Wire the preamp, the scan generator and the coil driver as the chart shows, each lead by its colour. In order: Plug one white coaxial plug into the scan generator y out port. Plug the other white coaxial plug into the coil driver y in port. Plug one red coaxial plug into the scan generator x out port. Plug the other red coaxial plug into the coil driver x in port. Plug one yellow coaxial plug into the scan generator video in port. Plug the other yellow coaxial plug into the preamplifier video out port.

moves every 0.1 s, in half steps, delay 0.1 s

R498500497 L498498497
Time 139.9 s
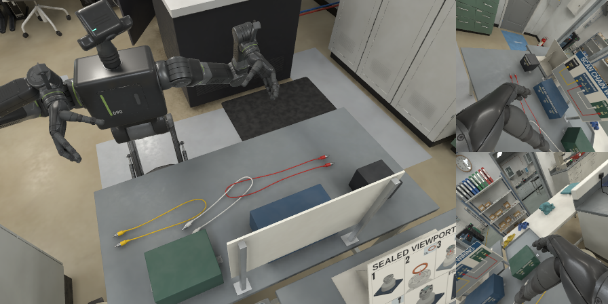C552 R399644378586543472463515408096t515488623i521606624m504606625r487607622l472604602e297640388 L524664447474537411408461511096t515512623i521394624m504394625r487393622l472396602e504707527

B495502503
B484506510
L500498503 B470511518
B461514523
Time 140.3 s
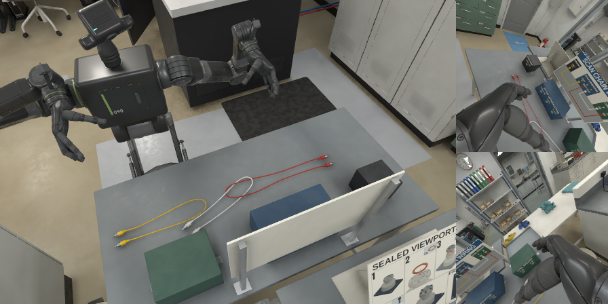C552 R401645381587543474465516408096t515488623i521606624m504606625r487607622l472604602e299640390 L525664452476538411408461509096t515512623i521394624m504394625r487393622l472396602e504707531

B457515525
B462513523
B472510517
B488505508
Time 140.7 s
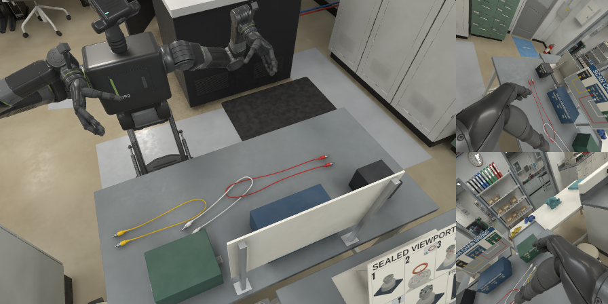C552 R409644405588543480471515405096t515488623i521606624m504606625r487607622l472604602e306640402 L527664484482536408408461503096t515512623i521394624m504394625r487393622l472396602e500707558

hold
hold
hold
hold
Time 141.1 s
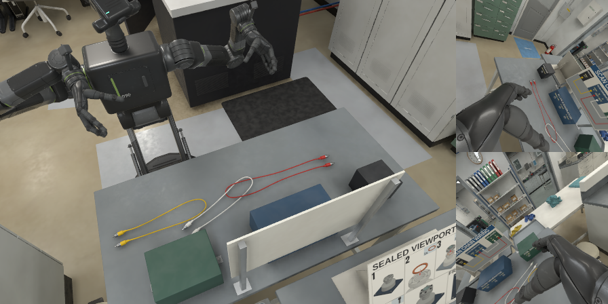C552 R409645402588543481472516405096t515488623i521606624m504606625r487607622l472604602e307641404 L527664483483538409408461502096t515512623i521394624m504394625r487393622l472396602e500706562

hold
hold
hold
hold
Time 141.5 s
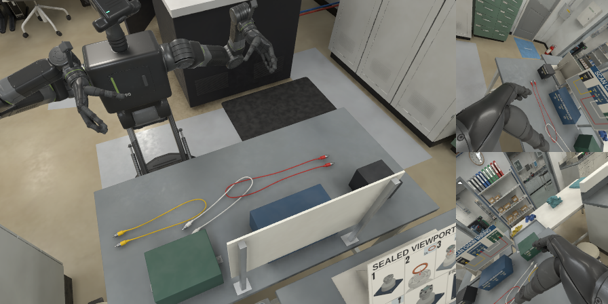C552 R409644405588543481472515405096t515488623i521606624m504606625r487607622l472604602e307640404 L527664485483537409408461502096t515512623i521394624m504394625r487393622l472396602e499707562

hold
hold
Li499500500m500505500r500501500
Li497500500m500529496r500518501l500505503
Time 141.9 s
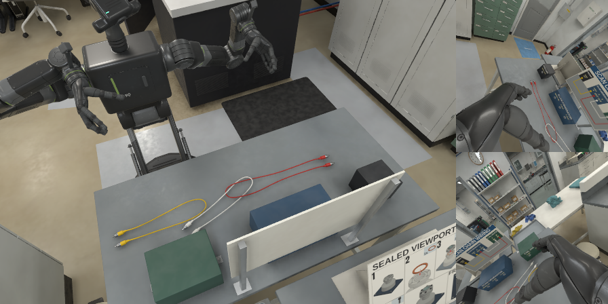C552 R409644404588543481472515405096t515488623i521606624m504606625r487607622l472604602e307640404 L527664485483537409408461502096t515512623i521394624m504394625r487393622l472396602e499707562

Li496500500m501553477r501547490l503533506
Li495500500m502551460r502562461l507560489
Lm502529457r502542450l507556459
Lm501509473r501515459l502527455
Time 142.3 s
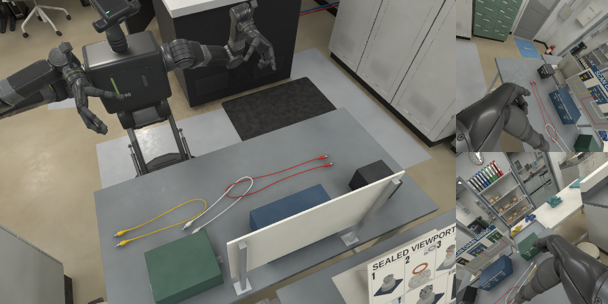C552 R409644404588543481472515405096t515488623i521606624m504606625r487607622l472604602e307640404 L527664485483537409408461502073t515512623i516395624m505452593r489454596l477448600e499707562

Lm500501490l501504471
Lm500501497l500498490
hold
Lm500500499
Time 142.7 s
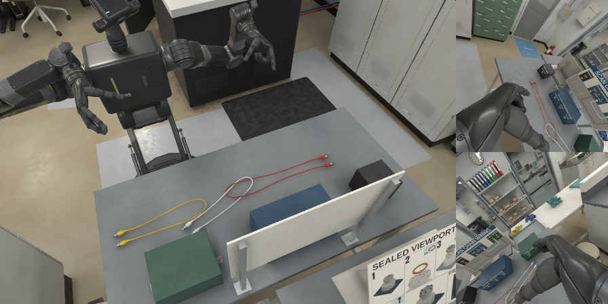C552 R409644405588543481472515405096t515488623i521606624m504606625r487607622l472604602e307640404 L527664485483537409408461502072t515512623i515395624m506457575r490459567l478461560e499707562

L499498496
L500498493500502497500
L500498487501504494500
L501496482501506492500e510504487
L502494476500508487500e515506479
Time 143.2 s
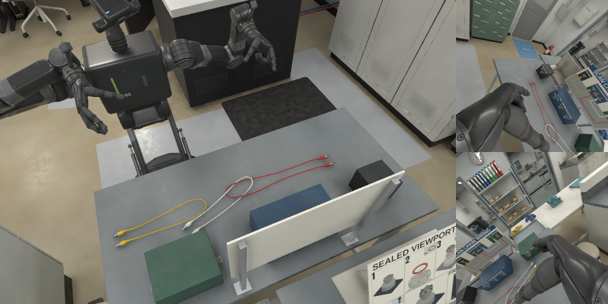C552 R409644405588543481472515405096t515488623i521606624m504606625r487607622l472604602e307640404 L527664483482538409407464504072t515512623i515395624m506456574r490459567l478461560e500707562

L503494470501510484500e517506475
L502492466501512482500e518504474
L503490463502512479500e520504473
L502488456502514476500e522502469
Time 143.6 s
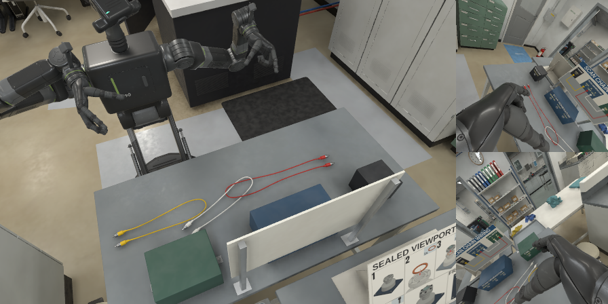C552 R409644404588543481472515405096t515488623i521606624m504606625r487607622l472604602e307640404 L528663477479541411404475511072t515512623i515395624m506456574r490459567l478461560e503708557

L501486452503514473500e524500465
L500482450503516468500e527498463
L498480447504516465500e527496460
L497480445504514465500e526496458
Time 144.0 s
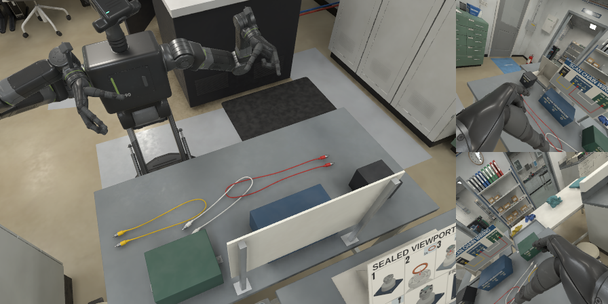C552 R410644404588543481472515405096t515488623i521606624m504606625r487607622l472604602e307640404 L528660467479547414403496522072t515512623i515395624m506456574r490459567l478461560e508708550

L497480445504514465500e526494458
L496482444503514468500e525494457
L494486442504514472500e522494456
L494494442505512479500e518498457
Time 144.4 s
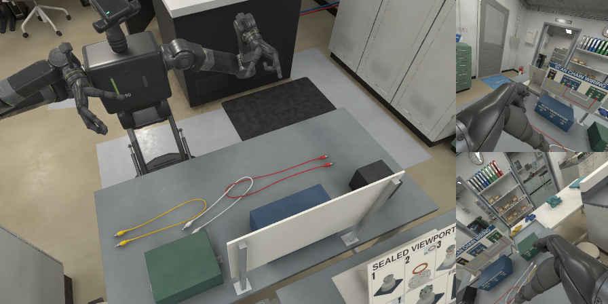C552 R410644404588543481472515405096t515488623i521606624m504606625r487607622l472604602e307640404 L528656456482554418408520533072t515512623i515395624m506456574r490459567l478461560e514706541

L495506439502512489500e513504453
L491516434502512499500e510510453
L488526430503510508500e508512447
L481534424505510516500e506514444
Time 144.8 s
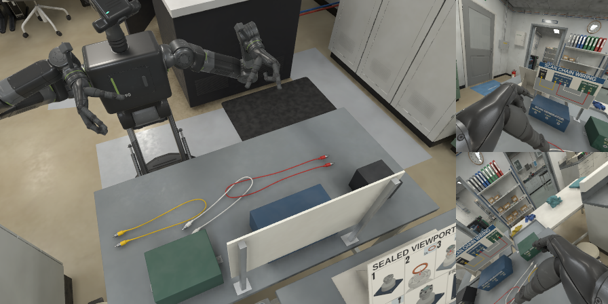C552 R410644404588543481472515405096t515488623i521606624m504606625r487607622l472604602e307640404 L526659442478558421413524542072t515512623i515395624m506456574r490459567l478461560e517706531

L473538420504512522500e502516442
L465540416505514524500e499516438
L457538415508514521500e500510436
L447536412510514520500e500506433
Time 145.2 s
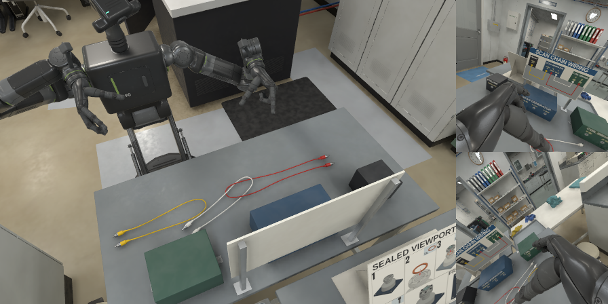C552 R410644404588543481472515405096t515488623i521606624m504606625r487607622l472604602e307640404 L519668425461556427415508551072t515512623i515395624m506456574r490459567l478461560e518709518

L438532414510514517500e499502431
L431530417511514514500e499498431
L425528419512514509500e497492432
L420526422512514506500e496488434
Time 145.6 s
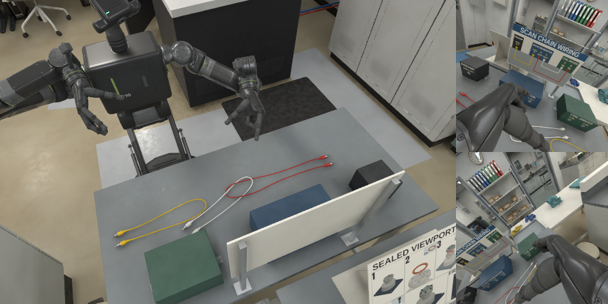C552 R410644404588543481472515405096t515488623i521606624m504606625r487607622l472604602e307640404 L505675407448557437420494560072t515512623i515395624m506456574r490459567l478461560e518709503

L418524426514514505500e494480432
L418524434514514502500e494476435
L419522441513512498500e494470438
L421522447514510495500e493468440
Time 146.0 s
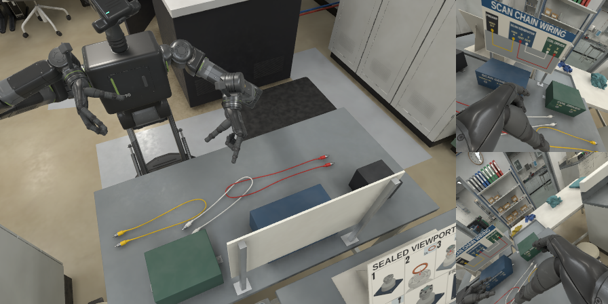C552 R409644404588543481472515405096t515488623i521606624m504606625r487607622l472604602e307640404 L487681392440562449428485567072t515512623i515395624m506456574r490459567l478461560e516705488

L423520453514508492500e492464442
L427522459513508488500e491462444
L437522465512506486500e491460452
L443522470509504486500e489460456
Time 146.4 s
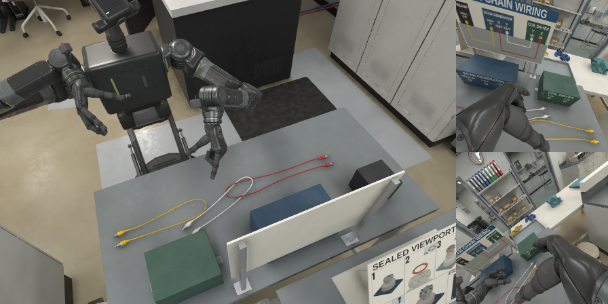C552 R409645404588543481472516405096t515488623i521606624m504606625r487607622l472604602e307640404 L471687383443571460431484570072t515512623i515395624m506456574r490459567l478461560e514697475

L451518474508504484500e490458460
L458520477510502483500e489460461
L463518480508500484500e487460465
L471516484505500484500e490462473
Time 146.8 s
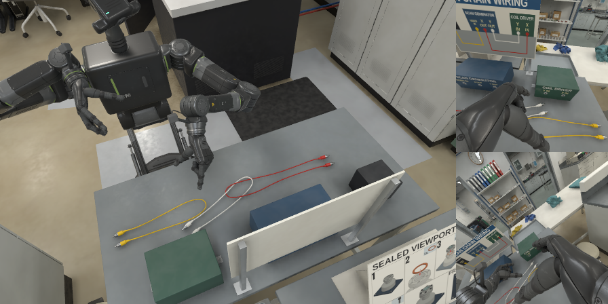C552 R409644404588543481472515405096t515488623i521606624m504606625r487607622l472604602e307640404 L461692377451580466430487571072t515512623i515395624m506456574r490459567l478461560e512688466

L478514487505500484500e492462476
L484514489505500484500e491466477
L487510490504498485500e490470480
L491510492502498486500e491474484
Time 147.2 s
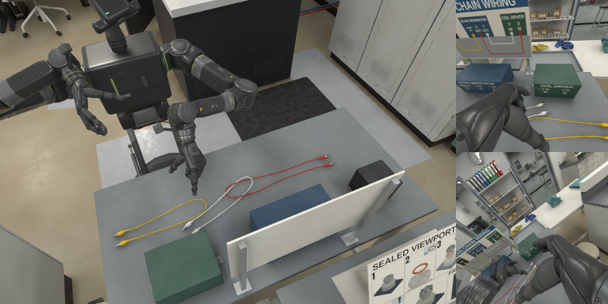C552 R409644404588543481472516405096t515488623i521606624m504606625r487607622l472604602e307640404 L457696374461587470429493570072t515512623i515395624m506456574r490459567l478461560e509680460

L495508494502498489500e493476488
L496504495500498490500e496480491
L499504498501500492500
L499500498501500494500e496488495
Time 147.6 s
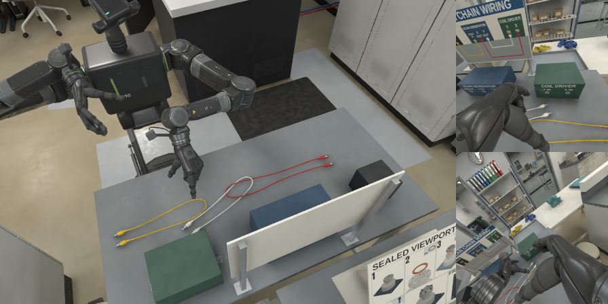C552 R409645404588543481472516405096t515488623i521606624m504606625r487607622l472604602e307640404 L456698372469590470428499569072t515512623i515395624m506456574r490459567l478461560e508675457

L500500500e498488497
L500498503500500497500
hold
hold
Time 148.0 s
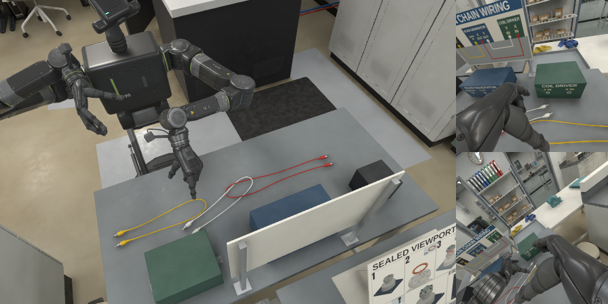C552 R409645404588543481472516405096t515488623i521606624m504606625r487607622l472604602e307640404 L456699372472591471428500569072t515512623i515395624m506456574r490459567l478461560e507673457

hold
hold
L500496503
hold
L498496504
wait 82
L503522498t500498501i500506502
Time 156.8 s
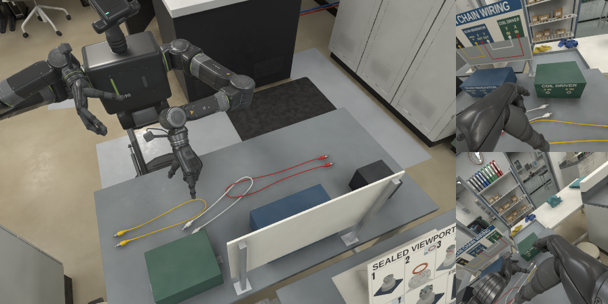C552 R409644404588543481472516405096t515488623i521606624m504606625r487607622l472604602e307640404 L456698372472591471428500569072t515512623i515395624m506456574r490459567l478461560e507673457

L507548490t500493502i500513502
L510574483t500488501i500516498
L510588480498498501500t500487500i500511495
L509594478t500491500i500509488e492544503
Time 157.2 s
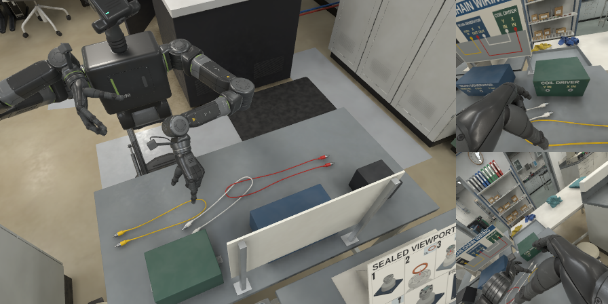C552 R409644404588543481472516405096t515488623i521606624m504606625r487607622l472604602e307640404 L457708369472591471428500569058t515506625i515409625m506456574r490459567l478461560e507678457

L509592478i501511485e491538502
L510578483t500498496i501511488
L506560488t500493491i501510495
L504530495t501488483i501508499
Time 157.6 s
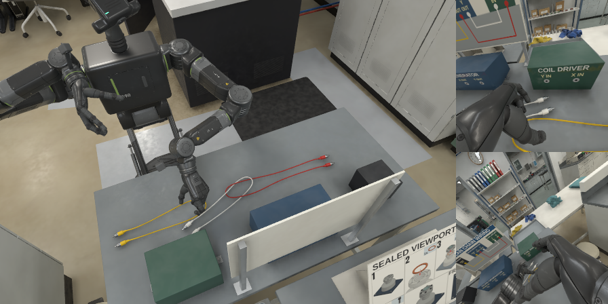C552 R409645404588543481472516405096t515488623i521606624m504606625r487607622l472604602e307640404 L459729364472591470427500569039t515495623i516425608m506456574r490459567l478461560e504689457

L502508499t501489485
L501498502t501491491
Lt501492497
Lt500498499i501503499r501500499l501500499
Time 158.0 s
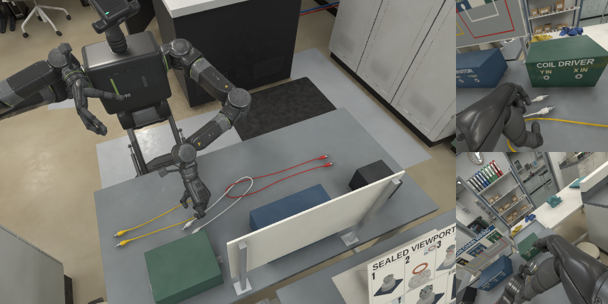C552 R409644404588543481472516405096t515488623i521606624m504606625r487607622l472604602e307640404 L459732363472591470427500568023t516482607i517431608m506456574r490459567l478461560e504690457

Lt500493498i502509496m500500498r501500497l501500498
Lt500499500i499500500m501500500r500501500l501500500
Lt500498500i499498501r500500501
Lt500499501i499496502m500500501l500500501
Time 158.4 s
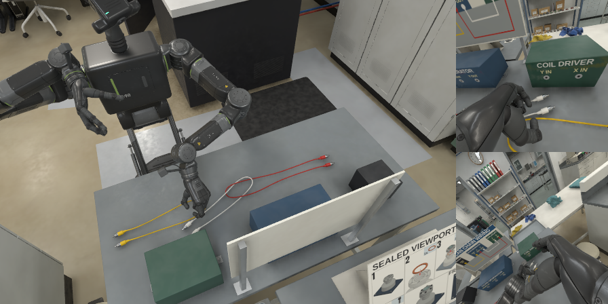C552 R409644404588543481472516405096t515488623i521606624m504606625r487607622l472604602e307640404 L459732363472591470427500568014t517475606i518436606m506456573r490460565l479461559e504690457

hold
Li500499500
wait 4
L490510487500502500500
L481522471500504500500
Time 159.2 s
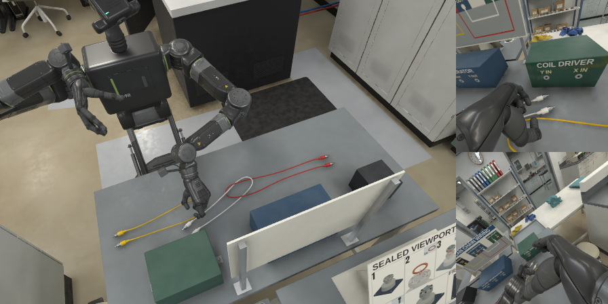C552 R409644404588543481472516405096t515488623i521606624m504606625r487607622l472604602e307640404 L459732363472591470427500568015t517474607i517432607m506456574r490460566l479461560e504690457

L477534472500504500500
L480536483499504498500
L486532495
L492522503
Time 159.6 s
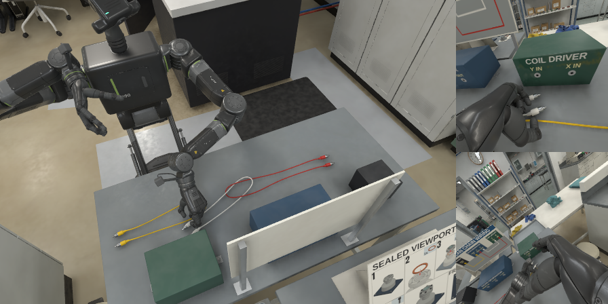C552 R409645403588543481472516405096t515488623i521606624m504606625r487607622l472604602e307640404 L455739358471591471429500571015t517474607i517432607m506456574r490460566l479461560e499693454

L496518505e497504500
L498518504
L500510503
hold
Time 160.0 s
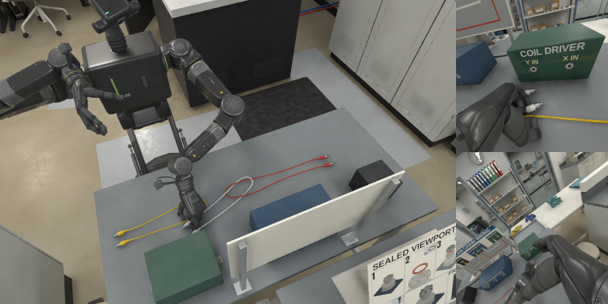C552 R409644404588543481472515405096t515488623i521606624m504606625r487607622l472604602e307640404 L454743358471591471429501571015t517474606i517432607m506456574r490460566l479461560e498695453

Lt500501501
hold
R501498502 Lt500498501i500502500
Lt500496501i500504501
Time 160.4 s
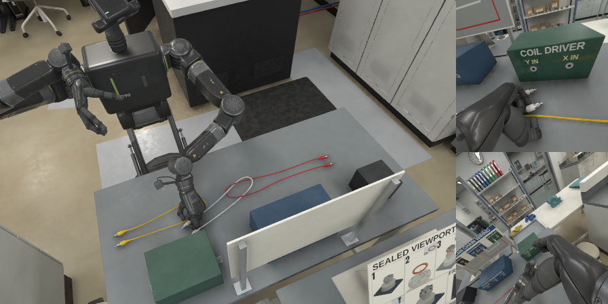C552 R409644404588543481472515405096t515488623i521606624m504606625r487607622l472604602e307640404 L454743358471591471429500571014t517474605i517432607m506456574r490460566l479461560e498695454

hold
Lt500497501i501505501
Lt500498500i501505500
Lt499498500i500505500
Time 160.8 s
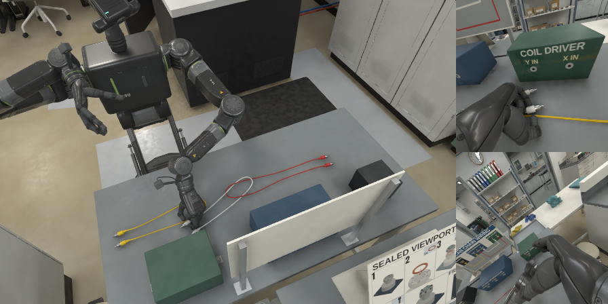C552 R409644404588543481472516405096t515488623i521606624m504606625r487607622l472604602e307640404 L454743358471591470429501571009t518470606i518436608m506456574r490460566l479461560e498695453

Lt499498500i500505500
Lt499497500i500505500
Lt500497500i500500501
Lt499500500i500501500
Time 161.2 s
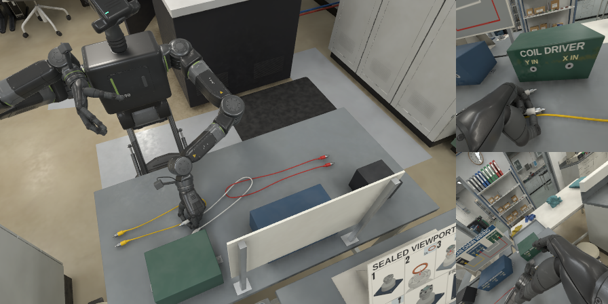C552 R409644404588543481472516405096t515488623i521606624m504606625r487607622l472604602e307640404 L454743358471591470429501571005t518468606i518441608m506456574r490460566l479461560e498695453

Lt500498499i501503498m500500499r500500498l500500499
Lt500497499i501505498m500500497r500500497l500500497
Lm500500497l501500497
Lm500500497r500500497
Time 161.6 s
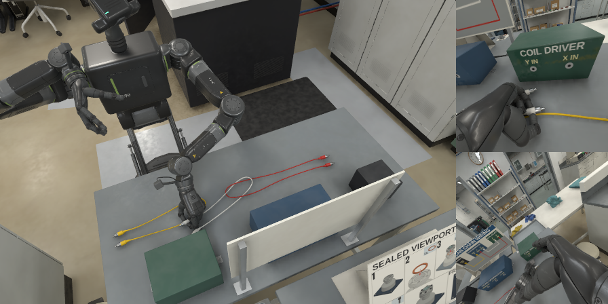C552 R409644404588543481472516405096t515488623i521606624m504606625r487607622l472604602e307640404 L454743358471591470429501571003t518467605i519441607m506456573r490460565l479461559e498695453

Lt499497499m500500497r500500497l501499497
Lm500500497
Lm500500497r500500497l500500498
L501504502t500496499i501505499m500500497l500500498
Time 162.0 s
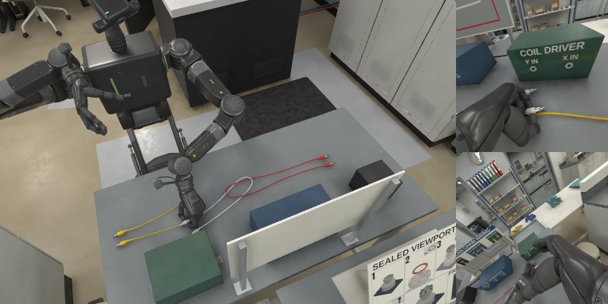C552 R409644404588543481472515405096t515488623i521606624m504606625r487607622l472604602e307640404 L454743358471591470429501571003t518467606i519442607m506456569r491460561l479460555e498695453

L501494502t500493497i501508497m500500497r499499498
L501478502t500492496i501510495r499499498l500499498
L501452502501494502500t500492496i501509496m500499498
L504430505504484505500t500495498i501505498m500499498r500499498
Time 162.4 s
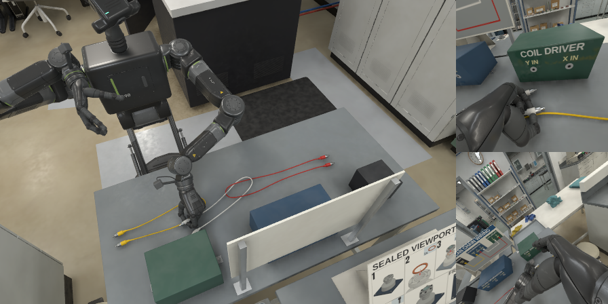C552 R409645404588543481472516405096t515488623i521606624m504606625r487607622l472604602e307640404 L454741358471591471429500570002t518467606i518443607m506456565r490459558l479460552e498693453

L510418513506474508500l500499499e503460488
L519416526507468510500r500499499
L537430543508466511500t500494497i501506497r500499499
L553450558508464511500t500493497i501507497r500499499
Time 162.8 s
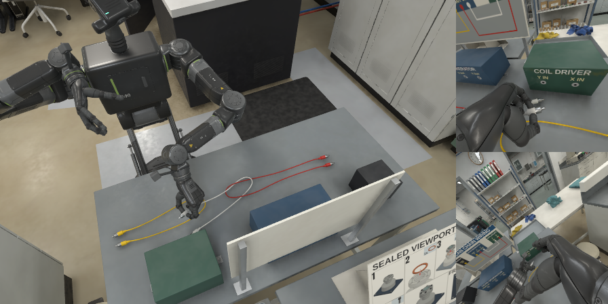C552 R409644404588543481472516405096t515488623i521606624m504606625r487607622l472604602e307640404 L456726360472591469418494557003t518467607i518443608m506455563r490458557l478459551e499687452

L564470567507464512500t500492496i501508496
L568488569505464514500i502509496e545494547
L576498566505464514500t501490495i502509495e544500552
L580504560504464512500e539506553
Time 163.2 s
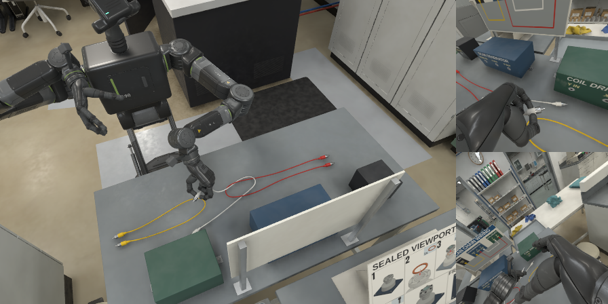C552 R409644404588543481472516405096t515488623i521606624m504606625r487607622l472604602e307640404 L469719373472590466407484533002t518467607i518443608m506455563r490457556l478458551e507685459

L582512554502464513500e535508554
L583516545502464513500t501492496i501508496m500500499e532508553
L585518537501464514500t500495498i500505498e526508548
L586526528501464514500t500496498i500504498e521510545
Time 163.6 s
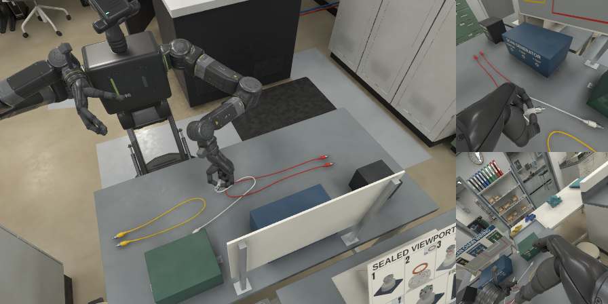C552 R409644404588543481472516405096t515488623i521606624m504606625r487607622l472604602e307640404 L487721384473588460404474507002t518466606i519443608m506455563r490457556l478458551e515686471

L589530516500464513500m500500501e513510535
L586534501498464511500e506510518
L578532477497464512500i501506497
L567528456497466512500
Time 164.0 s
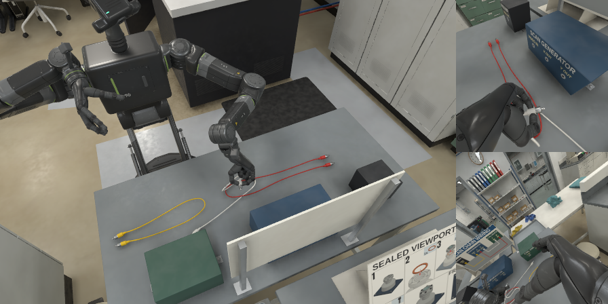C552 R410644404588543481472515405096t515488623i521606624m504606625r487607622l472604602e307640404 L506727386476585453409464482003t518467607i518442608m506455563r490457556l478458551e519688478

L548516444498476507500
L531506445t500494497
L514500465499498498500i501507496
L502496489t501492496i502508495m500500499
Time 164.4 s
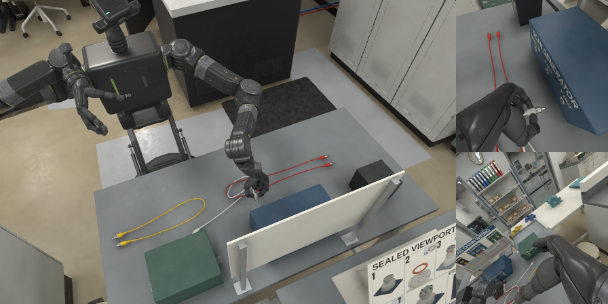C552 R410644404588543481472516405096t515488623i521606624m504606625r487607622l472604602e308640404 L517732375479583448416458467003t518467607i518442608m506455563r490457556l478458551e514690470

Lt500494497i501507496
Lt500496498i501505498
hold
Lm500500501
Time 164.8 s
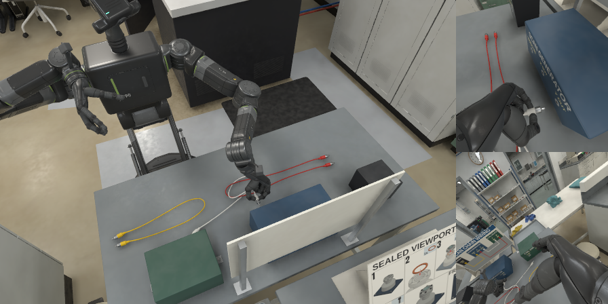C552 R409644404588543481472515405096t515488623i521606624m504606625r487607622l472604602e308640404 L518732374480583448415458467003t518467606i518443608m506455562r490457556l478458551e513690468

L497498500
L497498500
hold
hold
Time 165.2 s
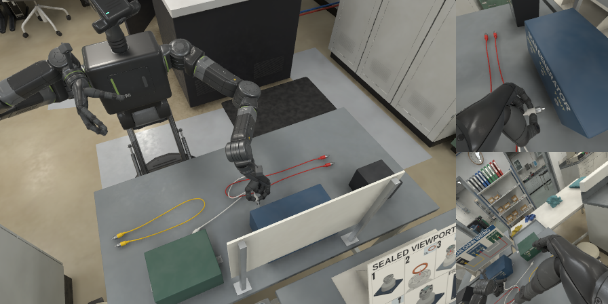C552 R410644404588543481472516405096t515488623i521606624m504606625r487607622l472604602e308640404 L518732374480583448415458467003t518467607i519442608m506455563r490457556l478458551e513690468

L500498500498500501500
hold
hold
hold
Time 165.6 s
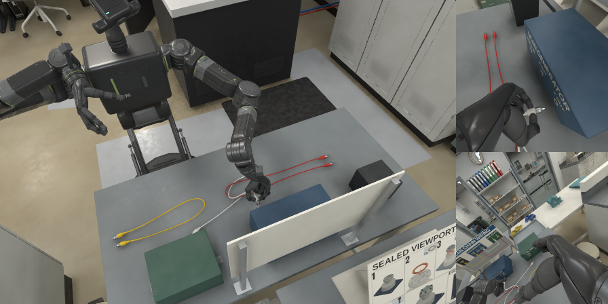C552 R409644404588543481472516405096t515488623i521606624m504606625r487607622l472604602e307640404 L518732373479582447416458467003t518467607i519442608m506455563r490457556l478458551e513690468

hold
hold
hold
hold
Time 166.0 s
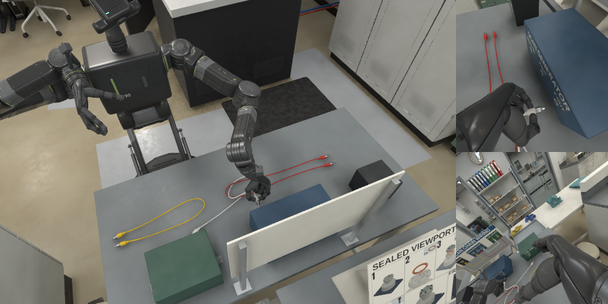C552 R409644404588543481472516405096t515488623i521606624m504606625r487607622l472604602e307640404 L518732373479582447416458467003t518467607i519442608m506455563r490457556l478458551e513690468

hold
hold
hold
hold
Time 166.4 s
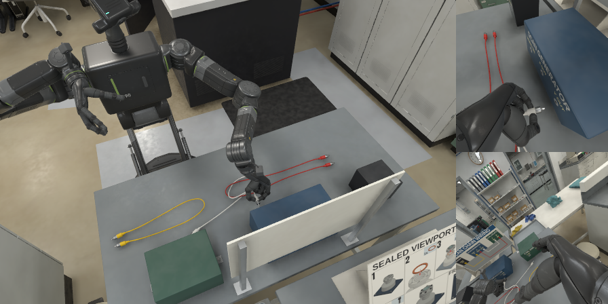C552 R409644404588543481472516405096t515488623i521606624m504606625r487607622l472604602e307640404 L518732373479582447416458467003t518467607i519442608m506455563r490457556l478458551e513690468

hold
hold
hold
hold
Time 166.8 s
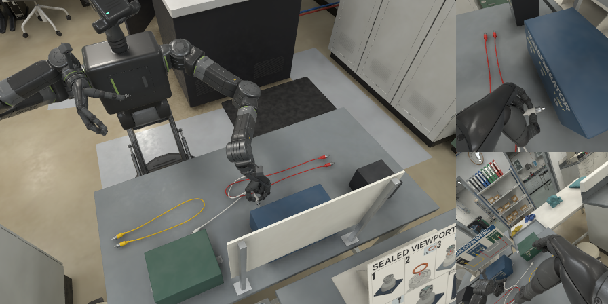C552 R409644404588543481472516405096t515488623i521606624m504606625r487607622l472604602e308640404 L518732373479582447416458467003t518467607i519442608m506455563r490457556l478458551e513690468

hold
L503498490510488503500
L506498481518478507500
L504496475514482505500i501506497
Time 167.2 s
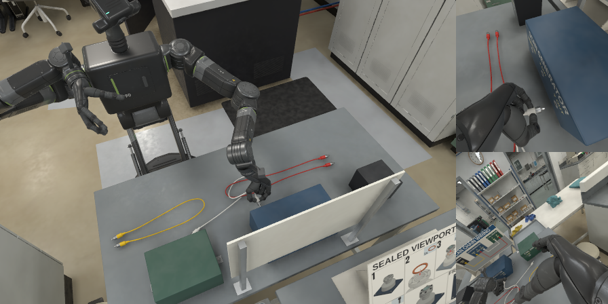C552 R410644404588543481472515405096t515488623i521606624m504606625r487607622l472604602e308640404 L518732372481584450418458460003t518467607i519442608m506455563r490457556l478458551e511689466

L506496481i501505497
L506496488
L506496491
L502496493
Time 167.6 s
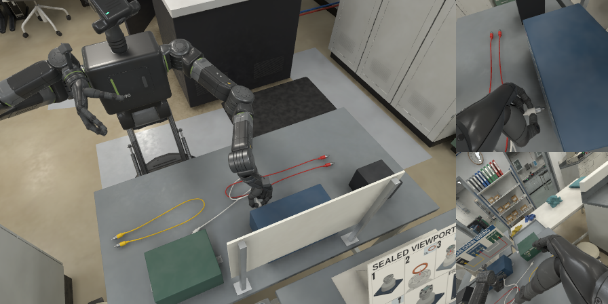C552 R409644404588543481472516405096t515488623i521606624m504606625r487607622l472604602e308640404 L520732368482586453421459454003t518467607i519442608m506455563r490457556l478458551e506687458

L504496495500500500500
L501498494
L501498494
hold
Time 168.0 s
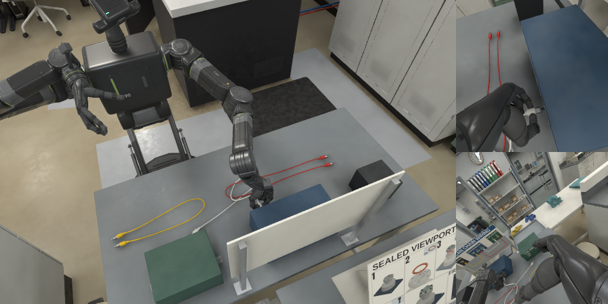C552 R409644404588543481472515405096t515488623i521606624m504606625r487607622l472604602e308640404 L520732366482586453422459454003t518466606i519442608m506455563r490457556l478458551e504686456

Lt501495498i501506497
Li501507497
Lt501493497i501508496
Lt502492497i502509496m500500499
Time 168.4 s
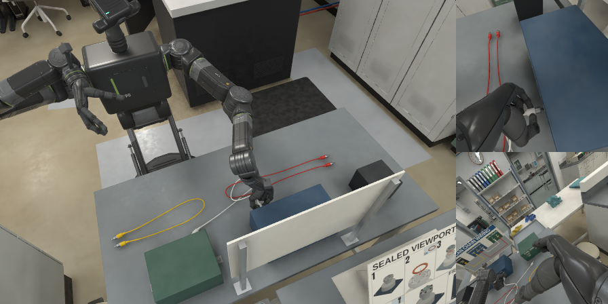C552 R409644404588543481472515405096t515488623i521606624m504606625r487607622l472604602e308640404 L520732366482586453422459454003t517466606i518442608m506455563r490457556l478458551e504686456

Lt502491496i502509495
Li502510495
hold
hold
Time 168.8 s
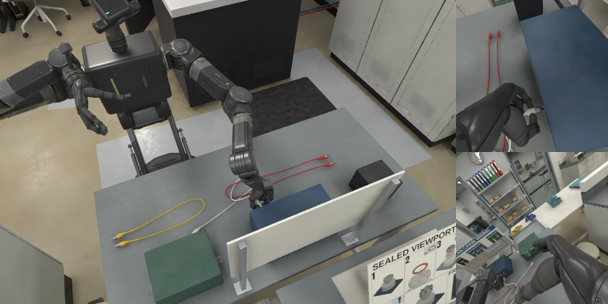C552 R409644404588543481472516405096t515488623i521606624m504606625r487607622l472604602e308640404 L520732366482586453421459454002t518466606i519443608m506455563r490457556l478458551e504686456

hold
Lt502489494i502511493m500500501
Lt503482490i504517489r500500501
L500498497t503479487i504520486
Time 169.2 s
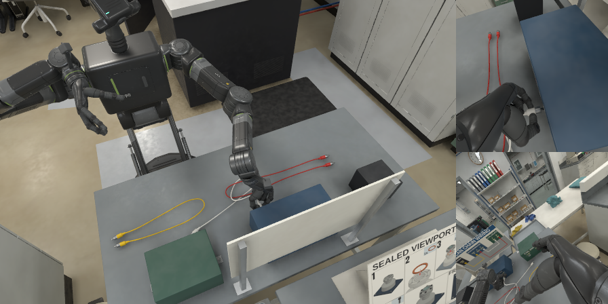C552 R409644404588543481472515405096t515488623i521606624m504606625r487607622l472604602e307640404 L520732366482586453421459454002t518466606i519443607m506455563r490457556l478458551e504686456

Lt503478487r500499500
L501498494
L501498492m500500499
L502496489
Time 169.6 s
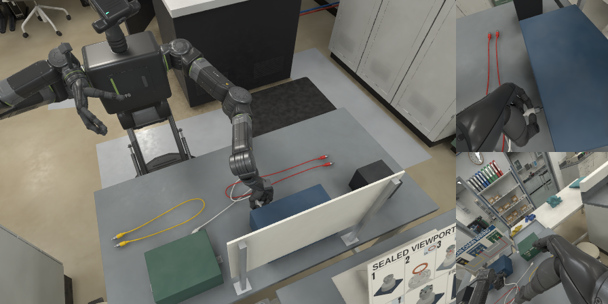C552 R409644404588543481472515405096t515488623i521606624m504606625r487607622l472604602e307640404 L520732366482586453422459454001t517466606i519444607m506455563r490457556l478458551e503686455

L502496486
L501496484
L500496483
L501496484
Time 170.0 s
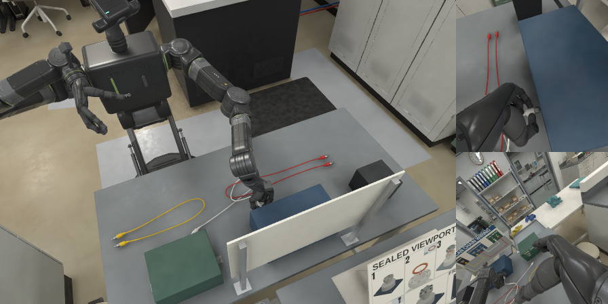C552 R409644405588543481472515405096t515488623i521606624m504606625r487607622l472604602e308640404 L521732365483586453422459453001t516465606i519443607m506455562r490457556l478458551e502685454

hold
hold
hold
hold
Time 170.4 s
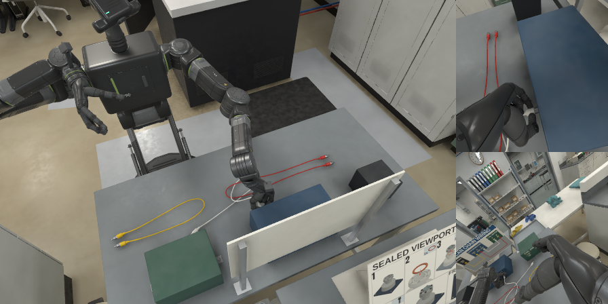C552 R409644404588543481472515405096t515488623i521606624m504606625r487607622l472604602e308640404 L521732364483586453422459453001t516465606i519443607m506455562r490457556l478458551e501685453

hold
hold
hold
hold
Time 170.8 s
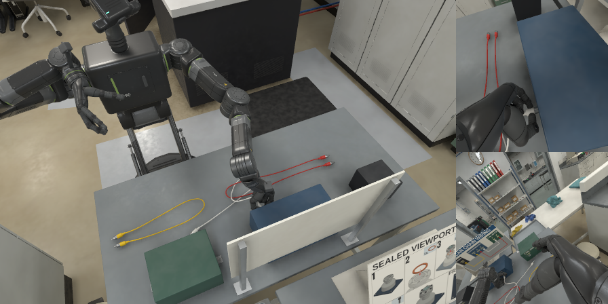C552 R409644404588543481472515405096t515488623i521606624m504606625r487607622l472604602e308640404 L521732364483586453422459453001t516465606i519443607m506455562r490457556l478458551e501685453

hold
hold
Lt506479487
hold
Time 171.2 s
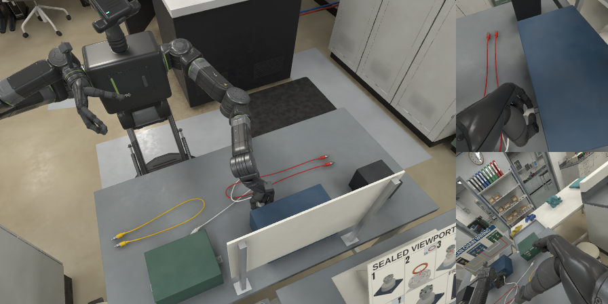C552 R409644404588543481472515405096t515488623i521606624m504606625r487607622l472604602e308640404 L521732364483586453422459453001t516465606i519443607m506455562r490457556l478458551e501685453

hold
hold
hold
hold
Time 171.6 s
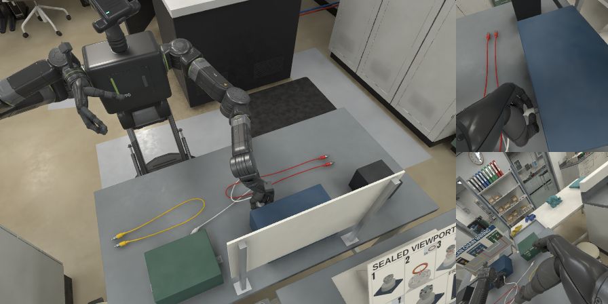C552 R409644404588543481472515405096t515488623i521606624m504606625r487607622l472604602e308640404 L521732364483586453422459453001t517465606i519443607m506455562r490457556l478458551e501685453

hold
hold
hold
L498496497
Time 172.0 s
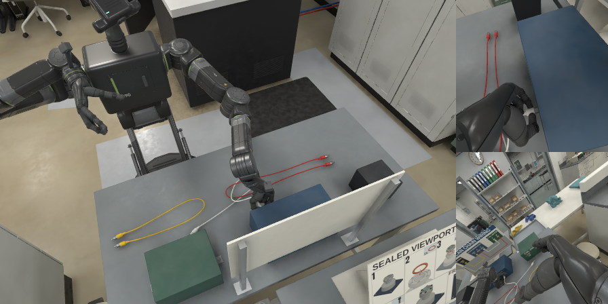C552 R409644404588543481472515405096t515488623i521606624m504606625r487607622l472604602e308640404 L521732364483586453422459453001t517465606i519443607m506455562r490457556l478458551e501685453

L498496501
L498498504
L499498506
hold
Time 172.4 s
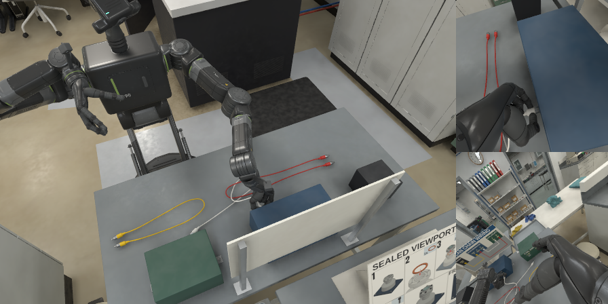C552 R409644404588543481472516405096t515488623i521606624m504606625r487607622l472604602e307640404 L521733364482586452421459454001t518465606i519444607m506455562r490457556l478458551e502686454

hold
L498496504
hold
hold
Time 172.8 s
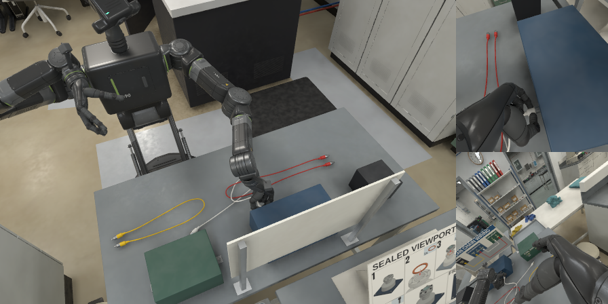C552 R409644404588543481472516405096t515488623i521606624m504606625r487607622l472604602e307640404 L521732365482586453421459454001t519466606i519444607m506455562r490457556l478458551e503686454

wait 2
Lt503482489i504516490
Lt501493497i501507497
Lt500501500i500500501
Lt500501500i500499500
Lt500501499i500499499
Lt500502500i500498499
Lt500505500i500494499m500500501r500501501l500500501
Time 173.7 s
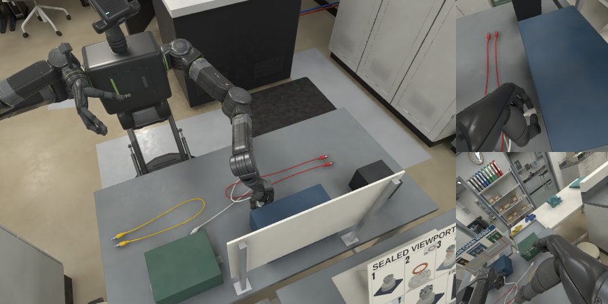C552 R409644404588543481472515405096t515488623i521606624m504606625r487607622l472604602e307640404 L521732365482586453421459454004t519468607i518442608m506455562r490457556l478458551e503686455

Lt499509501i499489500m500501506r500502504
Lt499506500i499492500r500500504l501502505
Lt499501499m500500506r500500504l500501503
Lt499498499m500500506r500500504l501502504
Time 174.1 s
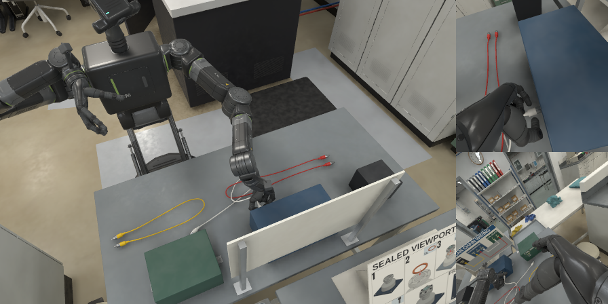C552 R409644404588543481472515405096t515488623i521606624m504606625r487607622l472604602e308640404 L521732365482586453421459454017t518476608i518432607m506456567r490458560l478459553e503686455

Lm500500505r500501502l501502503
Lr499500502
Lr500500502l500500502
L500496503m500500501
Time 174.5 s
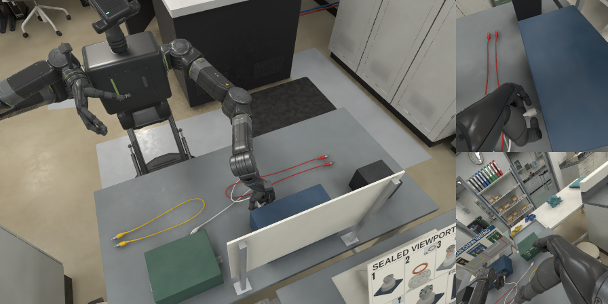C552 R409644404588543481472516405096t515488623i521606624m504606625r487607622l472604602e308640404 L521732365482586453421459454015t517474607i517431607m506456573r490458564l479462558e503686455

L501486512r500501501
L503470520500502500500e520486517
L497452532500510497500r500501501l500500501
L488440541501518494500
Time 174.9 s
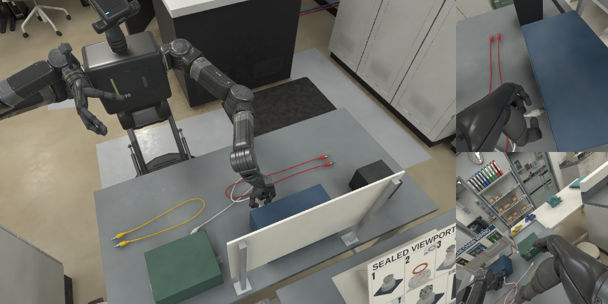C552 R409644404588543481472516405096t515488623i521606624m504606625r487607622l472604602e307640404 L521728368482586453421459455015t517474607i517431607m506456574r490459565l479461559e505685457

L474442542501526492500
L459450535503532490500
L446460528502534489500
L437466519500536487500
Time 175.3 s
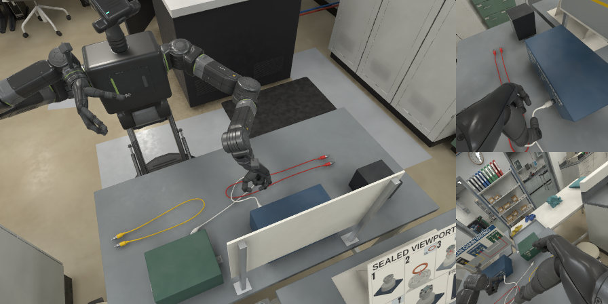C552 R410644404588543481472515405096t515488623i521606624m504606625r487607622l472604602e307640404 L513716377479588458409466475015t517474607i517431607m506456574r490459566l479461560e513682466

L432476508500536487500e506490505
L428484501500534490500
L428490494500534490500
L428494486497534490500
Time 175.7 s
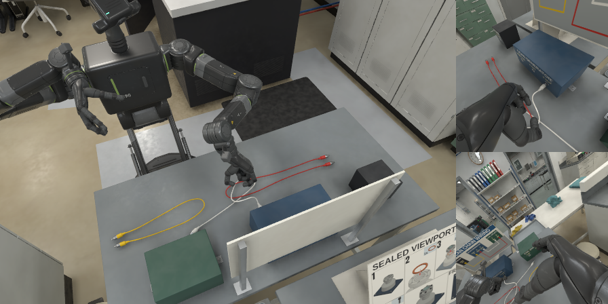C552 R409644404588543481472516405096t515488623i521606624m504606625r487607622l472604602e307640404 L500713378477590463404474496015t517474607i517431607m506456574r490459566l479461560e514681467

L428500484494534489500
L430506482494534489500
L430508480494534489500e486500481
L433510477494534489500
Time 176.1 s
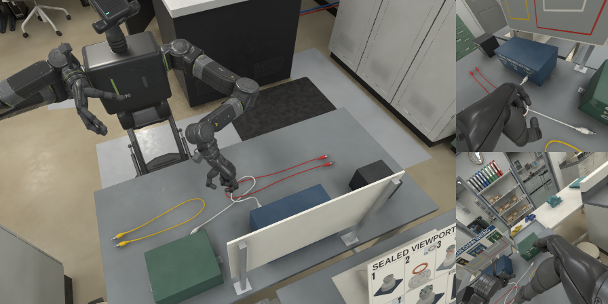C552 R409644404588543481472516405096t515488623i521606624m504606625r487607622l472604602e308640404 L484714374476591467404482522015t517474607i517431607m506456574r490459566l479461560e511682463

L435514476494534492500
L437520475494534492500
L445528469491534492500
L455534463491534492500
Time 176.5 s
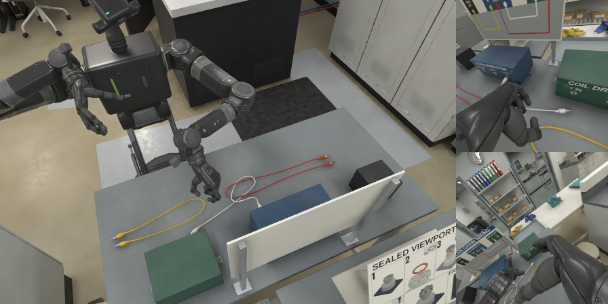C552 R409644404588543481472516405096t515488623i521606624m504606625r487607622l472604602e308640404 L470718368474591469412491547015t517474607i517431607m506456574r490459566l479461560e507683459

L473542457491532492500
L494546455490532493500e490516497
L508546457492524496500
L514540462494512499500
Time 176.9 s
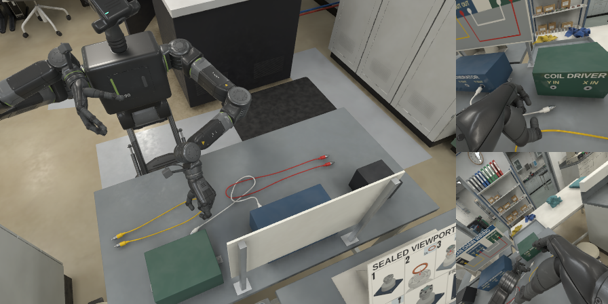C552 R409644404588543481472516405096t515488623i521606624m504606625r487607622l472604602e308640404 L465728359472591470426499567015t517474607i517431607m506456574r490459566l479461560e504687456

L512526476497504500500
hold
hold
hold
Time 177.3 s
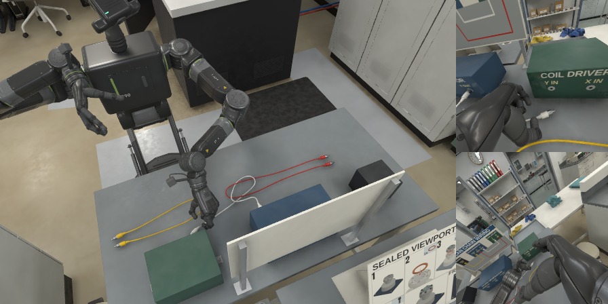C552 R409644404588543481472516405096t515488623i521606624m504606625r487607622l472604602e307639404 L467733354471591470428500570015t517474607i517431607m506456574r490459566l479461560e502690455

hold
hold
L502498503
hold
hold
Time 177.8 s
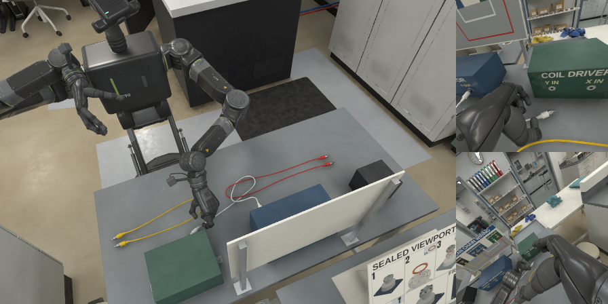C552 R409644404588543481472516405096t515488623i521606624m504606625r487607622l472604602e307639404 L467733354471591470428500569015t517474607i517431607m506456574r490459566l479461560e502690456

hold
L486508488
L474522475500502500500
L473538477
L485546486
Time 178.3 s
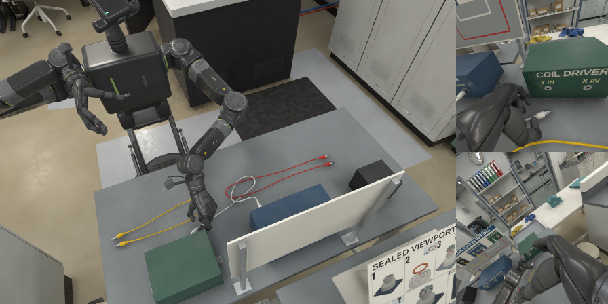C552 R409644404588543481472515405096t515488623i521606624m504606625r487607622l472604602e307639404 L464735352471591470429500570015t517474607i517431607m506456574r490459566l479461560e499691453

L492540496
L498526501e496508498
L501512504i500501501
hold
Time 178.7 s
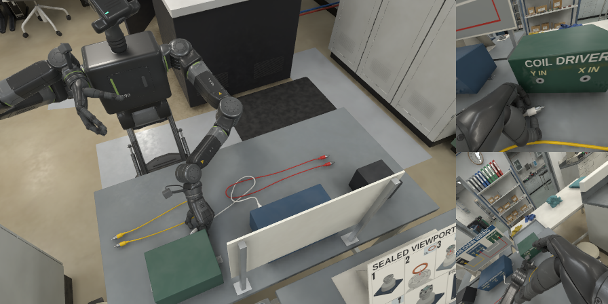C552 R409644404588543481472516405096t515488623i521606624m504606625r487607622l472604602e307640404 L462743350471591470429500570015t517474606i517431607m506456574r490459566l479461560e496695452

hold
hold
hold
Lt498501501
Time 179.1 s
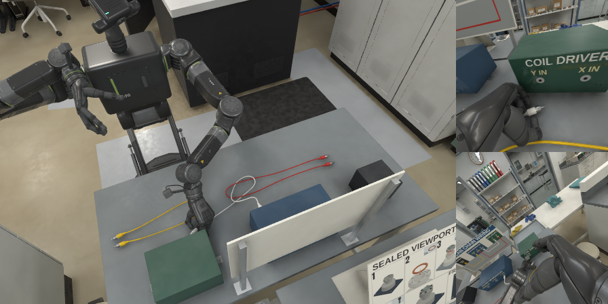C552 R409644404588543481472515405096t515488623i521606624m504606625r487607622l472604602e308640404 L462743350471591470429500570014t518474606i517432608m506456574r490459566l479461560e496695452

hold
Li499499501
hold
Lt498501501i499499500
hold
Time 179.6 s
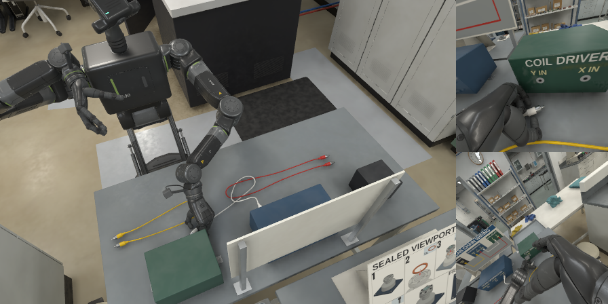C552 R409644404588543481472516405096t515488623i521606624m504606625r487607622l472604602e308640404 L462743350471591470429500570015t518474606i517432608m506456574r490459566l479461560e496694452

hold
Lt497501501
Lt497502501
Li499499501
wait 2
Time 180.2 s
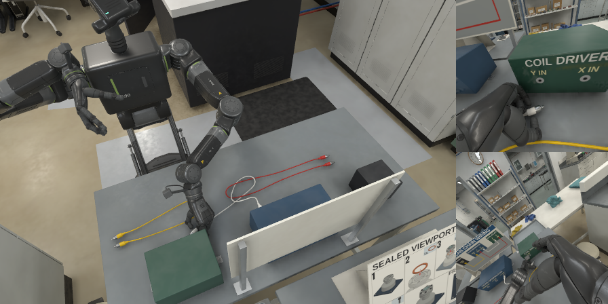C552 R409644404588543481472516405096t515488623i521606624m504606625r487607622l472604602e307640404 L462743350471591470429500570015t517474606i517432608m506456574r490459566l479461560e496694452

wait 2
Lt498501501i500501500
Lt500496500i501505500
hold
Li500505500
Lt500497500i500505500
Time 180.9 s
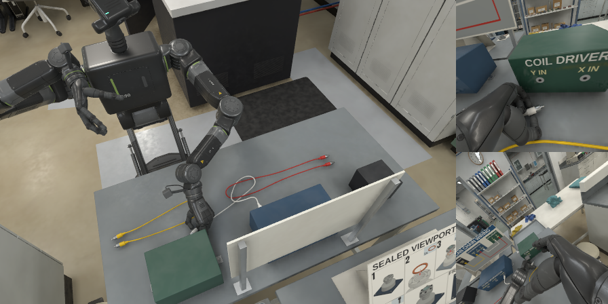C552 R409644404588543481472516405096t515488623i521606624m504606625r487607622l472604602e308640404 L462743350471591470429500570010t518471606i518436608m506456574r490459566l479461560e496695452

hold
Lt500498501i501505501
Lt499497501i500504501
Li500504500
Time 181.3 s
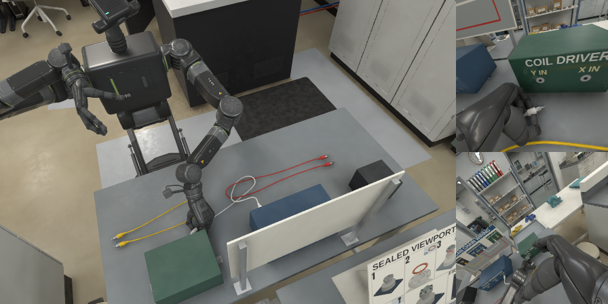C552 R409644404588543481472516405096t515488623i521606624m504606625r487607622l472604602e308640404 L462743350471591470429500570005t518469606i519442608m506456574r490459566l479461560e496695452

Lt499500499i500501499
Lt500498498i501503498m500500497r500500498l501499498
Lr500500497
Lt500497499i501504499m500500497l501500497
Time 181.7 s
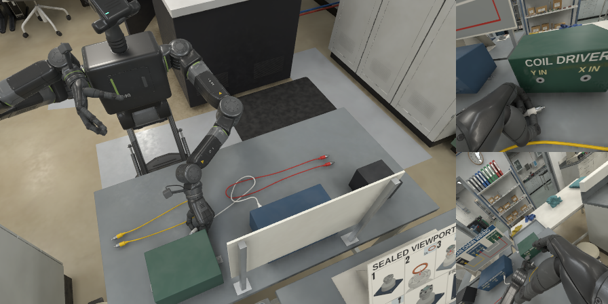C552 R409644404588543481472516405096t515488623i521606624m504606625r487607622l472604602e308640404 L462743350471591470429500570003t518467605i519443607m506456572r490459564l479461558e496695452

L500504503m500500497r500500497l500500497
hold
Lm500500497r500500497l500500498
Lm500500497r500500497l500499498
Lt499498499m500500497l500499498
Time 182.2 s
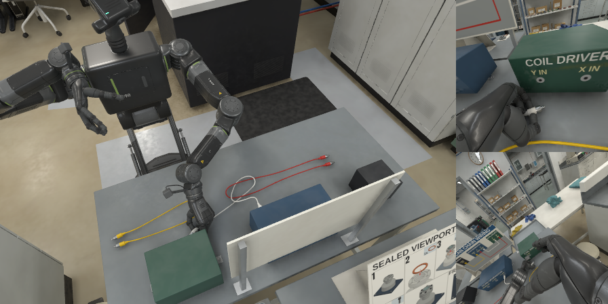C552 R409644404588543481472515405096t515488623i521606624m504606625r487607622l472604602e308640404 L462743350471591470429500570002t519467606i519443607m507456569r490459561l479461555e496695452

L500494503t500495498i501507497m500500497r500499498
L500482503t500493497i501509496m500499498l500499498
L499468506501494502500t500494497i501508496m500499498r500499498
L497458510502488503500t500495498i501506497m500499498
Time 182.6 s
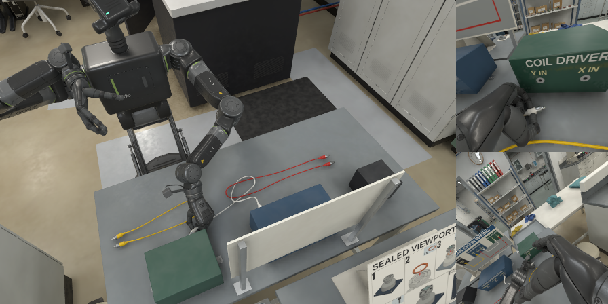C552 R409645404588543481472516405096t515488623i521606624m504606625r487607622l472604602e308640404 L462742350471591470429500570002t518466606i519443608m507456565r490459558l478459553e496694452

L494458515505478506500t500497498i501505498r499499499l500499499
L493466518507470510500
L493470518507464512500t500496498
L493472518507464512500t500495498i500507497r500499499e486488485
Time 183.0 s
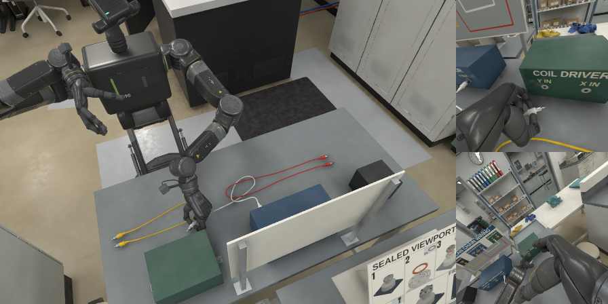C552 R409644404588543481472515405096t515488623i521606624m504606625r487607622l472604602e308640404 L461734352471591469419494558003t518466606i519443608m507455563r490458557l478458551e495692450

L493474520507466512500t501494497i501508496e488486487
L492476523506466511500t501495497i501507496
L491476524504464512500t501494497
L488478524504464512500t500493496i501508495
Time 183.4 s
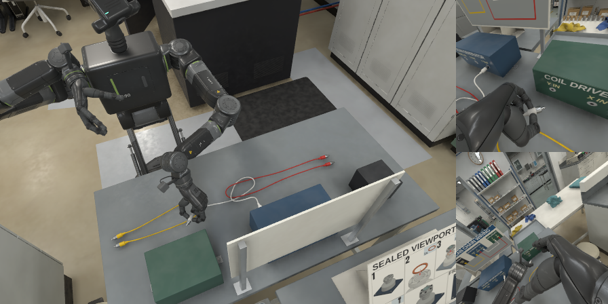C552 R409644404588543481472516405096t515488623i521606624m504606625r487607622l472604602e307639404 L460729356472589465407484534002t518466606i519443608m507455563r490457556l478458551e493690448

L484484522502464513500t501492496i502509495
L480492520502466513500t501491496i502510495
L480504513501466514500t501494497i502508496
L479514505501464514500t500497498i500505497
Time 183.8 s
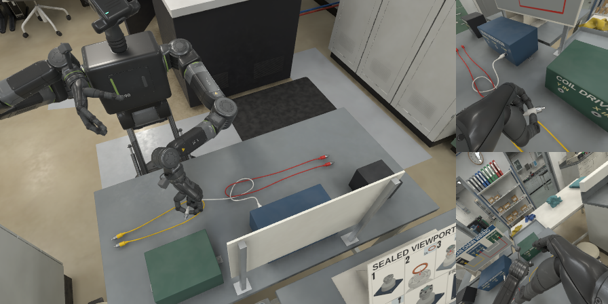C552 R409644404588543481472516405096t515488623i521606624m504606625r487607622l472604602e307640404 L456726360473587460404474508002t518466606i519443608m507455563r490457556l478458551e489691445

L485520496500464513500i500505497e468510484
L490520487497464512500e468506484
L500514480497466512500
L505510476497466512500
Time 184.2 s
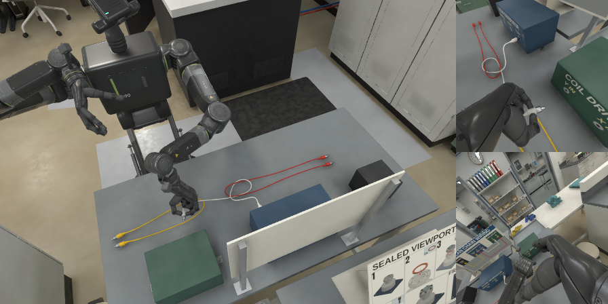C552 R409644404588543481472516405096t515488623i521606624m504606625r487607622l472604602e308640404 L453730359477585452408464482003t518466606i518443608m507455563r490457556l478458551e482693442

L512506466497476510500
L517504455498488504500
L515500466498496501500t500495498i501506497m500500501
Li501507497
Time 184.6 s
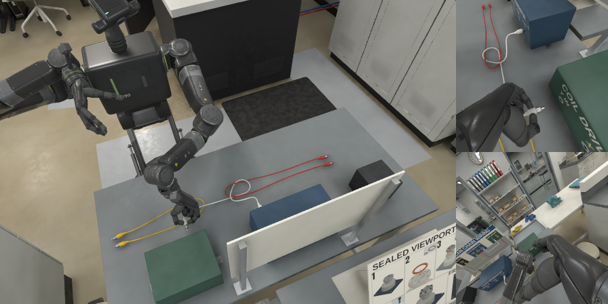C552 R409644404588543481472516405096t515488623i521606624m504606625r487607622l472604602e308640404 L455732351480582447416458467003t518466606i518443608m507455563r490457556l478458551e474692439

Lm500500499
Lt500496498i501506497m500500499
hold
Lm500500501
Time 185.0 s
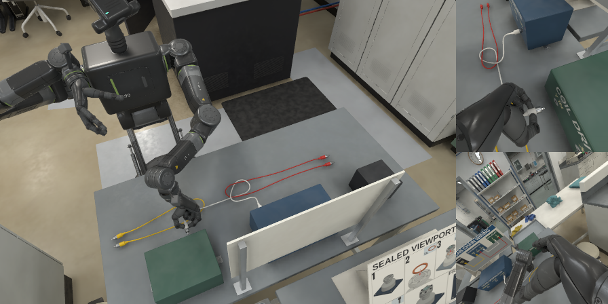C552 R409644404588543481472516405096t515488623i521606624m504606625r487607622l472604602e308639404 L456732349480582447416458467003t517466607i518443608m507455563r490457556l478458551e473691438

hold
hold
L507498492500494500500
L511498482501488502500
L511498477501490502500
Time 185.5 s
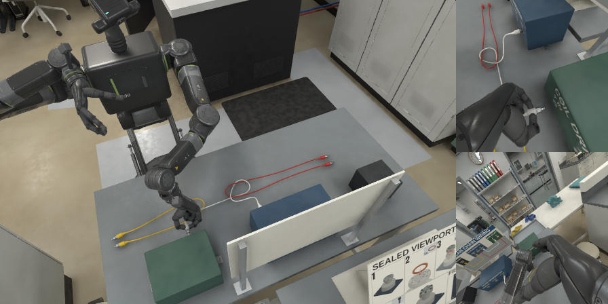C552 R409644404588543481472516405096t515488623i521606624m504606625r487607622l472604602e308640404 L457732348482582446417458464003t517466607i518443608m507455563r490457556l478458551e472691437

L509498481e478474487
L508496487e488476491
L508496491t500495498e492482493
L506498495e494488495
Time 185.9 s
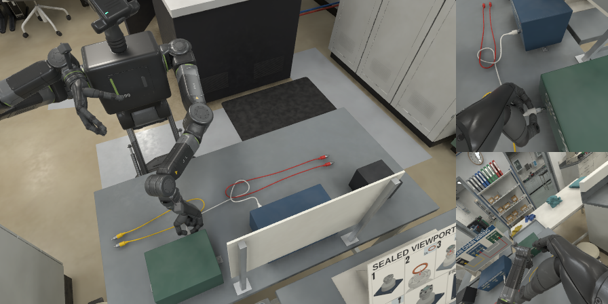C552 R409644404588543481472516405096t515488623i521606624m504606625r487607622l472604602e308639404 L458732343483583446418458461003t517466607i518443608m507455563r490457556l478458551e467686435

L504496495e492488496
L502496496r500500501e492488496
L503496498e495490496
Lt501494497i501507496
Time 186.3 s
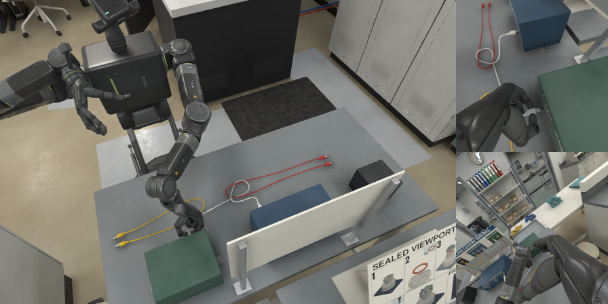C552 R409644404588543481472516405096t515488623i521606624m504606625r487607622l472604602e308639404 L459732342483583446418458461003t516466607i518443608m507455564r490457556l478458551e466683434

L502498499t502493497i502508496m500500499r500500499
Lt502492496i502509495
Lt502491496i502510495
Lt502490495i502511494
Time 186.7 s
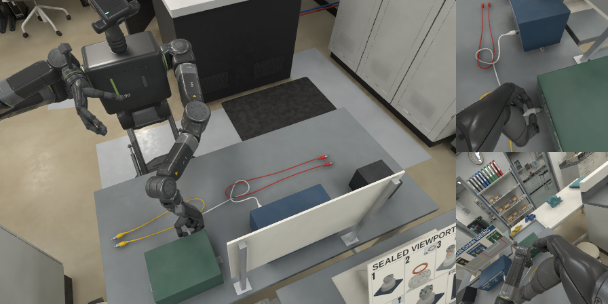C552 R409644404588543481472516405096t515488623i521606624m504606625r487607622l472604602e308640404 L459732342483583446418458461002t517466606i519443608m507455563r490457556l478458551e466683434

hold
hold
hold
hold
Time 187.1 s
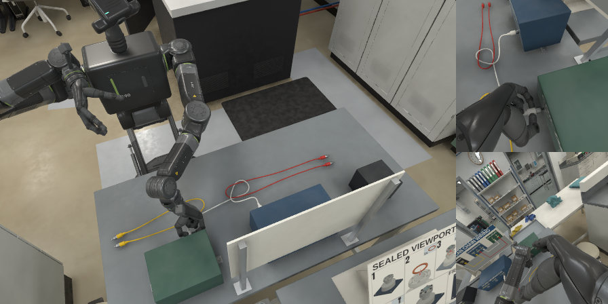C552 R409644404588543481472516405096t515488623i521606624m504606625r487607622l472604602e308640404 L459732342483583446418458461002t517466606i522443608m507455563r490457556l478458551e466683434

L499496498t502488494i499513493
L498496497t503482490i501519488m500500501
L499496496t503479487i501521485e493488498
L499496496t503478487i503522485e495486496
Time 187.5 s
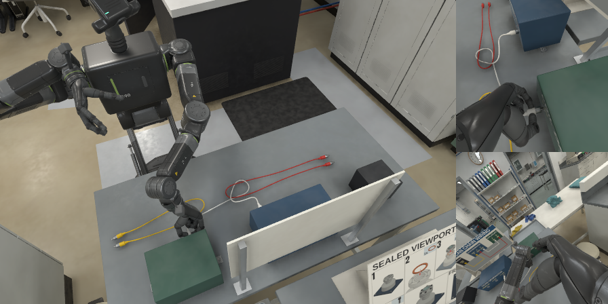C552 R409644404588543481472516405096t515488623i521606624m504606625r487607622l472604602e308640404 L459732342483583446418457461001t517466606i519443608m507455563r490457556l478458551e465683434

L502496496e495488496
L502496493m500500499e489490496
L504496489t504479486e484488495
L506496488e481488494
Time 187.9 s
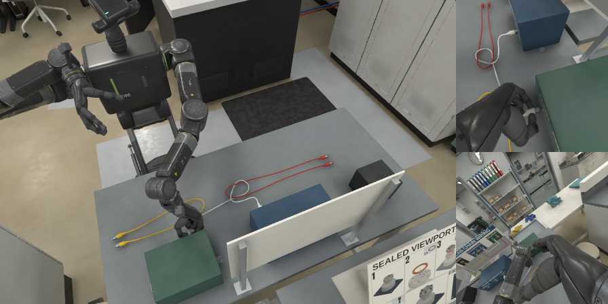C552 R409644404588543481472515405096t515488623i521606624m504606625r487607622l472604602e307640404 L459732341483583446418458461001t516465606i519443608m507455563r490457556l478458551e464680433

L506494488
L506494485
hold
hold
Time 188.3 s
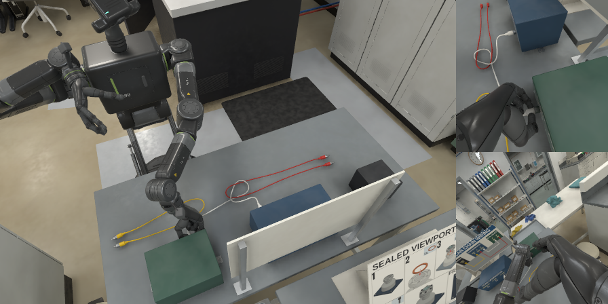C552 R409644404588543481472515405096t515488623i521606624m504606625r487607622l472604602e308640404 L459732340483583446419458460001t515464606i519443608m507455563r490457556l478458551e461679432

hold
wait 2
L502498499
L501498504
L498498507
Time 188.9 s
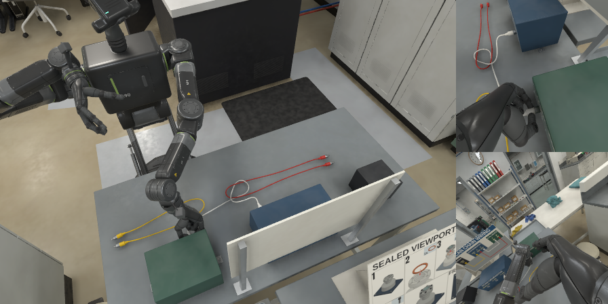C552 R409644404588543481472515405096t515488623i521606624m504606625r487607622l472604602e308640404 L459732340483582446418457461001t516465606i519443609m507455563r490457556l478458551e462679432

L499498508
hold
Lt503480487i504521485
Lt503479487
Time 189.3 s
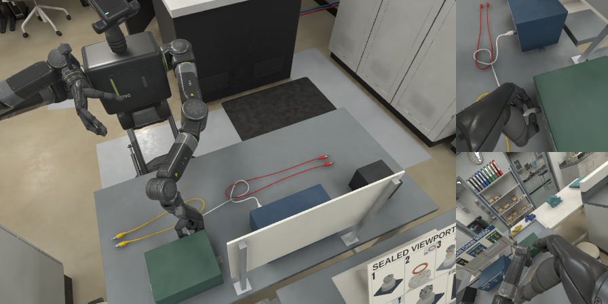C552 R409645403588543481472516405096t515488623i521606624m504606625r487607622l472604602e307640404 L459732340483582446418458461001t517465606i519443608m507455563r490457556l478458551e465679433

Lt504478486i505522484
L499496506
hold
Lt502486492i503514492
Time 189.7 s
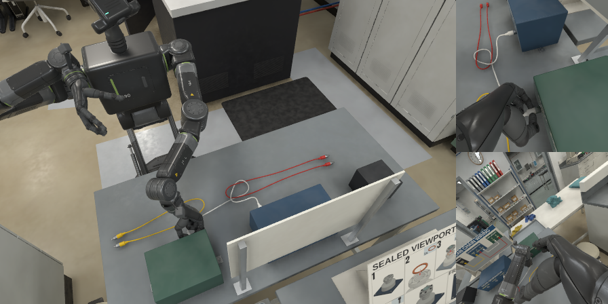C552 R409644404588543481472516405096t515488623i521606624m504606625r487607622l472604602e308639404 L459732340483582446418458461001t517465607i518444608m507455563r490457556l478458551e465679433

Lt500497499i501503499
Lt500501500i500499500
Lt500501500
Lt500502499i500499499
Lt500503500i500498499
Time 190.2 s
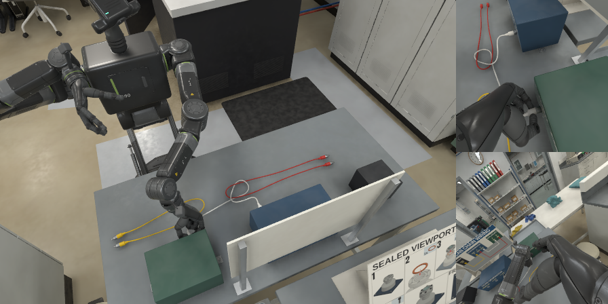C552 R409644404588543481472516405096t515488623i521606624m504606625r487607622l472604602e308639404 L459732341483582446418458461004t517467607i518442609m507455563r490457556l478458551e465679433

Lt499507500i499492499m500501503r500501502l500501502
Lt499507500i498488499m500502507r500501504
Lt500504499i499493499m500502507r500503505l501502505
Li500498500m500500506r500501506l501501503
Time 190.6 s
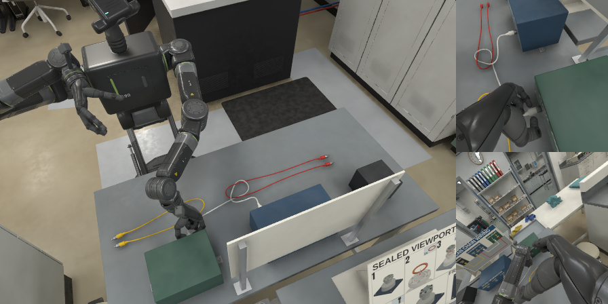C552 R409644404588543481472516405096t515488623i521606624m504606625r487607622l472604602e308639404 L459732341483583446418458461015t517475607i517432608m507457568r490458559l478459553e465680433

Lm500499505
Lt500499500r500499503l501501503
Lr500500502
Lr500500502
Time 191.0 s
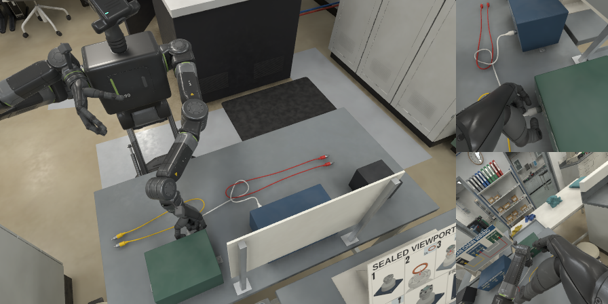C552 R409644404588543481472516405096t515488623i521606624m504606625r487607622l472604602e308639404 L459732341483583446418458461016t517475606i517432608m507456573r490459564l479460556e465680433

L502492506l500500502
L504482515
L503468528
L499450543
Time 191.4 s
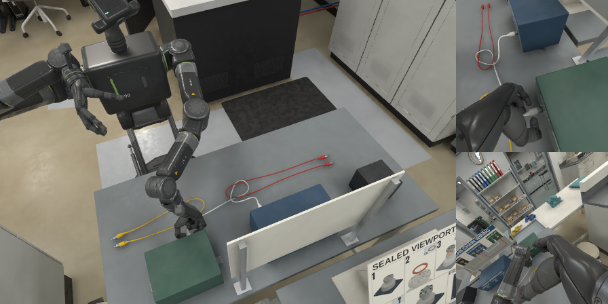C552 R409644404588543481472516405096t515488623i521606624m504606625r487607622l472604602e308639404 L459731342483583446418458461015t517474606i517432608m507456574r490459566l479461559e467679434

L494438556
L487434567e558478522
L480436570e550474520
L475434571
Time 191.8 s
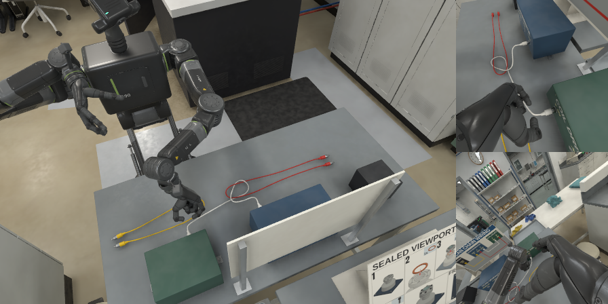C552 R409644404588543481472516405096t515488623i521606624m504606625r487607622l472604602e308639404 L458719353483582446418458461015t517474606i517432608m507456574r490459566l479461560e480676438

L474440566
L477448557
L484464542
L493482520
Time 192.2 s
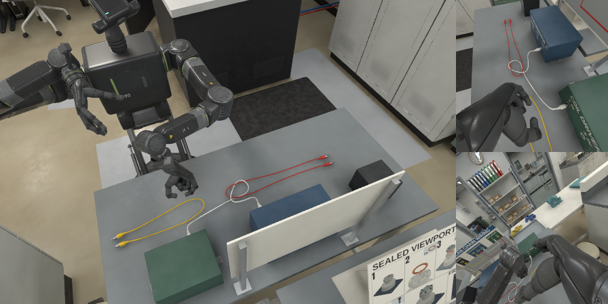C552 R409644404588543481472516405096t515488623i521606624m504606625r487607622l472604602e307640404 L453706367483582446418458461015t517474606i517432608m507456574r490459566l479461560e488672441

hold
hold
hold
B500501500
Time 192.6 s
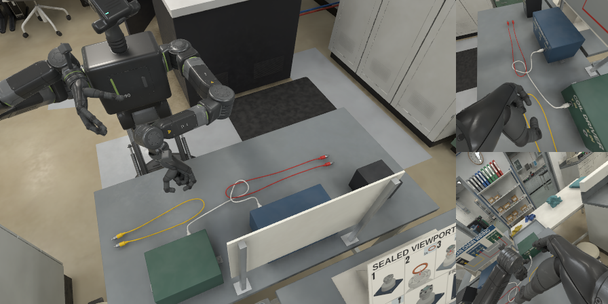C552 R409644404588543481472516405096t515488623i521606624m504606625r487607622l472604602e307640404 L452704369483582446418458461015t517474606i517432608m507456574r490459566l479461560e488672441

B501507500
B502515500
B504524500
B505533500
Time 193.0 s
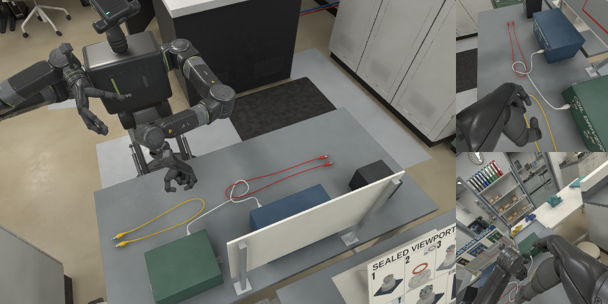C552 R411644404589542481472516405096t515488623i521606624m504606625r487607622l472604602e311639404 L454704369483583446418458461015t517474606i517432608m507456574r490459566l479461560e491672442

B506542500
B507548500
B508554500
B509559500
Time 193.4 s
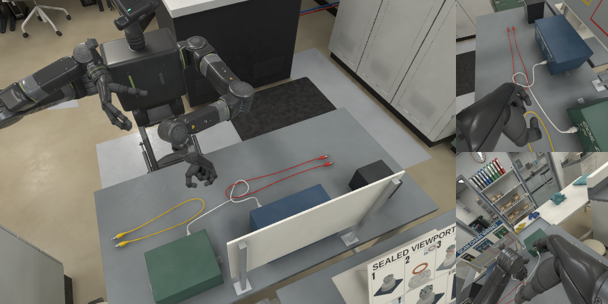C552 R430644408588543481472515405096t515488623i521606624m504606625r487607622l472604602e329639408 L473704374483582446418458461015t517474606i517432608m507456574r490459566l479461560e509672446

B510563500
B510567501
L505498504 B510567501
B511569500
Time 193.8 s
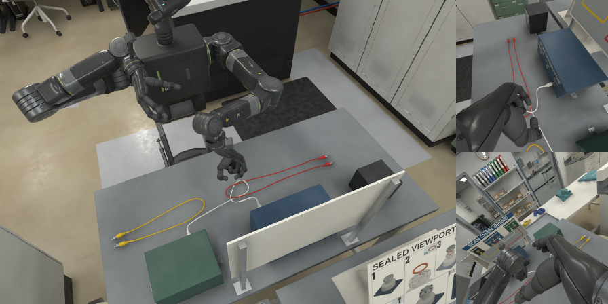C552 R460644415588543481472516405096t515488623i521606624m504606625r487607622l472604602e363639416 L503704380483583446418458461015t517474606i517432608m507456574r490459566l479461560e543672454

B510566500
B510565500
B509560500
B509557500
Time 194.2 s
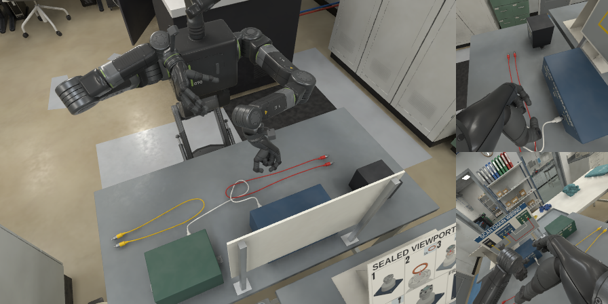C552 R486644421588543481472515405096t515488623i521606624m504606625r487607622l472604602e384640421 L529704386483582446418457461015t517474606i517432608m507456574r490459566l479461560e564672459

B508551501
B507544501
B505537500
B504529499
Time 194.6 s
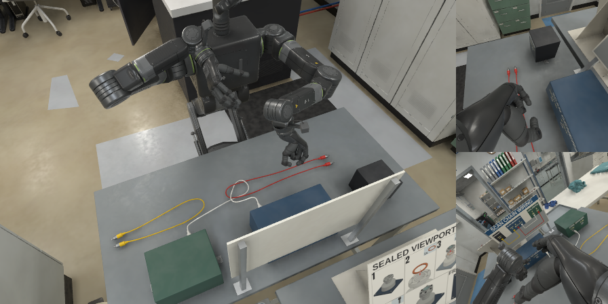C552 R509644426588543481472515405096t515488623i521606624m504606625r487607622l472604602e407640425 L552704391483582446418457461015t517474606i517432608m507456574r490459566l479461560e587672464

B503520500
B502511500
hold
hold
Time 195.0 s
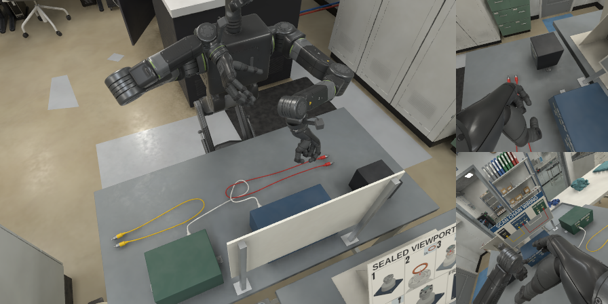C552 R519644429588543481472515405096t515488623i521606624m504606625r487607622l472604602e416640428 L561704394483582446418457461015t517474606i517432608m507456574r490459566l479461560e596672466

hold
hold
hold
hold
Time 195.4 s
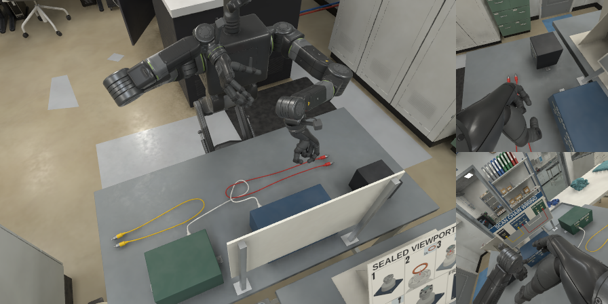C552 R517644428589543481472516405096t515488623i521606624m504606625r487607622l472604602e416640428 L560704393483583446418458461015t517474606i517432608m507456574r490459566l479461560e596672466

Ri499500500m500495500r500499500
Ri497500500m500471496r500482501l500495503
Ri495500500m501447477r501452490l503467506
Rm502449460r502439461l507440489
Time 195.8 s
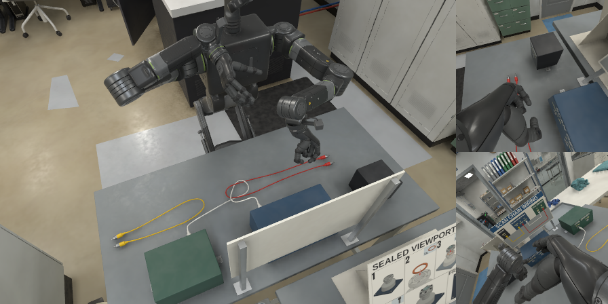C552 R518644428588543481472516405096t515488623i520606624m504595625r487601622l472603603e416640428 L561704393483583446418458461015t517474606i517432608m507456574r490459566l479461560e596672466

Ri497500500m502471457r502459450l507444459
Rm501491473r501485463l502473455
Rm500499490r501498482l501496474
Rm500499497
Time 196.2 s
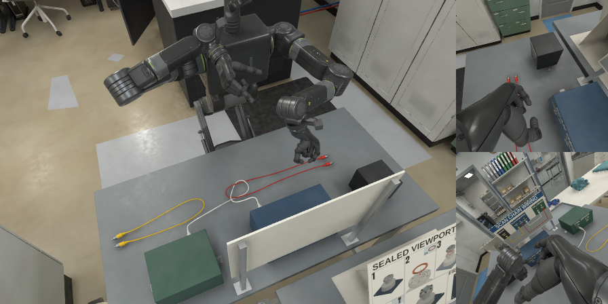C552 R517644428588543481472516405072t515488623i515605624m506544578r490541574l479537570e416640428 L560704393483583446418458461015t517474606i517432608m507456574r490459566l479461560e596672466

Rt500502501i500494502r500500496l501501496 L502498503
Rt500507501i500488501 L519496519500508497500
R502500503t500512501i500486500r500500499 L542492536500516493500
R518516504499496506500t500513501i500489496 L564490552500522490500
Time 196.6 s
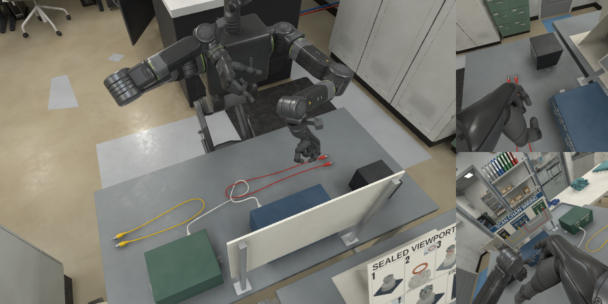C552 R517644428588543481472516405066t515490624i515598626m506543575r490540567l479539561e416640428 L562704394482583447417458463015t517474606i517432608m507456574r490459566l479461560e598672467

R537538503500490510500i500490488 L578488564499528488500
R553560498501486514500i501488484 L583488568498532487500e584492582
R565576497500482520500t500501497i501490487 L584488570498534487500e582488594
R568582497498480521500t500505493i501490494 L581488569498532487500e576492603
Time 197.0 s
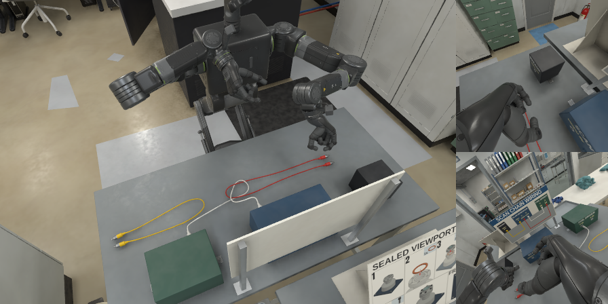C552 R524653428586549487478514404043t515503625i516580614m506543575r490540566l479539560e421642424 L577702407479584449408466481015t517474606i517432608m507456574r490459566l479461560e615672481

R569584499498480521500t500511485i501491499 L582490571496532485500e567498610
R567580500498482521500t500511484i500495500 L581488569495532486500e558498622
R566580498495482521500t500510489i500497500 L580488568495532486500e549496630
R566582498495480521500t501509495 L581486569493532488500
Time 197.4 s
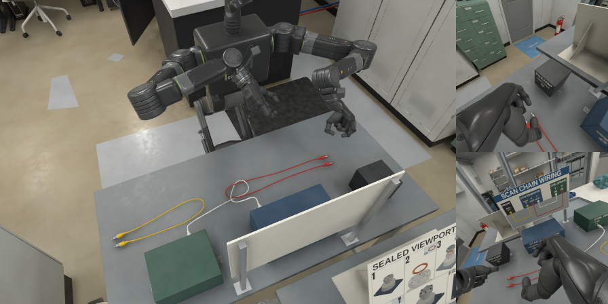C552 R539672427578562499490511401027t516515611i517569608m506543575r490540566l479539560e435647418 L596700421476584452403475505015t517474606i517432608m507456574r490459566l479461560e631671505

R568586497495480521500t501506499 L581488569493532488500
R568582497494480519500t500502499i501494498m500500499r500500499l500500499 L580488568492532489500
R568582497493480520500t500497500i500500499m500501500r500501500 L580488568492532489500
R565582497493480520500t501503500i500501500r500501500 L578488569490532490500
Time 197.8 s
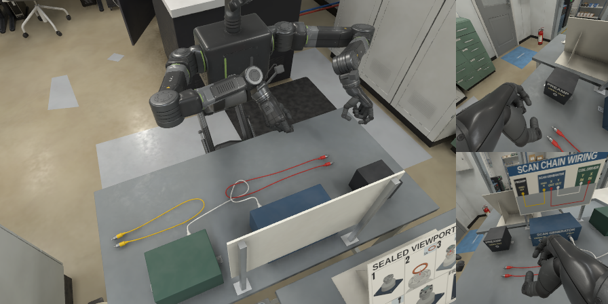C552 R556693426565575509506507400017t516522606i518565607m506543574r490540566l479539560e453656415 L616698438471584454407486533015t517474606i517432608m507456574r490459566l479461560e637669543

R565582497491480519500t501506499i501497499m500500499r500500499l500500499 L578488569490532490500
R565582497491480519500t500501500i500501501m500499500r500499500l500500501 L581488569490534490500
R568582497491482519500t500501500m500500501l500500501 L579486566488532491500
R565584497490482517500m500500501r500500501e579524519 L567488557490522493500e467494569
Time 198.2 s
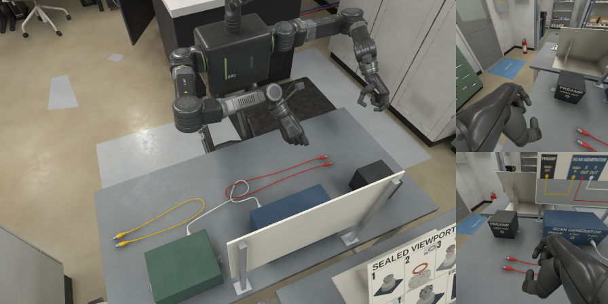C552 R568710426553584513519503402014t517526606i518565607m506543574r490540565l479539559e465661415 L632696451467583455415495553015t517474606i517432608m507456574r490459566l479461560e632667564

R562586496489482518500e575526521 L553490545495512496500
R552574496492486513500 L529492526
R538556497496494505500
R518532497498498501500
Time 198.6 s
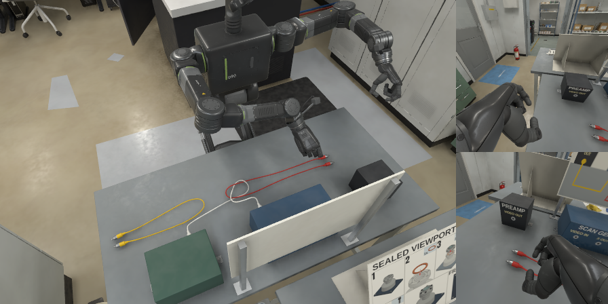C552 R582728425540591513531501405015t517526606i517568608m506543575r490540566l478539560e480667419 L644694460464582455422500562015t517474606i517432608m507456574r490459566l479461560e628666574

R503508498
hold
hold
R498498501
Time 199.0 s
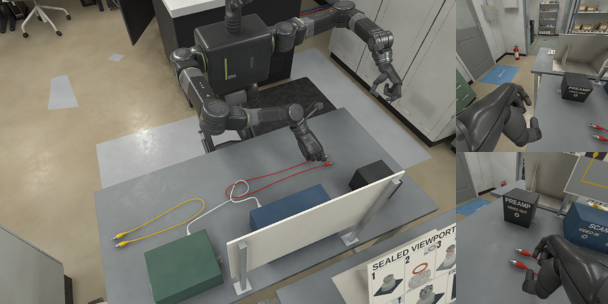C552 R584733425539591513532500405015t517526606i517568608m506543575r490540566l478539560e483670420 L644694460464582455422500562015t517474606i517432608m507456574r490459566l479461560e628666574

hold
L496498498
R497496500 L495498496
hold
hold
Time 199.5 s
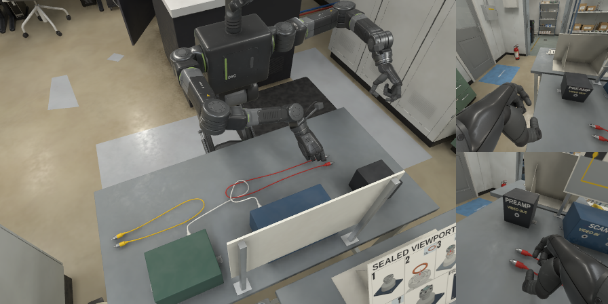C552 R584733425539591513532500405015t517526606i517568608m506543575r490540566l478539560e483670420 L644694460464582455422500562015t517474606i517432608m507456574r490459566l479461560e628666574

hold
R514508509
R531520515e533532518
R528532517e529552519
R516536515499502498500e516558515
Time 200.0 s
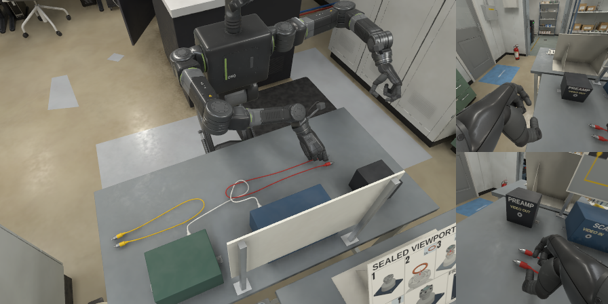C552 R588735426539591513532500405015t517526606i517568608m506543575r490540566l478539560e486673422 L644694460464582455422500562015t517474606i517432608m507456574r490459566l479461560e628666574

R505530514e508548511 L496498501
R496520511e503536508
R494516509e499530506
R495518506e499526506
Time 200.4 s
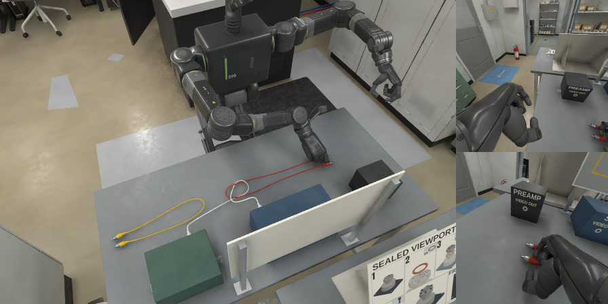C552 R590742429539591513531500405015t517526606i517568608m506543575r490540566l478539560e488683424 L644694460464582455422500562015t517474606i517432608m507456574r490459566l479461560e628666574

R497512502e502518506
hold
hold
hold
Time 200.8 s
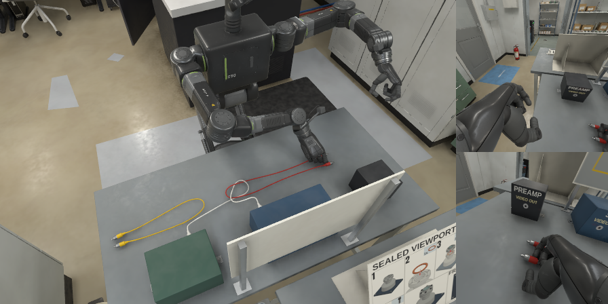C552 R590743430540591512531499405015t517526606i518568608m506543575r490540566l478539560e488686425 L643694460464582455422500562015t517474606i517432608m507456574r490459566l479461560e628666574

Rt500502501i500497500
Rt500504501i500495500
hold
Rt500504500i501495500
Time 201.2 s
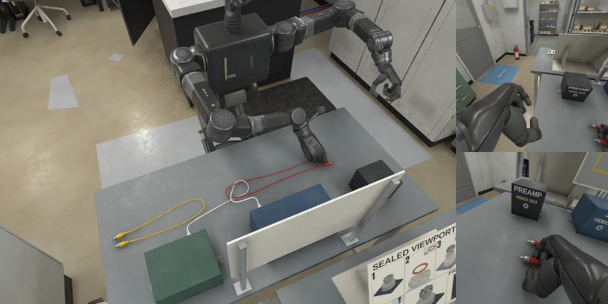C552 R590743430540591512531500405011t518528606i518565608m506543574r490540566l478539560e488686425 L643694460464582455422500562015t517474606i517432608m507456574r490459566l479461560e628666574

Ri501495500
Ri500495500
Rt499502501i500496501
Rt499503501i500498501
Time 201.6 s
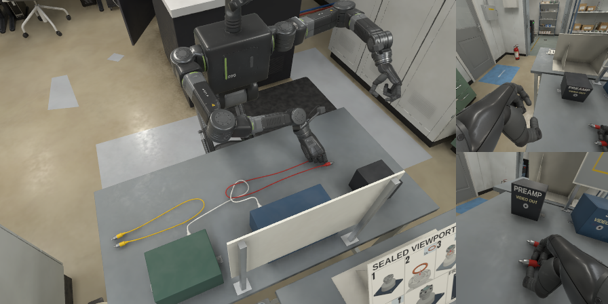C552 R590743430540591512531499405005t518531606i518560607m506543574r490540566l478539560e488686425 L644694460464582455422500562015t517474606i517432608m507456574r490459566l479461560e628666574

Rt499501500i500500501
Ri500498499m500500499r500500499l501500499
Rt500502499i501496498m500500497r500500497l501500497
hold
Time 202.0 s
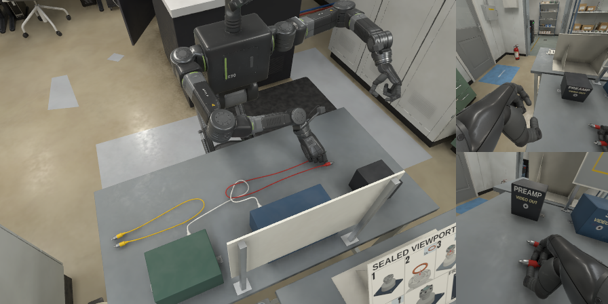C552 R590743430540591512531499405004t518532606i518559608m506543574r490540566l479539559e488686425 L644694460464582455422500562015t517474606i517432608m507456574r490459566l479461560e628666574

Rt500503499m500500497r500500497l500500497
Rt499503499i500496499m500500497r500500497
Rm500500497r500500497l500500498
R497502500t499504498i500495498m500500497r500500497l500501498
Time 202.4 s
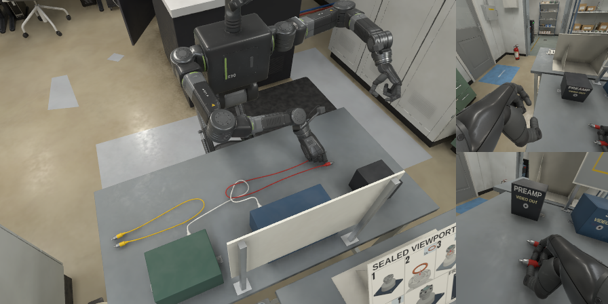C552 R590743430540591512531499405003t519533606i519558607m506543570r490540562l479539556e488686425 L644694460464582455422500562015t517474606i517432608m507456574r490459566l479461560e628666574

R497494500t500507497i501492497m500500497l500501498
R497480500t500508496i502491496m500500497r500501498l500501498e500506500
R498458501501506502500t500507497m500500497r500501498l500501498e501506502
R496444501504514502500t500505498i501495498l500501498e510492503
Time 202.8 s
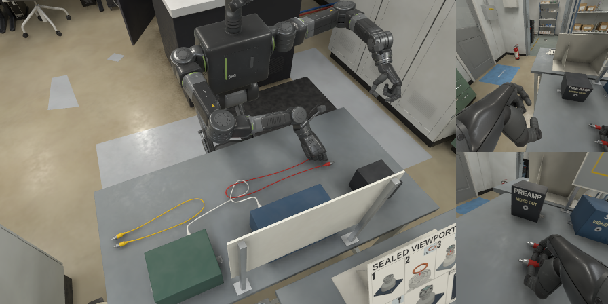C552 R589741430539591512530500405002t518534606i519557608m506543566r490540559l478541553e487687425 L644695460464582455422500562015t517474606i517432608m507456574r490459566l479461560e628666574

R494432499506522501500t500504498i500496498m500501498r499501498
R486432495508530501500e518458501
R474434489510534500500i501495498m500501499r500502499e508456497
R462442483510534500500t500505497i501494497
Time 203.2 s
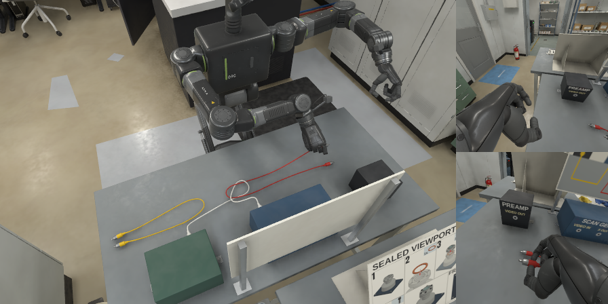C552 R588727429541591509512505401003t518534606i518558608m506544563r490541557l478542552e489682425 L644694460464582455422500562015t517474606i517432608m507456574r490459566l479461560e628666574

R451460477510534500500t500506497i501493497
R441472471510536500500t500507496i501492496l500500499
R439484468510534500500t501508496i502491496
R435492466512534499500t501509495i502491495
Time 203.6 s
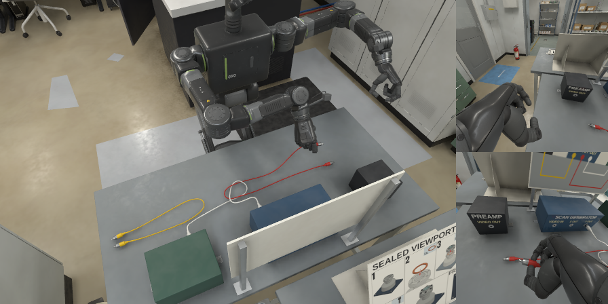C552 R577719424543590505486512402002t518534606i518557608m506545563r490543556l478542551e485677422 L644694460464582455422500562015t517474606i517432608m507456574r490459566l479461560e628666574

R433500467512534499500
R435502466510536497500t500508496r499500499
R436504468509536496500t500509495
R436508468509534496500t500508496i501492496e459490485
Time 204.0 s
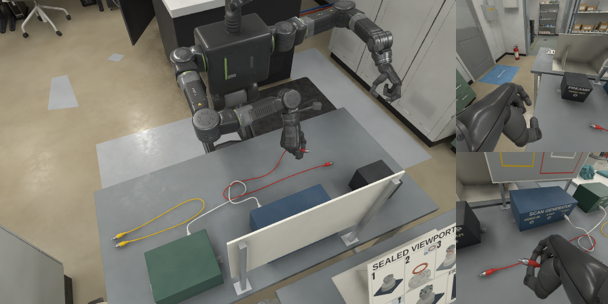C552 R563719416546589501462521410002t519534606i519557608m506545563r490543556l478542551e477678419 L644694460464582455422500562015t517474606i517432608m507456574r490459566l479461560e628666574

R436510468509534496500t500505498i501495498e456478485
R436512468509534496500t500504498
R438514466508534494500i500496498
R439518465508536494500
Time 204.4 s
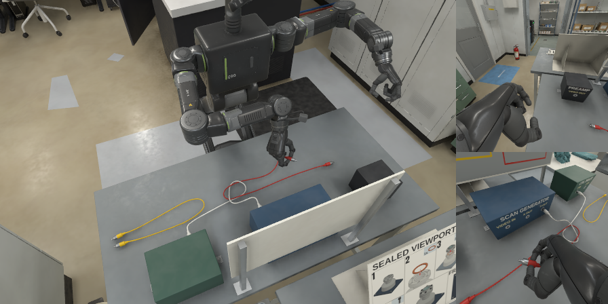C552 R550722409549587494441528424003t519534607i519557608m506545563r489543556l478542551e467677416 L644694460464582455422500562015t517474606i517432608m507456574r490459566l479461560e628666574

R444520462508536494500r500500501l501500501
R448524457507534492500
R457526452505534494500
R468526447505534494500
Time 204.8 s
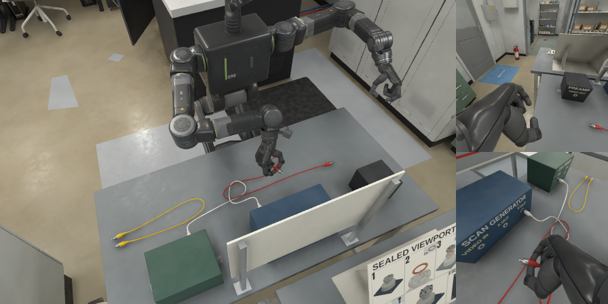C552 R538727400551585486425535444003t519534606i518558608m506545563r490543557l478542551e457681415 L644694460464582455422500562015t517474606i517432608m507456574r490459566l479461560e628666574

R482524441506534491500
R494518438504532492500
R506512438501522494500
R516506444500510497500i501494497
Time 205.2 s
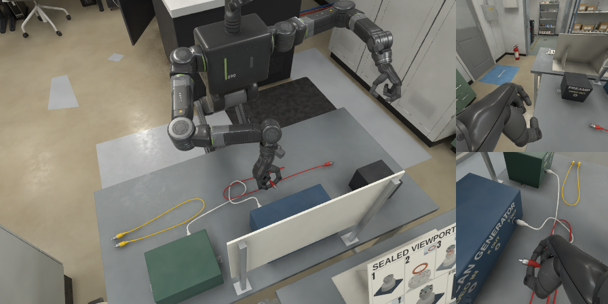C552 R535732387551583476416541465003t519534606i518558608m506545563r490543557l478542551e455684416 L644694460464582455422500562015t517474606i517432608m507456574r490459566l479461560e628666574

R511500467t500506497r500500499
Rt500507497i502493496
R498496501t500506497l500500499
Rt500504498i501495498
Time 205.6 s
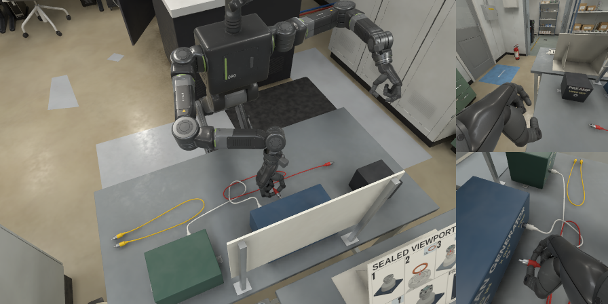C552 R537732381551583475416542467003t518534606i519557608m506545563r490543556l478542551e459684416 L644695460464582455422500562015t517474606i517432608m507456574r490459566l479461560e628666574

hold
Rl500500501
hold
hold
R499498498502502499500
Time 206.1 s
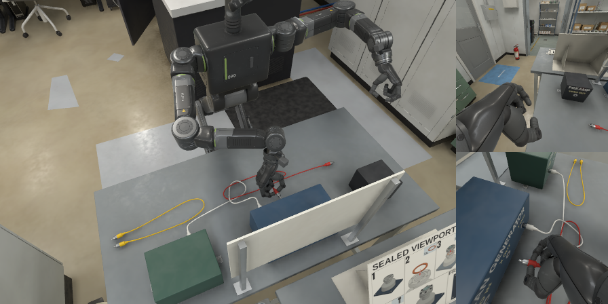C552 R537732381551582475416542467003t518534606i519558608m506545563r490543556l478542551e459684416 L644694460464582455422500562015t517474606i517432608m507456574r490459566l479461560e628666574

R503498490510512503500
R507500482515520506500
R509498478511514504500
R507498480i501495497l501500500
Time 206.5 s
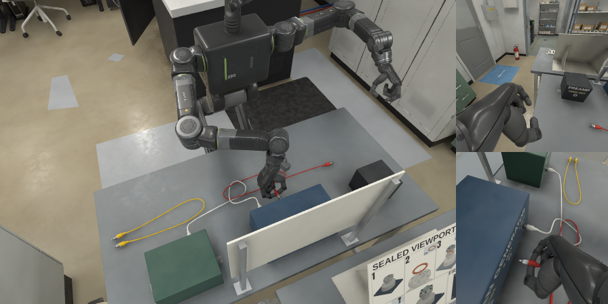C552 R538732379547585476412542476003t518534606i519558608m506545563r490543556l478542551e463683416 L643694460464582455422500562015t517474606i517432608m507456574r490459566l479461560e628666574

R504496485
R501498492
R500498493
R500498493i500495498
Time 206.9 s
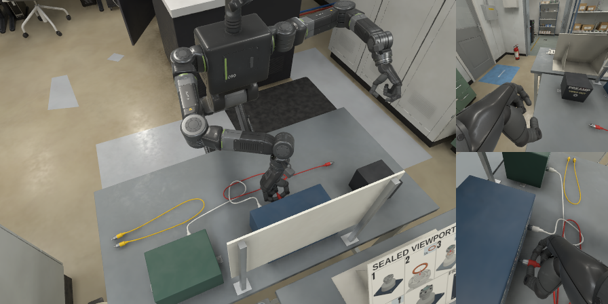C552 R540732375546586477412542479003t518534606i519558608m506545563r490543556l478542551e467683417 L644694460464582455422500562015t517474606i517432608m507456574r490459566l479461560e628666574

R501496494
R501498494
Rt500505498i501494497
Rt500506497i501493496
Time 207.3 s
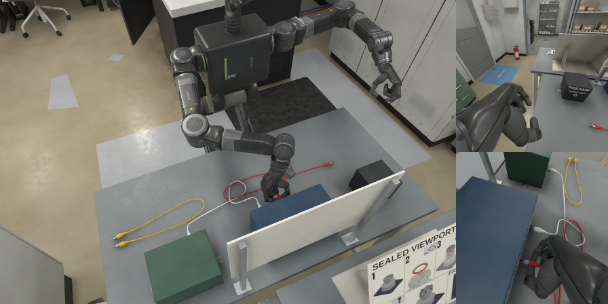C552 R540732374546586477412542479003t518534606i518558608m506545563r490543556l478542551e467682417 L644694460464582455422500562015t517474606i517432608m507456574r490459566l479461560e628666574

Rt501507497
Rt501508496i501492495
Ri502491495
Rt502509495
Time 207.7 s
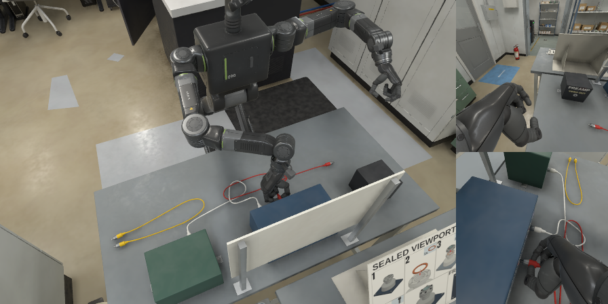C552 R540732374546586477412542479002t518534606i518557608m506545563r490543556l478542551e468682417 L644694460464582455422500562015t517474606i517432608m507456574r490459566l479461560e628666574

hold
Rt501509496
hold
hold
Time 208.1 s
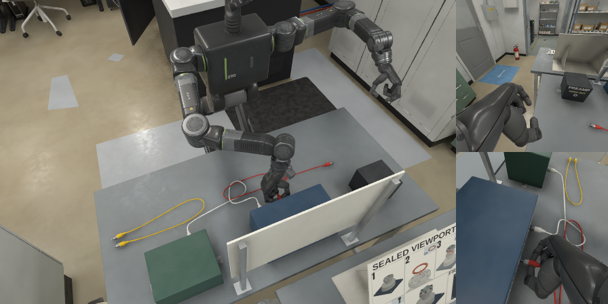C552 R540732374546586477412542478002t518534606i519557608m506545563r490543556l478542551e468682417 L644694460464582455422500562015t517474606i517432608m507456574r490459566l479461560e628666574

hold
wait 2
Rt502511494i502489494
R500498497t503518490i503483490r500500501
Rt503521487i503480487
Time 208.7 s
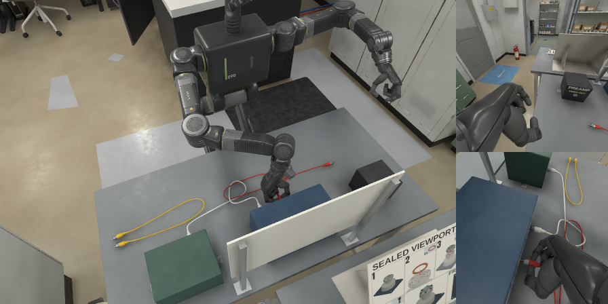C552 R540732374546586477412542478002t518534606i519557608m506545563r490543556l478542551e468682417 L644694460464582455422500562015t517474606i517432608m507456574r490459566l479461560e628666574

R501498494t503522487i503480487r500501500
R502498493t503522486
R503498490
R503498488r500500499
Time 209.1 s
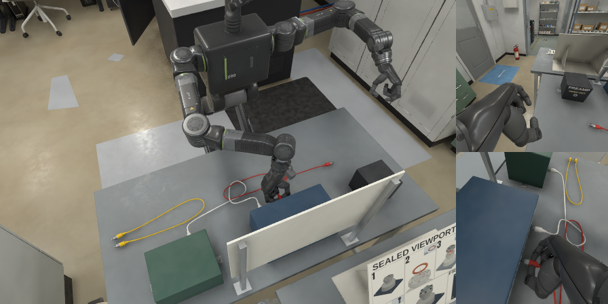C552 R541732374546586477412542479001t518535606i519557607m506545563r490543556l478542551e468682417 L644694460464582455422500562015t517474606i517432608m507456574r490459566l479461560e628666574

R504498485
R504496482
R506496481
R505498484
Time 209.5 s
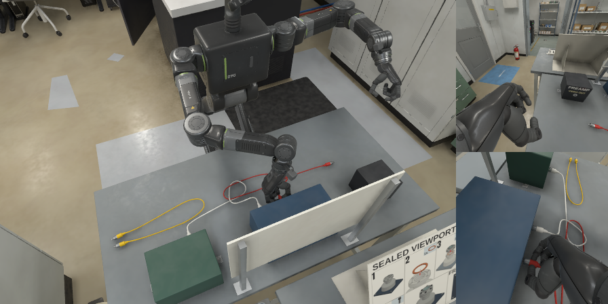C552 R541732373546586477412542479001t517535606i518557608m506545563r490543556l478542551e469682417 L643694460464582455422500562015t517474606i517432608m507456574r490459566l479461560e628666574

R504498489500500500500
hold
hold
R499498496
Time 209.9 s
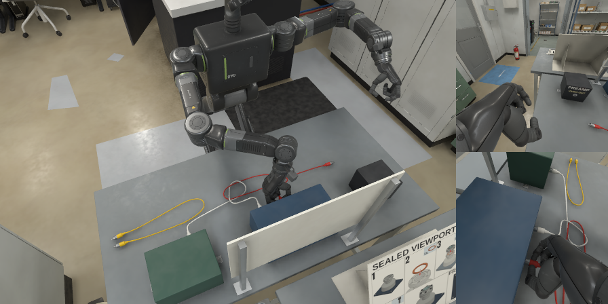C552 R541732372546586477412542479001t517535606i518557608m506545563r490543556l478542551e470682417 L643694460464582455422500562015t517474606i517432608m507456574r490459566l479461560e628666574

R497498502
R496500505
R496500505
R496498505
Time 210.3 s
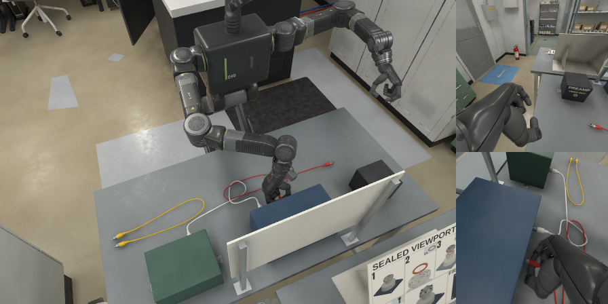C552 R541732373546586477412542479001t518535606i519557608m506545563r490543556l478542551e469682417 L644695460464582455422500562015t517474606i517432608m507456574r490459566l479461560e628666574

Rt503518489i503483490m500501499l500501499
hold
Rt503520487i504482488
Rt502514492i502487492
Rt501505498i501495498
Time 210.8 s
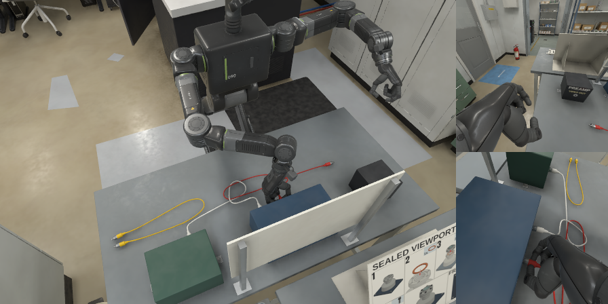C552 R541732373546586477412542479002t519535606i519557608m506546562r490543556l478542550e469682417 L644695460464582455422500562015t517474606i517432608m507456574r490459566l479461560e628666574

Rt500499500i501500500
Ri500501500
Rt500499499i500502499
Rt500498500i500502499
Rt499495500i499506500m500499502r500499502l500499501
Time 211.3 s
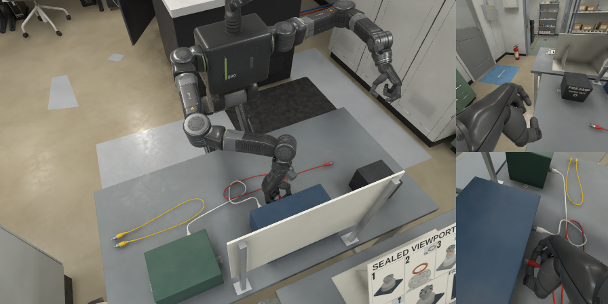C552 R541732373546586477412542479005t519533607i519559608m506546562r490543556l478542550e469682417 L644694460464582455422500562015t517474606i517432608m507456574r490459566l479461560e628666574

Rt498491501i498509500m500499506l500499502
Rt498494501r500498506l500499504
Rt499498500i499503500m500500506r500499504l501498506
Rt500501499m500500506r500497504l501499503
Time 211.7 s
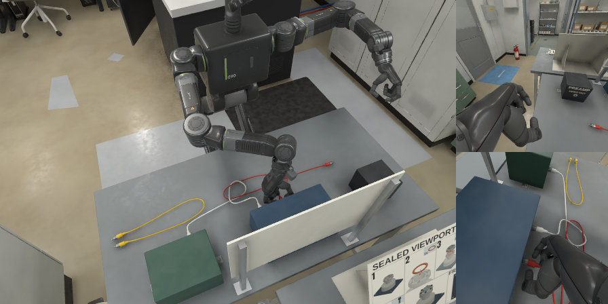C552 R541732373546586477412542479017t518525607i517568608m506544567r490542559l478541553e469682417 L644694460464582455422500562015t517474606i517432608m507456574r490459566l479461560e628666574

Rt500501499m500499505r500498503l500500502
Rm500499503r500499503l500500502
hold
R496496501m500500501r500500502
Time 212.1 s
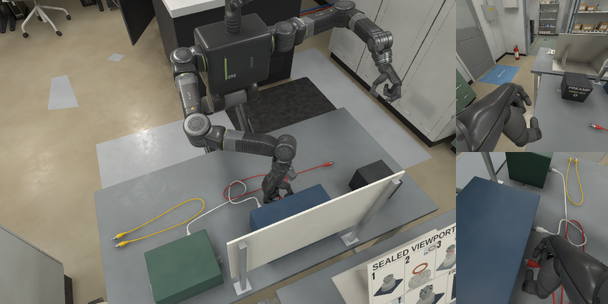C552 R541732373546586477412542479016t517525607i517568608m506543573r490539564l478540557e469682417 L644694460464582455422500562015t517474606i517432608m507456574r490459566l479461560e628666574

R488482507r500501501l501500501
R481466514500498500500r500501501
R478454524500488503500
R479448533496476505500l500499501
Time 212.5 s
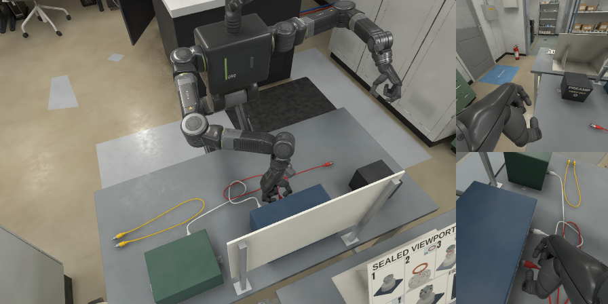C552 R539729375546586477412542478015t517526607i517568608m506543574r490540565l479540559e466681416 L644695460464582455422500562015t517474606i517432608m507456574r490459566l479461560e628666574

R489450538495468506500
R499458543496466508500
R509464546493464508500
R516472545493464508500
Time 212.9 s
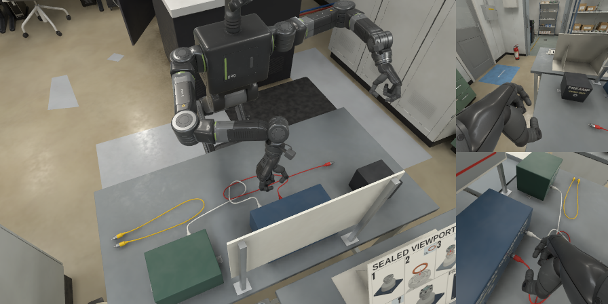C552 R537719383546587484417536458015t517526607i517568608m506543574r490540566l478539560e460675415 L643694460464582455422500562015t517474606i517432608m507456574r490459566l479461560e628666574

R524476542495464506500
R531480542494464505500
R537486540491464504500
R542490536491462504500
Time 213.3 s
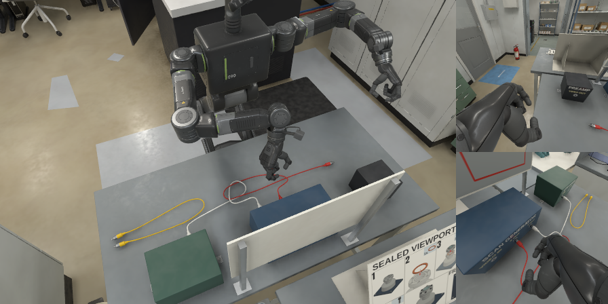C552 R543714392545589492430530435015t517526607i517568608m506543574r490540566l478539560e461672415 L644694460464582455422500562015t517474606i517432608m507456574r490459566l479461560e628666574

R544496532492464503500
R545498531492464503500e529502506
R549500529491464504500
R550502527491462502500
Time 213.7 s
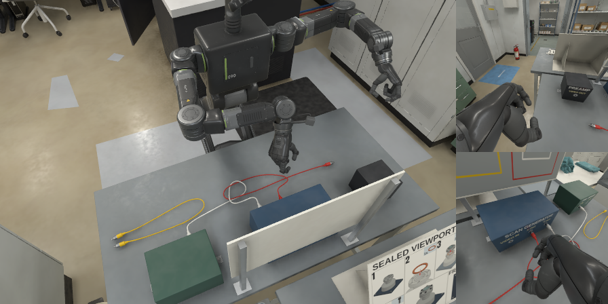C552 R552713400543590499449523417015t517526607i517568608m506543574r490540566l478539560e466671415 L644694460464582455422500562015t517474606i517432608m507456574r490459566l479461560e628666574

R549506523490462500500
R548508521490464500500
R550510520490464500500
R550512517490464497500
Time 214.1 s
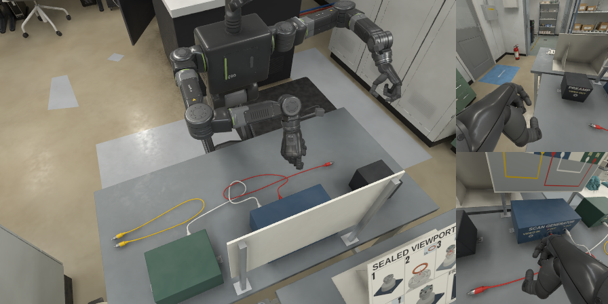C552 R564715405541591504474516405015t517526607i517568608m506543574r490540566l478539560e472671417 L644694460464582455422500562015t517474606i517432608m507456574r490459566l479461560e628666574

R549516516490464497500
R546520515490464497500
R545524517490464497500
R541530519490464497500
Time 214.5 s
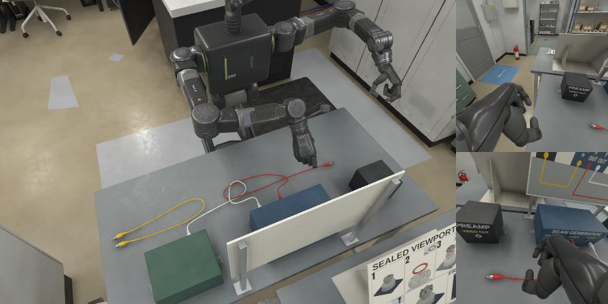C552 R575719409540591508502509400015t517526607i517568608m506543574r490540566l478539560e477672418 L644694460464582455422500562015t517474606i517432608m507456574r490459566l479461560e628666574

R536534518491464494500
R531538519492466493500
R526544518495476496500
R521544519498486497500
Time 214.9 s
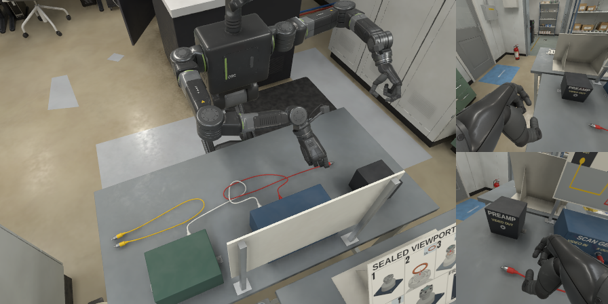C552 R584726413539591513528502404015t517526607i517568608m506543574r490540566l478539560e479677419 L644694460464582455422500562015t517474606i517432608m507456574r490459566l479461560e628666574

R511528514
R502508506
R496498501499500498500
hold
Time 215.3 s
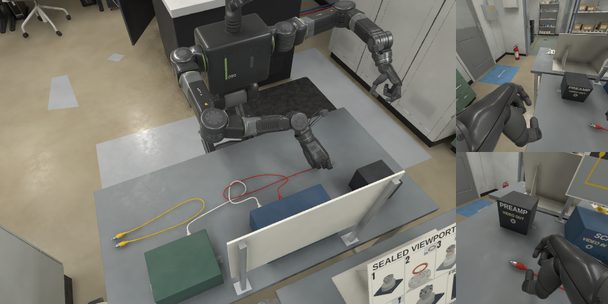C552 R588733415539591515534500406015t517526607i517568608m506543574r490540566l478539560e481681421 L644695460464582455422500562015t517474606i517432608m507456574r490459566l479461560e628666574

R497498500
R503500500
R518510507
R531522512500502500500
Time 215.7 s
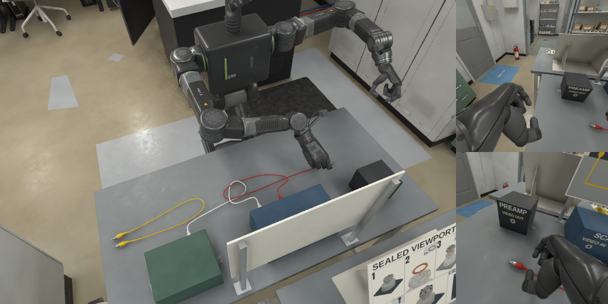C552 R588733415540591514535500406015t517526607i517568608m506543574r490540566l478539560e481681421 L644694460464582455422500562015t517474606i517432608m507456574r490459566l479461560e628666574

R530536510
R518544507e525540521
R505540504e512544516
R500526503500500500500e507534512
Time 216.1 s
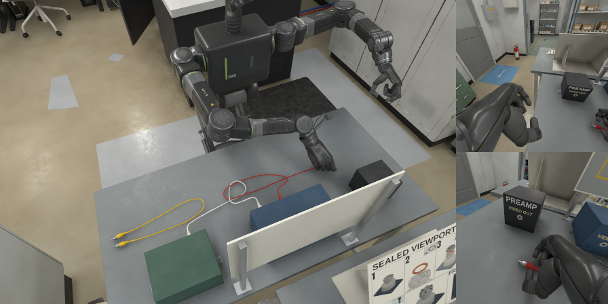C552 R594740417539591514534500406015t517526607i517568608m506543574r490540566l478539560e487686425 L644695460464582455422500562015t517474606i517432608m507456574r490459566l479461560e628666574

R497510500e505518506
hold
Rt499500500
hold
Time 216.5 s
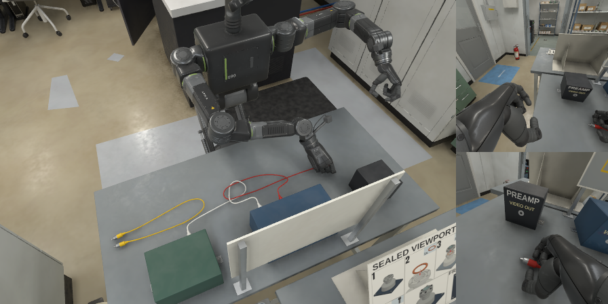C552 R594743417539591514534500406015t518526606i517568608m506543574r490540566l478539560e488690426 L643694460464582455422500562015t517474606i517432608m507456574r490459566l479461560e628666574

Rt499503500i500497500
Rt500505500i501495500
hold
Ri501495501
R497504500i500496501
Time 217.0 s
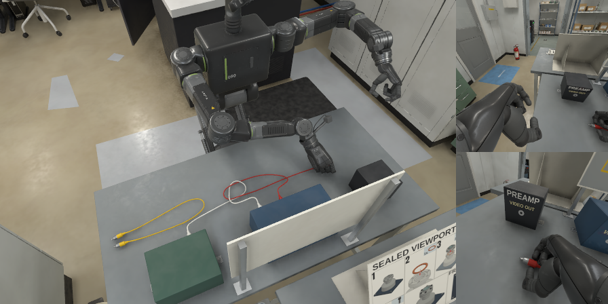C552 R594743417539591514534500406009t518529606i518564607m506543574r490540566l478539560e488690426 L644694460464582455422500562015t517474606i517432608m507456574r490459566l479461560e628666574

Rt499502501i500495501
Rt499503501i500495500
Rt499504500i500495500
Rt500499500i500499500
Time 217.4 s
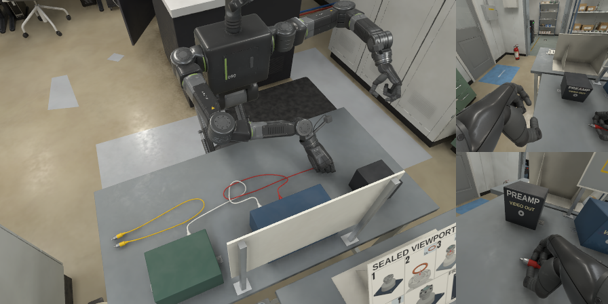C552 R594743417539591514534500406004t518532606i518558608m506543574r490540566l478539560e488690426 L644694460464582455422500562015t517474606i517432608m507456574r490459566l479461560e628666574

Rt500502499i501497498m500500498r500500499l501500499
Rm500500497r500500497l501500497
Rt500504499i501496499m500500497
Rm500500497r500500497l501500497
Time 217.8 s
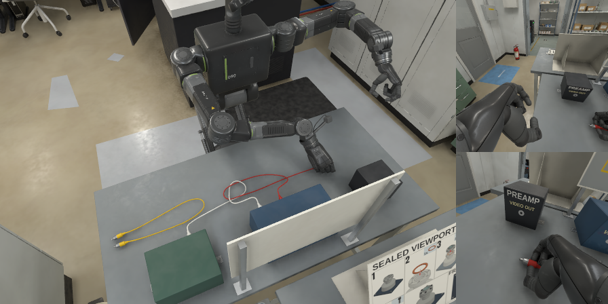C552 R594743417539591514534500406003t518533606i519558607m506543572r490540564l479539558e488691426 L644694460464582455422500562015t517474606i517432608m507456574r490459566l479461560e628666574

Rm500500497r500500497
Ri500496498m500500497l500500498
Rt500504498i500495497m500500497r500500497l500500498
R495494504t500507497i501492496m500500497r500501498l500501498
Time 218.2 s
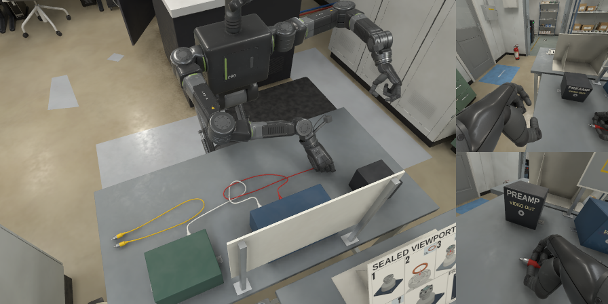C552 R594743417539591514534500406002t518533606i519558608m506544569r490540561l479539555e488691426 L643694460464582455422500562015t517474606i517432608m507456574r490459566l479461560e628666574

R493482508t500508496i501491496m500500497r500501498l500501498
R492460513m500500497r500501498l500501498
R490440520t500504498i501494498m500501498
R486418528t500503499i501495498r499501498l500501499
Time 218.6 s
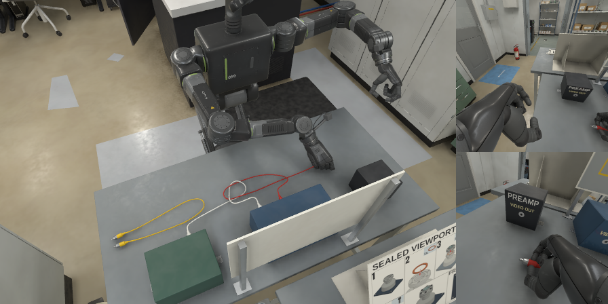C552 R593740419539591514534500406002t518534606i518557608m506544565r490541558l479540553e487689425 L644695460464582455422500562015t517474606i517432608m507456574r490459566l479461560e628666574

R483408535
R485416531t500505497i501493496m500501499r500501499l500501499
R488434524t501506497r500502499
R492464513t501507496i502492495
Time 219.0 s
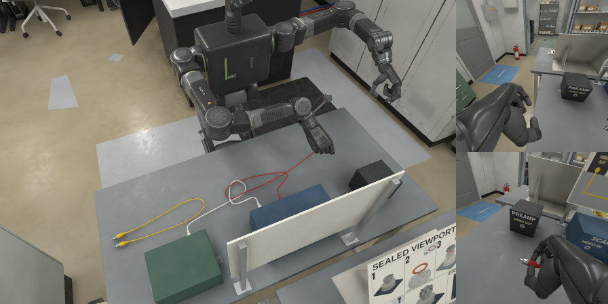C552 R591722425540591514534500406003t517534606i518557608m506545563r490542556l478541551e486679422 L644694460464582455422500562015t517474606i517432608m507456574r490459566l479461560e628666574

Rt501504498i501495497
Ri501495498
hold
Rt500503498m500500501r500500501 B500499499
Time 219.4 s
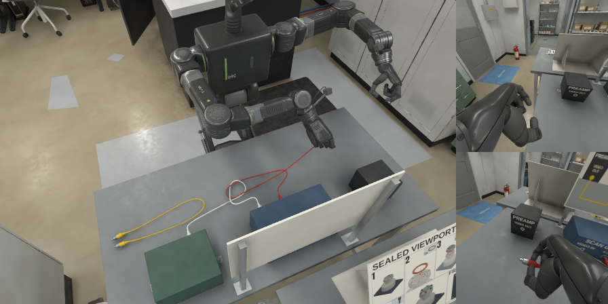C552 R590718427539591514534500406003t518534606i519557608m506545563r490543556l478542551e486677422 L644694460464582455422500562015t517474606i517432608m507456574r490459566l479461560e628666574

B501494495
B504484486
B506472475
B508461465
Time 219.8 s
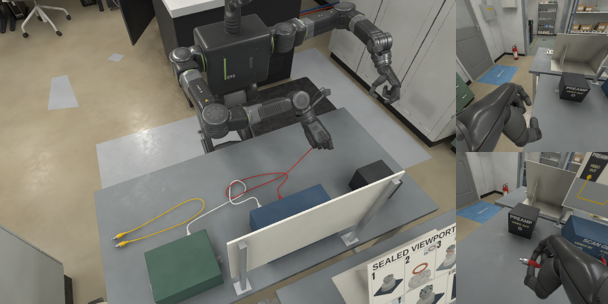C552 R587718425539591513532500405003t518534606i519558608m506545564r490543557l478542551e481677420 L641695456463582455423500563015t517474606i517432608m507456574r490459566l479461560e626666570

B509452458
B510445452
R500498503 B511440447
B512438445
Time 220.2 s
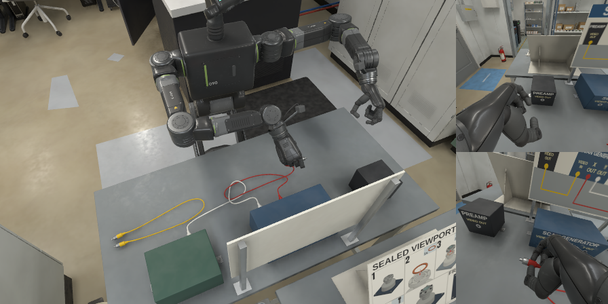C552 R555718403541591508520500402003t518534606i519558608m506545564r490543557l478542551e450677413 L612694428458582461431500573015t517474606i517432608m507456574r490459566l479461560e614666543

B512436444
B511440447
B510444450
B509450455
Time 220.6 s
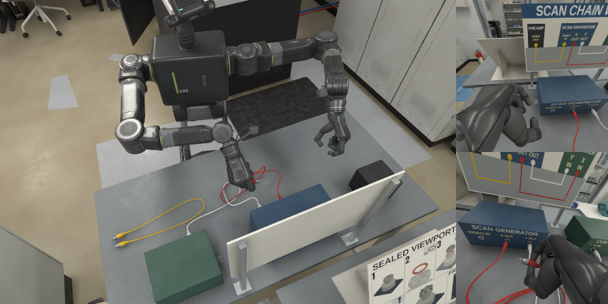C552 R510718381542591502503500400003t518534606i519558608m506545564r490543557l478542551e409677409 L571694396452582469445500583015t517474606i517432608m507456574r490459566l479461560e591666510

B508458463
B506468472
B504480482
B502491492
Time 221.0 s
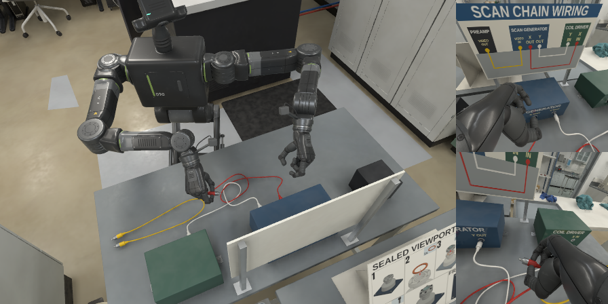C552 R477718372542591497492500400003t518534606i519558608m506545564r490543557l478542551e381677411 L539694379449582474454500589015t517474606i517432608m507456574r490459566l479461560e573666490

hold
hold
hold
R493498500500502500500
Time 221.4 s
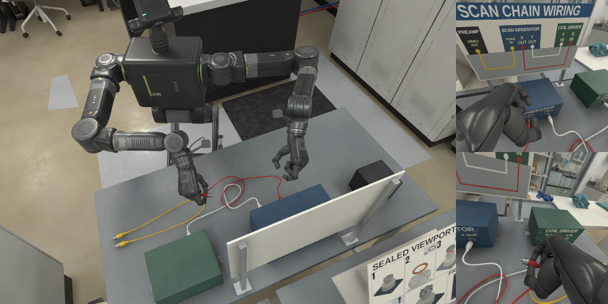C552 R474718371541591496490500400003t518534606i519558608m506545564r490543557l478542551e377677411 L537695378448582475456500590015t517474606i517432608m507456574r490459566l479461560e571666488

hold
hold
hold
hold
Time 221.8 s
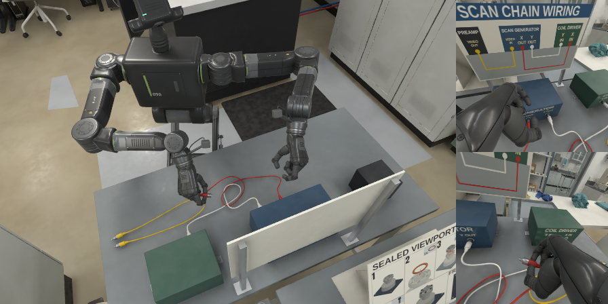C552 R473718371541591496489500401003t518534606i519558608m506545564r490543557l478542551e377677411 L536694378449582475456500590015t517474606i517432608m507456574r490459566l479461560e571666488

hold
R481498501503508500500
R462498503506518498500
R450498503510526497500
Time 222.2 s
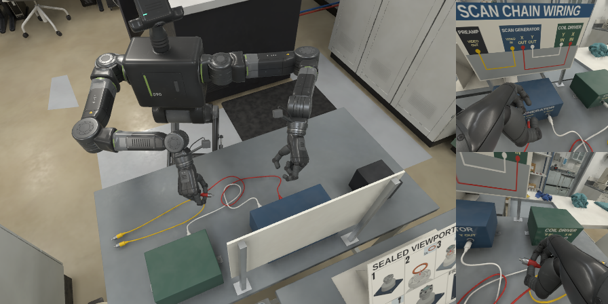C552 R472718371541591495487501401003t518534606i519558608m506545564r490543557l478542551e377677411 L536695378448582475456500590015t517474606i517432608m507456574r490459566l479461560e571666488

R441498501513530498500
R440500500512532496500i501494497
R439504498512534496500t501503499
R441508494514534495500t501504498i501493496r500500499
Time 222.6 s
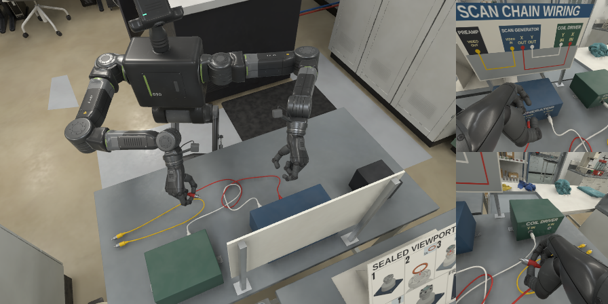C552 R461718371542590494466509406003t518534606i518558608m506545564r490543557l478542551e370677412 L536694378448582475456500590015t517474606i517432608m507456574r490459566l479461560e571666488

R442510488512532493500i501494496
R444514484512532493500t500503498i501495497
R447518482512532493500
R449520475510534493500l500500501
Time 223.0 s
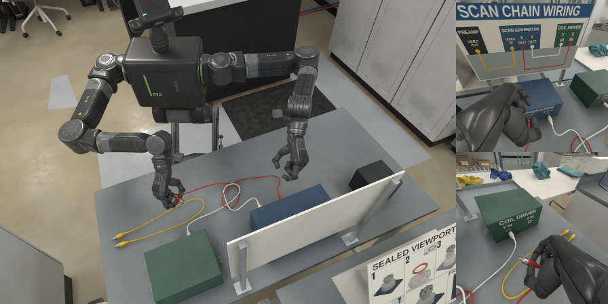C552 R448721369545589491445520419003t518533606i518557608m506545564r490543556l478542551e364680413 L536694378448582475456500590015t517474606i517432608m507456574r490459566l479461560e571666488

R453520470508534491500
R456522468508534491500
R461524464508532491500
R469524458507532490500
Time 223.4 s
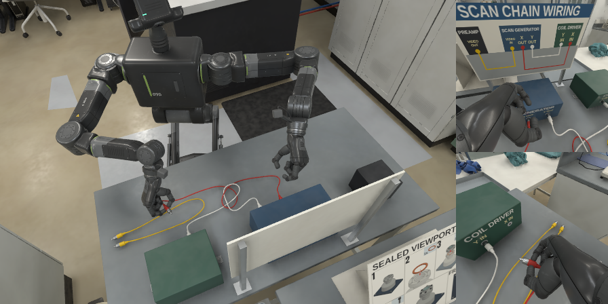C552 R438725363548587486428529437003t518533606i518557608m506545564r490543556l478542551e360683414 L536694378448582475456500590015t517474606i517432608m507456574r490459566l479461560e571666488

R477522452507534490500
R487520450507534490500
R498514447506530488500
R510508446501520492500t500504498
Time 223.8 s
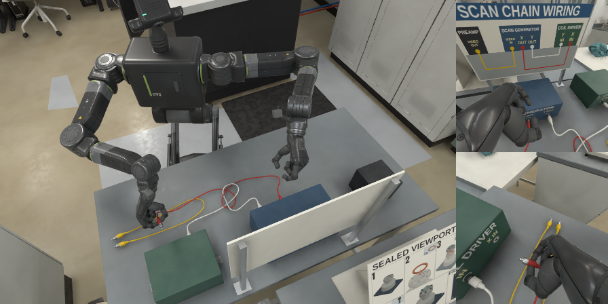C552 R434731352550584479418539459003t518533606i518557608m506545564r490543556l478542552e363686414 L536694378448582475456500590015t517474606i517432608m507456574r490459566l479461560e571666488

R516504448500510497500t500505498i501494497l501500500
R512500469t500506497i501493496m500500499
Rt501507497i502492496
Rt501506497l500500499
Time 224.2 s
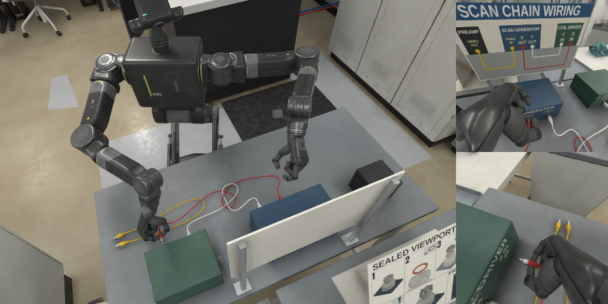C552 R436732342551583476415542467003t518534606i518557608m506545563r490543556l478542551e373685413 L536695378448582475456500590015t517474606i517432608m507456574r490459566l479461560e571666488

Rt501503499i501495498
Rt500503498
Rm500500501l500500501
Rt500504498r500500501
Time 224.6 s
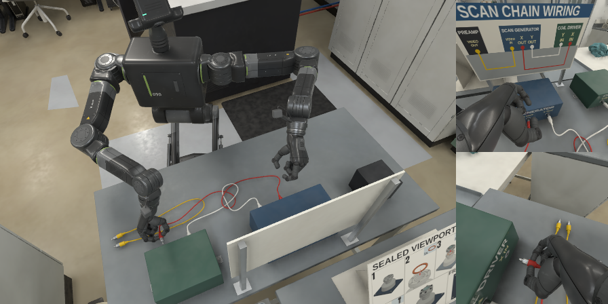C552 R436732342551583475415542467003t518533607i519557608m506545563r490543556l478542551e372685413 L536694378448582475456500590015t517474606i517432608m507456574r490459566l479461560e571666488

R502498493
R507498482503502500500
R509496478
R510496480
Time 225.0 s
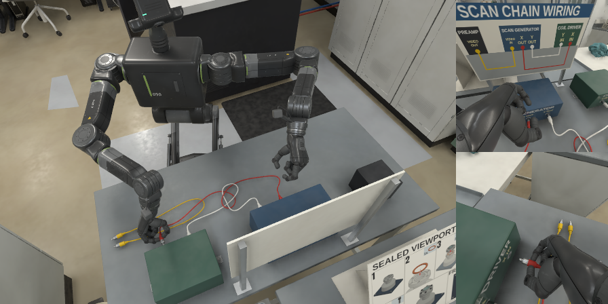C552 R437732340550583476415542468003t518533607i519557608m506545564r490543557l478542552e375685412 L536694378448582475456500590015t517474606i517432608m507456574r490459566l479461560e571666488

R505498484
R502498489e518484497
R502496493
R501496494
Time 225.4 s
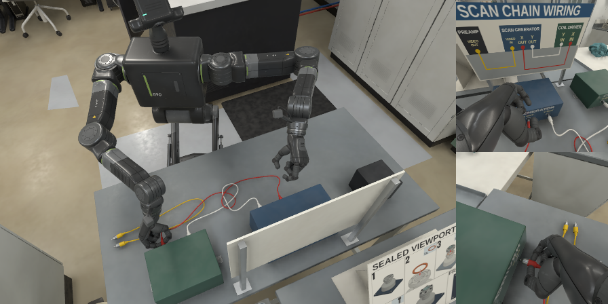C552 R438733336550583476415542468003t518533607i519557608m506545564r490543557l478542552e380682412 L536695378448582475456500590015t517474606i517432608m507456574r490459566l479461560e571666488

R499498496e512490499
R502496496e512486499
R502496496i501494497e510488500
Rt501505497i501493496r500500499
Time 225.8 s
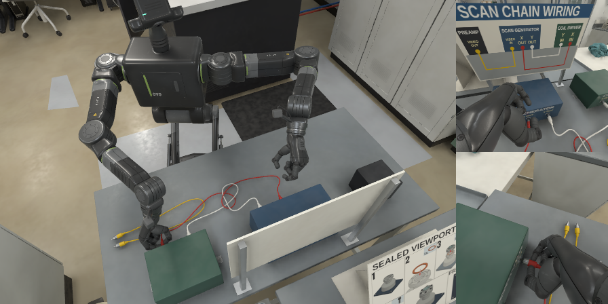C552 R439732334550583476415542468003t517534606i519557608m506545564r490543557l478542552e382680412 L536694378448582475456500590015t517474606i517432608m507456574r490459566l479461560e571666488

Rt501506497m500500499l501500499
Rt502507496i502492495
Rt502509496i502490495
Rt503515492i503485491m500499501r500500501l500500501
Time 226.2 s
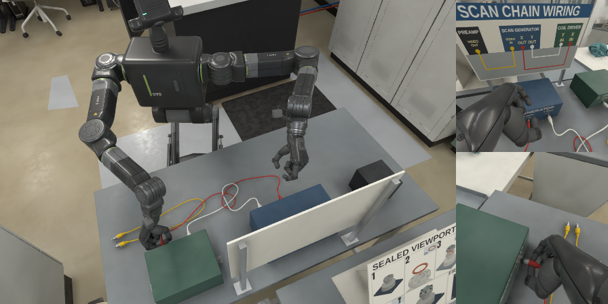C552 R439732334550583476415542469003t517534606i519557608m506545563r490543556l478542551e382679412 L536694378448582475456500590015t517474606i517432608m507456574r490459566l479461560e571666488

R502496499t503521488i504480486
Rr499500500
R503496498t504521487i505479486m500501499l500500499
R504496495
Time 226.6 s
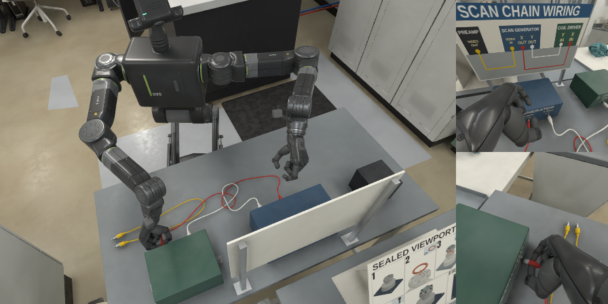C552 R439732334550583476415542469001t517535606i518557608m506544564r490543557l478542552e382679412 L536694378448582475456500590015t517474606i517432608m507456574r490459566l479461560e571666488

R505496494
R507496492
R509496488
R509496486
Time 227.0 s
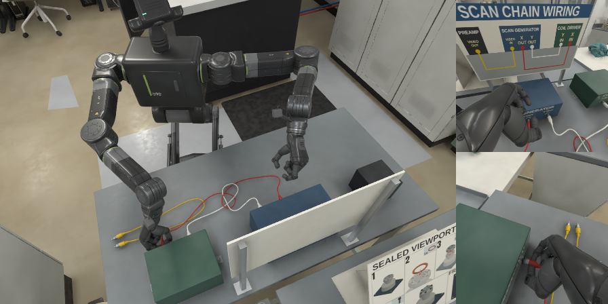C552 R439732334550583476415542469001t517535606i518557608m506545563r489543556l478542551e384679412 L536694378448582475456500590015t517474606i517432608m507456574r490459566l479461560e571666488

R511494484
R510496490
hold
hold
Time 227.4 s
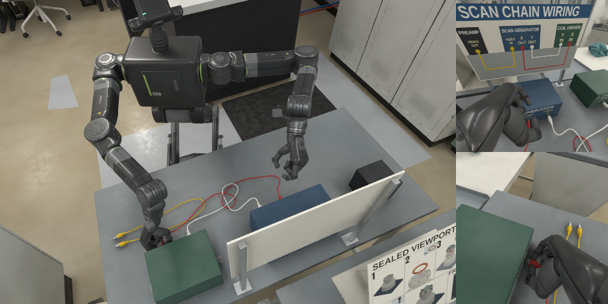C552 R440732332550583476415542469001t517535605i518557608m506545563r489543556l478542551e387679412 L536694378448582475456500590015t517474606i517432608m507456574r490459566l479461560e571666488

R503496498
R500496503
R499496506
R498496507
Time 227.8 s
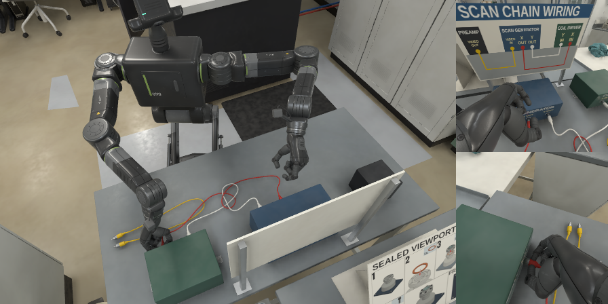C552 R440732333550583475415542469001t518535606i518557608m506545563r489543556l478542551e385679412 L536694378448582475456500590015t517474606i517432608m507456574r490459566l479461560e571666488

hold
Rt502521487
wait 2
Rt501516490i503483489
Rt500506497i501494497
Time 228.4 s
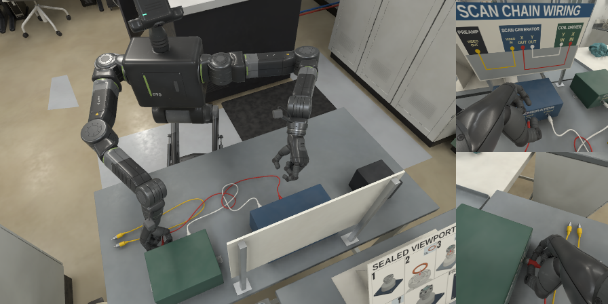C552 R440732333550583476415542468001t518535606i519557608m506545563r489543556l478542551e384679412 L536695378448582475456500590015t517474606i517432608m507456574r490459566l479461560e571666488

Rt500499500i499500500
Rt500499500i499501500
R498498504t500498500i500501500
Rt500497500i500501499
Rt500494501i500506499m500499502r500499501l500499501
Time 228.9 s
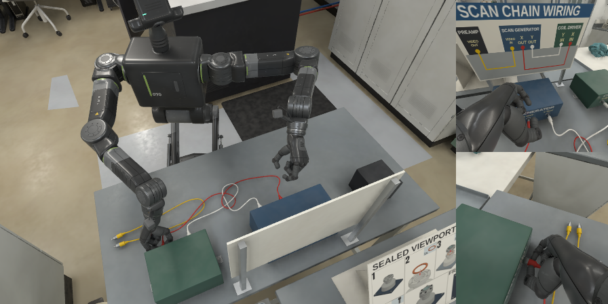C552 R440732333550583476415542468004t518533606i518560609m506545563r489543556l478542551e384679412 L536694378448582475456500590015t517474606i517432608m507456574r490459566l479461560e571666488

Rt499492501i499510498m500499505r500498504
Rt499495500i499508499m500500506r500499504l501498505
Ri499503500m500500506r501498504l501499503
Rm500500505r500499505l501499505 L493498500
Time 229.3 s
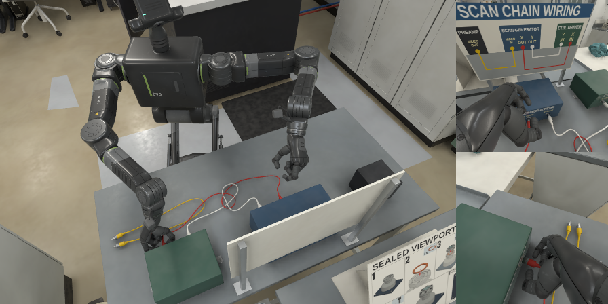C552 R440732333550583476415542468016t517525607i517568607m506544567r490541559l478540553e384679412 L536694378448582475456500590015t517474606i517432608m507456574r490459566l479461560e571666488

Ri500499500m500499505r500499505 L470502497
Rr500501503l501500504 L444508494500502497500
Rr500500502 L418512491502502496500
R497496502t500501500r500500501 L399516488502502496500
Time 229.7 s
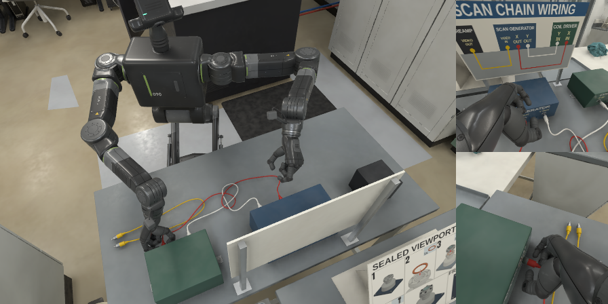C552 R440732333550583476415542468016t517525607i517568608m506544574r490540565l479539558e384679412 L530696377449582475456500590015t517474606i517432608m507456574r490459566l479461560e571666485

R489482508 L392518485502502496500
R476466515 L393518487500502497500
R458448531497496502500 L393516487500502497500
R446436548494490505500 L393516487502502496500
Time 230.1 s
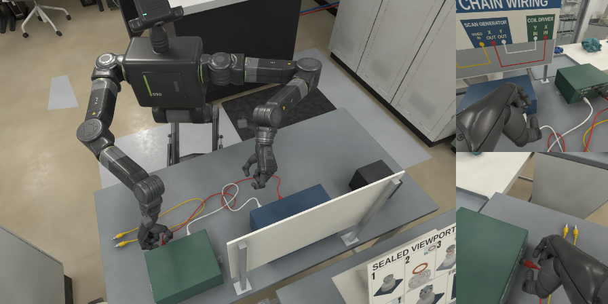C552 R437729335550583476415542468015t517526607i517568608m506544574r490540566l479539559e379678411 L508700374451584477458500591015t517474606i517432608m507456574r490459566l479461560e569669470

R434436559493486508500 L391518484501502494500
R430446564493484508500 L396518480501502494500e461514400
R423456564490484507500 L396520477502504496500
R415464560490484507500 L397518475
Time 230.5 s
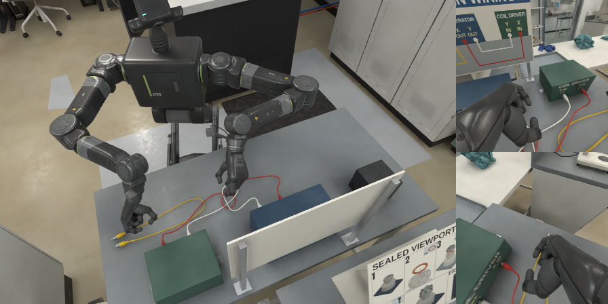C552 R425716346548584475416536459015t517526607i517568608m506544574r490540566l479539559e358672413 L485705371453586479459500591015t517474606i517432608m507456574r490459566l479461560e562673449

R409468555490484507500 L397518475500502497500
R405472550490484507500 L397518472501502494500
R403476547490484507500 L399518468501502494500e418512416
R403478547490484507500 L401520467502502496500e415508426
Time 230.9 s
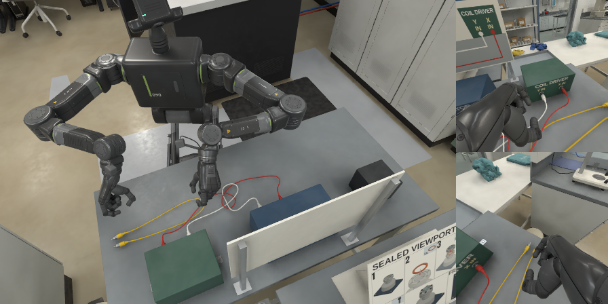C552 R406710358546585474420527447015t517526607i517568608m506544574r490540566l479539559e335669423 L463709365455587481461500592015t517474606i517432608m507456574r490459566l479461560e547677428

R403476547489484506500 L401518464500502497500e411508434
R403478547489484506500 L403518463500502497500
R403478544489484506500 L404520461499502496500
R405478546489484506500 L406524460501502494500
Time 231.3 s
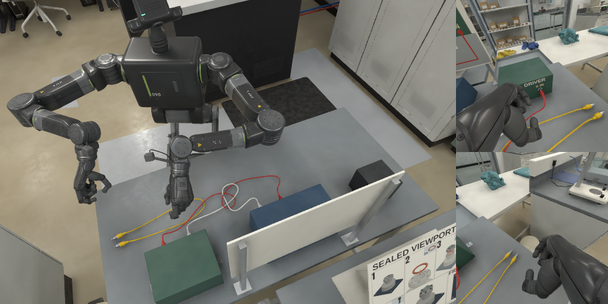C552 R384705369546585472426519436015t517526607i517568608m506544574r490540566l479539559e315668440 L441714357457589483463500593015t517474606i517432608m507456574r490459566l479461560e527679413

R403478547488484504500 L406526457502502496500e401508464
R405478546488486504500 L410530459500502497500e403506473
R405478546488486504500 L413540463500502497500e401514481
R406478545490484503500 L422548468500502497500e407520489
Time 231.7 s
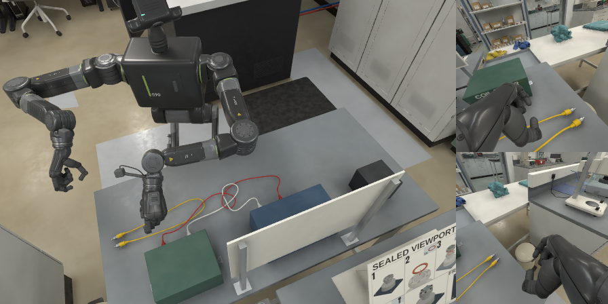C552 R363701379546584470433510426015t517526607i517568608m506544574r490540566l479539559e300668465 L420720348460590485464500593015t517474606i517432608m507456574r490459566l479461560e505681406

R406478545488484501500 L441552477499502498500e428524496
R408478543487486502500 L462548486e451524501
R424480539491490502500 L485528494
R443484530496494501500
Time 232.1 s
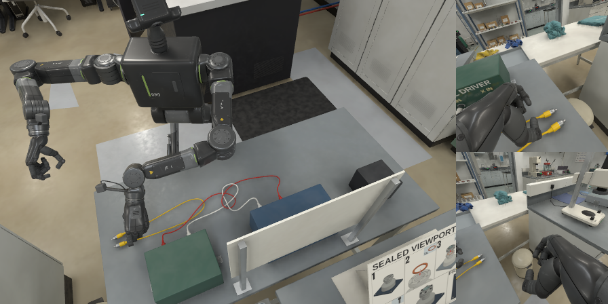C552 R342697388548582468442502419015t517526607i517568608m506544574r490540566l479539559e295668492 L406731343462591486466500594015t517474606i517432608m507456574r490459566l479461560e489685405

R469490515
hold
R501498502
hold
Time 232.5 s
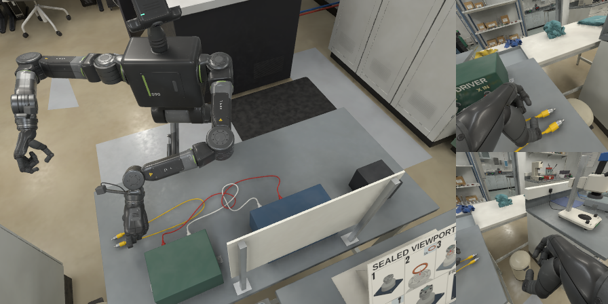C552 R334695392548581467444500417015t517526607i517568608m506544574r490540566l479539559e296668501 L406733342461591485465500594015t517474606i517432608m507456574r490459566l479461560e489686405

L501498502
hold
R504498502 L502498503
R507498502 L505498504
hold
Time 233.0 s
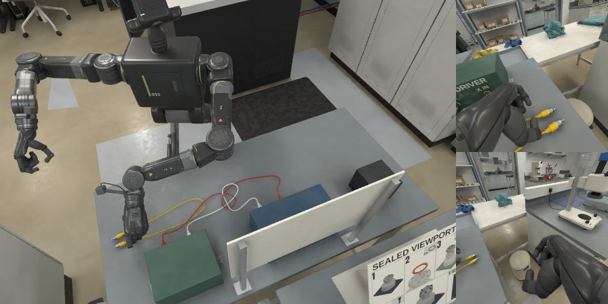C552 R335695392548581468444500417015t517526607i517568608m506544574r490540566l479539559e296668501 L406733343461591485465500594015t517474606i517432608m507456574r490459566l479461560e489686405

hold
hold
L482510489
L465522476500498500500
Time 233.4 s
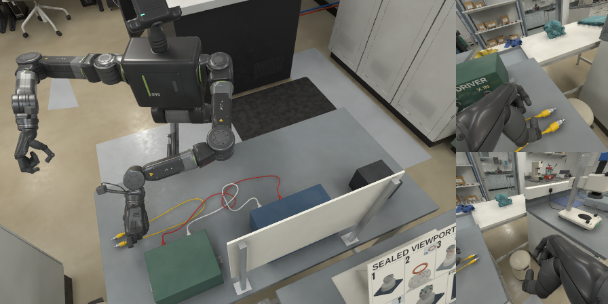C552 R335695392548581468444500417015t517526607i517568608m506544574r490540566l479539559e296668501 L406733342461591485465500594015t517474606i517432608m507456574r490459566l479461560e489686405

L471532477
L489532481500498500500
L503526480
L509516481
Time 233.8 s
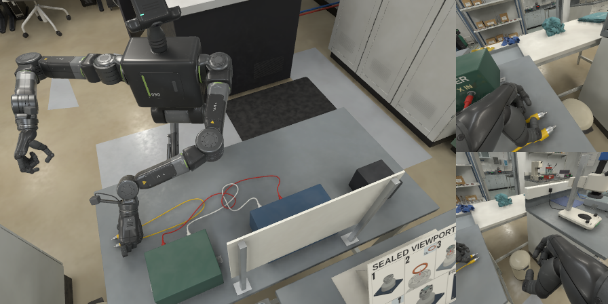C552 R334695392548581468444500417015t517526607i517568608m506544574r490540566l479539559e296668501 L400740337462591486464500593015t517474606i517432608m507456574r490459566l479461560e480689406

L511516484
L506516488
L505510494
hold
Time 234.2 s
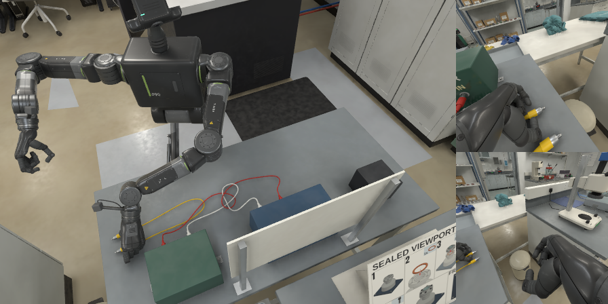C552 R335695392548581468444500417015t517526607i517568608m506544574r490540566l479539559e296668501 L401743334461591485464500593015t517474606i517432608m507456574r490459566l479461560e478691407

hold
Lt500500501
Li499500500
Lt500497501i500504500
Lt500495500i500505500
hold
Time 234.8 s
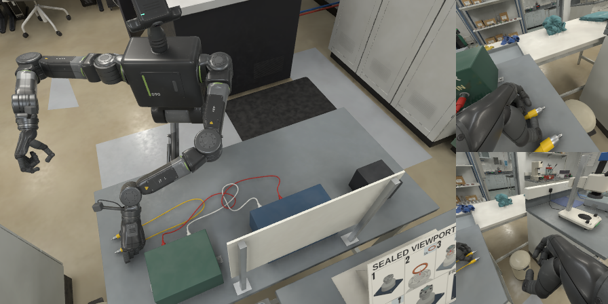C552 R335695393548581467444500417015t517526607i517568608m506544574r490540566l479539559e296668501 L401743334461591485464500593013t518473606i517434608m507456574r490459566l479461560e478691407

Li501505500
hold
Lt499498501i500504501
Lt499498501i500504501
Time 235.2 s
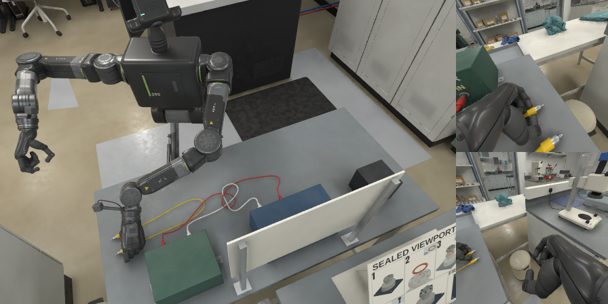C552 R335695393548581468444500417015t517526607i517568608m506544574r490540566l479539559e296668501 L401743334461591485464500593006t518469606i518440607m507456574r490459566l479461560e478691407

Lt499497500i500505500
Lt499501500i500501500
Lt500498498i501502498m500500499r500500499l500500499
Lt500497498i500503498m500500497r500500497l500500497
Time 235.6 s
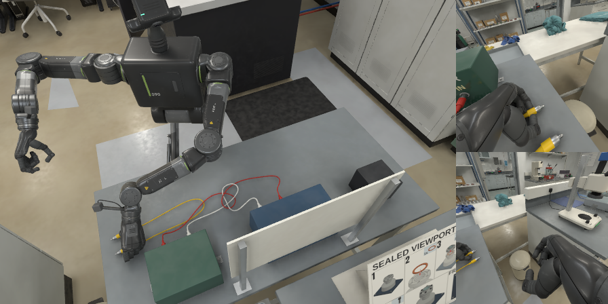C552 R335695392548581468444500417015t517526607i517568608m506544574r490540566l479539559e296668501 L401743334461591485464500593004t518468606i519442608m507456573r490459566l479461559e478691407

Lt500496499i500503499l501500497
Lm500500497r500500497
Li501504499m500500497r500500497l501499498
hold
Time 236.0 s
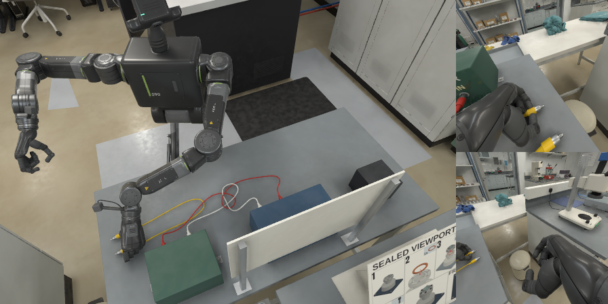C552 R335695393548581468444500417015t517526607i517568608m506544574r490540566l479539559e296668501 L401743334462591485464500593003t518467606i518442607m507456570r490459563l479461556e478691407

Lm500500497r500500497l500500498
L501498502t500496498i501506497m500500497l500500498
L501486502t500493497i501509496m500500497r500499497
L501464504501498502500t500494497i501508496m500500497l500499498e502478493
L499436508501492502500t501497498i501505498r499499498e501464492
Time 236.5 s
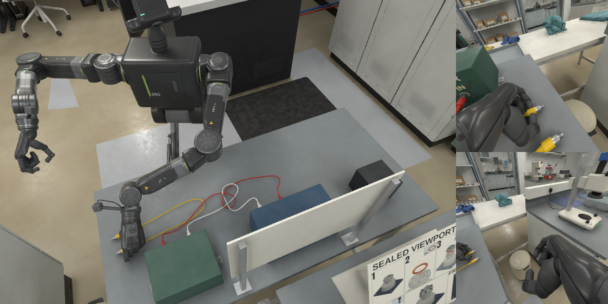C552 R335695392548581468444500417015t517526607i517568608m506544574r490540566l479539559e296668501 L401743334462591485464500593002t518466606i519443608m507456566r490459559l479460553e478691407

L505424524504486502500i501503498m500499498r499499498e508462491
L523424541505480504500t500498499m500499499l500499499
L548434551505474504500i501505498r500499499
L573456558507472502500t500497498i501506497
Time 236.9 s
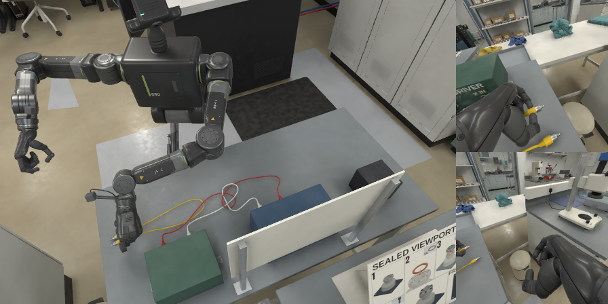C552 R335695392548581468444500417015t517526607i517568608m506544574r490540566l479539559e296667501 L403728338461591483455497589003t518466606i519442608m507455563r490458557l478459552e482684405

L587472560508474504500t500496498i501507497
L594482560508474504500t500495497i501508496e579498506
L596488559506472505500t500494497i501508495e577498510
L596490559506472505500t501493497i502509495e576504516
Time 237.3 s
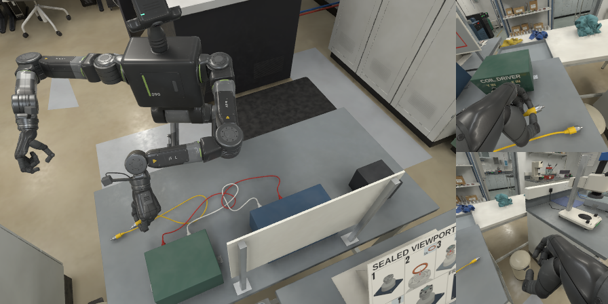C552 R335695392548581468444500417015t517526607i517568608m506544574r490540566l479539559e296667501 L420721350462590480438492578002t518466606i519443608m507455563r490458556l478458551e498683405

L596492556506474505500i502509495r500499499e574508520
L599494556506474505500e575506524
L600496558506472505500e576508528
L598496555506472505500e572508534
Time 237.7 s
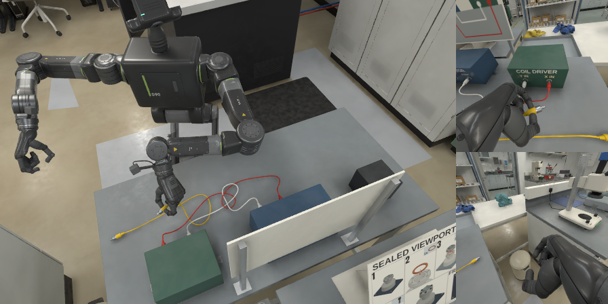C552 R335695392548581468444500417015t517526607i517568608m506544574r490540566l479539559e296668501 L441719362463590475424486564002t518466606i520443608m507455563r490457556l478458551e515684409

L599498553506472505500e574506540
L602500554505472506500e576504546
L603500551505472506500e578504552
L600502551505474506500e576500558
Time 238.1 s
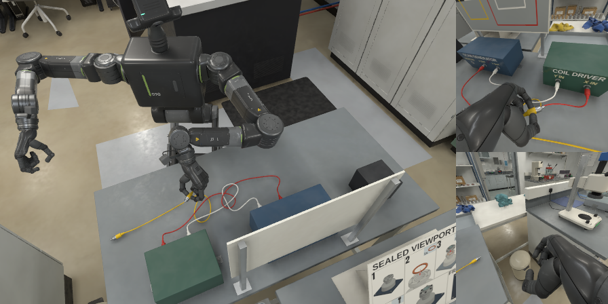C552 R335695392548581468444500417015t517526607i517568608m506544574r490540566l479539559e296667501 L462719373465589471414481546002t518466606i520443608m507455563r490457556l478458551e531685417

L601502549505474506500
L600504548503472508500
L599504546503472508500t501494497i500507496
L602506544503474508500t501495497i500506496
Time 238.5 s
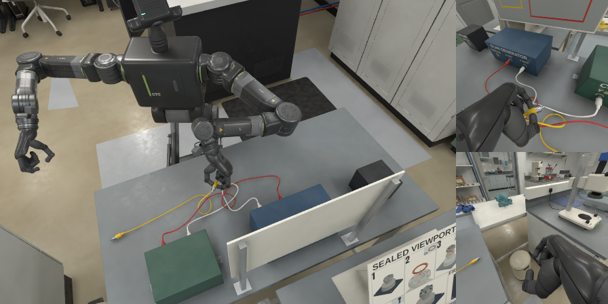C552 R335695393548581467444500417015t517526607i517568608m506544574r490540566l479539559e296667501 L484719383466588466407475528002t518466606i520443608m507455563r490457556l478458551e548685431

L602508544502474506500t501498499i500503498m500500499l500500499
L602508544502472506500
L601508542502472506500m500500501l500500501
L600510541500474507500r500500501
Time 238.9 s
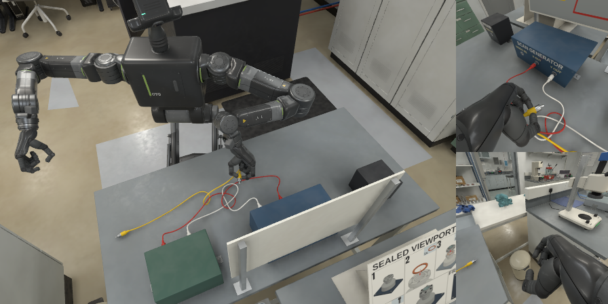C552 R335695393548581467444500417015t517526607i517568608m506544574r490540566l479539559e296667502 L506721392469586460405470508003t519466606i518442608m507455562r490457556l478458551e563680452

L602510537500474507500
L603512535500474507500
L601518529500474507500
L601524519500472507500e504458576
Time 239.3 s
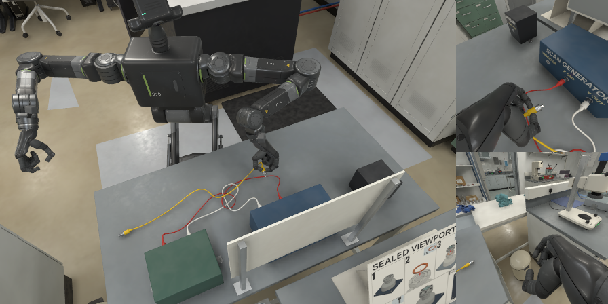C552 R335695393548581467444500417015t517526607i517568608m506544574r490540566l479539559e296667502 L528723400473585454407464489003t519466606i518442608m507455564r490457557l478458552e570668475

L596528499498472507500i501505498e501480544
L589532469498474507500t500496498i501506497l501500499
L571528445498480504500t500495498i501507497m500500499r500500499
L548520437500486503500t500494497i501507496
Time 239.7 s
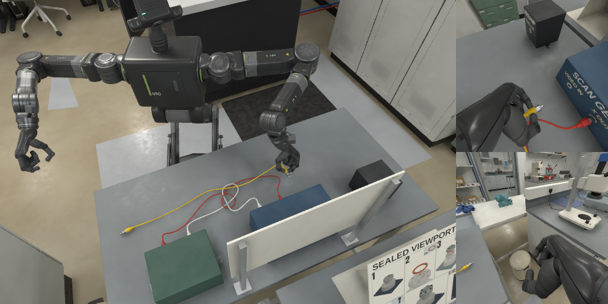C552 R335694393548581467444500417015t517526607i517568608m506544574r490540566l479539559e296667502 L549729399477583448413459472003t519466606i518442608m507455564r490457557l478458552e570663485

L525506449t500493497i501508496
R499498498 L508500474t500494497i501507496
Lt500495498i501506497
Lt500498499i501504498
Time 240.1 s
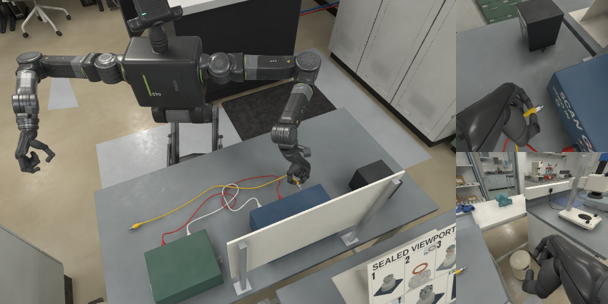C552 R335695392548581468444500417015t517526607i517568608m506544574r490540566l479539559e296667501 L556732389479582447416457467002t518466606i518443608m507455563r490457556l478458551e570667478

hold
hold
Lm500500501
L499500496
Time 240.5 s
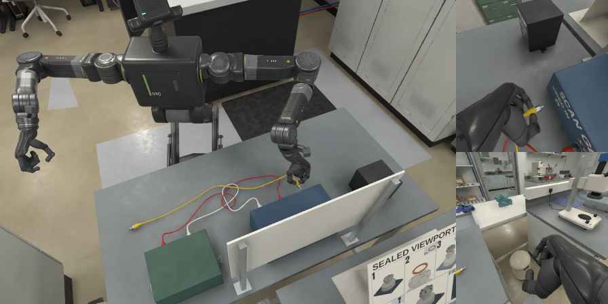C552 R335694393548581467444500417015t517526607i517568608m506544574r490540566l479539559e296667501 L556732389480582447416458467003t518466606i519442608m507455563r490457556l478458551e570667478

hold
hold
L499500498
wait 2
L502500489500504500500
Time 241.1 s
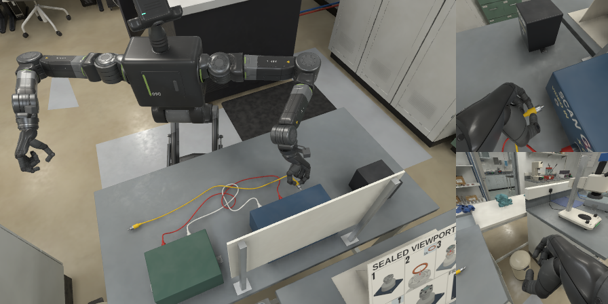C552 R335694393548581467444500417015t517526607i517568608m506544574r490540566l479539559e296667501 L556732389480582447416458467003t518466606i519442608m507455564r490457556l478458551e570668477

L506502478500510500500
L508502474
L509500476
L507498480
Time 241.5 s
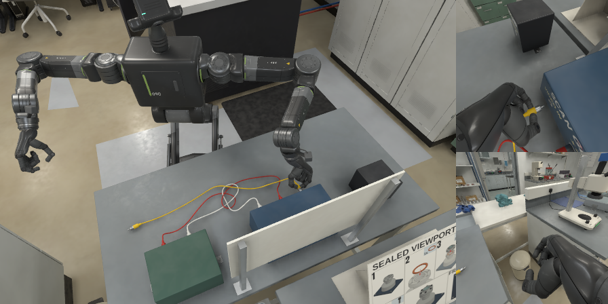C552 R335694393548581467444500417015t517526607i517568608m506544574r490540566l479539559e296667501 L557732385477582448414458471003t518466606i519442608m507455564r490457556l478458551e570669475

L505498486
L504498492499500498500
L502498493
L501498492
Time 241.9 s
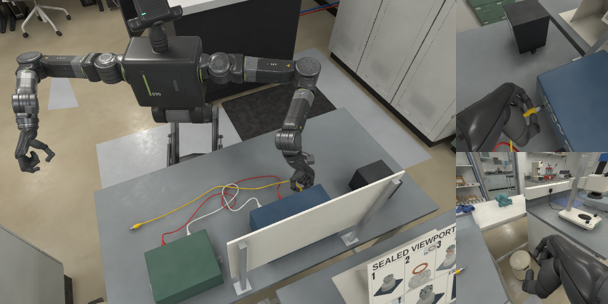C552 R335694393548581467444500417015t517526607i517568608m506544574r490540566l479539559e296667501 L558732382478582447414458471003t518466606i519442608m507455564r490457556l478458551e570670473

L501498492
L502500493r500500501l500500501
Lt501496498i501506497
Li501507496m500500499r499500500
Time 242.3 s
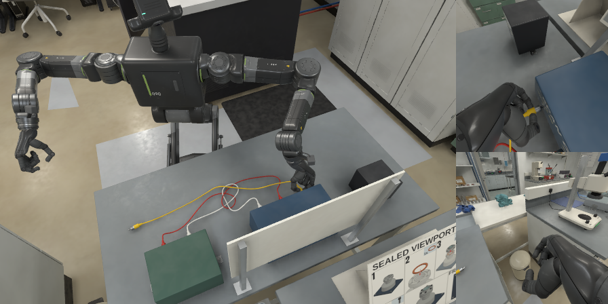C552 R335694393548581467444500417015t517526607i517568608m506544574r490540566l479539559e296667501 L559732381478582447414458471003t518466606i519442608m507455564r490457556l478458551e570670472

Lt501494498l500500499
Lt501494497i501508495
Lt502493497r500500499
Li502509495
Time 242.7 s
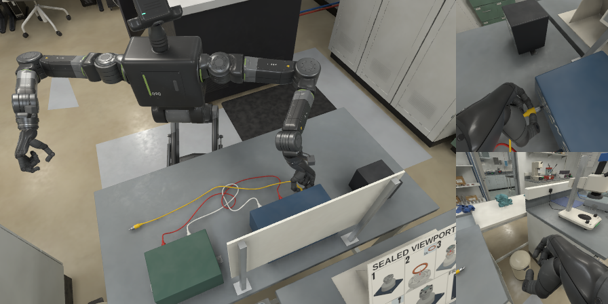C552 R335694393548581467444500417015t517526607i517568608m506544574r490540566l479539559e296667501 L559732381478582447414458471002t518466606i518443607m507455563r489457556l478458551e570670472

hold
hold
hold
hold
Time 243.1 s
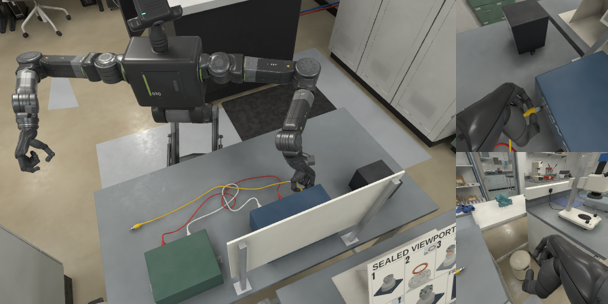C552 R335694393548581467444500417015t517526607i517568608m506544574r490540566l479539559e296667501 L559732381478582447414458471002t518466606i519443607m507455563r490457556l478458551e570670472

hold
hold
hold
Lt501490495i501510494
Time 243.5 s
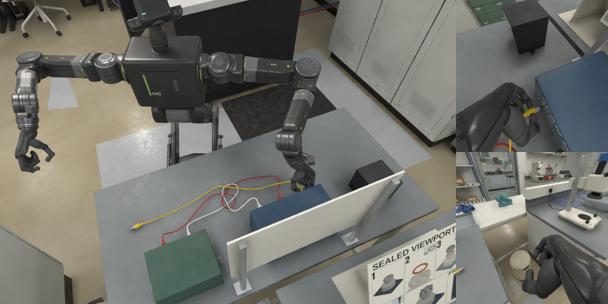C552 R335694393548581467444500417015t517526607i517568608m506544574r490540566l479539559e296667501 L559732381478582447414458471002t518466606i519443607m507455563r490457556l478458551e570670472

Lt502484491i503516490m500500501r500500501l501500501
L501498494t503481488i504519487
L501498492t503480489i505520487
L502498489t503480489m500500499r500500499
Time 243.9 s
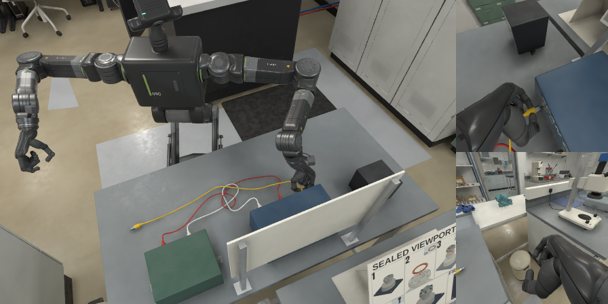C552 R335694393548581467444500417015t517526607i517568608m506544574r490540566l479539559e296667501 L559732381478582447414458471001t518465605i519443607m507455564r490457557l478459551e570670472

L500496487i505520486l500500499
L502496483
L503496480
L503494478
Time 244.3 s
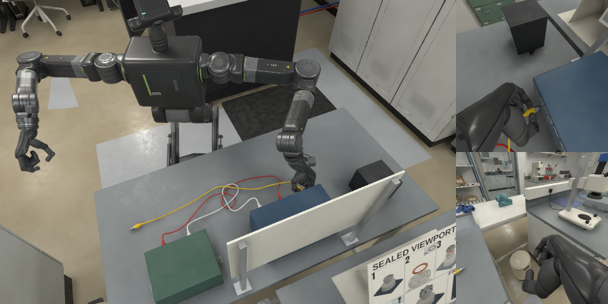C552 R335694393548581467444500417015t517526607i517568608m506544574r490540566l479539559e296667501 L559732380478582448414458470001t517465605i518443608m507455563r490457556l478459551e569671471

L502494476
hold
Lt504480488
hold
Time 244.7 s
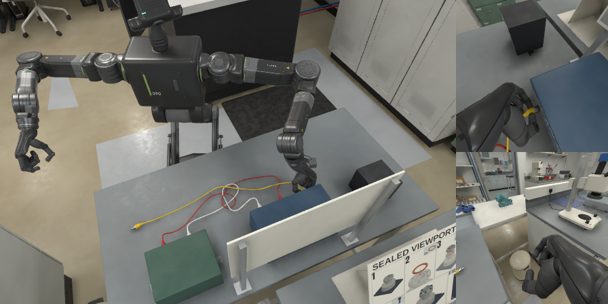C552 R335694393548581467444500417015t517526607i517568608m506544574r490540566l479539559e296667501 L559732379478582448414458470001t517465605i518443608m507455563r490457556l478459551e569672470

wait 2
L498498491
L497500500
L497500502
L496500505
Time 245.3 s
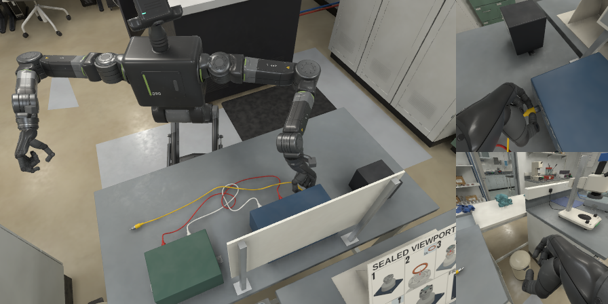C552 R335694393548581467444500417015t517526607i517568608m506544574r490540566l479539559e296667501 L559732379478582447414458470001t518465605i518443608m507455563r490457556l478459551e569671471

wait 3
Lt501487493i503513492
Lt500498499i501503499
L497500502t500501500i500499500
Lt500501500i500499500
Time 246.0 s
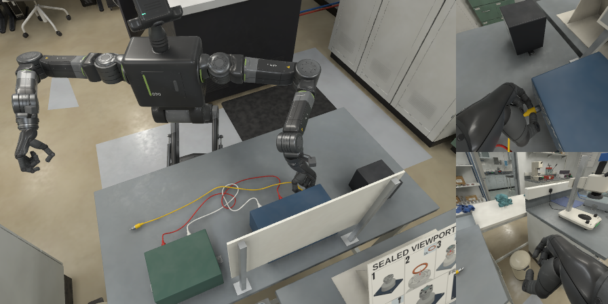C552 R335694393548581467444500417015t517526607i517568608m506544574r490540566l479539559e296667501 L559732380478582447414458471002t519466606i518442608m507455563r490457556l478459551e570671472

Lt500502499i500499499
Lt500503500i500498500
Lt499508500i499492499m500501503r500501502l500501502
Lt498509502i498490500m500501506r500501504l500501503
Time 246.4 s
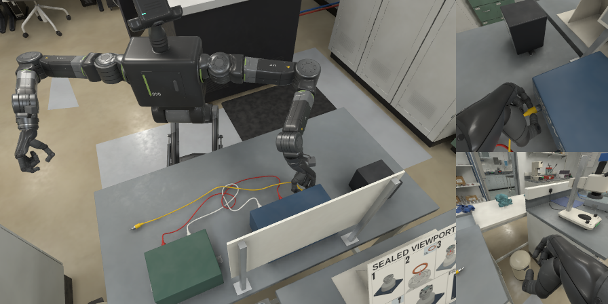C552 R335694393548581467444500417015t517526607i517568608m506544574r490540566l479539559e296667501 L559732380478582447414458471006t519468605i518440608m507455563r490457556l478459551e570671472

Lt499504501i499494500r500503505l501502506
Lt499500500m500500506r500501506l501500504
Lm499500506l501500502
Lr500499503l500500502
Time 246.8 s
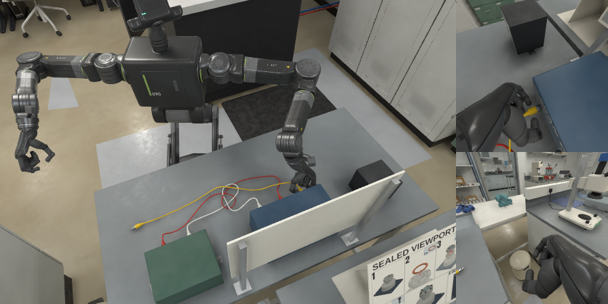C552 R335694393548581467444500417015t517526607i517568608m506544574r490540566l479539559e296667501 L559732380478582447414458471016t518475607i517431608m507456569r490460562l478460556e570671472

Lr500500502
Lm500500501r500500502l500500502
L501492504
L504478515
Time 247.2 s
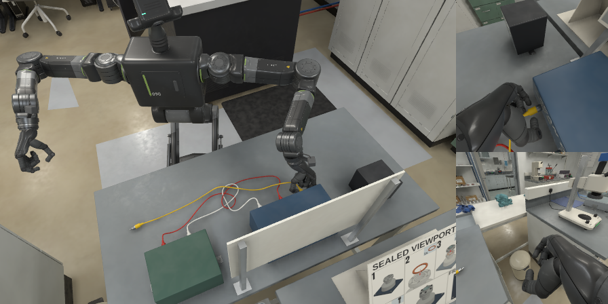C552 R335694393548581467444500417015t517526607i517568608m506544574r490540566l479539559e296667501 L559732380478582447414458471015t517474606i517432608m506456574r490459565l478460558e570671472

L499460528500504500500l501501501
L485438544502512496500
L462428546502522493500
L432438536502526493500
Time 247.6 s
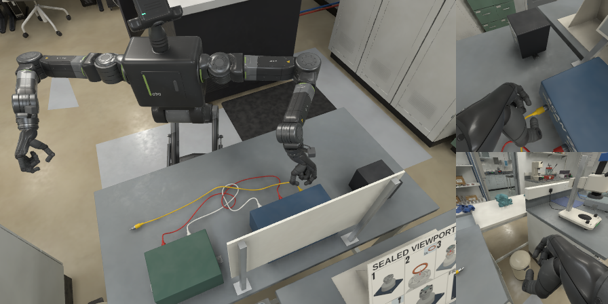C552 R335694393548581467444500417015t517526607i517568608m506544574r490540566l479539559e296667501 L558724386477583449413459474015t517474606i517432608m506456574r490459566l479461559e570667478

L409456515502528493500
L396472495503528490500
L393486480503528490500
L393494473501530492500
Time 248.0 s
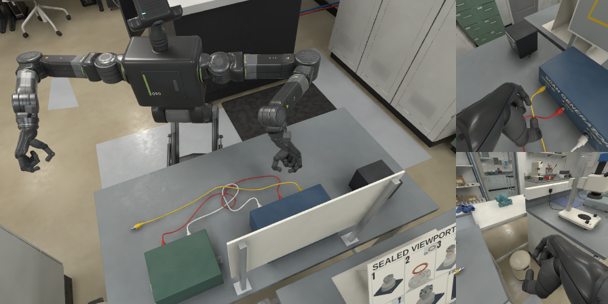C552 R335694393548581467444500417015t517526607i517568608m506544574r490540566l479539559e296667501 L537714391472585456406466494015t517474606i517432608m506456574r490459566l479461559e570669473

L393494470500530493500
L392496468500528493500e473536403
L393500467501528492500
L393500467498528491500
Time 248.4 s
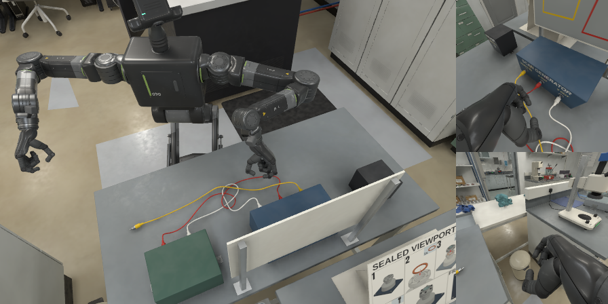C552 R335695393548581467444500417015t517526607i517568608m506544574r490540566l479539559e296668501 L517713386469587462405471512015t517474606i517432608m506456574r490459566l479461559e566675458

L396502467498528491500
L396504467498528491500
L396504467497528492500
L396506470497528492500e434512424
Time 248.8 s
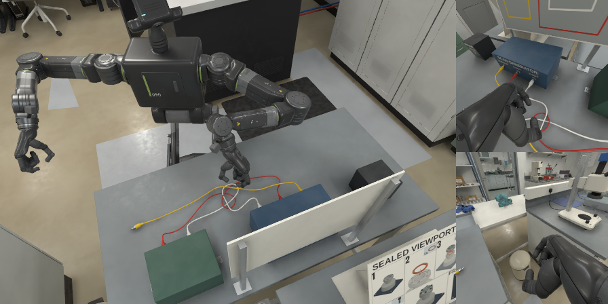C552 R335695393548581467444500417015t517526607i517568608m506544574r490540566l479539559e296668501 L493714380468589468408478532015t517474606i517432608m506456574r490459566l479461559e554682437

L395506469497528492500e430508430
L397506469495528494500e426508438
L395510469495530494500e426508443
L397510469495528494500e425506449
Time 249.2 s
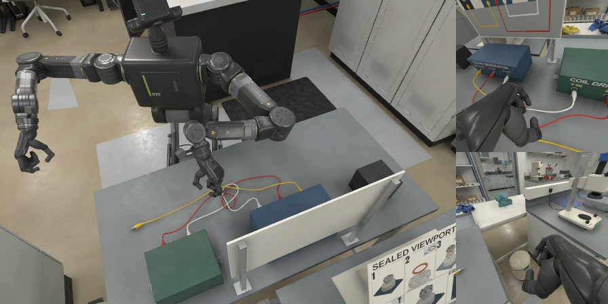C552 R335695392548581467444500417015t517526607i517568608m506544574r490540566l479539559e296667501 L470715373467590473416484552015t517474606i517432608m506456574r490459566l479461559e538684421

L399510471494528495500e425504456
L399514471494528495500e424504462
L399516471492528493500e425504466
L399520471492528493500e424504472
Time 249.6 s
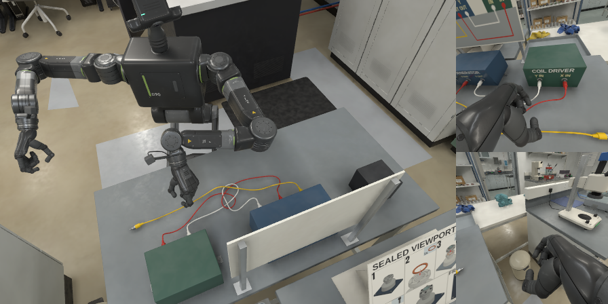C552 R335695392548581468444500417015t517526607i517568608m506544574r490540566l479539559e296667501 L447718367466591477428491569015t517474606i517432608m506456574r490459566l479461559e521685412

L401526471492528496500e427508479
L405536473492528496500e431512484
L419548481493524498500e440518490
L442552488494516499500
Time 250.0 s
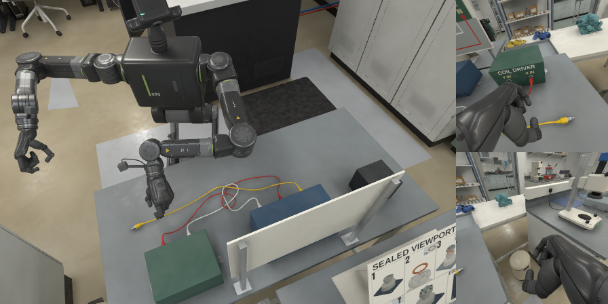C552 R335695392548581468444500417015t517526607i517568608m506544574r490540566l479539559e296667501 L425724361466592479444498583015t517474606i517432608m506456574r490459566l479461559e505687407

L468544494497508500500
L489524498
hold
L503498500
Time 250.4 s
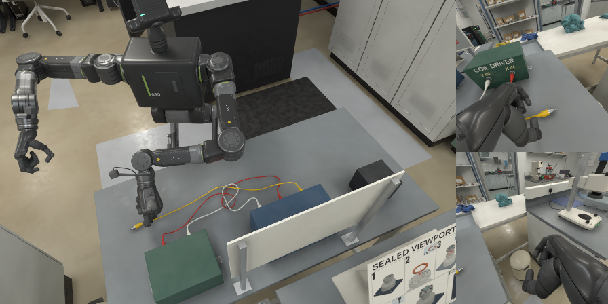C552 R335695392548581468444500417015t517526607i517568608m506544574r490540566l479539559e296668501 L415734359466592480451500587015t517474606i517432608m506456574r490459566l479461559e498691407

hold
L496502498
L479510488500504503500
L470522483500506503500
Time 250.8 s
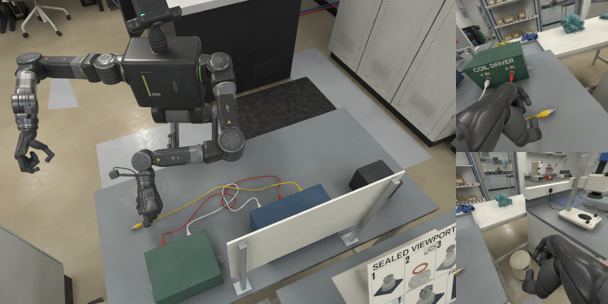C552 R335695392548581468444500417015t517526607i517568608m506544574r490540566l479539559e296668501 L414734359465591480451500587015t517474606i517432608m506456574r490459566l479461559e496691407

L478536487500506500500
L487542492500504500500
L496534498
L503522500
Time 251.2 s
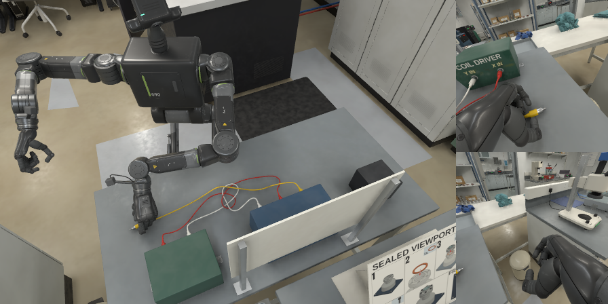C552 R335695392548581468444500417015t517526607i517568608m506544574r490540566l479539559e296668501 L409741356464591482454500589015t517474606i517432608m506456574r490459566l479461559e492695407

hold
hold
L503506500
Le499496498
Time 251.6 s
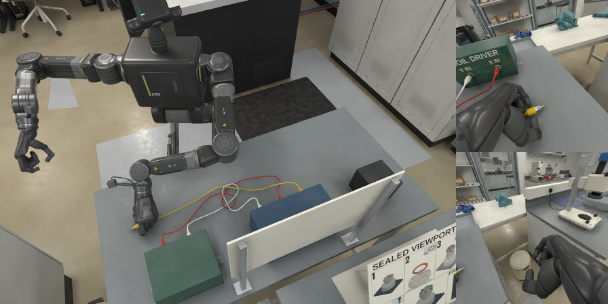C552 R335695393548581467444500417015t517526607i517568608m506544574r490540566l479539559e296668501 L409743356463591481455500589015t518474606i517432607m506456574r490459566l479461559e492696408

Lt499500501
hold
Lt500496501i500504501
Li500505500
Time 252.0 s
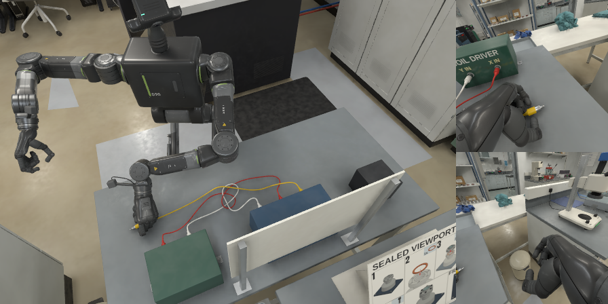C552 R335695393548581467444500417015t517526607i517568608m506544574r490540566l479539559e296668501 L409743356463591481455500589015t517474606i517432607m506456574r490459566l479461559e492695408

Lt500496500
Li501505500
Lt499498500
Lt499498500i500504500
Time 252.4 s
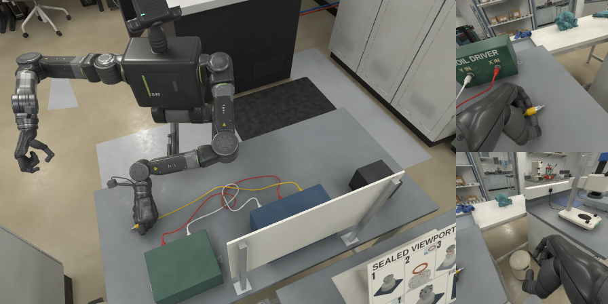C552 R335695393548581467444500417015t517526607i517568608m506544574r490540566l479539559e296668501 L409743356463591481455500589008t518470606i518438607m506456574r490459566l479461559e492695407

Lt499497501i500504501
Lt499497501i500504501
Lt500497501i501504501
Lt500500499i500501499
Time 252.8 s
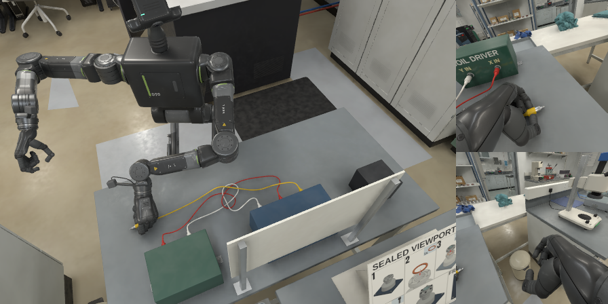C552 R335695393548581467444500417015t517526607i517568608m506544574r490540566l479539559e296668501 L409743356463591481455500589004t518468607i518441608m506456574r490459566l479461559e492695407

Lt500498498i500503498m500500498r500500498l500499498
Lm500500497r500500497l500500497
Lt500496499m500500497r500500497l501500497
Li501503499m500500497r500500497l501500498
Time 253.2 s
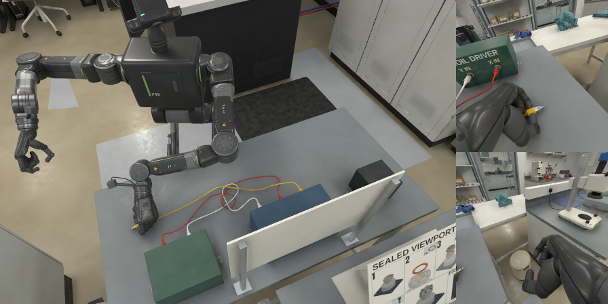C552 R335695392548581467444500417015t517526607i517568608m506544574r490540566l479539559e296668501 L409743356463591481455500589002t518467606i518442607m506456571r490459563l479461557e492695407

Lm500500497r500500497l501499498
hold
Lt499498499m500500497r500500497l500500498
L503500500t499496498i500505498m500500497r500499498l500500498
L503488500t500493497i501508497m500500497r500499498
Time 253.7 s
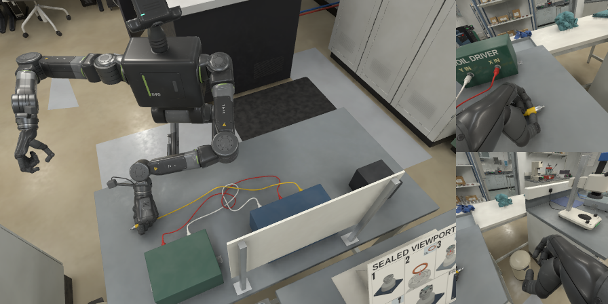C552 R335695393548581467444500417015t517526607i517568608m506544574r490540566l479539559e296668501 L409743356463591481455500589002t519466606i519442607m506456567r490459559l479460554e492695407

L504468502501498502500t500492496i501509496m500500497r500499498l500499499
L507440502501494502500t500494498i501507497m500499498l500499499
L516424508501490502500t500497499i501504498m500499498r499499498l500499499e507464490
L540420517502486503500t500496499l500499499e527462493
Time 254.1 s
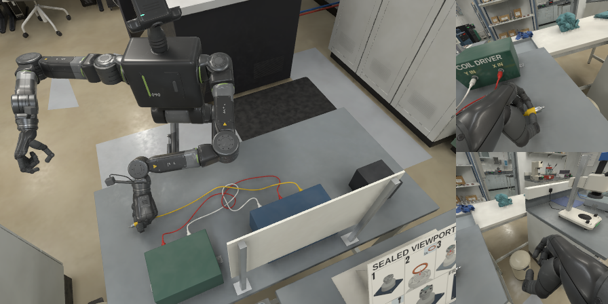C552 R335695392548581468444500417015t517526607i517568608m506544574r490540566l479539559e296668501 L410737356463591481453499588002t518466606i518443608m506456564r490458558l479459552e493693407

L567430527505482504500i501505498e549472499
L585448534505480504500t501495497i501506497r500499499e562482506
L596468539507480502500t501494497i501507497e570494513
L600480541507480502500t501493496i501507496e576498518
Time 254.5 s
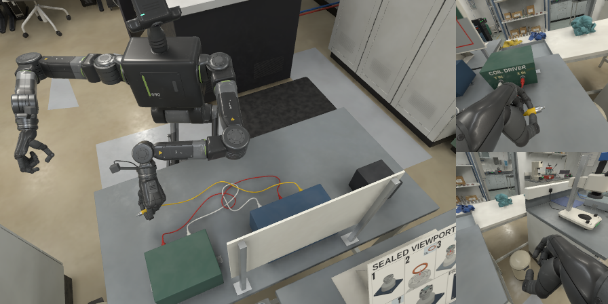C552 R335695392548581468444500417015t517526607i517568608m506544574r490540566l479539559e296668501 L422723361464591479442496581003t517466606i519442608m506455563r490458556l478458551e503687406

L602488544505480504500t501492496i502508496e579504526
L601492542505480504500t501491495i502509495e581502532
L601496542505480504500t501491496e580500538
L604498543505480504500e582500544
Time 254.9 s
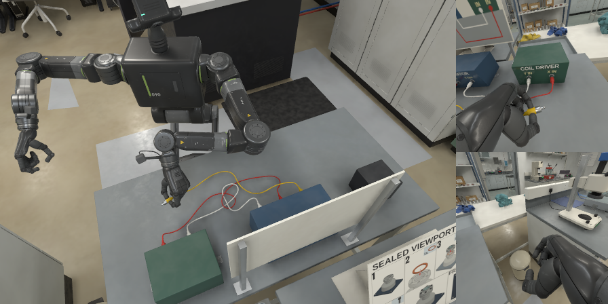C552 R335695392548581467444500417015t517526607i517568608m506544574r490540566l479539559e296667501 L444719369464590477431491572002t518466606i519443608m506455563r490457556l478458551e520687411

L603498541505480504500e581500549
L603498541506480505500e579496556
L601498542504480505500e579492563
L604498543504480505500e578488572
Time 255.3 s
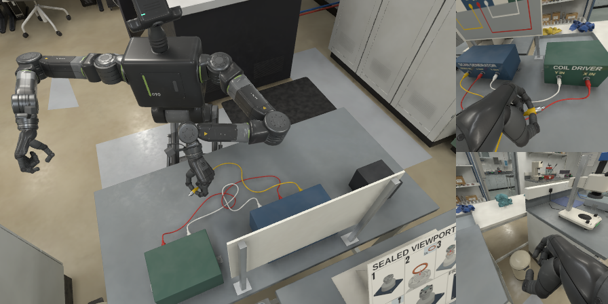C552 R335695392548581468444500417015t517526607i517568608m506544574r490540566l479539559e296668501 L466719378465590475421486560002t518466606i519443608m506455563r490457556l478458551e538686422

L601500542505480504500e576486578
L603500541504480505500t501492496i501508496e574476590
L600500541504480505500t501495498i500505498l500500499
L600502541504480505500t501497498i500504498
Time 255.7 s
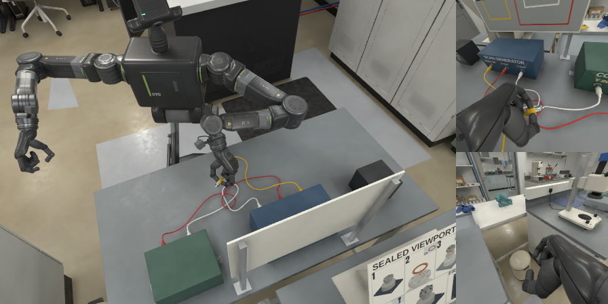C552 R335694393548581467444500417015t517526607i517568608m506544574r490540566l479539559e296667501 L488719386466589471414482547002t518466606i519443608m506455563r490457556l478458551e555683439

L601502539504480505500
L600502541504480505500l501500501
L600502541504480505500m500500501
L599502539502480506500
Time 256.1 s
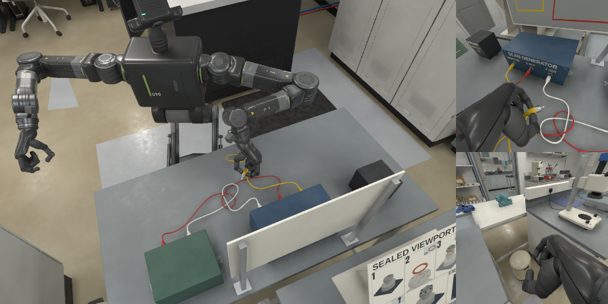C552 R335694393548581467444500417015t517526607i517568608m506544574r490540566l479539559e296668501 L513719396467589468408477531002t519466606i518442608m506455563r490457556l478458551e569672469

L599504539502480506500
L601506542502480506500
L603506541501480504500e492450603
L601506539501480504500
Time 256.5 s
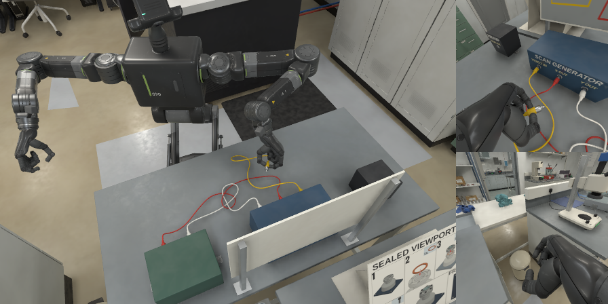C552 R335694393548581467444500417015t517526607i517568608m506544574r490540566l479539559e296668501 L532720403468588464406473519002t519466606i518442608m506455564r490457556l478458551e570662487

L597506537502480506500
L599506539502480506500
L599506539501480504500
L599506539501480504500
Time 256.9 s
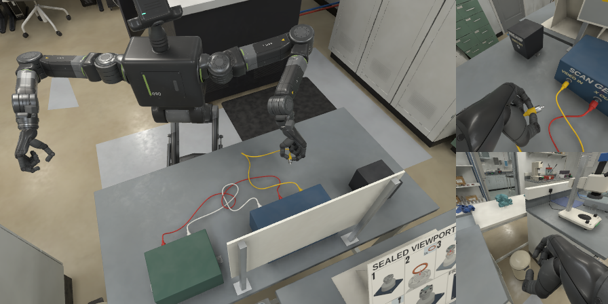C552 R335694393548581467444500417015t517526607i517568608m506544574r490540566l479539559e296667501 L554722412470587460405469504002t519466606i518442608m506455564r490457556l478458551e567653505

L597508537499480506500e483488540
L599508536499480506500e487496532
L601510535499480506500
L599512533501480504500t500497499
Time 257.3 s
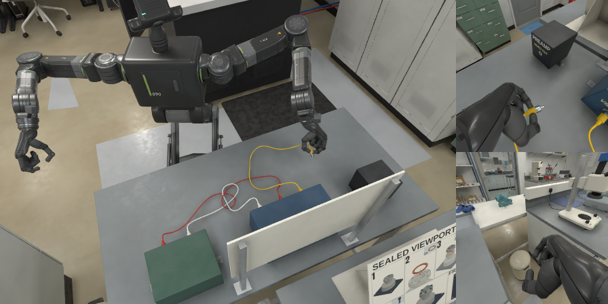C552 R335694393548581467444500417015t517526607i517568608m506544574r490540566l479539559e296667501 L576724420472585455407464490002t519466606i518442608m506455564r490457556l478458551e563650514

L600516528501480504500
L600520518499480506500i501505497
L596526499499480506500t500495498i501506497
L586532468498480504500t500494497i501507496m500500499
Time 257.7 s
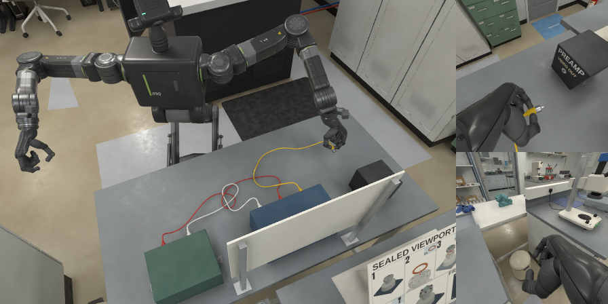C552 R335694393548581467444500417015t517526607i517568608m506544574r490540566l479539559e296667501 L601728426475583451412459476003t518466606i518442608m506455564r490457556l478458551e565652511

L571530448500482503500t500493497i501508496
L546518438501488502500t501492496i502508495
L525506447t501491496i502509495
L510500470t501492497i502508496
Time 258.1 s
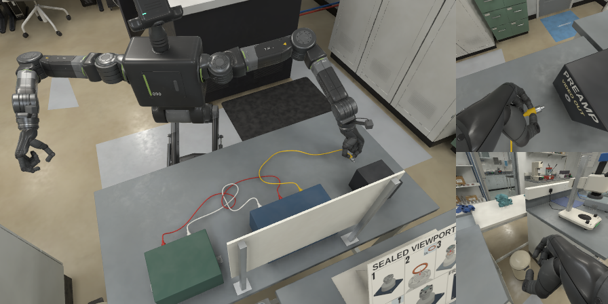C552 R335694393548581467444500417015t517526607i517568608m506544574r490540566l479539559e296667501 L614733416478582448416457467002t518466606i518443608m506455563r490457556l478458551e569657500

Lt500493497i501507496l500500499
L496496498499500498500t500496498i500504498
L496498498
Ll500500501
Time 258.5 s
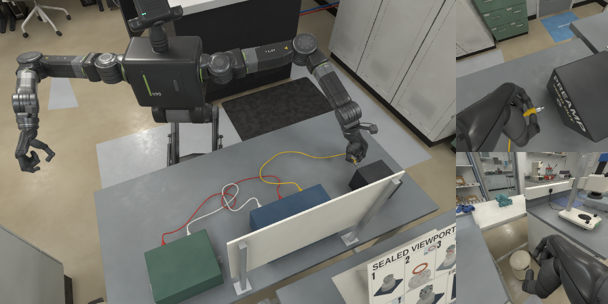C552 R335694393548581467444500417015t517526607i517568608m506544574r490540566l479539559e296667501 L615733413479582448416457467002t518466606i519443608m506455563r490457556l478458551e569659496

Lm500500501
hold
L500496490
L503490478503498500500
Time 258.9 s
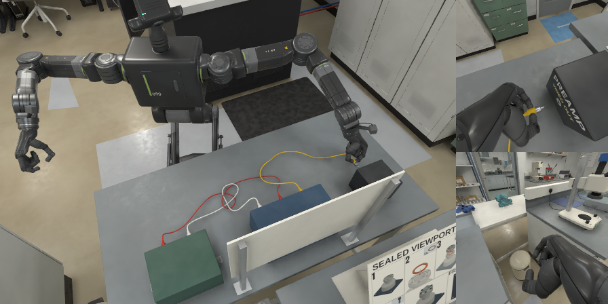C552 R335694393548581467444500417015t517526607i517568608m506544574r490540566l479539559e296667501 L615733413479582448416457467002t518466606i518442608m506455564r490457556l478458551e569659496

L506490468504496502500
L509494468
L508498474500500500500
L505498484
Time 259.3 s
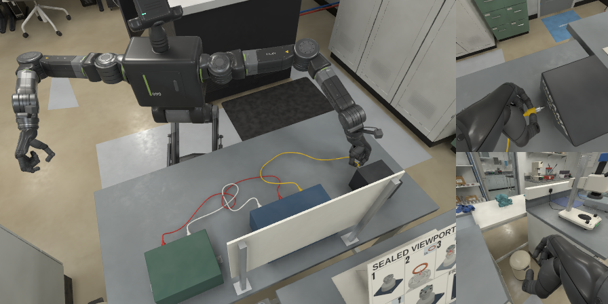C552 R335694393548581467444500417015t517526607i517568608m506544574r490540566l479539559e296667501 L617732407479583449417457465002t518466606i518442608m506455564r490457556l478458551e570661491

L502498489
L501496492
L501498492
L501498492
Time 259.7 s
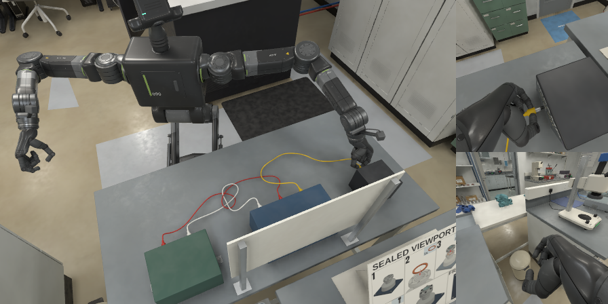C552 R335694393548581467444500417015t517526607i517568608m506544574r490540566l479539559e296667501 L618732405479583448417457465002t518466606i518442608m506455564r490457556l478458551e570663488

hold
L500498493t501495498i501506497
Li501507497m500500499
Lt502493497i502508496l501500500
Lt502492497
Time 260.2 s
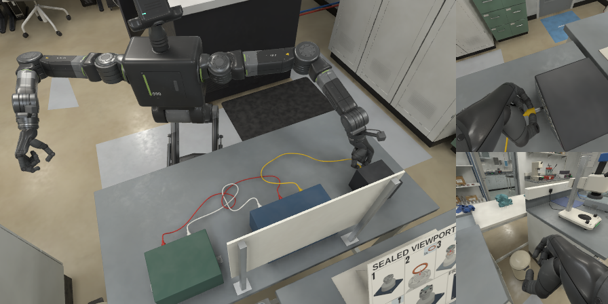C552 R335694393548581467444500417015t517526607i517568608m506544574r490540566l479539559e296667501 L618732404479583448417457465002t517466606i518442608m506455563r490457556l478458551e570663488

Lt503486493i503513492m500500501r500500501
Lt504480488i504519487
L498498494t504479487
L500498493i505520486m500500499r500500499
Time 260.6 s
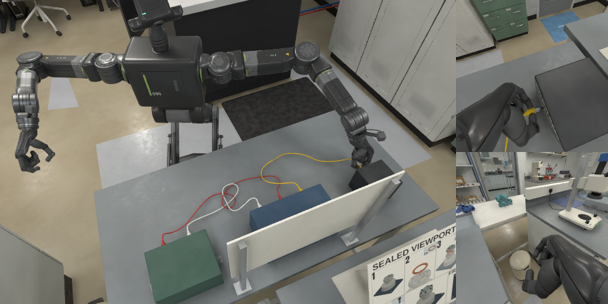C552 R335694393548581467444500417015t517526607i517568608m506544574r490540566l479539559e296667501 L618732404479583448417457465001t517465606i518443607m506455564r490457557l478458551e570663488

L500498490
L499498486
L500498480
L501496477
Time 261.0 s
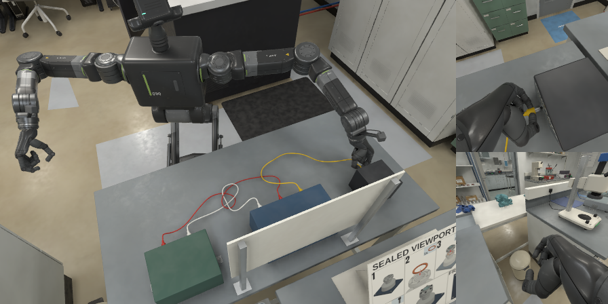C552 R335694393548581467444500417015t517526607i517568608m506544574r490540566l479539559e296667501 L618732404479583449417457465001t517465606i518443607m506455563r490457556l478458551e570663487

L500496473
L500496470
L498498474
hold
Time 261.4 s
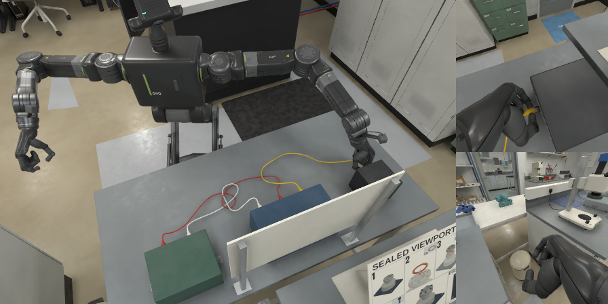C552 R335694393548581467444500417015t517526607i517568608m506544574r490540566l479539559e296667501 L619732402479584449417457464001t516465605i518443608m506455563r490457556l478458551e571665485

hold
hold
L496496488
L498498497
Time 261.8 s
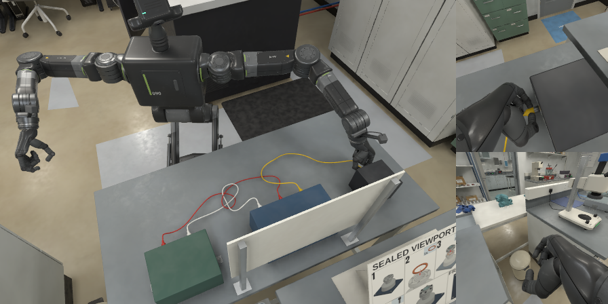C552 R335694393548581467444500417015t517526607i517568608m506544574r490540566l479539559e296667501 L619732402480583449417457464001t516464605i518442608m506455563r490457556l478458551e571665485

L497498502
L497498502
hold
Lt502479487
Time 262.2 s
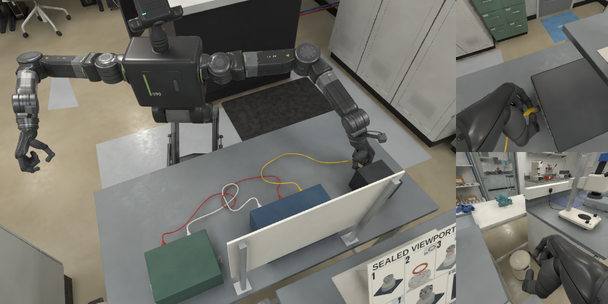C552 R335694393548581467444500417015t517526607i517568608m506544574r490540566l479539559e296667501 L619732403479583448417457465001t518465606i518443607m506455563r490457556l478458551e571663486

hold
Lt502481488i504519488
L497498500t501485492i503515491m500499499r500499499l500500499
Lt500490494i502511494r500499498l500499499
Lt500495497i501506497r500500499
Lt500499500i500501500m500501501r500501501l500500501
Lt500501500i500499500
Lt500501500i500499500
Lt500502500i500499499
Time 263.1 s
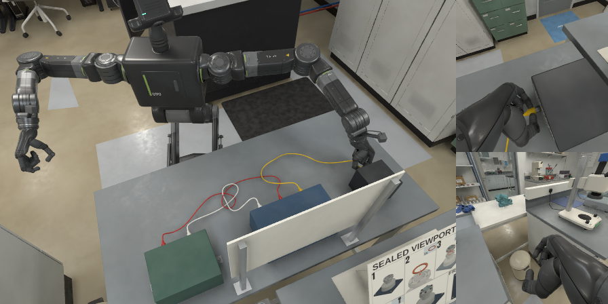C552 R335694393548581467444500417015t517526607i517568608m506544574r490540566l479539559e296667501 L618732403479583448417457465003t518466606i518441608m506455563r490457556l478458551e571663487

Lt500503500i500498499
Lt499509501i499491500m500501504r500502502l500500501
Lt498512500i498486500m500502507r500502506l501502505
Lt498513501i498485500m500501507l501502503
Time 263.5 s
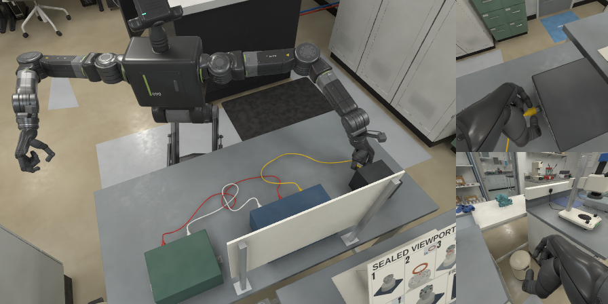C552 R335694393548581467444500417015t517526607i517568608m506544574r490540566l479539559e296667501 L618732403479583448417457465013t517473607i518435608m506456565r490459558l478458552e570663487

Lm500500506l501502505
Lt499504500m500499504r500500502l500501504
Lm500499503r500500502
Lt500500499m500500502r500500502
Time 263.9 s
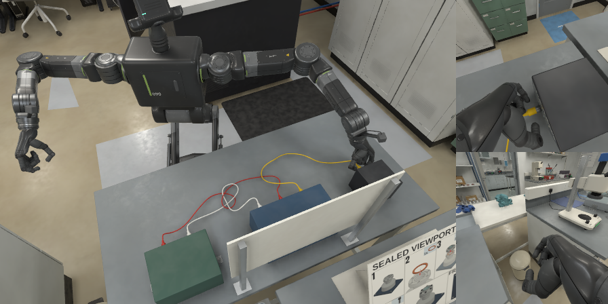C552 R335694393548581467444500417015t517526607i517568608m506544574r490540566l479539559e296667501 L618732403479583448417457465029t515484607i516422608m506457573r490460563l478461558e570663487

Lr500500502l501500501
Lr500500502
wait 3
L500492503
L501480512
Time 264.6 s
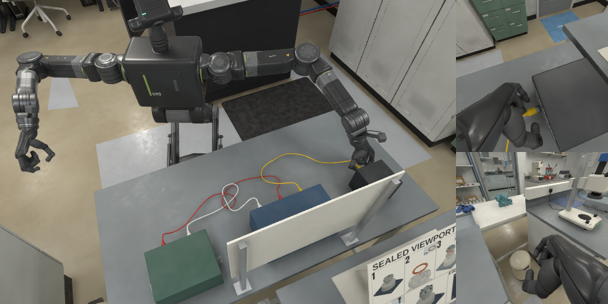C552 R335694393548581467444500417015t517526607i517568608m506544574r490540566l479539559e296667501 L618732403479583448417457465029t516483607i516422608m506457574r490460566l479461559e570663487

L500464527e496492535
L498448544
L491438559
L483434568
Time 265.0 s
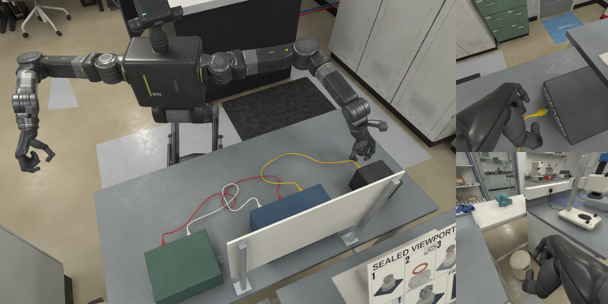C552 R335694393548581467444500417015t517526607i517568608m506544574r490540566l479539559e296668501 L618722412479583448417457465029t516483607i516422608m506457574r490460566l479461559e569660497

L474436569
L471438569
L471440569
L470440570
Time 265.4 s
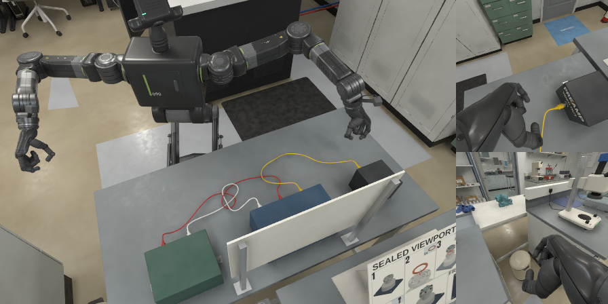C552 R335694393548581467444500417015t517526607i517568608m506544574r490540566l479539559e296668501 L614710426480583448417457465029t516483607i516422608m506457574r490460566l479461559e566654509

L470446564
L477456552
L484470532
L492486513
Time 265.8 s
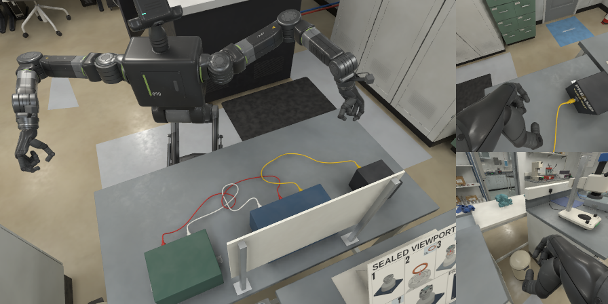C552 R335694393548581467444500417015t517526607i517568608m506544574r490540566l479539559e296668501 L609700439479583448417457465029t516483607i516422608m506457574r490460566l479461559e559649523

hold
hold
hold
hold
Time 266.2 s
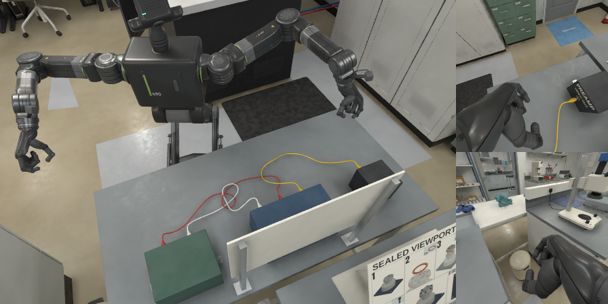C552 R335694393548581467444500417015t517526607i517568608m506544574r490540566l479539559e296668501 L608699440479583448417457465029t516483607i516422608m506457574r490460566l479461559e558649525

hold
hold
hold
hold
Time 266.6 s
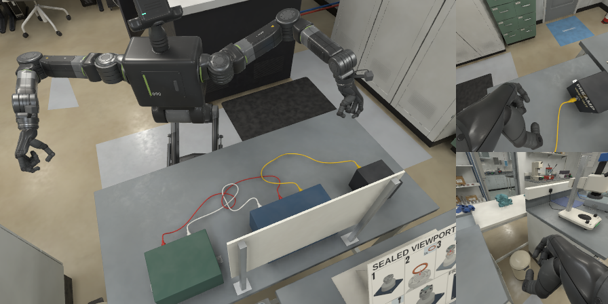C552 R335694393548581467444500417015t517526607i517568608m506544574r490540566l479539559e296668501 L608699440479583448417457465029t516483607i516422608m506457574r490460566l479461559e558649525

hold
hold
hold
hold
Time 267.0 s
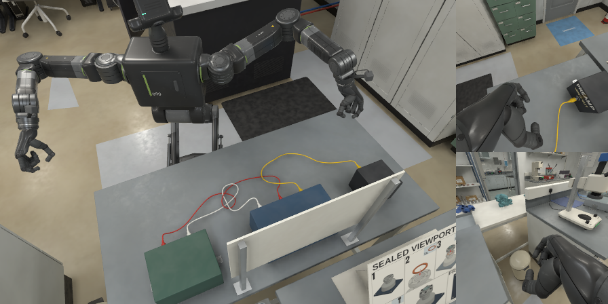C552 R335694393548581467444500417015t517526607i517568608m506544574r490540566l479539559e296668501 L608699440479583448417457465029t516483607i516422608m506457574r490460566l479461559e558649525

done
